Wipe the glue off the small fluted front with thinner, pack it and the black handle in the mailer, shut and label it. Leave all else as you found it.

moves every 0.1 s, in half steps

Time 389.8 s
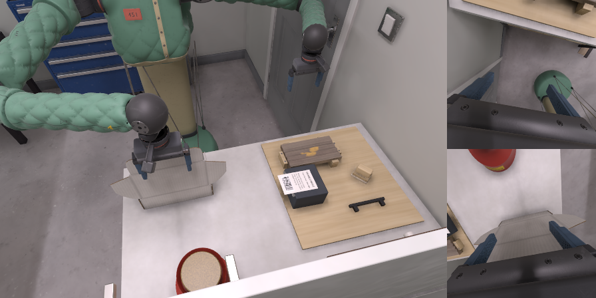C550 R455652356500600500402500480110e334611393 L575679476500600500402500480110e592642600

R497496502 L497496502
B503496500
B510488500
B518478500
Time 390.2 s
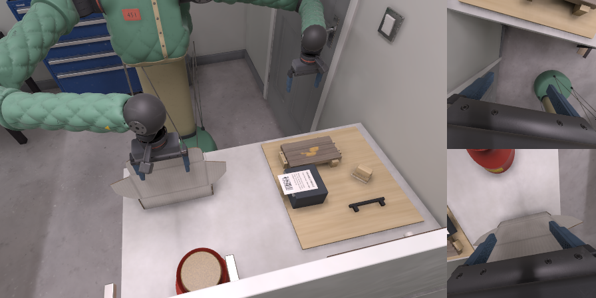C550 R454652355499600500402499480110e333611391 L574679475500600500402500480110e591642598

R492502493 B522473500
B520476500
B513484500
hold
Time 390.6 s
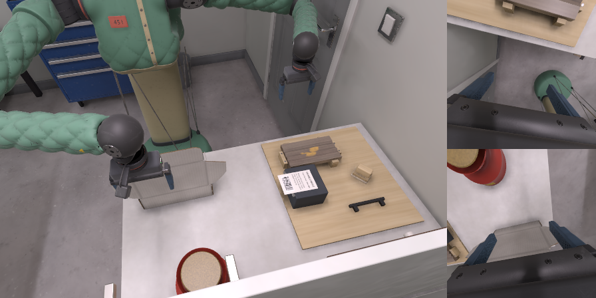C550 R444654342500600501402500480110e325611381 L565678463501600501402501480110e583642588

hold
hold
hold
hold
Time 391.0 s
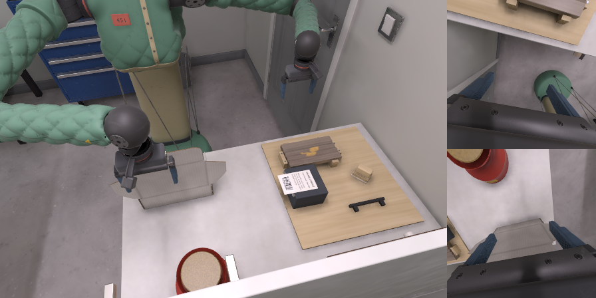C550 R447652346499600500402499479110e325611381 L567679466500600500402499479110e582642589

hold
hold
hold
hold
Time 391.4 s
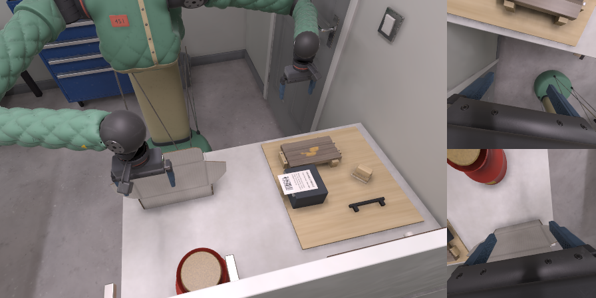C550 R446653344500600500402500480110e325611381 L566679464500600500402500480110e583642588

L501498504
L498496501
R494494499 L496490501
R494484499e512488499 L496480501e507474490
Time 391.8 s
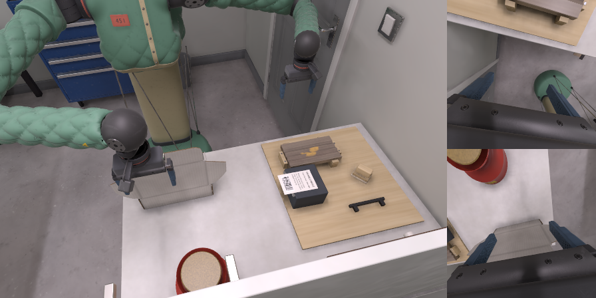C550 R446652344500600500402500480110e325611381 L566678465500600500402500480110e583642588

R497470502e512474499 L497468502e507460490
R498456504e513464497 L497458502e507452490
R498450504e514464499 L498452504e507452490
R498444501e514458499 L498444501e509448488
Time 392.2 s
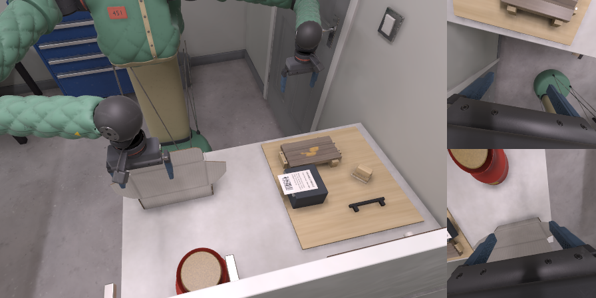C550 R446643344500600500402500480110e325603381 L566669465500600500402500480110e583635589

R498452501e513458497 L498450501e509446488
R497458502e513462497 L497456500e509450488
R496456501e513464497 L498456501e507450490
R497454500e513462497 L497454502e507448490
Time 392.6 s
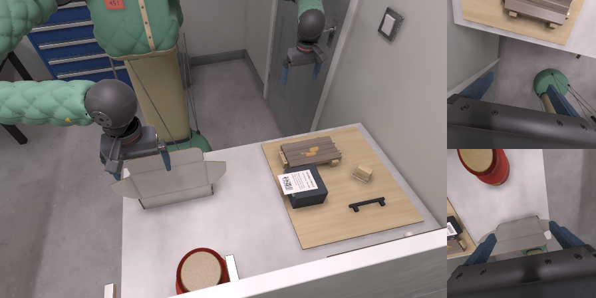C550 R446633344500600500402500480110e325594381 L566660464500600500402500480110e583626588

R497456502e513462497 L497456502e507448490
R498460504e513466497 L497460502e507450490
R497456502e514464499 L498456501e507450490
R498454501e514460499 L497454502e507446490
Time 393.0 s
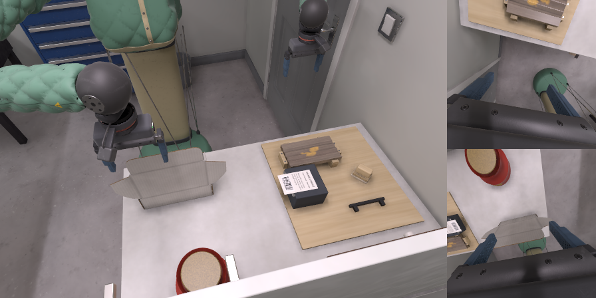C550 R446626344500600500402500480110e325586381 L566652464500600500402500480110e583617588

R497452502e513458497 L497452502e507444490
R497454502e513460497 L497454502e507444490
R497454502e513458497 L497452502e509446488
R497454502e514460499 L498452501e509448488
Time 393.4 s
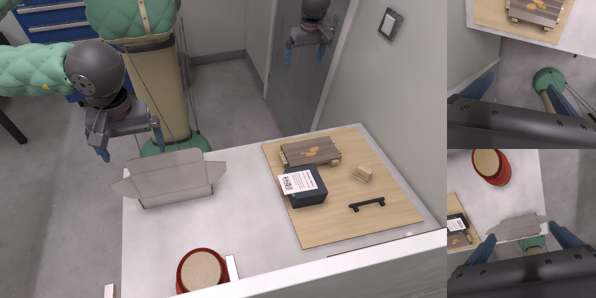C550 R446615344500600500402500480110e325576381 L566642464500600500402500480110e583607588

R497456502e514462499 L498456501e509448488
R498454501e514462499 L497454502e509446488
R498456501e514462499 L497456502e507448490
R497458502e514462499 L497458502e507448490
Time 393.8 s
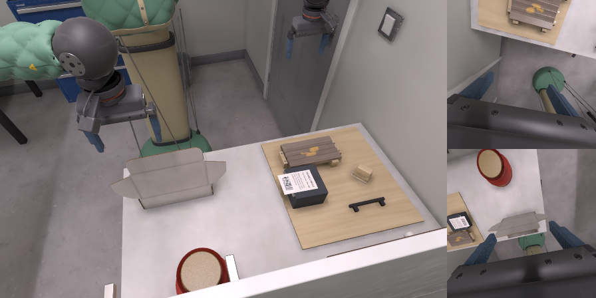C550 R446607344500600500402500480110e325567381 L566633464500600500402500479110e583599588

R497464502e512464499 L497462502e507446490
R497474502e513474497 L497472502e508454491
R497484502 L497484502
hold
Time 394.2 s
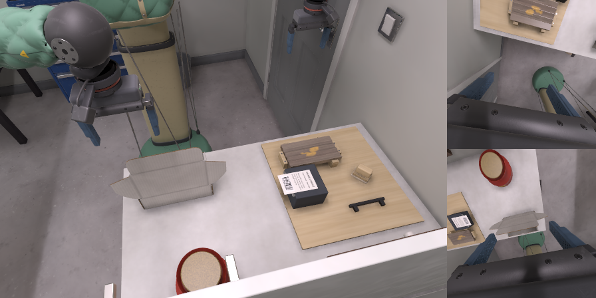C550 R446603344500600500402500480110e325561381 L566629464500600500402500480110e582592589

hold
hold
hold
R495496504
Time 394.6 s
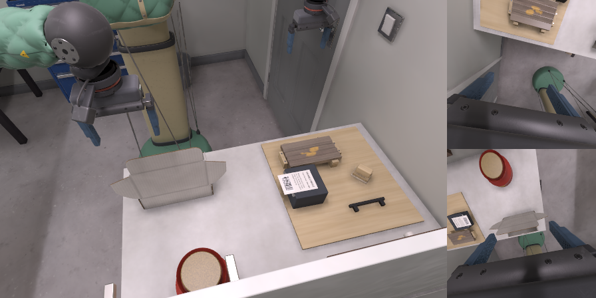C550 R446603344500600500402500480110e325561381 L566629464500600500402500480110e583592589

E491506
E469521
E447536
E438542
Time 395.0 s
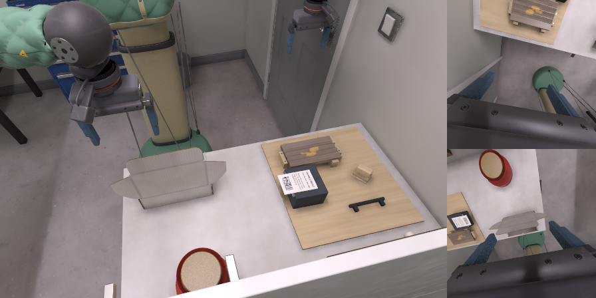C550 R446602344500600500402500480110e325561381 L566629464500600500402500480110e583592589

E451533
hold
hold
L498496503
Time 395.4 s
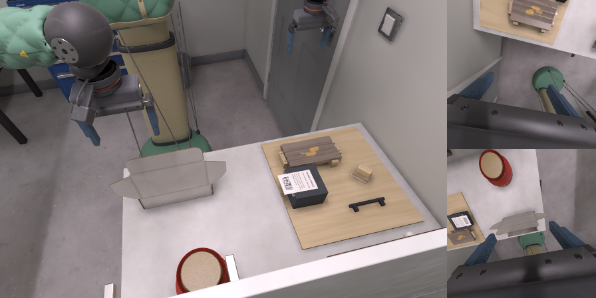C550 R446603344500600500402500480110e325561381 L566629464500600500402500480110e583592589

hold
hold
hold
R471524505496476492487 L497542498500494500489
R443552509489452484475 L496588492500488500478
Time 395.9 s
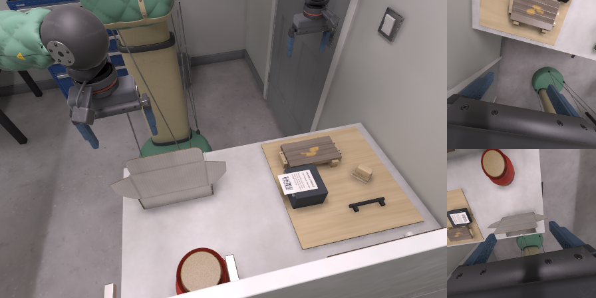C550 R442606345503600498405503469110e322562381 L566635464500600500403500477107e582592589

R423568512487440480500 L491610488500486500500e510490483
R425564513487438480470 L491606488498486499481e514486475
R429562514487440480500 L496602489498486499500e515490471
R432564516487440480488 L502602487500486500489e516496462
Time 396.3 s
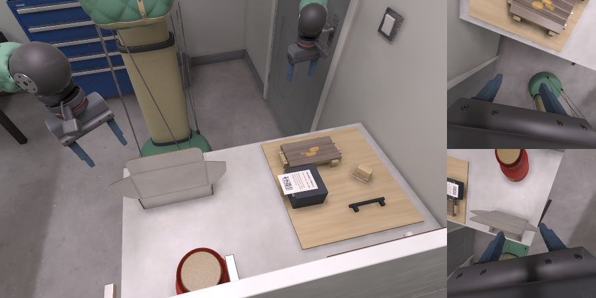C550 R427620347520598494429510431062e299572389 L565658461500600500406500467067e583592587

R434564515487440480500 L509594479500486500500
R434564515489440482487 L515584471498486499495
R429566517489440482500e422536549 L522572461498486499500
R429562517487440480488e427530550 L528558453498486499500
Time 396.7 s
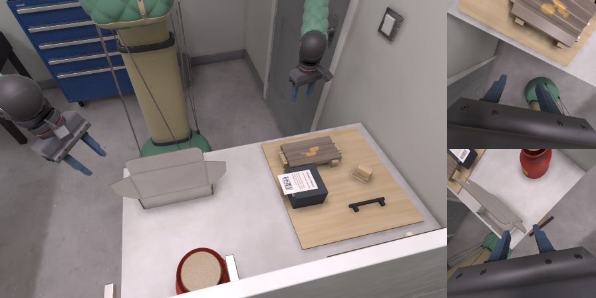C550 R414634350535594497466510406037e280580399 L569676454500600501410501457061e586593578

R427564517487438480500 L535548444499486502500
R428562518487438480487 L541538436499486502500
R430562520487440480500 L550524428498486499500
R434558518489444482500 L558516421498484499500
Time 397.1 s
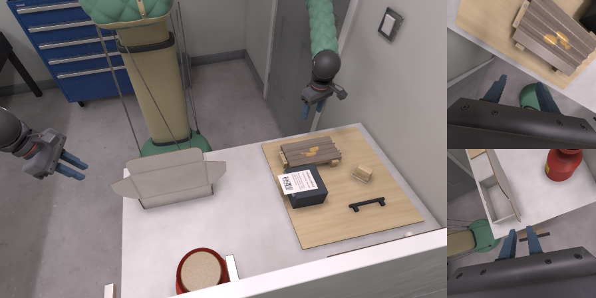C550 R399648354547588508511503401022e265587411 L579684439500600500415500448061e584605566

R459534511493464490500 L563508417498484499500
R484510505 L565506414498484499500
R498498503498498499500 L568506411498484499500
L567506412500486500500
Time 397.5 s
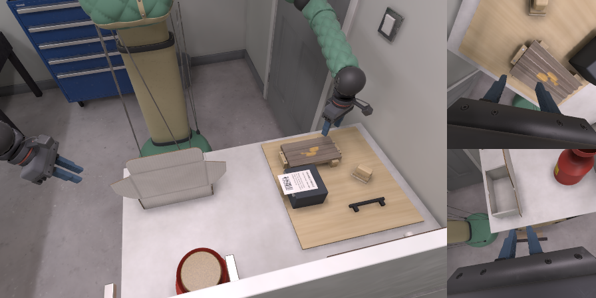C550 R396651354549587511521500402022e262589415 L594687420499600500421500438061e581617549

L563504414501486498500
L561504413500484497500
L565504411497484498500
L567504412498484499500
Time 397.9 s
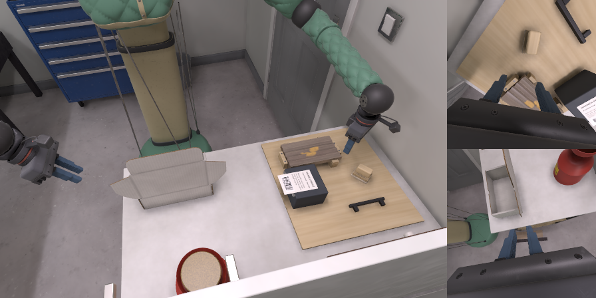C550 R396651354549587510521500402022e261589415 L608689402500600500429500430061e576624527

L565504414498484499500
L562504419500486497500
L537502451500492497500
hold
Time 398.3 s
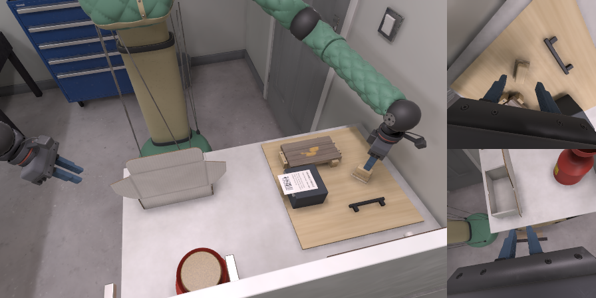C550 R396651354549587511521500402022e261589415 L618690388500600501435500424061e572625506

hold
hold
hold
L497496500
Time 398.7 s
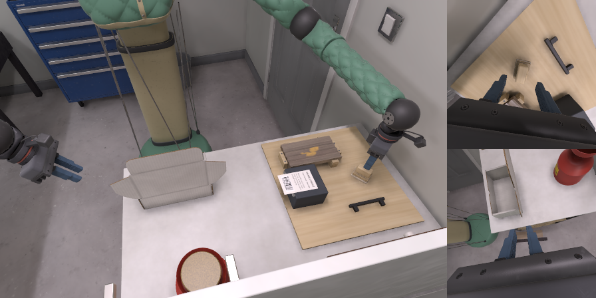C550 R395651355549587510521500402022e261589415 L618690388500600500435500424061e572625507

L496496499
R496498499 L496494499
hold
hold
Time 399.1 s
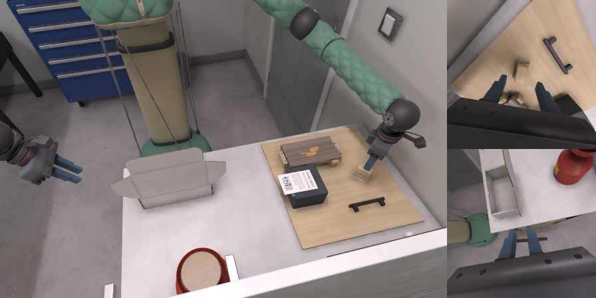C550 R395651354549587511521500402022e261589415 L618690387500600500435500424061e572625506

hold
hold
L498522503500498500493
L498546503500498500490
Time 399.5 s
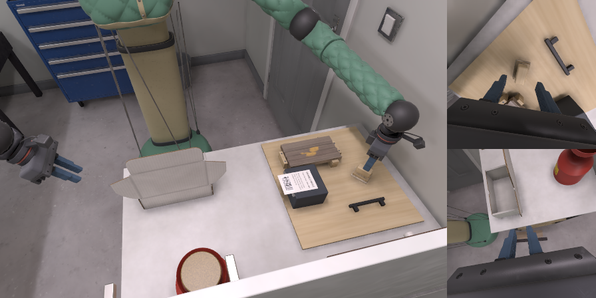C550 R395651354549587510521500402022e261589415 L618693388500600500435500424059e571625506

L496558505
L499550504
L498544503
L498536503
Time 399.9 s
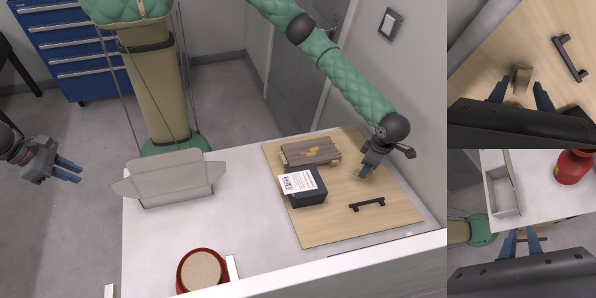C550 R395651354549587510521500402022e261589415 L618705388500600500435500424051e568629504

L498520503
hold
hold
L498494503499498502460
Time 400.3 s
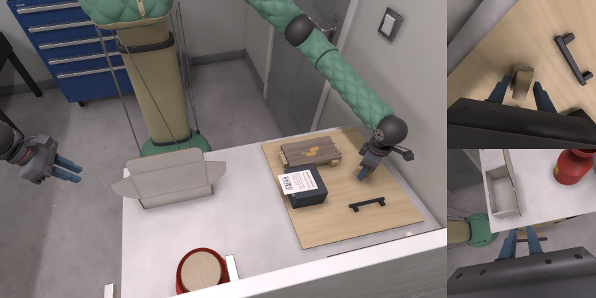C550 R395651354549587510521500402022e261589415 L618706388500600500435500424051e567630503

L499496502499498502460
L499496502500500500460
L498496503500500500475
hold
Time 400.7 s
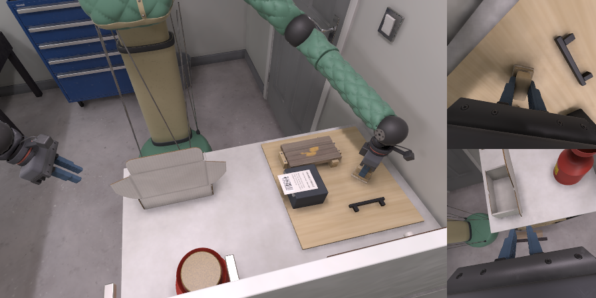C550 R395651354549587510521500402022e261589415 L618706388499600500436500423025e567630503

hold
hold
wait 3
L493452502
L485414496500502500500
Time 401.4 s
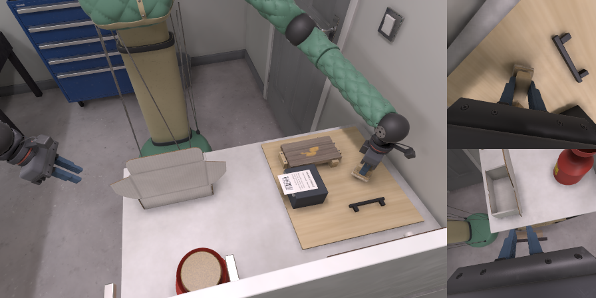C550 R395651354549587511521500402022e261589415 L618701388500600500436500423025e568629504

L463414479498506499500
L433442462500510500500
L413458449500512500500
L408464440500512500500
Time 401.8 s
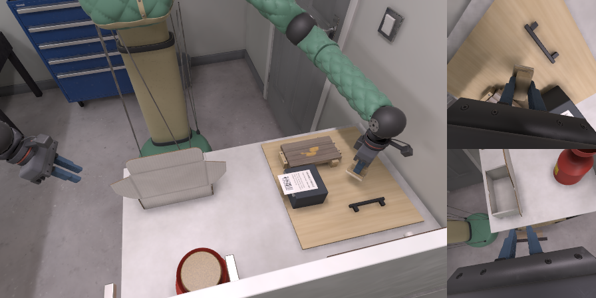C550 R395651354549587510521500402022e261589416 L604689379500600499430500428025e568628503

L408470440500512500500
L406470441500512500500e470502437
L407468444500512500500
L407466444500512500500
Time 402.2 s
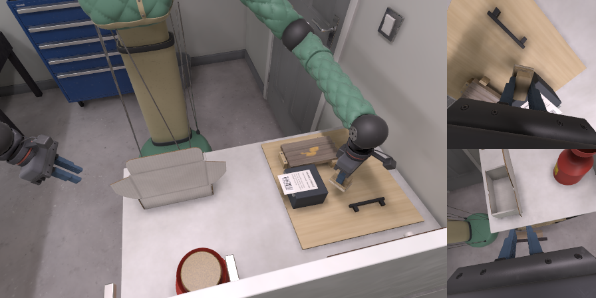C550 R395651354549587511521500402022e261588415 L587685368500600500425500434025e563629494

L404468442500512500500
L406468441500512500500
L405468440499514502500
L405468440499514502500
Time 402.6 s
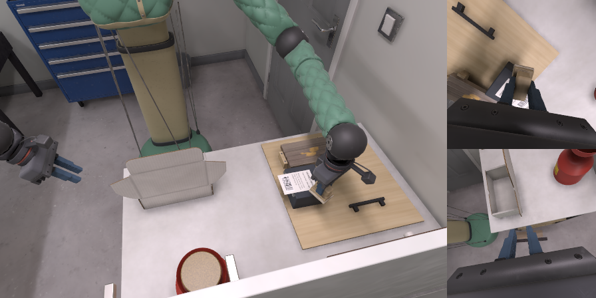C550 R395651354549587510521500402022e261588415 L565678354500600500418500442025e556630482

L408470443500512500500
L408468443500512500500
L405470443500512500500
L406468441500512500500
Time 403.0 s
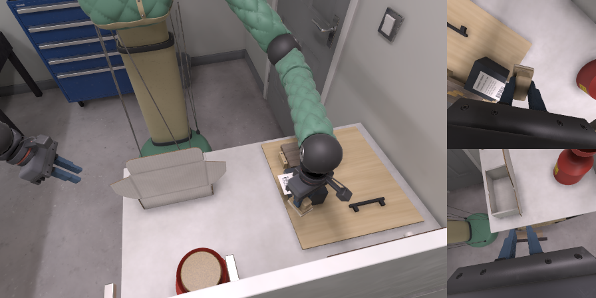C550 R395651354549587510521500402022e261588415 L545672341500600500414500450025e548630470

L408470443500512500500e446480419
L410468444500512500500
R500498503 L411470445497512500500
L405468440497514500500
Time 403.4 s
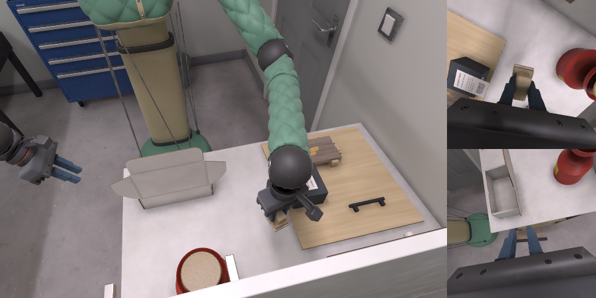C550 R395651354549586510521500402022e261588416 L526666328500600500409500458025e538627456

L409470441500512500500
L411468442500512500500
L408470443500512500500
L410470444499512502500
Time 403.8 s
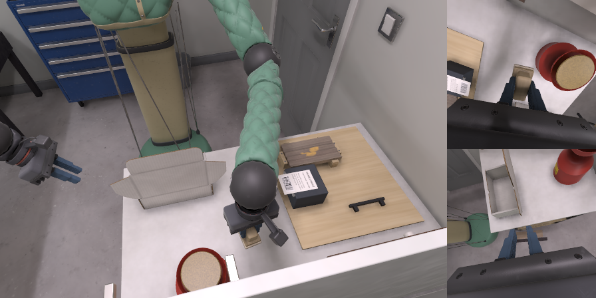C550 R395651354549586511521500402022e261588416 L506661315500600500406500466025e525622442

L410468444499512502500
L411468445498512499500
L411468445498514499500
L416474446500512500500
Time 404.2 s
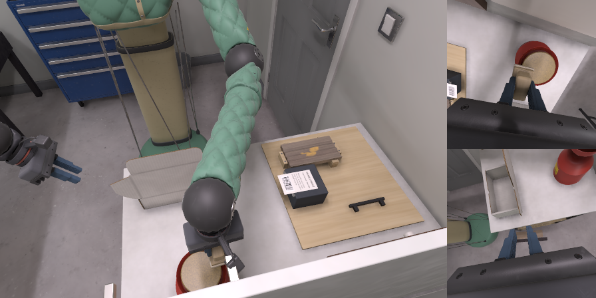C550 R395651354549586510521500402022e261588416 L487655302500600500403500475025e510615430

L431502458499510502500
L455530473
L480530490
L496508499498502499500
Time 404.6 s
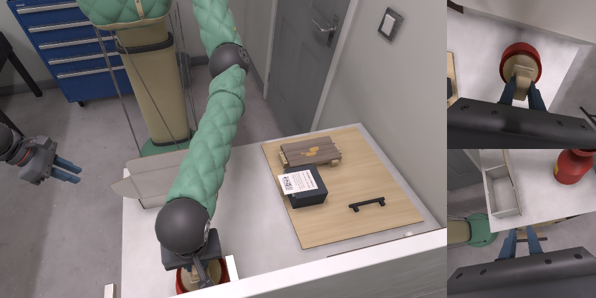C550 R395651354549586511521500402022e261588415 L479659296500600500402500479025e500610423

hold
L502496504500500500500
L502496504
L499500504
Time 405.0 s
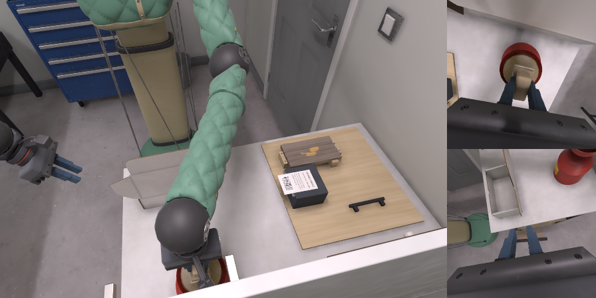C550 R395651354549586510521500402022e261588415 L479659297500600500402500479025e499610423

L501522506e476482482
L501544506502500501500
L504548505
L501540506
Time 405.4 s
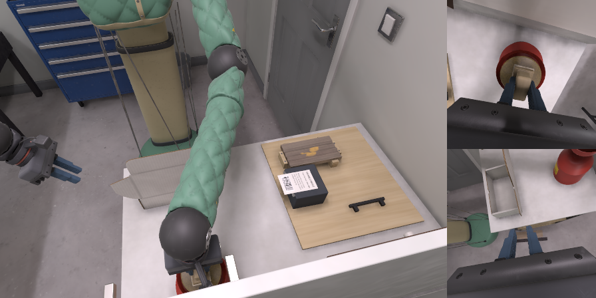C550 R395651354549586510521500402022e261588415 L479667297500600501402500479025e498611423

L501532506
L501530506
L501528506
hold
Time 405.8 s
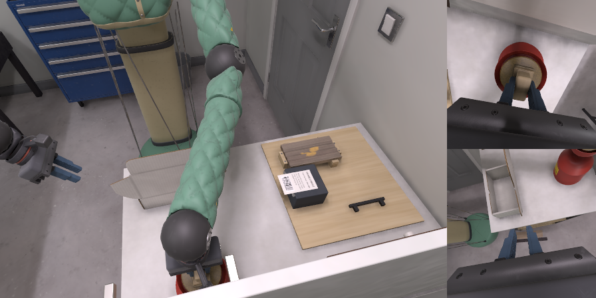C550 R395651354549586510521500402022e261588415 L479670297500600500402500479026e497612423

hold
hold
L502520507
hold
L502510507
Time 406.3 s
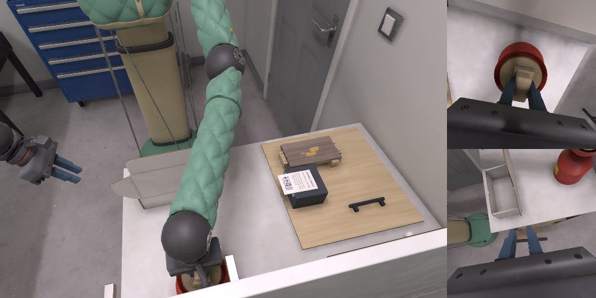C550 R395651354549586510521500402022e261589415 L479671297500600500402500479026e497612423

L506476509
L511444516
L527450541
L543470565
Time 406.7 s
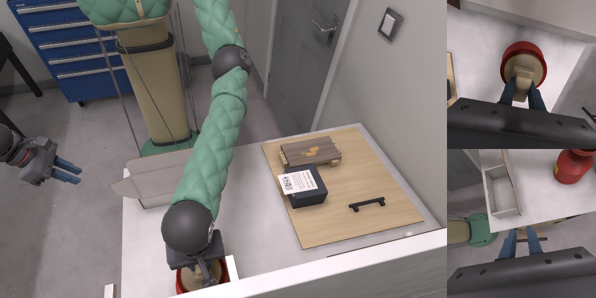C550 R395652354549586511521500402022e261589415 L480664298500600500402500479025e503614426

L560498586
L565508592e569540558
L565518592
L568520592
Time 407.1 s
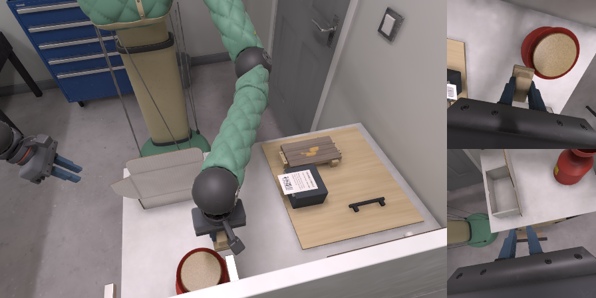C550 R395651354549586510521500402022e261588416 L493665318500600500402500479025e520625442

L568522592
L565518590
L569520595
L567520594
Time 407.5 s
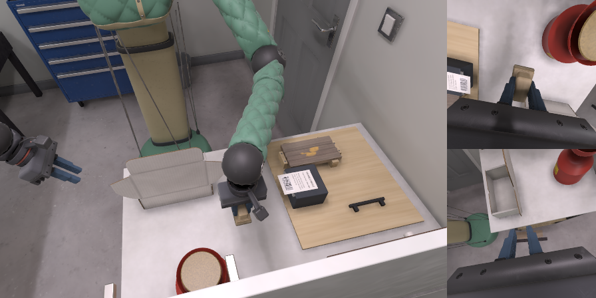C550 R395651354549586511521500402022e261588416 L507670336500600500402500479025e535633460

L568520592
L567520591
L567520594
L562520590
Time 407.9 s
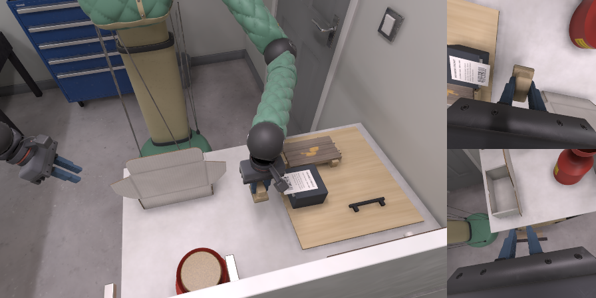C550 R395651354549586510521500402022e261589416 L521674355500600500402500479025e548637479

L567520591e552498577
L565518590
L565518592
L562518590
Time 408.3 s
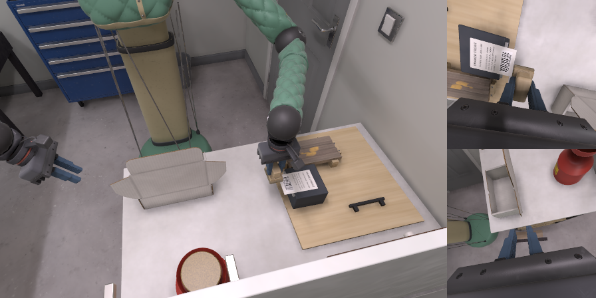C550 R395651354549586510521500402022e261589415 L533678372500600500402500479025e559637498

L565520592
L565520592
L562520590
L563518588
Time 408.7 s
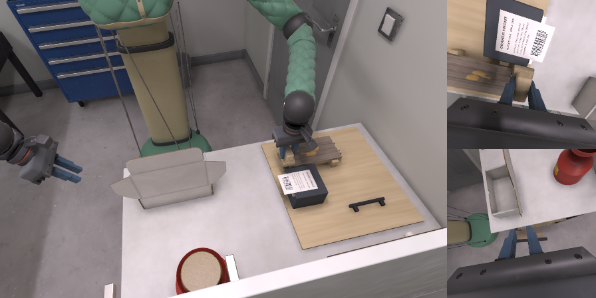C550 R395651354549587510521500402022e261589415 L547683391500600500402500479025e569633519

L560520583
L552526574
L532540550
L515550526
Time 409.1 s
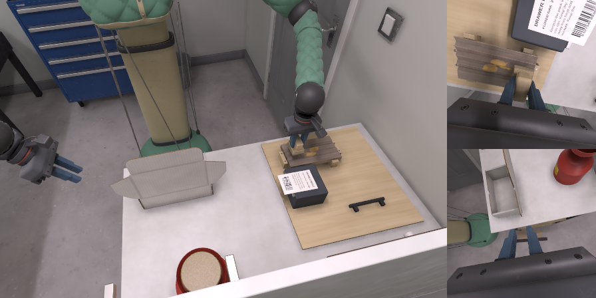C550 R395651354549587510521500402022e261589415 L558688407500600500402500479025e575627534

L502544507
L499530502
L496514502
hold
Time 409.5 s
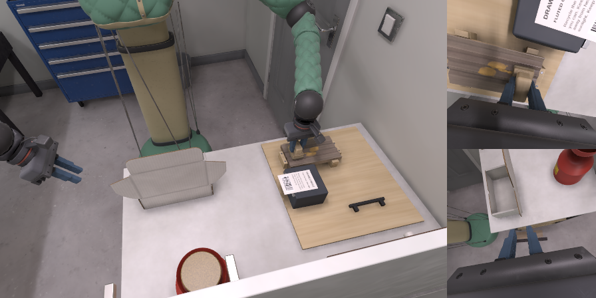C550 R395651354549587510521500402022e261589415 L560697409500600500402500479025e573629535

hold
hold
L527504508
L555504514
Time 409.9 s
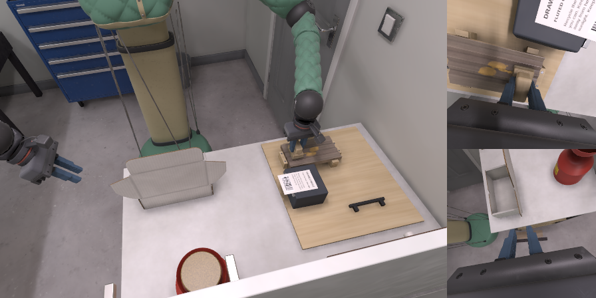C550 R395651354549587510521500402022e261589415 L561697409500600500402500479025e574629535

L571506519
L570506520
L571508519
L569508518
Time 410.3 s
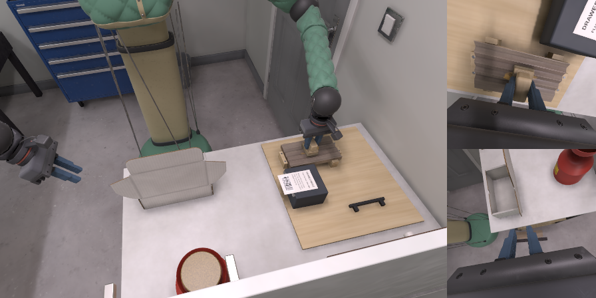C550 R395651354549586510521500402022e261589415 L575697412500600500402500479025e577624538

L571510519
L561510519
L512510507
L462510497
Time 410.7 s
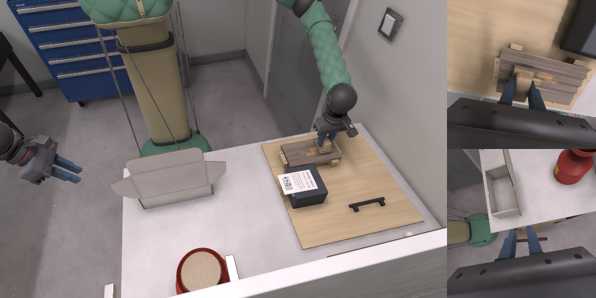C550 R395651354549587510521500402022e261589415 L586697414500600500402500479025e579621539

L432510491
L424510490
L423510489
L426510489
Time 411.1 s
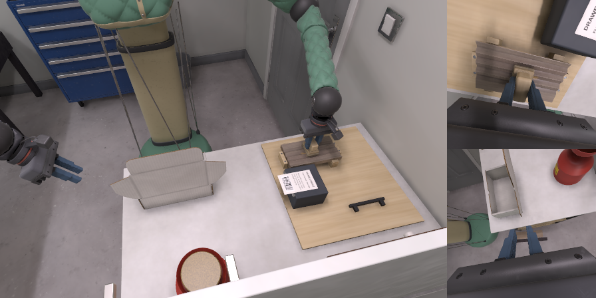C550 R395651354549587510521500402022e261589415 L572697412500600500402500479025e576625537

L426510489
L434510490
L483510499
L532510511
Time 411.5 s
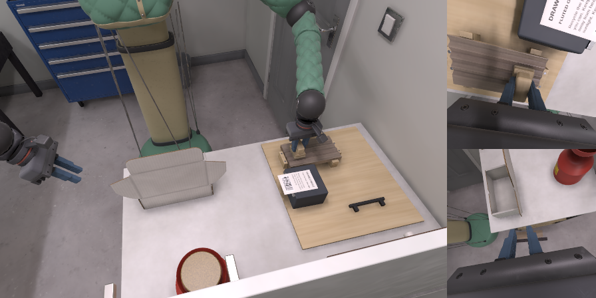C550 R395651354549586510521500402022e261589415 L562697409500600500402500479025e574629535

L564510518
L570510520
L573510520
L573510520
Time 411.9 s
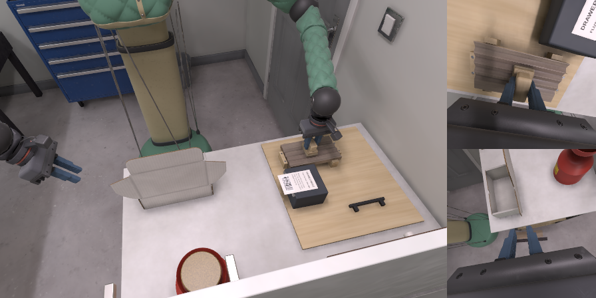C550 R395651354549586510521500402022e261589415 L575697412500600500402500479025e577624538

L573510520
L567506518
L543478513
L520450503500496500500
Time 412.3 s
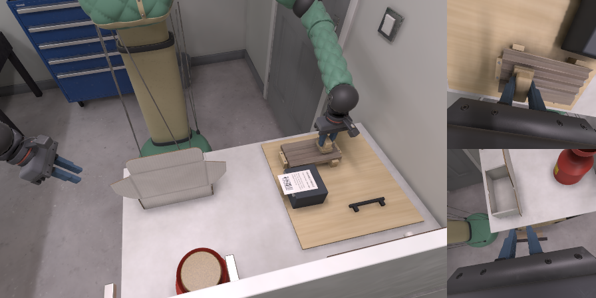C550 R395651354549587510521500402022e261589415 L588696415499600500402500479025e580620540

L525446484500484500500
L540462467500472500500
L554488448500462500500
L567502438501456498500
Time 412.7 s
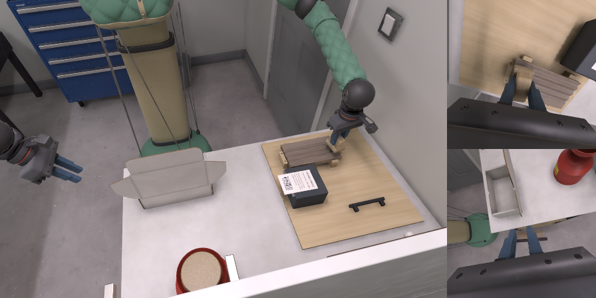C550 R395651354549587510521500402022e261589415 L595689410499600500406499466025e579620533

L572512434500452500500
L575512434498450499500
L574512436500450497500
L568508441500454497500
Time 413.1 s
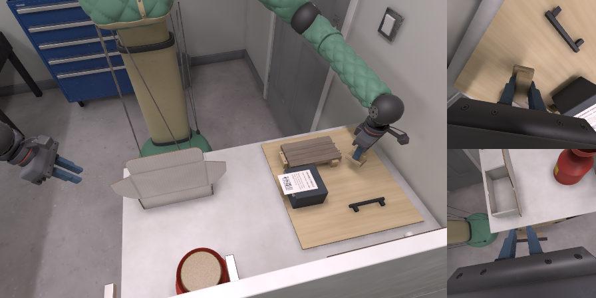C550 R396651354549587511521500402022e261589415 L613692394498600501427499432025e574625515

L541502463500472497500
L514496488
L500496503498498499500
hold
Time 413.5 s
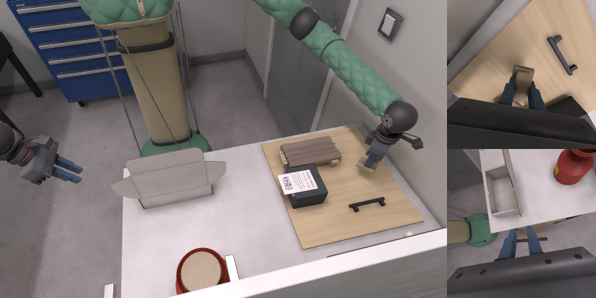C550 R395651354549587511521500402022e261589416 L618693389499600500436500423025e572625508

L498500503
L498520499
L498542496
L498548496
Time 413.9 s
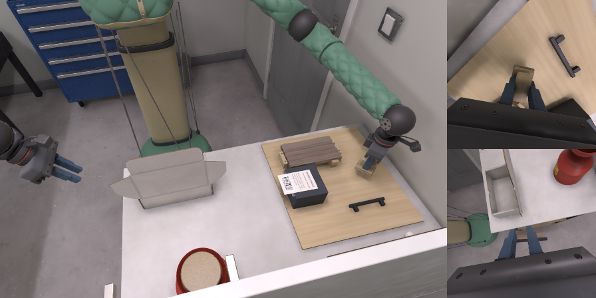C550 R395651354549587510521500402022e261589415 L618698389498600500436499423025e570627505

L498542499500500497500
L497530500
L498518503498500499525
L499506504
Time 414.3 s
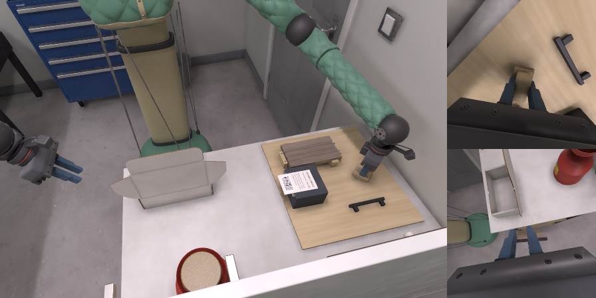C550 R395651354549587510521500402022e261589415 L618706388499600500436500423029e568629504

L498500503
hold
hold
hold
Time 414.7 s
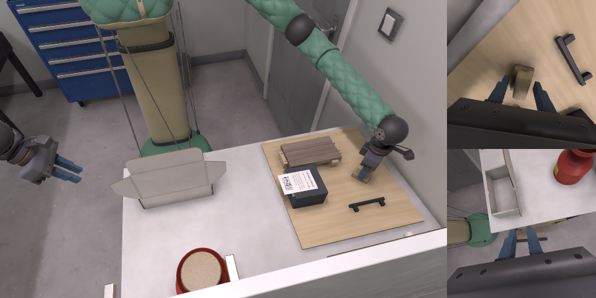C550 R395651354549587510521500402022e261589415 L618706388499600500436499423050e567629504

L495454504500504500500
L490418507498510499508
L478424519498532496500e525476524
L459460527498556496515e521482531
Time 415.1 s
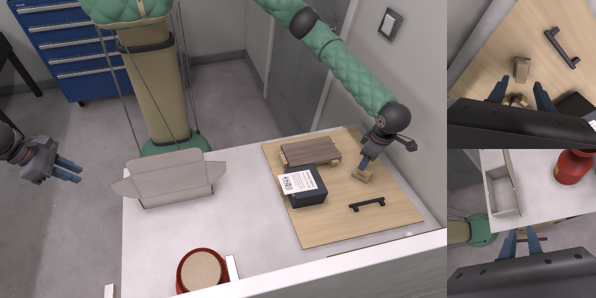C550 R395651354549587510521500402022e261589415 L615694390501600499424500434063e572626510

L451484531499570494500e517488533
L449492531499576494507e516488535
L449492531499576494500
L447490530499576494508
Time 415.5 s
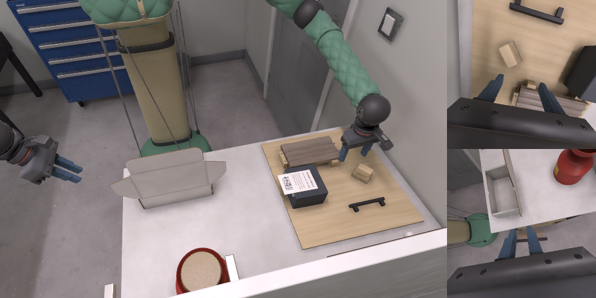C550 R395651354549587510521500402022e261589415 L606693396504600497403503477072e577622521

L447490533499574494500
L446490532498576496507
L446490532498576496500
L446492532499576494508
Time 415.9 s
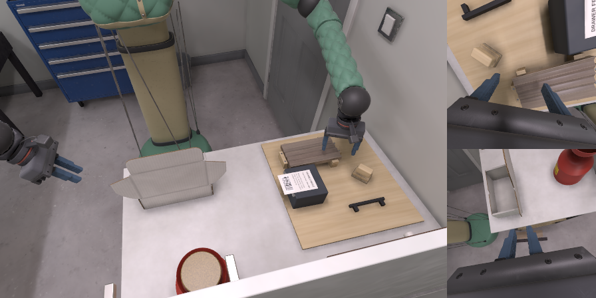C550 R395651354549587510521500402022e261589415 L594692403506600493408508538095e582616531

L449490531499574494500
L447492530499574494507
L447490530498576496500
L446490532498576496508
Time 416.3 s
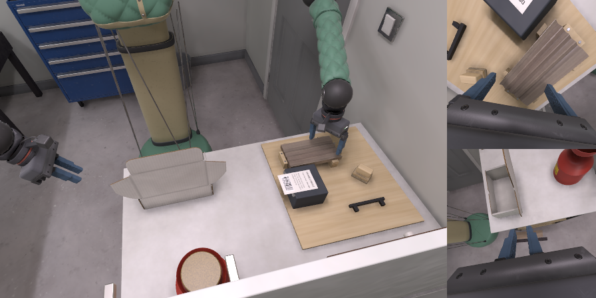C550 R395651354549587510521500402022e261589415 L583690409505599489442512581110e586608538

L446490532498576493500
L448492528498570493500
L468494519500544497500
L488496509
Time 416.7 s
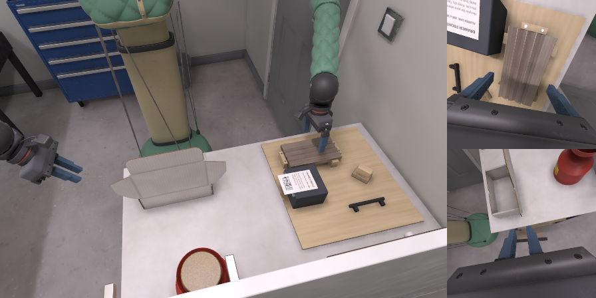C550 R395651354549587510521500402022e261589415 L575690413503599486478514597110e589602543

L498496503
L499496502
L499500502
L499524502
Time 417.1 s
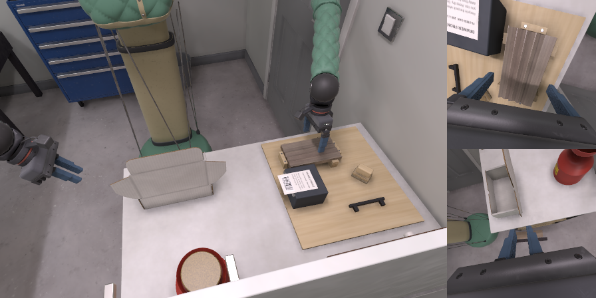C550 R395651354549587510521500402022e261589415 L575690413503599486479514597110e589602543

L497550500
L498556499
L498544496
L498526499
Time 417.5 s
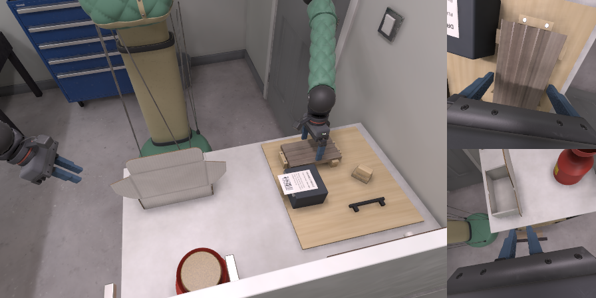C550 R395651354549587510521500402022e261589415 L575702413503599486479514597110e586608541

hold
hold
hold
hold
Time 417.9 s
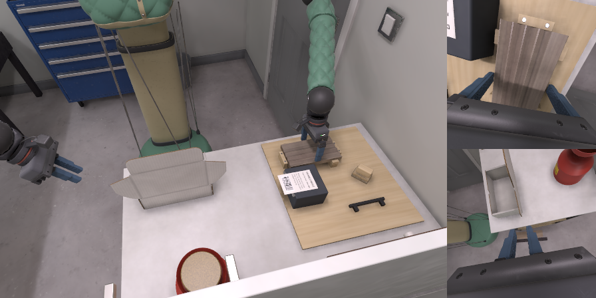C550 R395651354549587510521500402022e261589415 L575702413503599486479514597110e585609541

hold
L500496497
L501496496
L500496493
L499496494
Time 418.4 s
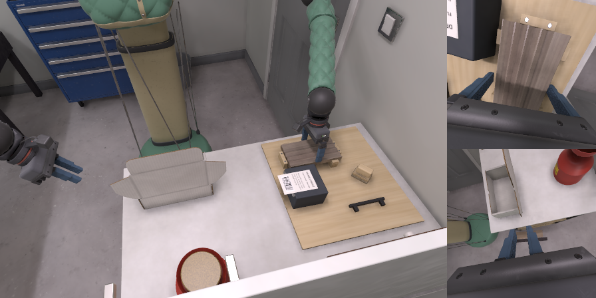C550 R395651354549587510521500402022e261589415 L575702412503599487479514597110e585610540

L498496503
L498496503
hold
L497496500
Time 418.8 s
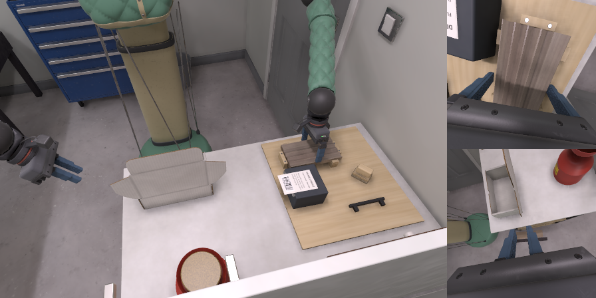C550 R395651354549587510521500402022e261589415 L575702411503599486479514597110e585610540

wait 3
L500494500
hold
L500498500504500501500
L498500499509502502500
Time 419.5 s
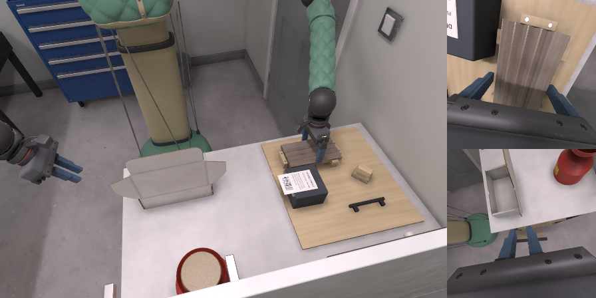C550 R395651354549587510521500402022e261589415 L575702411502599489479511597110e585610539

L498502499510502503500
L498502499512500501500
L498502499512498501500
L497502498510500503500
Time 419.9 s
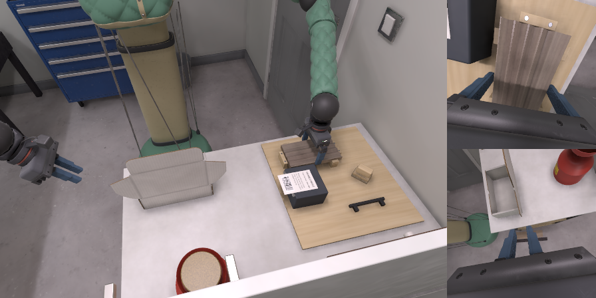C550 R395651354549587510521500402022e261589415 L575704411500600498479502598110e584612535

L498506499506500502500
L497510500
L497508500498500499490
hold
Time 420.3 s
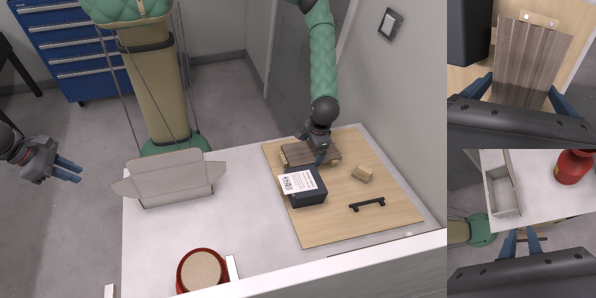C550 R395651354549587510521500402022e261589415 L575706411500600501480499598110e583614533

hold
hold
L500496500
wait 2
L497472500
L496448502
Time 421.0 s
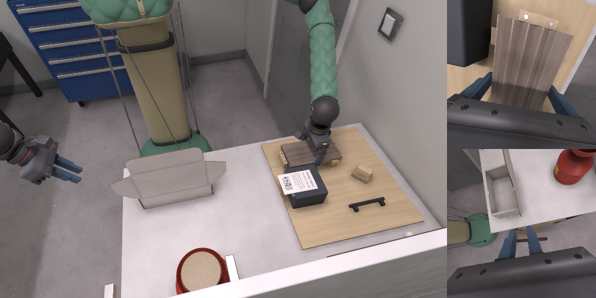C550 R395651354549587510521500402022e261589415 L575705411500600501479499598109e583613533

L486424502
L469418504
L436432504497500500500
L407460507496500499500
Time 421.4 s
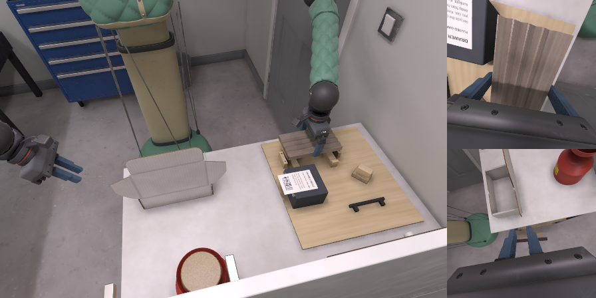C550 R395651354549587510521500402022e261589415 L569690412500600499479501598109e586607535

L388476505496500499500
L388480505
L386482504497500500500
L386482504496500499500
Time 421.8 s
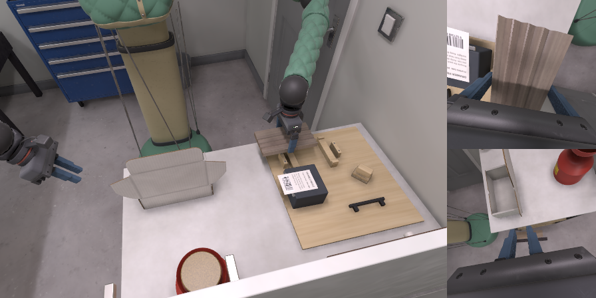C550 R395651354549587510521500402022e261589415 L545686412501600496479504598109e584612534

L389482504496500499500
L384484500496500499500
L391486495
L389490491497500500500
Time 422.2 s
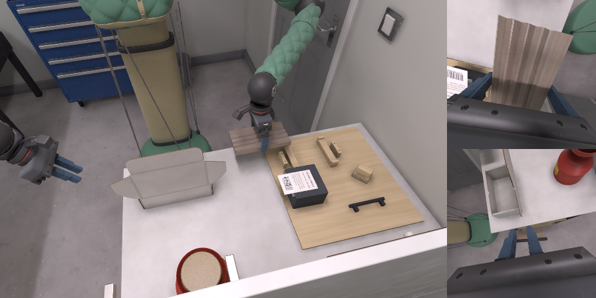C550 R395651354549587510521500402022e261589415 L522684412502600494479507598109e578621528

L391492485496500499500
L389494481496500499500
L395494476496500499500
L392498473
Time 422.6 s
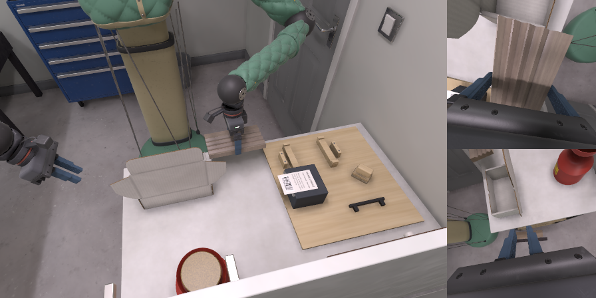C550 R395651354549587510521500402022e261589415 L499683408502600491479509597109e569632518

L393500469496500499500
L391502465494500501500
L395504460e422554428
L399504458497500500500e419550428
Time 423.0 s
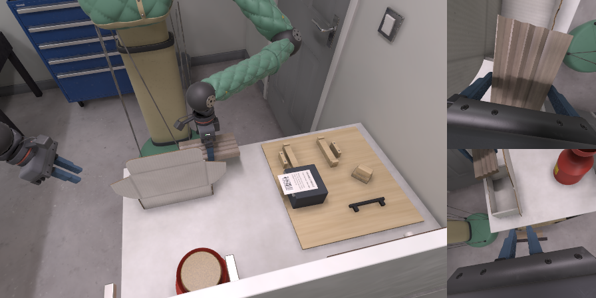C550 R395651354549586510521500402022e261589415 L477684400502599488479512597109e555643504

L397506457496500499500
L400504459496500499500
L397506460496500499500
L405504460496500499500
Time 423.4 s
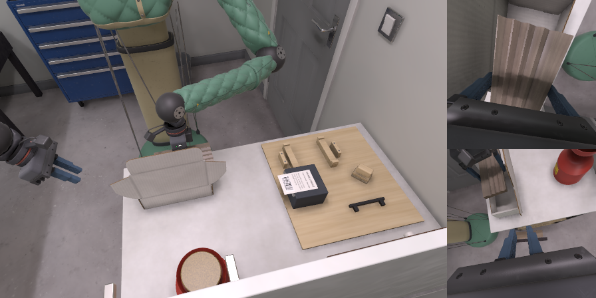C550 R395651354549586511521500402022e261589415 L455686390503599486479514597109e538651490

L439502474
L480498493
hold
L505494506499500502500
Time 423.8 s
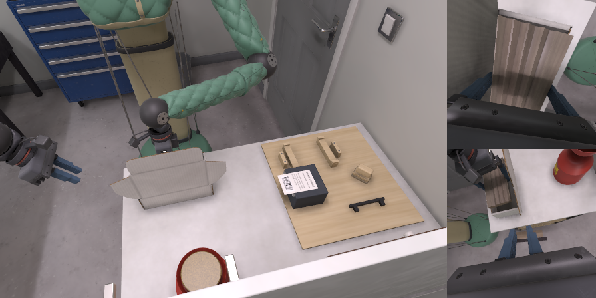C550 R395651354549586511521500402022e261588415 L447687386504599485479515597109e532653485

L503498502
L505516494
L508532486
L507540488
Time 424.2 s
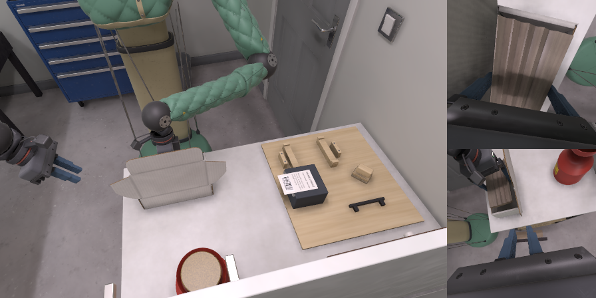C550 R395651354549586510521500402022e261589415 L448691385503599485479516596109e532654485

L505538494
L502532497
L502524497
L503514492
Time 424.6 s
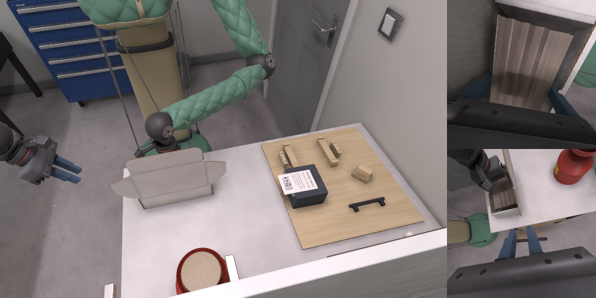C550 R395651354549586510521500402022e261588415 L448699383503599485479516596109e531655486

L504504488
hold
hold
hold
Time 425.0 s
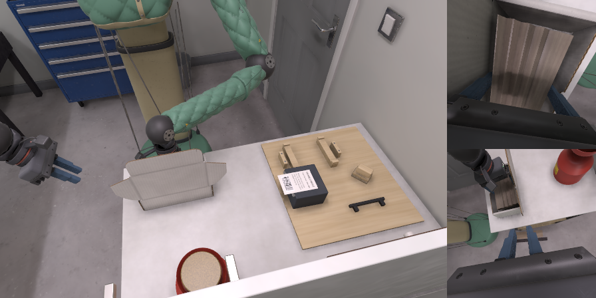C550 R395651354549586510521500402022e261589415 L449700382503599485479516596109e530655485

hold
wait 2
L505496504
L506496502
hold
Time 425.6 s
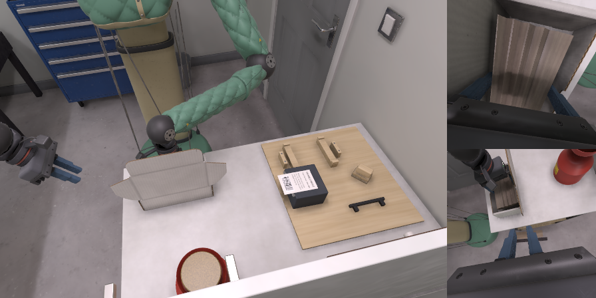C550 R395651354549586510521500402022e261589415 L449700382503599485479516596109e531654486

L503496502
hold
hold
L499500502
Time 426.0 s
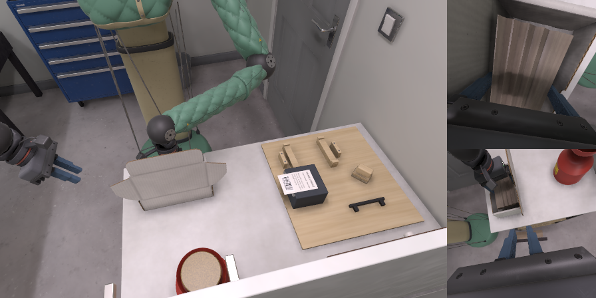C550 R395651354549586510521500402022e261589415 L450700382503599485479516596109e531654486

L499504502
L498506503
L498506503
L498506503
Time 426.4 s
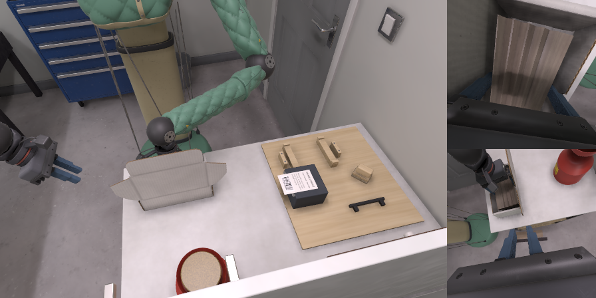C550 R395651354549586510521500402022e261589415 L449702382503599485479516596109e530655486

L499508502
L500508503504500501500
L499508504507500500500
L501506506509500502500
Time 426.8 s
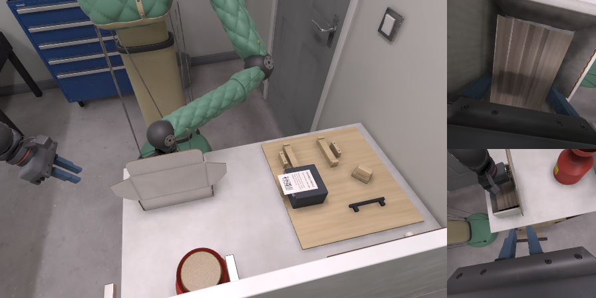C550 R395651354549586510521500402022e261589415 L448704382503599488479512597109e529655485

L501506506510500503500
L501506506512500504500
L501506506510500503500
L501508506509500502500
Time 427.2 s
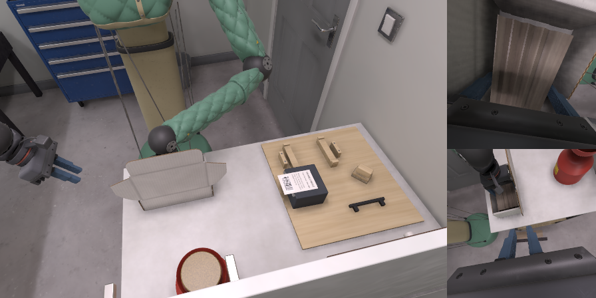C550 R395651354549586510521500402022e261589415 L449707383501600496479504598109e528656484

L500506503509500502500
L500506503
L502506501
L502508504
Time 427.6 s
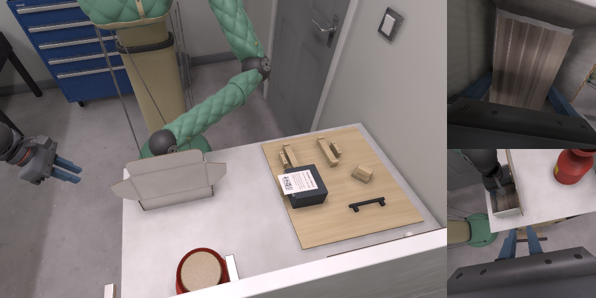C550 R395651354549586510521500402022e261588415 L448709383500600499479501598109e526656483

L502506504
L500506503
L502506501
L502508501
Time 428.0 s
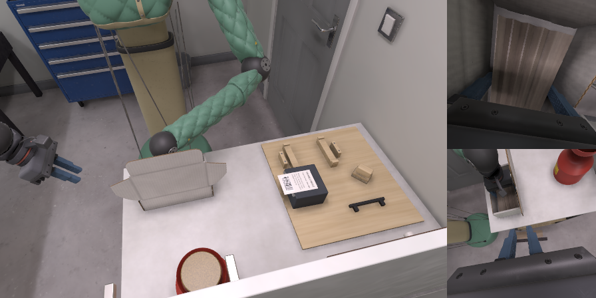C550 R395651354549586510521500402022e261588415 L448711383500600499479501598109e526656484

L502508501
L500508503
L502506504
L502504504
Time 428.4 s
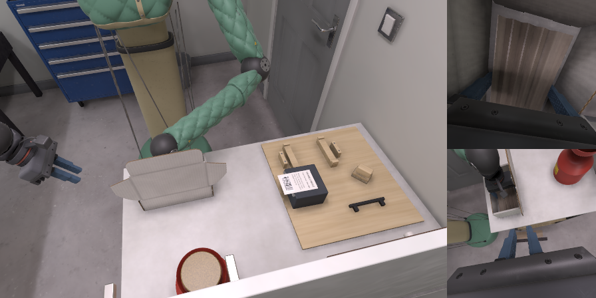C550 R395651354549586510521500402022e261588415 L448713383500600500479500598109e525657484

hold
hold
L502496501500500500500
hold
hold
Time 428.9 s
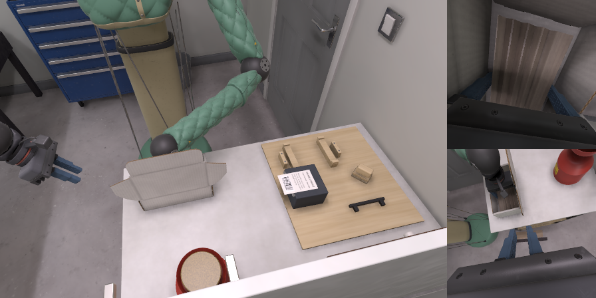C550 R395651354549586511521500402022e261589415 L448713383500600500479500598109e525657484

hold
L500496503500500500510
hold
hold
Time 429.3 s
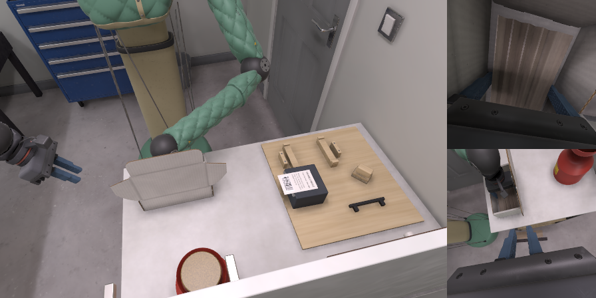C550 R395651354549586510521500402022e261588415 L448713383500600500478500598110e525657484

L503488502
L503480502497500500500
L500476503
L500476503
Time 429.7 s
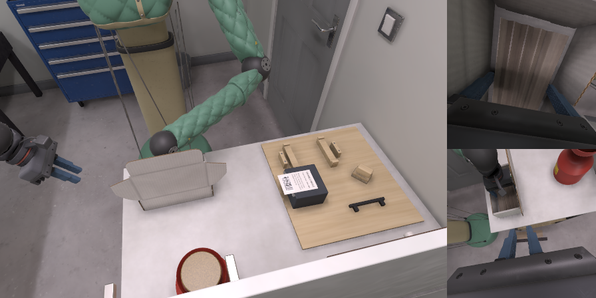C550 R395651354549586510521500402022e261589415 L448710383500600499479501598110e526656484

L500482503
hold
hold
hold
L500486503500500500462
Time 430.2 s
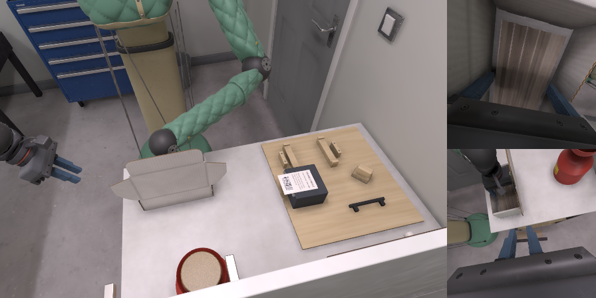C550 R395651354549586510521500402022e261589415 L448708383500600499478501598110e526656483

L501470506500500500460
L500436513500500500460
L506410522500500500460
L533418523500500500469
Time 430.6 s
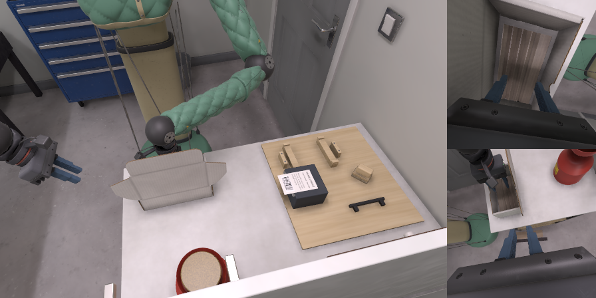C550 R395651354549586511521500402022e261588415 L449694386500600499479501598048e529654483

L567444524500500500486
L596466523
L611478522
L615484520
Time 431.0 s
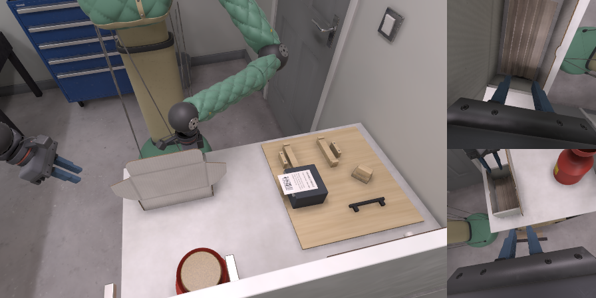C550 R395651354549586510521500402022e261589415 L469688390500600499478501598044e543648490

L614484519
L614482519
L615482520501502498497
L612484518503500500497
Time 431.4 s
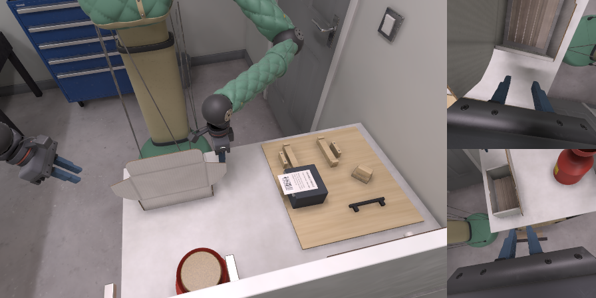C550 R395651354549586510521500402022e261589415 L493685394500600500479501598042e558639501

L610486513
L613488510500500500500
L611492506e536468532
L612494502
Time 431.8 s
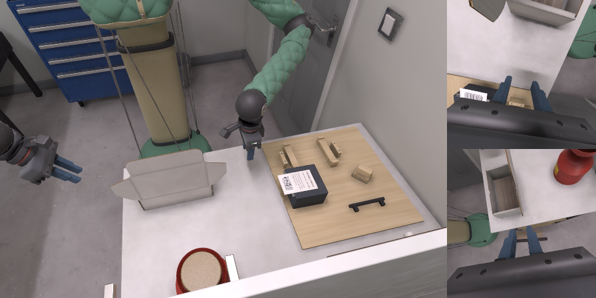C550 R395651354549586510521500402022e261589415 L517683395500600500479500598041e568631510

L607496498
L606498490
L608500487
L603504483
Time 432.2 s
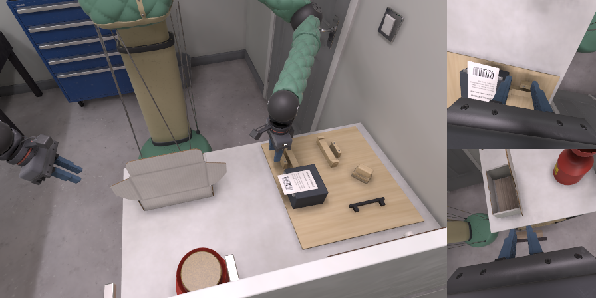C550 R395651354549587510521500402022e261588415 L539683393500600500479500598041e574624514

L605506477
L605508471
L600508468
L603512463
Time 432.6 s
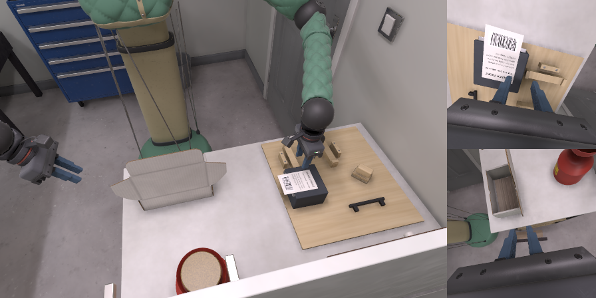C550 R395651354549587510521500402022e261588415 L561686386499600500479500598041e576620513

L599516459
L599516455
L598518451
L597520448
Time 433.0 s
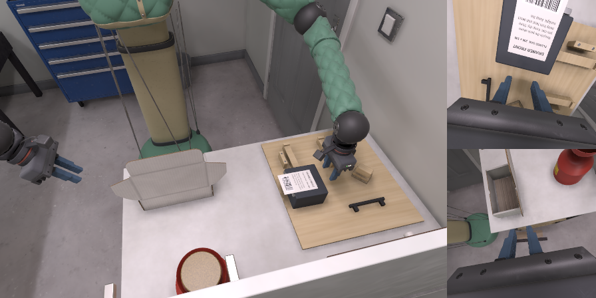C550 R395651354549587510521500402022e261588415 L583691376499600500479500598041e575619504

L597520448
L594518449
L596518450500502497500
L592518452
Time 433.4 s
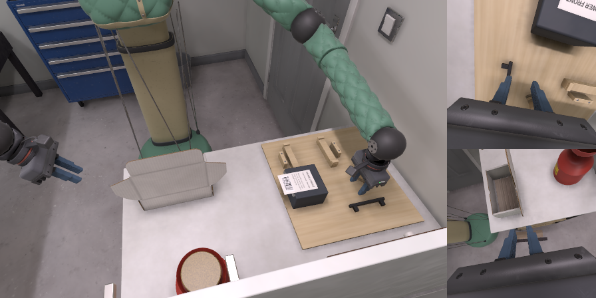C550 R395651354549587510521500402022e261588415 L604696365499600501480499598041e569618488

L586518453
L555508471
L517498491
hold
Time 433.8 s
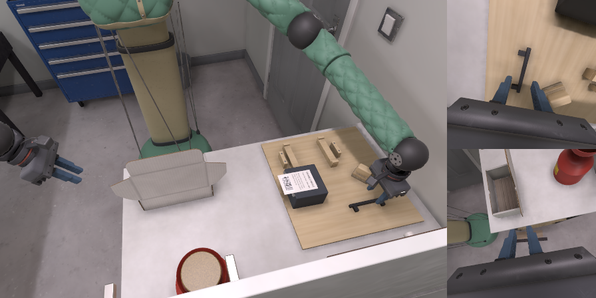C550 R395651354549587511521500402022e261588415 L615698360500600501480499598041e564614474

hold
L494526505498498499489
L492558504
L490568503
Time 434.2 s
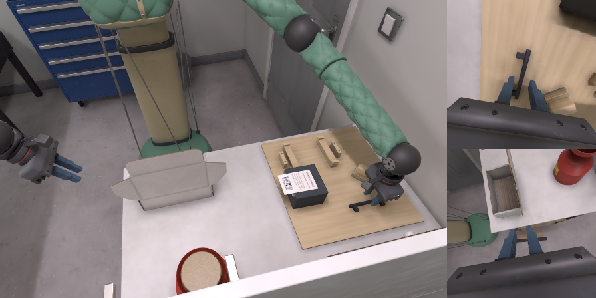C550 R395651354549587510521500402022e261588416 L614706361500600500479500598030e561616472

L494548501
L496526505
hold
hold
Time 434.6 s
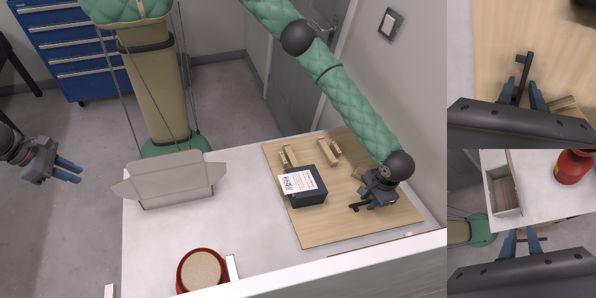C550 R395651354549587511521500402022e261588415 L614712361500600500479500598030e558618469

L496492505500500500470
hold
hold
hold
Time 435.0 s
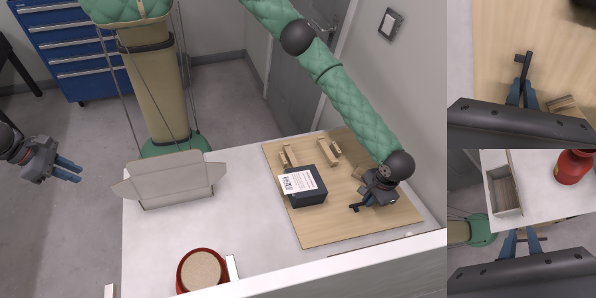C550 R395651354549587510521500402022e261588416 L614712361500600500479500598009e557617469

hold
hold
hold
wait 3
L493494502
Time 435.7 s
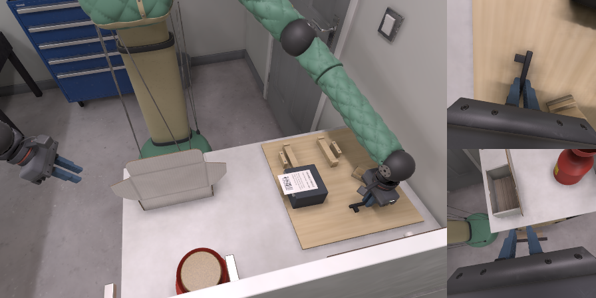C550 R395651354549587510521500402022e261588416 L614712361500600500479500598009e558617469

hold
L495494504
hold
hold
L494450508
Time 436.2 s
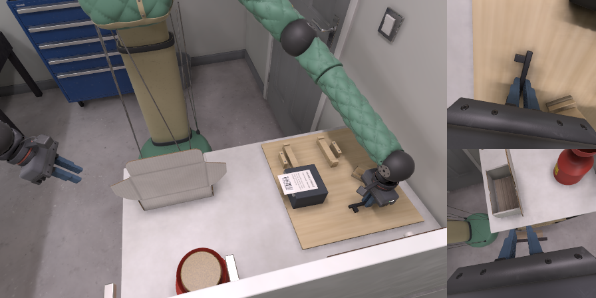C550 R395651354549587510521500402022e261588416 L613712360500600500479500598009e558618469

L486410515
L468408536
L442432556e544504581
L426450572e542506590
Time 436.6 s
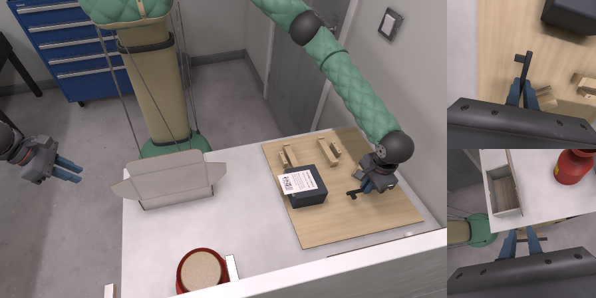C550 R395651354549587510521500402022e261588416 L607696367501600500479500598009e569617487

L420458572e532504580
L410464565
L406470554
L398476545
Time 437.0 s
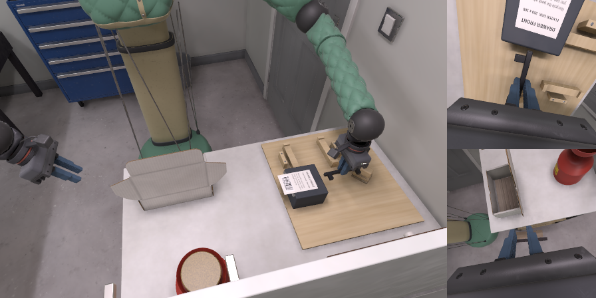C550 R395651354549587510521500402022e261589416 L589689380501600500479500598009e576617506

L395482536
L385486529
L381488525
L383490522
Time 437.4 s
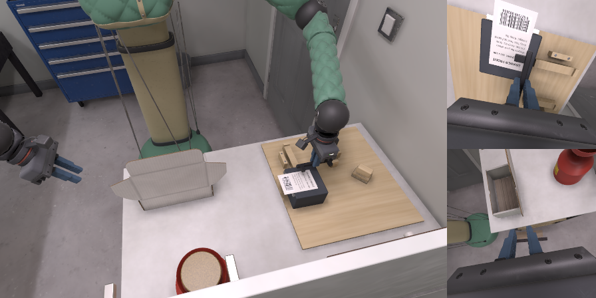C550 R395651354549587510521500402022e261589415 L566686386500600500479500598009e577619513

L384490520
L384490520
L384492520
L383492522
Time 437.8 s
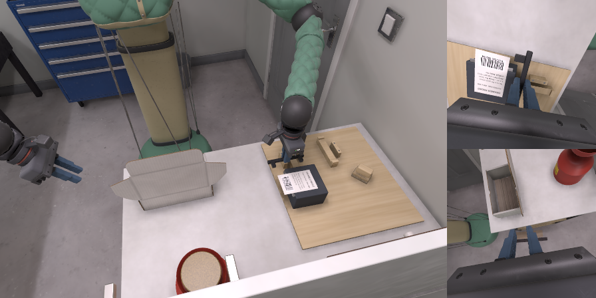C550 R395651354549587510521500402022e261589415 L542685390500600500479500598009e574624513

L381490520
L384490520
L384490520
L389492521
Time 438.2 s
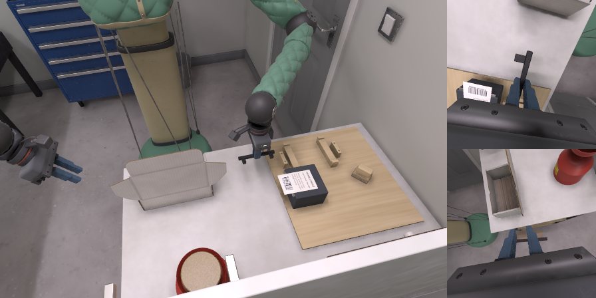C550 R395651354549587510521500402022e261589415 L518684394500600500479500598009e569630510

L384492520
L386490521
L384490520
L387494517
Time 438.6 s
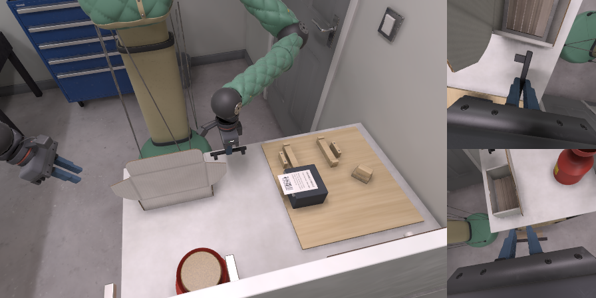C550 R395651354549586510521500402022e261589415 L494682397500600500479500598009e561637504

L389498511
L393502499
L394510487
L395516473
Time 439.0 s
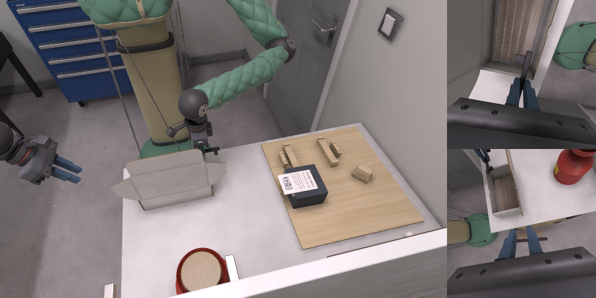C550 R395651354549586510521500402022e261589415 L470684397500600500479500598009e549646495

L401522465
L400526459497498500500
L406526459e412530441
L441516475
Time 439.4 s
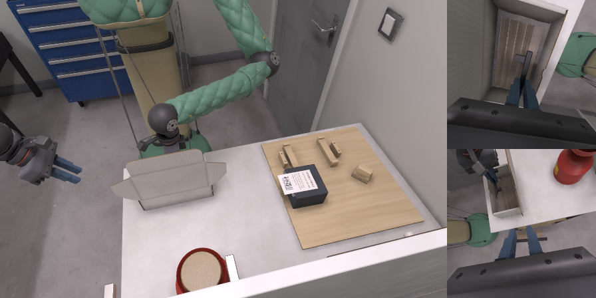C550 R395651354549586511521500402022e261589415 L449689388500600500478500598009e532652483

L480502493
L503496502
hold
hold
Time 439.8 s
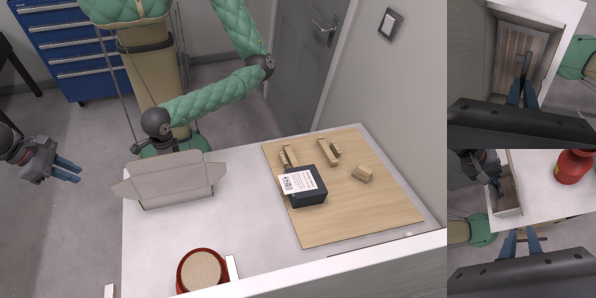C550 R395651354549586510521500402022e261589415 L447690387500600499478501598009e530653482

hold
L502500501
L504500501
hold
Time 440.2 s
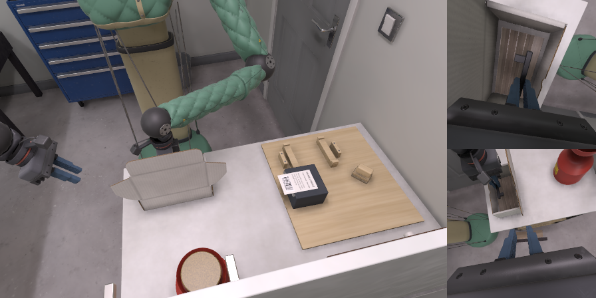C550 R395651354549586510521500402022e261589415 L447690387500600499478501598009e530653482

hold
hold
L503530500
L504560495502502501500
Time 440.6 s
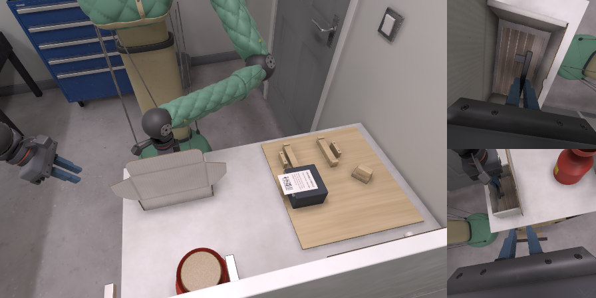C550 R395651354549586510521500402022e261589415 L447693387500600499478501598009e530653482

L502572497
L502564497
L503550500
L502530501498500499515
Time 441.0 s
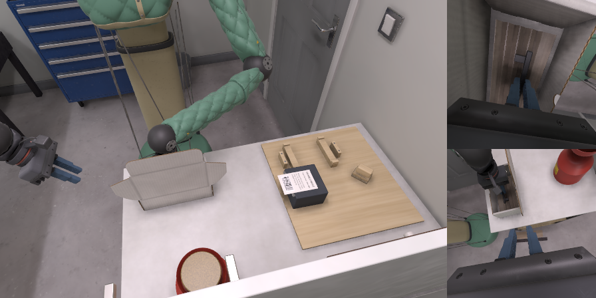C550 R395651354549586511521500402022e261589415 L448707386500600500479500598009e528656484

L500512503
L500502503500500500500
hold
hold
hold
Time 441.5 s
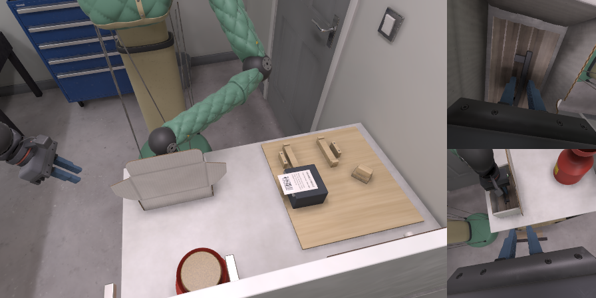C550 R395651354549586510521500402022e261589415 L448709386500600500479500598024e527656484

R526516505 L500452503
R551536509 L502408507
R566548512 L514390511499500504500
R559542512 L529404522500500507500
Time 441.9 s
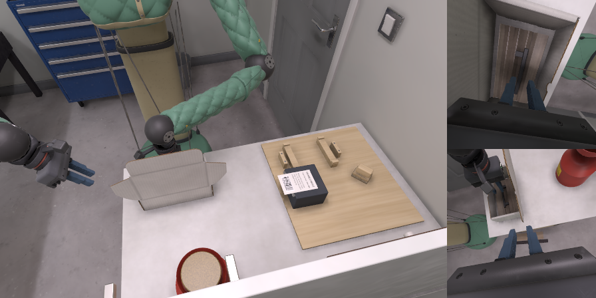C550 R403658355549586511521500402022e268593412 L449694387499600500479500598024e531653483

R538526509 L546414535497500510500
R515506506 L559422545496500515500
L565430550498500516500
L570430550497500518500
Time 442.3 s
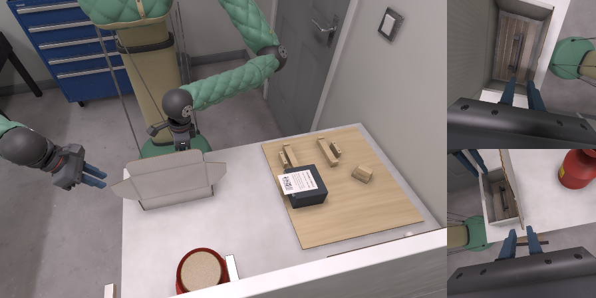C550 R408661356549586511521500402022e271596411 L460678395490599498479500598024e544649492

L569436545497500518500e556476558
L569442532497500518497
L565452514498500519497
L565458494498500519500
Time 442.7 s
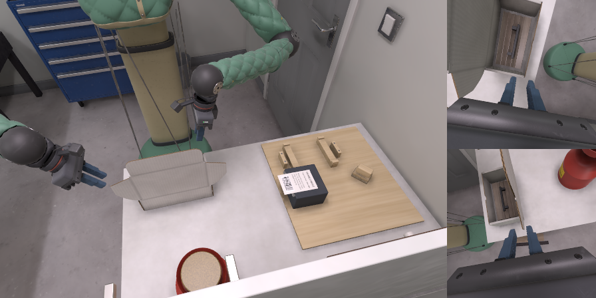C550 R408661356549586510521500402022e271596411 L474665401477597495479500598021e556643505

L559470472495500519500
L559478452495500519500
L558490434495500519500
L556494417494500521500
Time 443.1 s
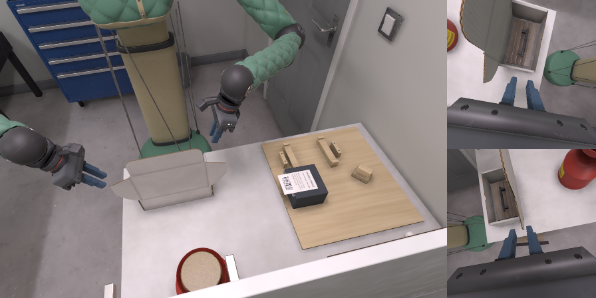C550 R408661356549587510521500402022e271596411 L487661392463593493479500598021e560639507

L555498408496500522500e477508455
L550500415495500519500
L530498447496498512500
hold
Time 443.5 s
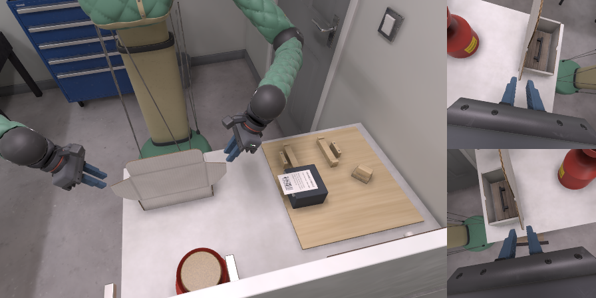C550 R408662356549587511521500402022e271596411 L497661375451587490479499598021e557640501

hold
hold
L499498502
hold
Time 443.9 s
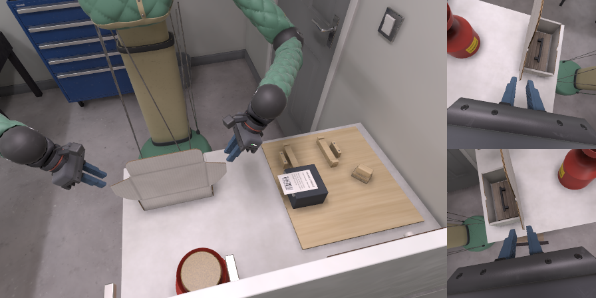C550 R408661356549587510521500402022e271596411 L497661375451587489479500598021e557640501

hold
R502498501
hold
hold
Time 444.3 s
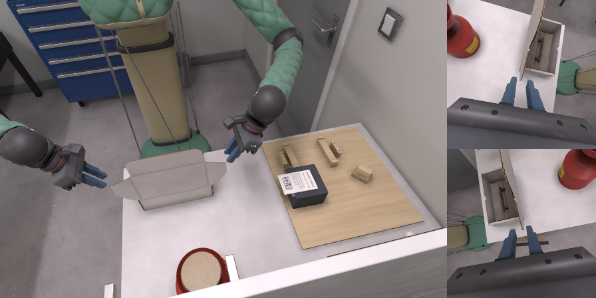C550 R408661356549587511521500402022e271596411 L497661375451587490479500598021e557640500

hold
R504510505 L492510504
R511524506 L483522502
R517532508502500501500e530516487 L479530501
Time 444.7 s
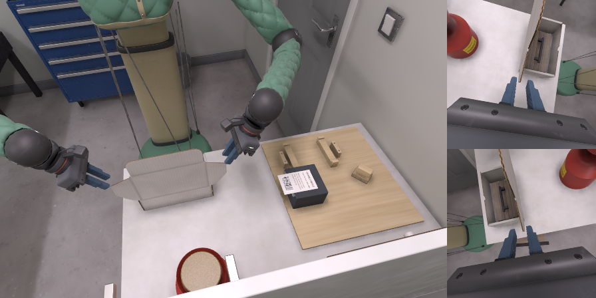C550 R409664357549587511521500402022e272597411 L495664375451587490479500598021e556641501

R518530506 L480530497
R516528505 L481530498
R515528506 L481528498
R511516506 L487516500
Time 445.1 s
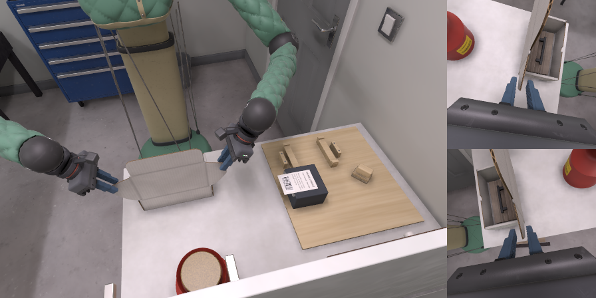C550 R413671357549587511521501402022e276600410 L491671374451587490479500598021e553643500

hold
hold
R499496502498500499478 L500498503500500500479
R499498502
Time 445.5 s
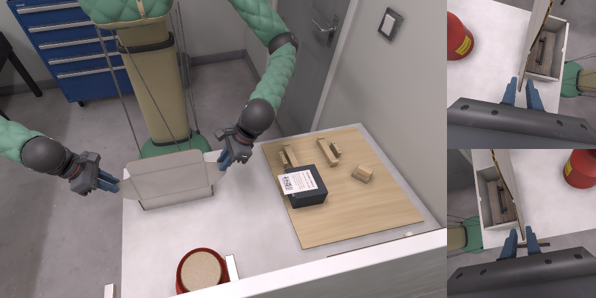C550 R413671357549587511521500402007e276601410 L491672374451587490479500598009e553644501

hold
L499496502
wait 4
L498494503
hold
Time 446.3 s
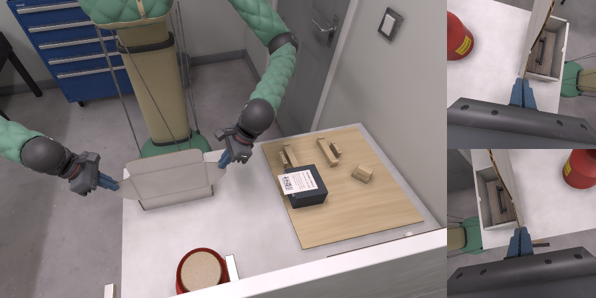C550 R413672357549586510521500402002e276601410 L491672374451587490479500598002e553644501

hold
hold
R499498512500520503500 L494496511500480500500
R500498520499540502500 L491496518497460500500
R499498527499550502500 L489496524497450500500
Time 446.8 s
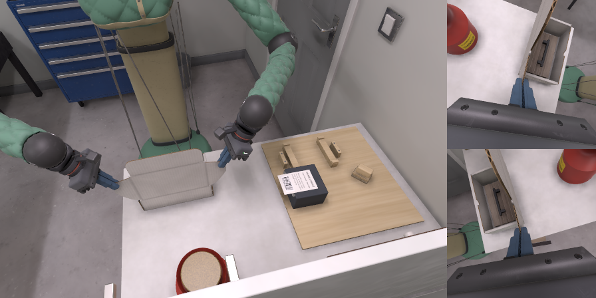C550 R413672359550587503507499400002e273601412 L490672376453587482465500594002e553645505

R501498526500550500500 L487496523497450500500
R503500525500550500500 L485498519500450500500e473534532
R506500522500552500500 L485500516500448500500
R509500522500552500500 L484500515499448502500
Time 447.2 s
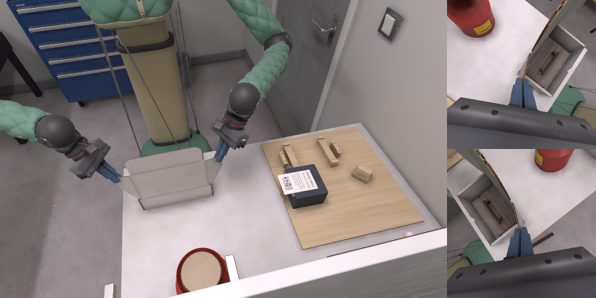C550 R413671363548586484471499404002e270604416 L488671380463586466434501575002e550651515

R510500520500550500500e515532506 L482500514499450502500
R511500521498550499500 L481498515499450502500
R513500520498548499500 L479498514497452500500
R514500521500548497500 L480498513497450500500
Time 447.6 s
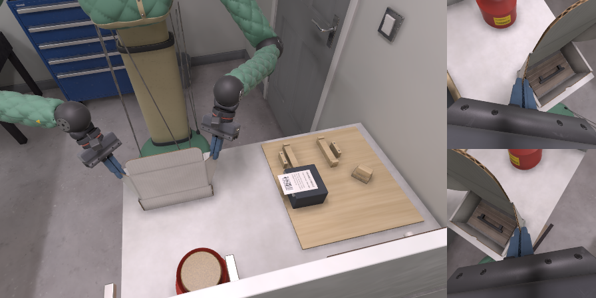C550 R415672367539586467438498421002e273612418 L485672383478586454411502546002e542659521

R515500519500550497500 L478498509499450502500
R516500515498550499500 L478498509499450502500
R518500513498548499500e552546497 L478500506499452502500
R519500512498548499500e556544495 L479498504499452502500
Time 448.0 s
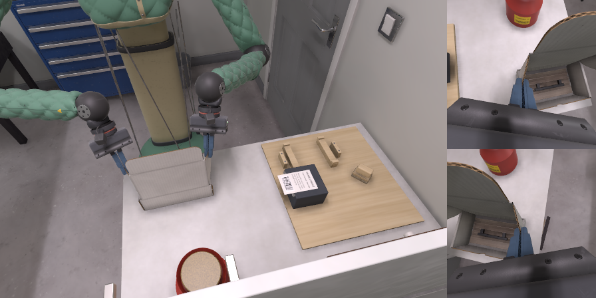C550 R418672370528585456417499445002e281622420 L481672384493585449401501516002e528667523

R519500512500550497500e562546497 L478498503499450502500
R520500510500548497500 L479498501499452502500
R517500511497546498500 L479500501496454502500
R511506516488530496500 L484504511486470499500
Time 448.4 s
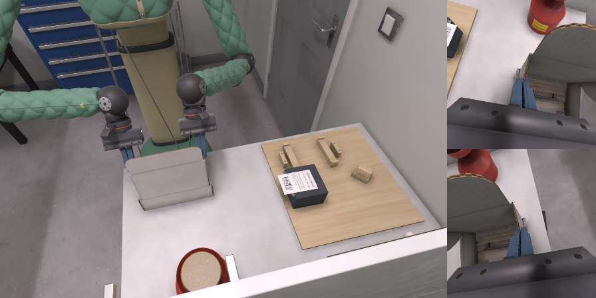C550 R422672372510584447402500482002e293632420 L476672384513585448403500476002e512675520

R503512522476512495500 L489510522475488496500
R497516528470502493500 L493514530469498494500
R494518528469502494500e485518526 L494514528469500494500
R493520525468500493500 L493516525468500493500
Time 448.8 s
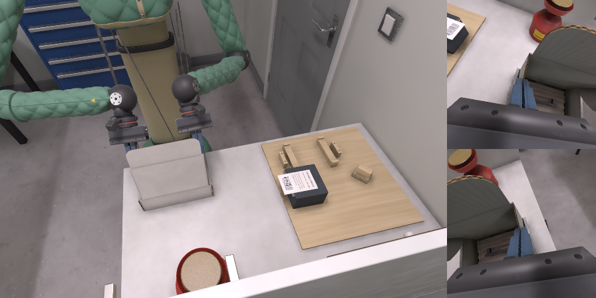C550 R422675377510572432401502487002e291637426 L475675388519572433404498471002e510677535

R496522522468500493500 L496518522468500493500
R496524522468500493500 L496522522468500493500
R496524522468500493500 L496522522468500493500
R495526519468500493500e495522529 L494522521468500493500
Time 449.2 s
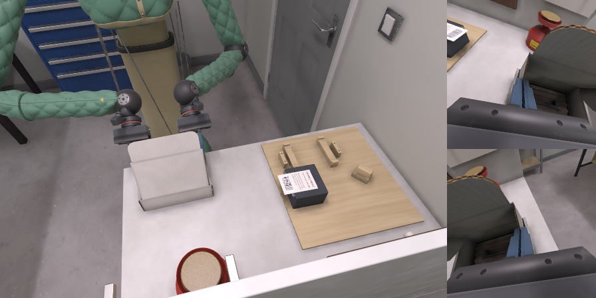C550 R421679381514554417401504486002e288642433 L474680392522553418404496471002e508677552

R495526519468500493500e499520524 L495524519468500493500
R497528518468500493500e502522524 L495524516468500493500
R498526516469500494500e503522525 L496524515469500494500
R497516510481500495500 L497514510482500497500
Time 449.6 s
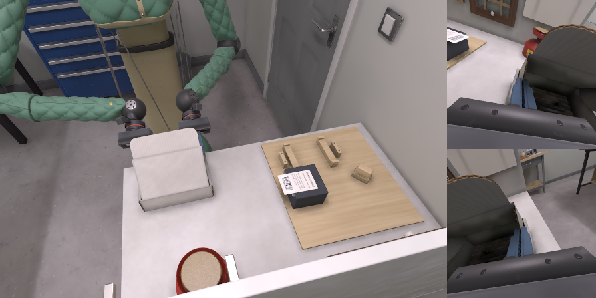C550 R420685384516533407401505485002e288646439 L473685396524532408404494472002e498678566

L498504506
hold
R502500501
R502498501
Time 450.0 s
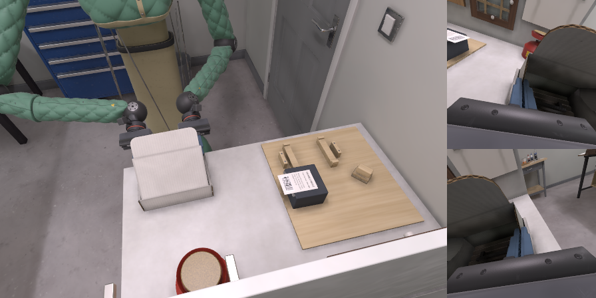C550 R420686385516530406401506485002e288647440 L473686396525529408404494473002e496678568

hold
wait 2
R499498502500500500514
hold
hold
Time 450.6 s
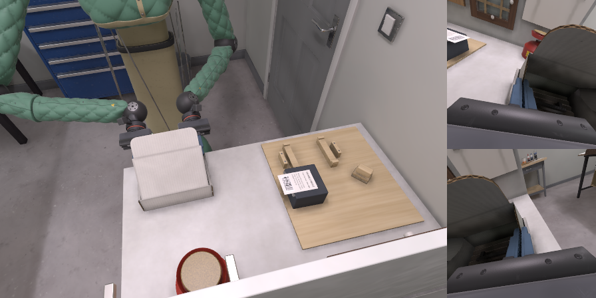C550 R420686385516530406401506485014e288647440 L473686396524530408404494473002e496678567

hold
R500496503
R499492522
R493486542
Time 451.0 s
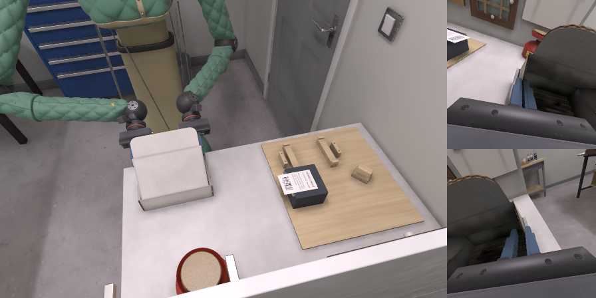C550 R420685386516530406401506485016e287647440 L473686396525530408404494473002e496678567

R470486540499500502500e470492513
R441488521e447472510
R421486498500496503500e425452506
R417480487502490507513e417438500
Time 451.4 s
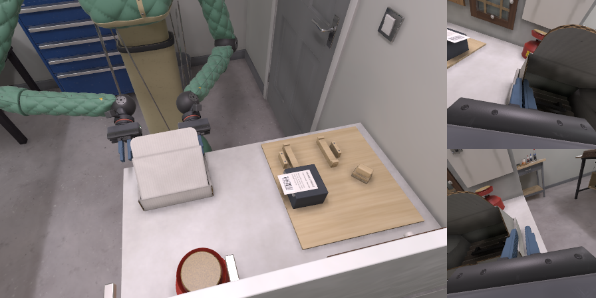C550 R407682390518530406402504483016e277642443 L473686396524530408404494473002e496678567

R445458486507478520500e426422479
R480432490511464536525e441408458
R504414491512454544500e455394440
R514414498513452545511e466392436
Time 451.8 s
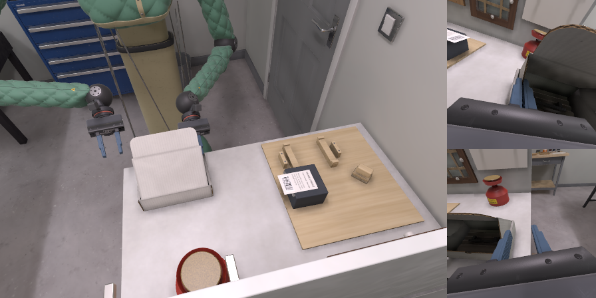C550 R402669388532543416411482457050e263624436 L473686396524530408404494473002e496678567

R524412498515450547500e480390430
R532424501513452545500e501398426
R550438503513454542500
R568454506514458541500
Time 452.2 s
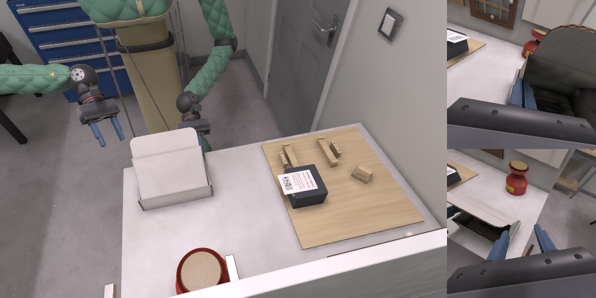C550 R410655388541562433440464429052e263603421 L473686396524530408404494473002e497678567

R591468509514460538500
R606482510512460537503e609456402
R614492512511462536500e627456403
R614492512510464533500e638454411
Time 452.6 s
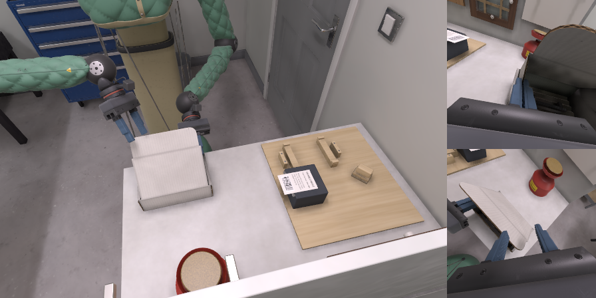C550 R432652389539578450473458413055e284594402 L473686396524530408404494473002e497678567

R615492514510466533500e640456421
R610492513510466533500e641456434
R603496513510466533500e637458446
R589502512509470527500e620466461
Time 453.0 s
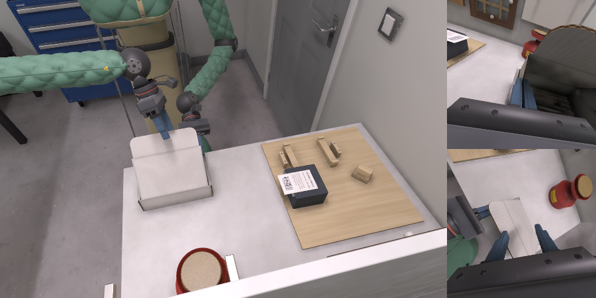C550 R454652391529589465505462408055e313585388 L473686396524530408404494473002e496677568

R559516512507480518500
R523534513
R498544516
R490542520
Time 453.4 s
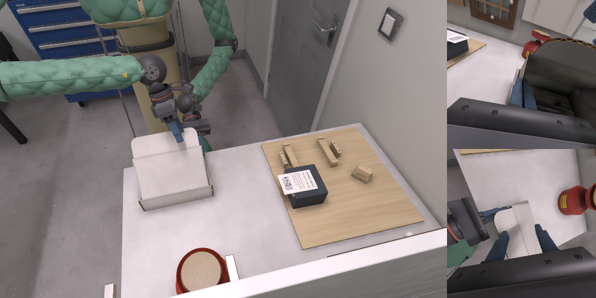C550 R460659394527591469513465407054e324585385 L473686396524529407404494473002e496678568

R492544524
R492548524
R494550518499500502500e504526508
R495550514e507524508
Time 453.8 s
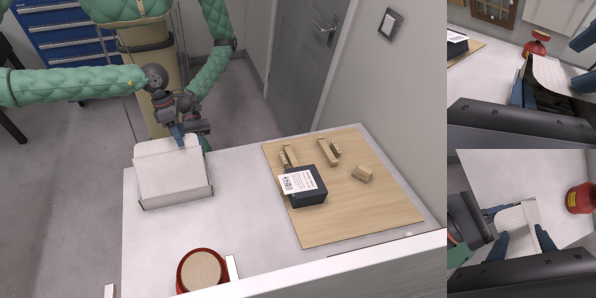C550 R459668398526591468513464408054e325592387 L473686396524529407404494473002e496678568

R496536509
hold
hold
R498500503
L499498502
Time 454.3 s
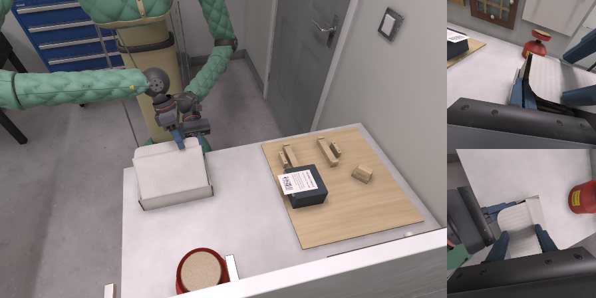C550 R459672398526591468513464407054e325594388 L473686396524530408404494473002e496678568

hold
hold
hold
L499496502500500500514
hold
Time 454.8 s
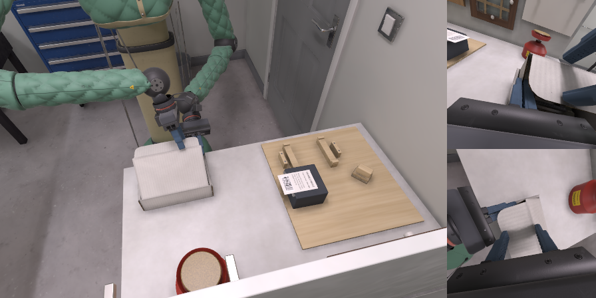C550 R459672398526591469513465407054e325594388 L473686396524529407404494473002e496678568

hold
hold
hold
L494494515
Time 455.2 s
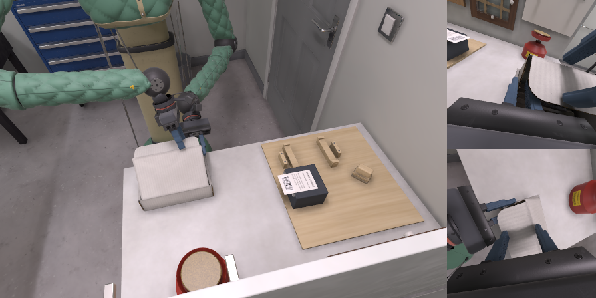C550 R459672399526591469513465407055e325594388 L473686397524529408404494473016e496678568

L489488537
L508486549
L542488544e539480535
L571494529503500502500e573474516
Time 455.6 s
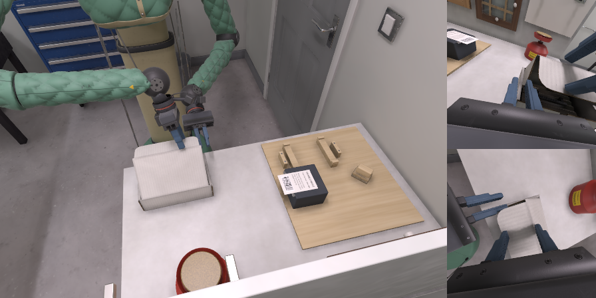C550 R459672399526591469513465407055e325594388 L478684405524530408404494473016e499675576

L584498511508502506496e602468495
L574500491520506513500e633460458
L549502469533512520500e654452413
L528500456545516524497
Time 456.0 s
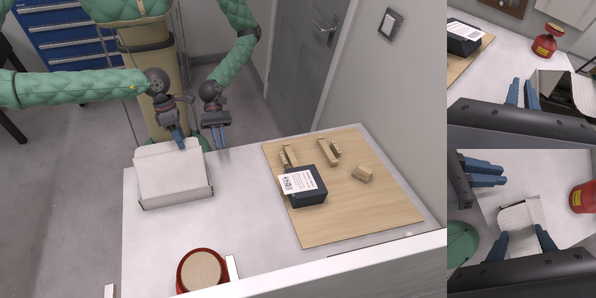C550 R459672399526591469513465407055e325594388 L491684403517544412404489476012e525666569

L515502454548516526500
L512498454549516527500
L511496453553518530500
L514494452555520530492
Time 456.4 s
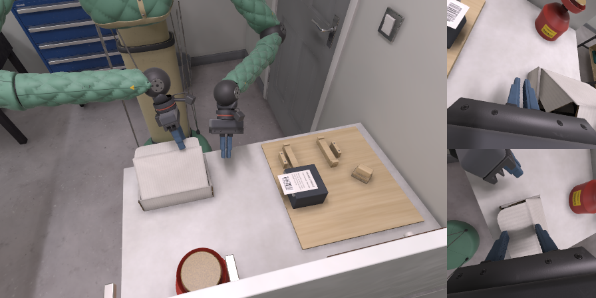C550 R459672398526591469513465407055e325594388 L495685393496573432404477481008e549655545

L509496449557520531500
L503500447554518531500
L486508442550518530500
L469518439543516525500
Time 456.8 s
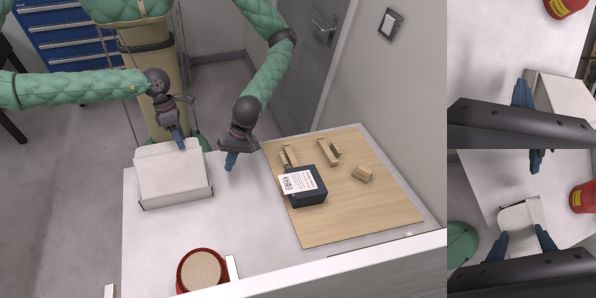C550 R459672399526591469513465407055e325594388 L495687379468590470409462482000e555648518

L451528435537512521500
L440536434531510519500
L436538449523508513500
L435536466514506508500
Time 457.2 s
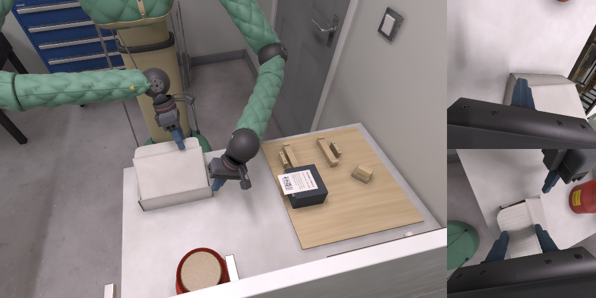C550 R459672398526591469512465407055e325594388 L483695367456590492413455480000e542651495

L441532485
L444530498502500501500
L460518510
L478506516
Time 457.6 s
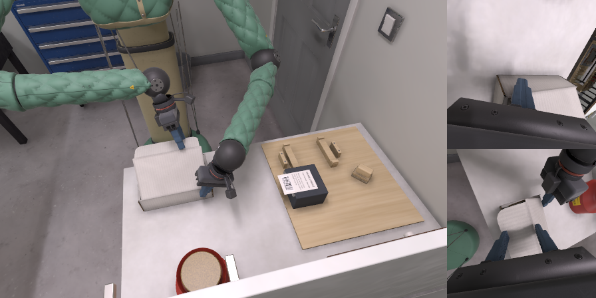C550 R459672399526591469512465407055e325594388 L474701366455589493413455480000e535654491

L490500513
hold
hold
hold
R497508508498500499503
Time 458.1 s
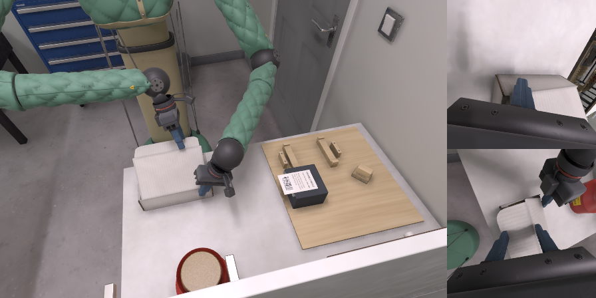C550 R459672399526591469513465407055e325594388 L473701367455589493413455480000e535654492

R495520514498500499504
R494526518
R494524518
R495526516
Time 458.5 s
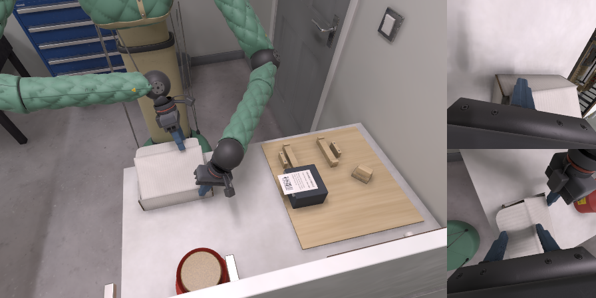C550 R458677402526591469513464407059e325598389 L473701367455589493413455480000e535654492

R496528512
R496530505
R498528496
R500522487
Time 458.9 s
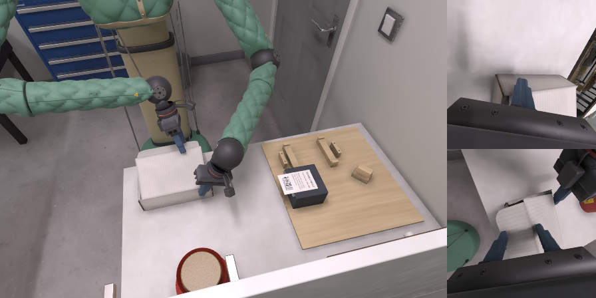C550 R458683403526591469513464407059e325602391 L473701367455589493413455480000e535654492

R501516478e507498498
R505506471
R505500466
R505498464
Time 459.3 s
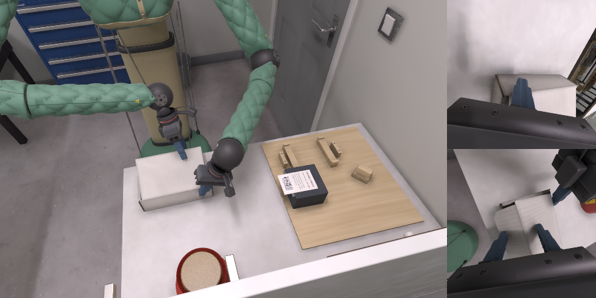C550 R459685398526591469513465407060e326601390 L473701367455589493413455480000e535655492

R505498466
R502504474
R501512483
R499520494
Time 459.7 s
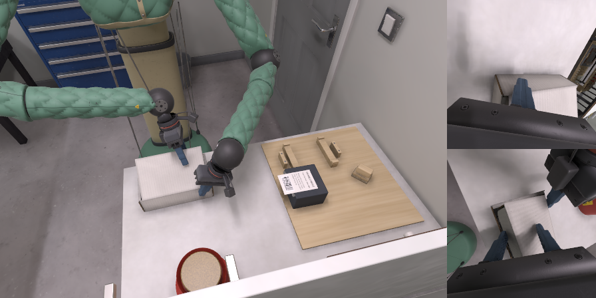C550 R460686393526591469513465407059e326601390 L473701367455589493413455480000e535655492

R496524502
R496516505
R496508502
hold
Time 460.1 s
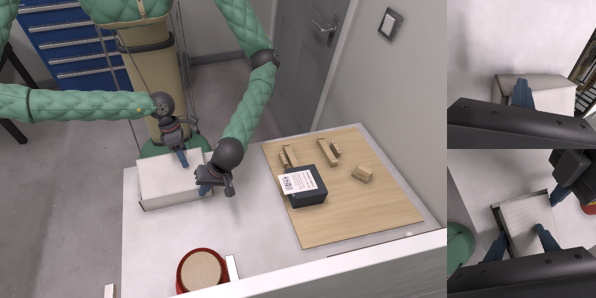C550 R460690393526591468513464408060e327603391 L473701367455589493413455480000e535655492

hold
R499502502
R502504501
R505506504504500501509
R504506508512498501500
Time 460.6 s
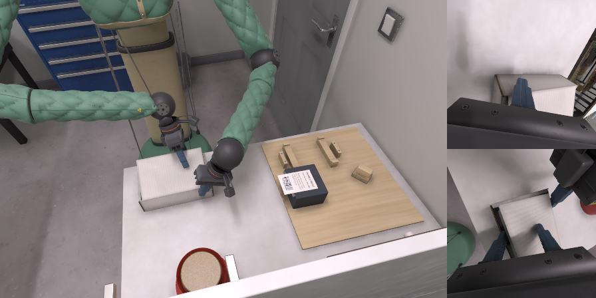C550 R460691394526591469513464407060e327603391 L473701367455589493413455480000e535655492

R500504513518496503520e506490495
R496500515520496503500e505486494
R496498515519496502503
R495502514513498502500
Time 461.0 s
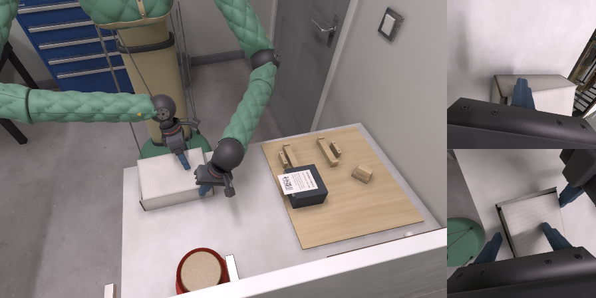C550 R460692396525595481516477404084e328601390 L473701367455589493413455480000e535655492

R494506511509498502500
R496510509
R497512508
R497512508
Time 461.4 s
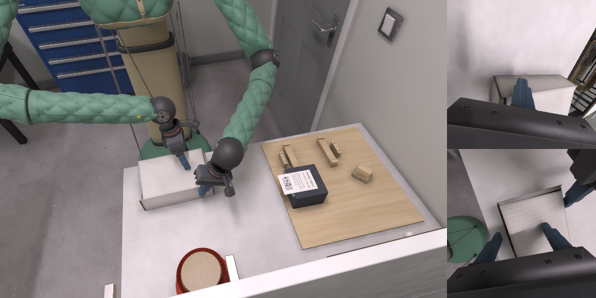C550 R460693397524596484517480404084e328602391 L473701367455589493413455480000e535655492

R498512506
R496510505
R496510505
R496512505
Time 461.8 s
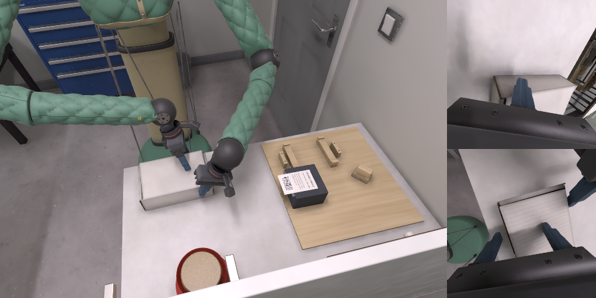C550 R460695398524596484517480404084e328603391 L473701367455589493413455480000e535654492

R496512505
R498510503
R498510503
R498510503
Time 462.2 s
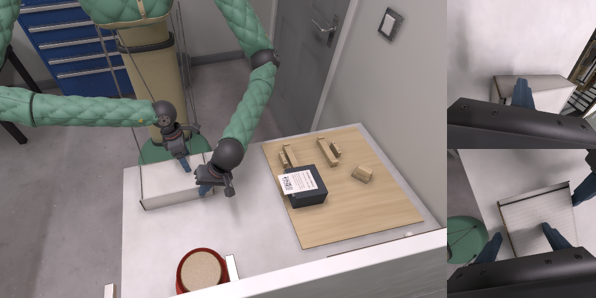C550 R460698398524596484517480404084e328604392 L473701367455589493413455480000e535655492

R498508503
hold
hold
R496478505 L511484488
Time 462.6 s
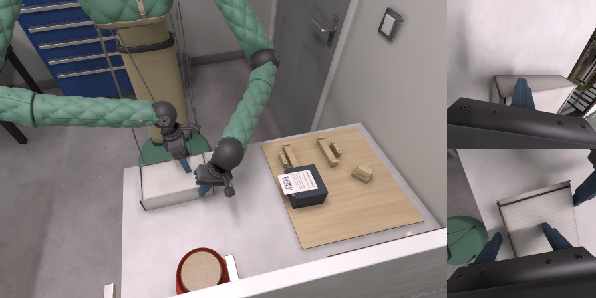C550 R460698398524596484517479404084e328605392 L473701367455589493413455480000e535654492

R495454506502502501497 L527466478
R492440501503510500500e496472489 L551444486
R485446494504520501488 L566430505500500497500
R472458481509536502500 L574430518496504492500
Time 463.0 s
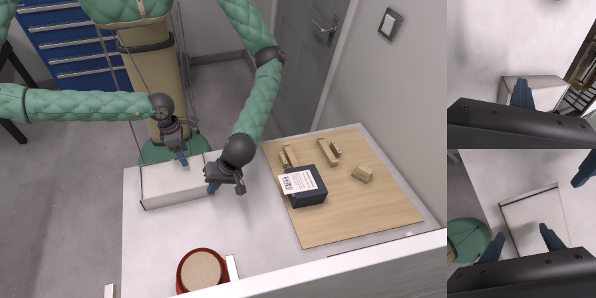C550 R458689397523596484510481402071e326600390 L483691365456589493413455480000e541650491

R462470471510552503489 L570442520491510483510
R455478463512562504500 L564468521481518468507
R453482459513566502489e476510509 L560490520473524452509
R451484458513566502500e476508509 L557504521470528444500
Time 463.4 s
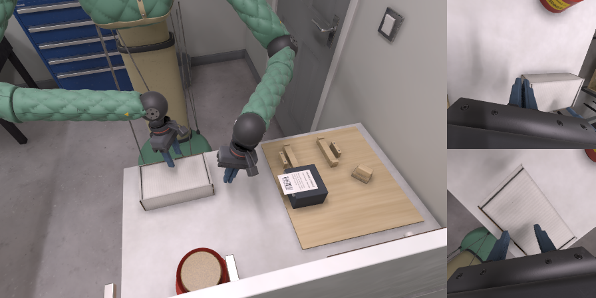C550 R450684390514598485469490406049e319602392 L497684369475596485404474495004e553642496

R453484459513566502490e478508509 L555506520466530442509
R453484459513568502500 L557508521468532440500
R455482461512568504489 L554506521468532440503
R452482461514568505500 L555502520466532439500
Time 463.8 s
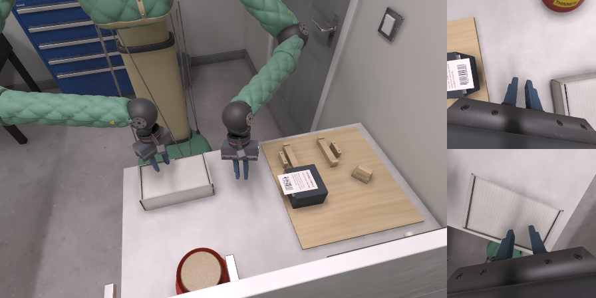C550 R442681382506599489432496427030e313604394 L508686372506594467402512516016e562635505

R452482461513568502489 L553500520466532439504
R452482461513568502500e481506508 L551498519466532439500
R457484465513562502500e486502505 L549498518463532439504
R473488477509538502500 L549496518465532441500
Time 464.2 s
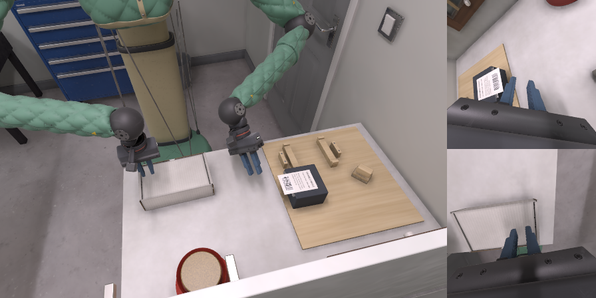C550 R432678374500600498405500468017e308605396 L519687376533574442423557528024e570630515

L547496521466532439504
R499498502499502502500 L545492519466532439500
L541494521465532441504
L538496519466530442500e510490533
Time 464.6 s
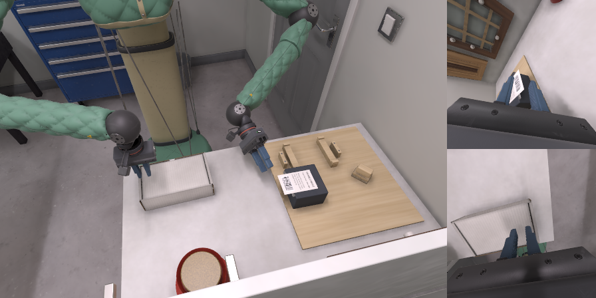C550 R430677372499600500402499479017e308605397 L529686380542539418463590524032e574627527

L533504513470526450500e504496518
L524522498478518466500
L514536485489510484500
L505528486
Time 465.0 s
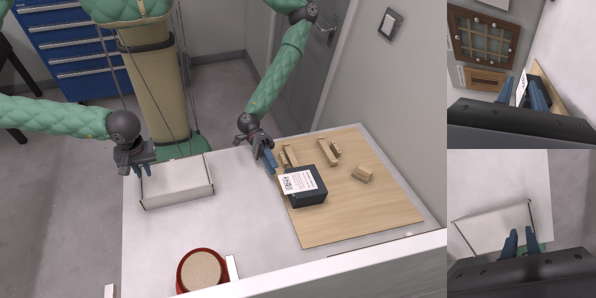C550 R430677372499600500402499479017e307605397 L536691380534511407495599510032e574628529

L504508495500500497500
L499496502
hold
hold
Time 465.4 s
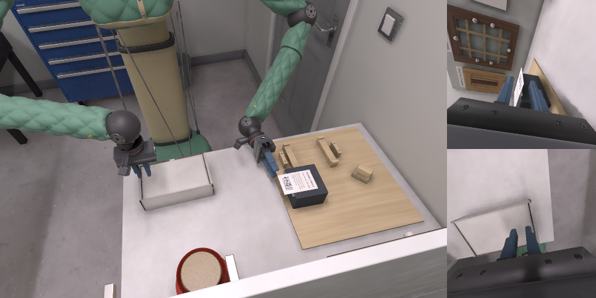C550 R430677372499600500402499479017e307605397 L537692380535510407496599510032e573628529

hold
hold
R496496502
hold
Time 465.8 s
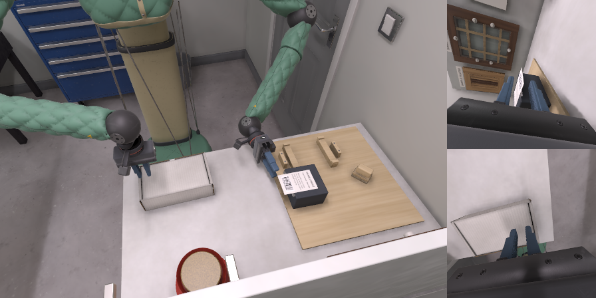C550 R430677372499600500402499479017e307605397 L537692380535511407496599510032e573628529

hold
hold
L502496487
L508496473
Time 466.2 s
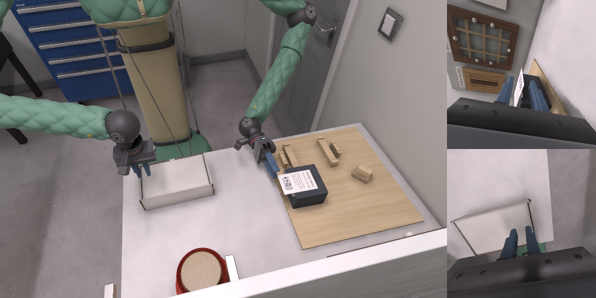C550 R430677372499600500402499479017e307605397 L537692379535510407496599510032e573629528

L509496469
L507498470
L508498473
L509496474
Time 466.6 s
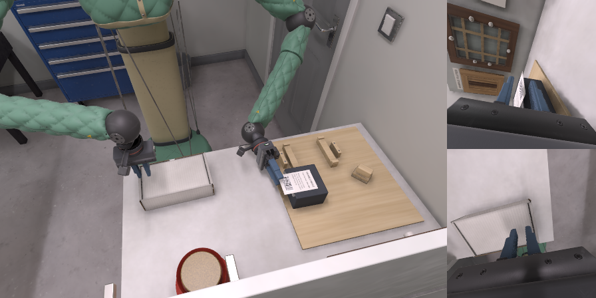C550 R430677372499600500402499479017e307605397 L539693372535510407496599510032e571630525

L505496484
hold
hold
L498496503500500500468
hold
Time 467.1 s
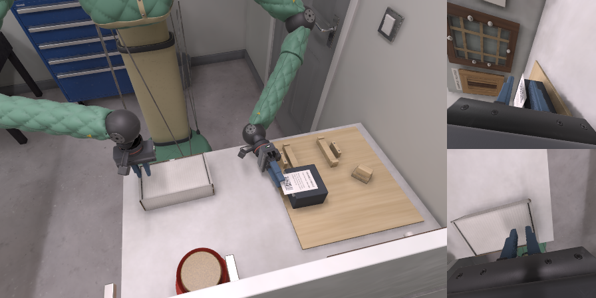C550 R430677372499600500402499479017e307605397 L540693370535511407496599510032e571631523

hold
hold
hold
hold
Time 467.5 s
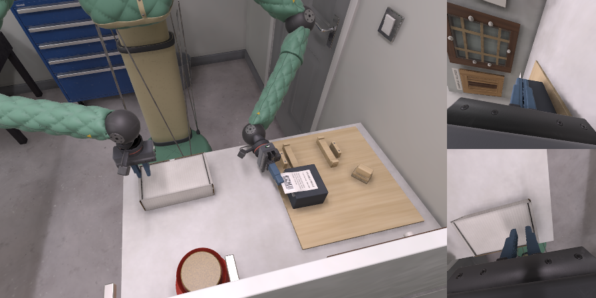C550 R430677372499600500402499479017e307605397 L540693370535510407496599509001e571631523

hold
hold
R499488504 L502480501e506490489
R502478507 L503460502e513482492
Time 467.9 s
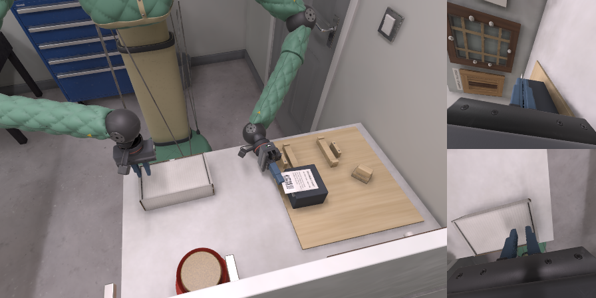C550 R430676372499600500402499479017e307604396 L541690370535510407496599510000e572630523

R504472508500498497500 L505448504e515478496
R504474508 L504444505e516478499
R502474507 L503434502e517474498
R504474508 L498430503e517474498
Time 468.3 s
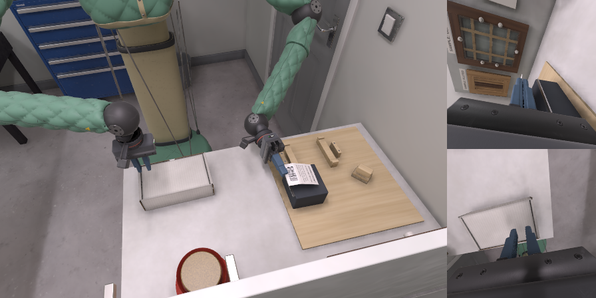C550 R431672373500600500402500478017e307603396 L542680370535511407496599510000e576623525

R504474508 L474440505e506488492
R504476505500498500500 L446460509e492510487
R504474505 L416480511e477532477
R502474507 L395494513500498500500e465548471
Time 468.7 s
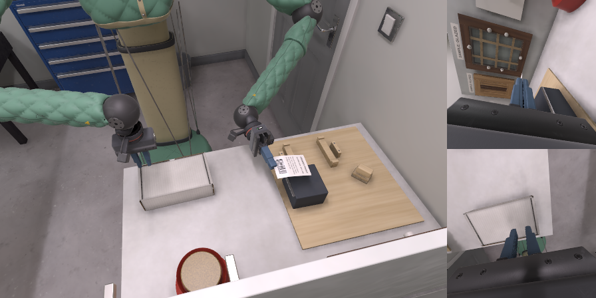C550 R433666374500600500403500477017e308601395 L529672372535511407496599510000e576623524

L384500515e454556468
R498494503 L382500516500498500500e450558467
L386502514e448558466
L382502513500498500500e442562464
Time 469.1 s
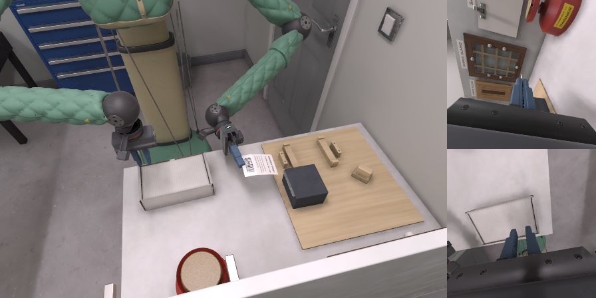C550 R433665374500600500403500477017e308600394 L505673374536511407496599510000e567634518

L388500512e439558464
L384500514500498500500e432558464
L384500514e431558462
L384500514500498500500e428556463
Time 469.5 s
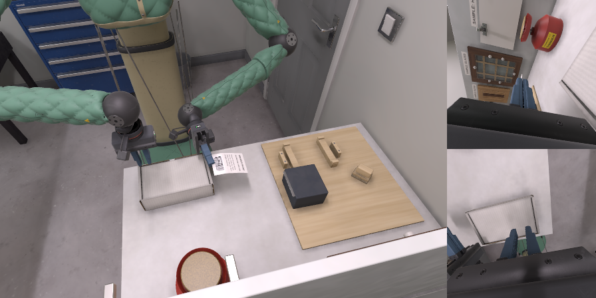C550 R433665374500600500403500477017e308600394 L481673377537511408496599511000e554646512

L384500514e425554463
R499496502 L388500512e421552465
L384502514500498500500e415552466
L388502515e414548465
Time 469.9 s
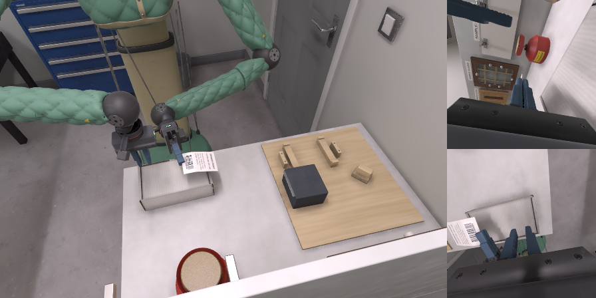C550 R433665374500600500403500477017e308600394 L457674380539512409495599511000e538658506

L386500514e413544466
L394502515500498500500e416538469
L430500510
hold
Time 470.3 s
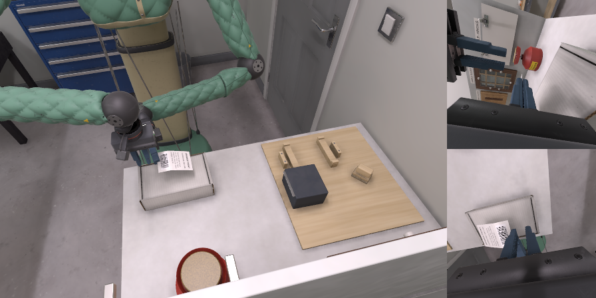C550 R432665374500600500403500477017e308600394 L439675381540512409495599511000e522665501

L500498503
hold
hold
hold
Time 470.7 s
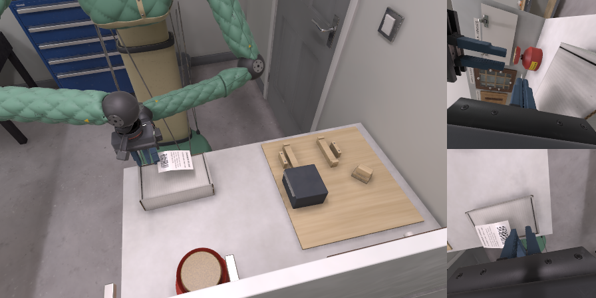C550 R433665374500600500403500477017e308600394 L439675382540512409495599511000e522665501

R500496503 L502498501
R502496504
hold
hold
hold
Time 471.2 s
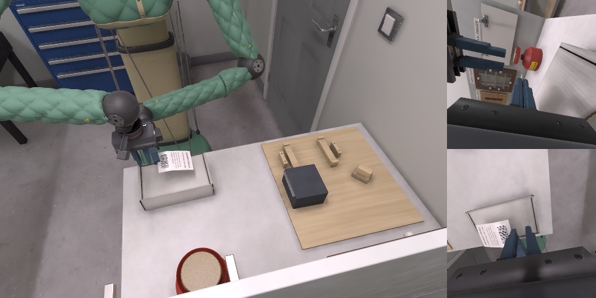C550 R433665375500600500403500477017e309600394 L439675381540512409495599511000e523665501

R529504515 L500520503
R555510527 L500542503
R569512535 L496548502
R569512532 L493536500
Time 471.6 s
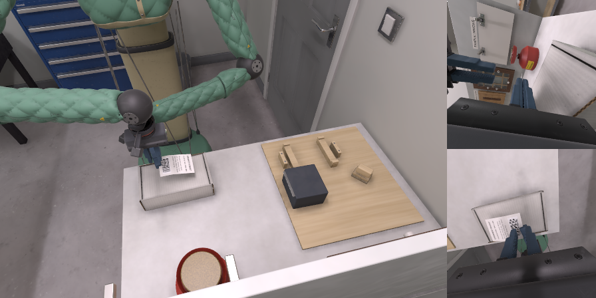C550 R442667379500600500403500477017e317603393 L439682381540512409495599511000e521666502

R566514532 L490528500
R558518529e561516496 L488526499
R545530524 L487524500
R529544515 L489524502e488502489
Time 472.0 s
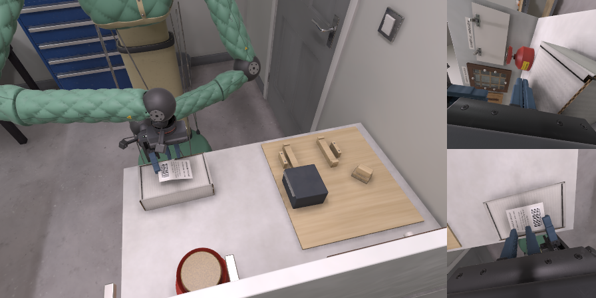C550 R454672384500600500403500477017e329607393 L437688381540512409495599511000e518668502

R513560510 L492522501
R502566504 L493518500
R499560502 L494512501
R499556502
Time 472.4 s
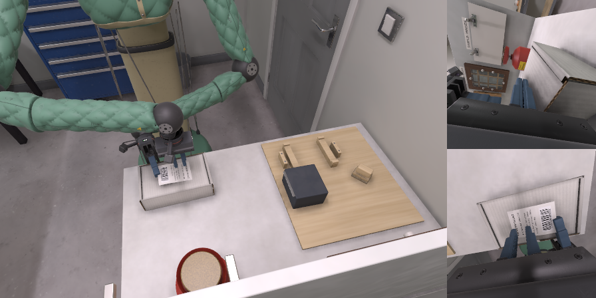C550 R456685385500600500403500477017e332614396 L436692381540512409495599511000e516669502

R499550502
R499548502e511518508
R498538503
R499522502
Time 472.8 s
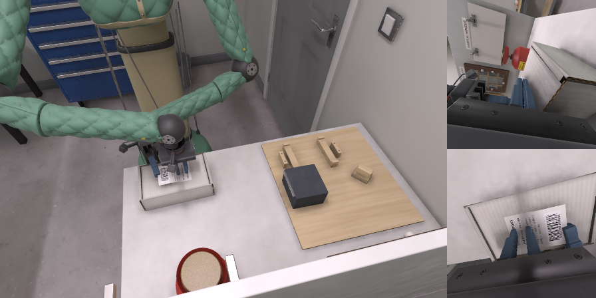C550 R456695385500600500403500477018e333617398 L436693381540512409495599511000e516669502

R499510502
hold
hold
L500492500501500498510
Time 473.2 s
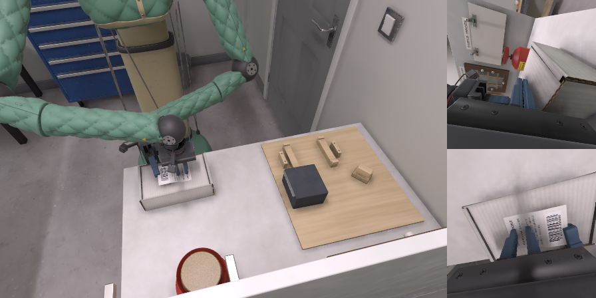C550 R456696385500600500403500477018e333618398 L435693381539512409495599510000e516669502

R499508502 L500490500501500498516
L499488502
L499486502
hold
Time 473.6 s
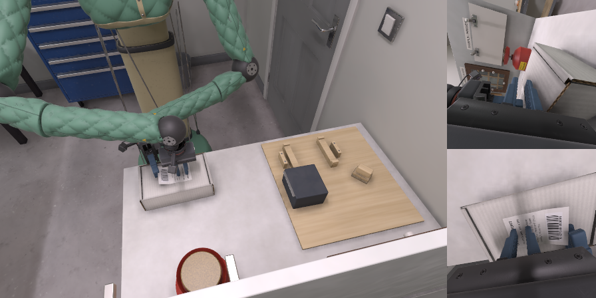C550 R456696385500600500403500477017e333618398 L436691381540512409495599511017e516669502

L498496506500500500500
L490496523
L483494539
L480494550
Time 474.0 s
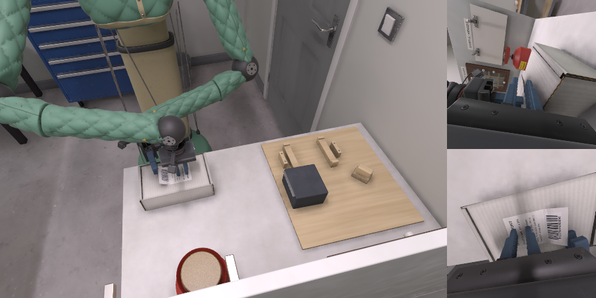C550 R456696385500600500403500477017e333618398 L434690383539512409495599511017e516669504

R497498500 L478488551500500500514e496504515
R488478499 L475474556e499502514
R474456495 L475456559500500500529e498504516
R453456492 L473448562e497506518
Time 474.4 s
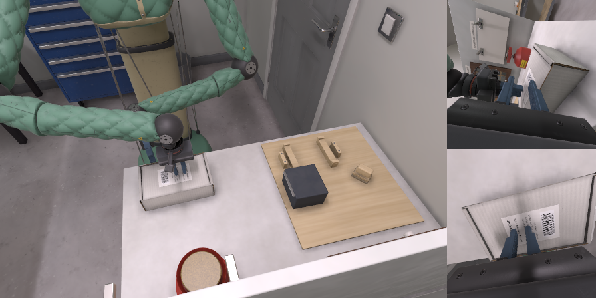C550 R454693384500600500403500477017e330616397 L429686396539513409495599512042e516671509

R440474490 L472444564498500499518e495506516
R443498489 L470444565e492508517
R460512493 L474450558e489508514
R480522497 L485468536e491504506
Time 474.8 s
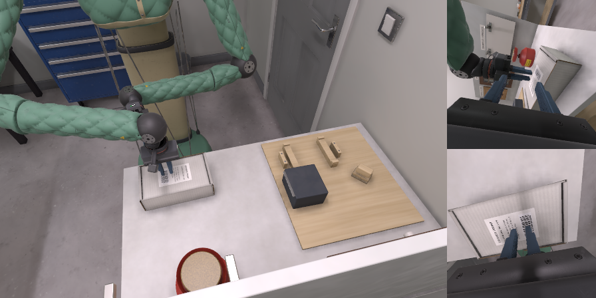C550 R444691382501600500403501477017e320614398 L424676408539512409495599511060e515672513

R493524500 L495486514
R502524501
R502520501
R500510503
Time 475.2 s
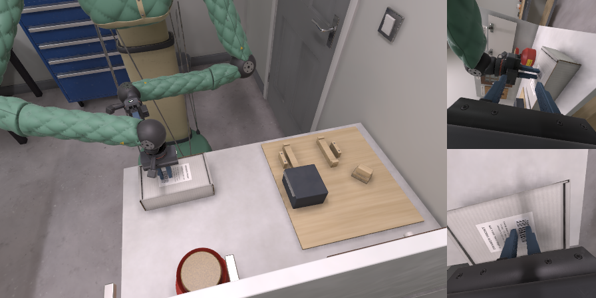C550 R442696382500600500403500477017e320616399 L423673410539512409495599511060e515672514

hold
hold
hold
hold
hold
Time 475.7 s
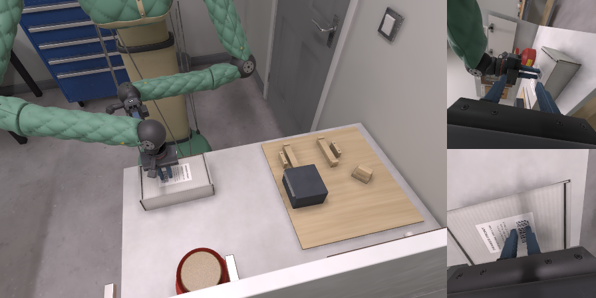C550 R442696382501600500403500477017e320616399 L423673410539512409496599511060e515672514

R496460499498500499500 L500498503
R488420493496500499515e482464484
R466406479485500496500e456450485
R443414466476500495529
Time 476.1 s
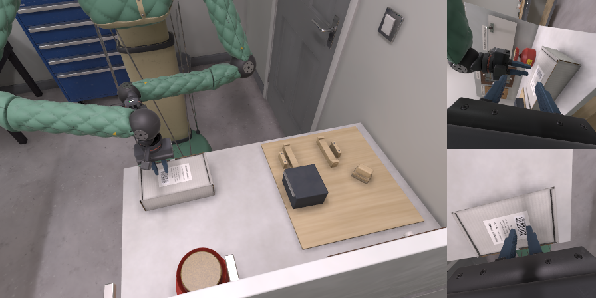C550 R439684379502600495403501477031e314610397 L423673410539512409495599511060e515672514

R427426457472500494500
R423426452470500493513
R423428452470500493500e416454511
R429430454472500494500e422456514
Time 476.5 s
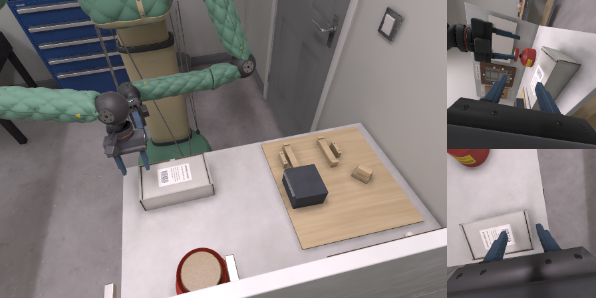C550 R423669369507596474403501477059e296600399 L422673410539512409496599511060e515672514

R458456473482500497500e456474509
R486482492
hold
hold
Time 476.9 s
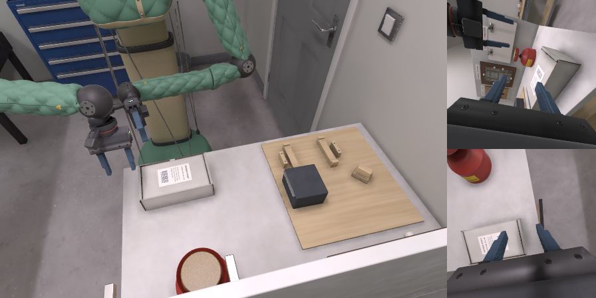C550 R418663366509594467403501477059e289596400 L423673410539512409496599511060e515672514

hold
hold
hold
hold
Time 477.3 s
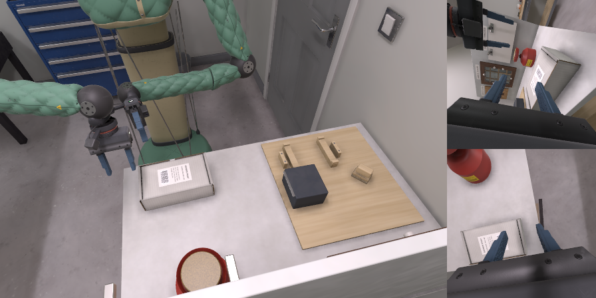C550 R418663366509594467403501477059e289596400 L422673410539512409496599511060e515672514

hold
hold
hold
hold
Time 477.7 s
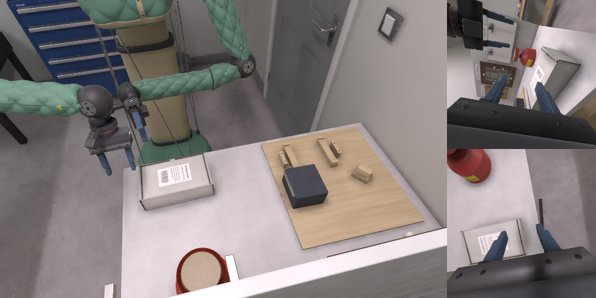C550 R418664366509594467403501477059e289596400 L422673410539512409496599511060e515672514

hold
hold
hold
hold
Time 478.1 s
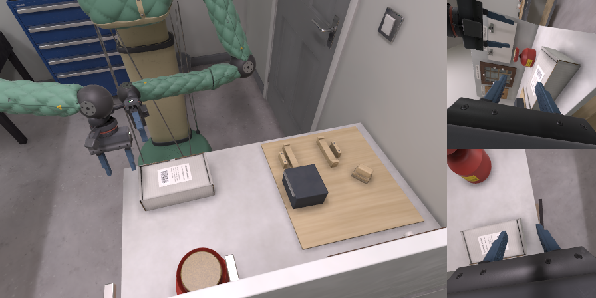C550 R418664366509594467403501477059e289596400 L422673410539512409496599511060e515672514

done
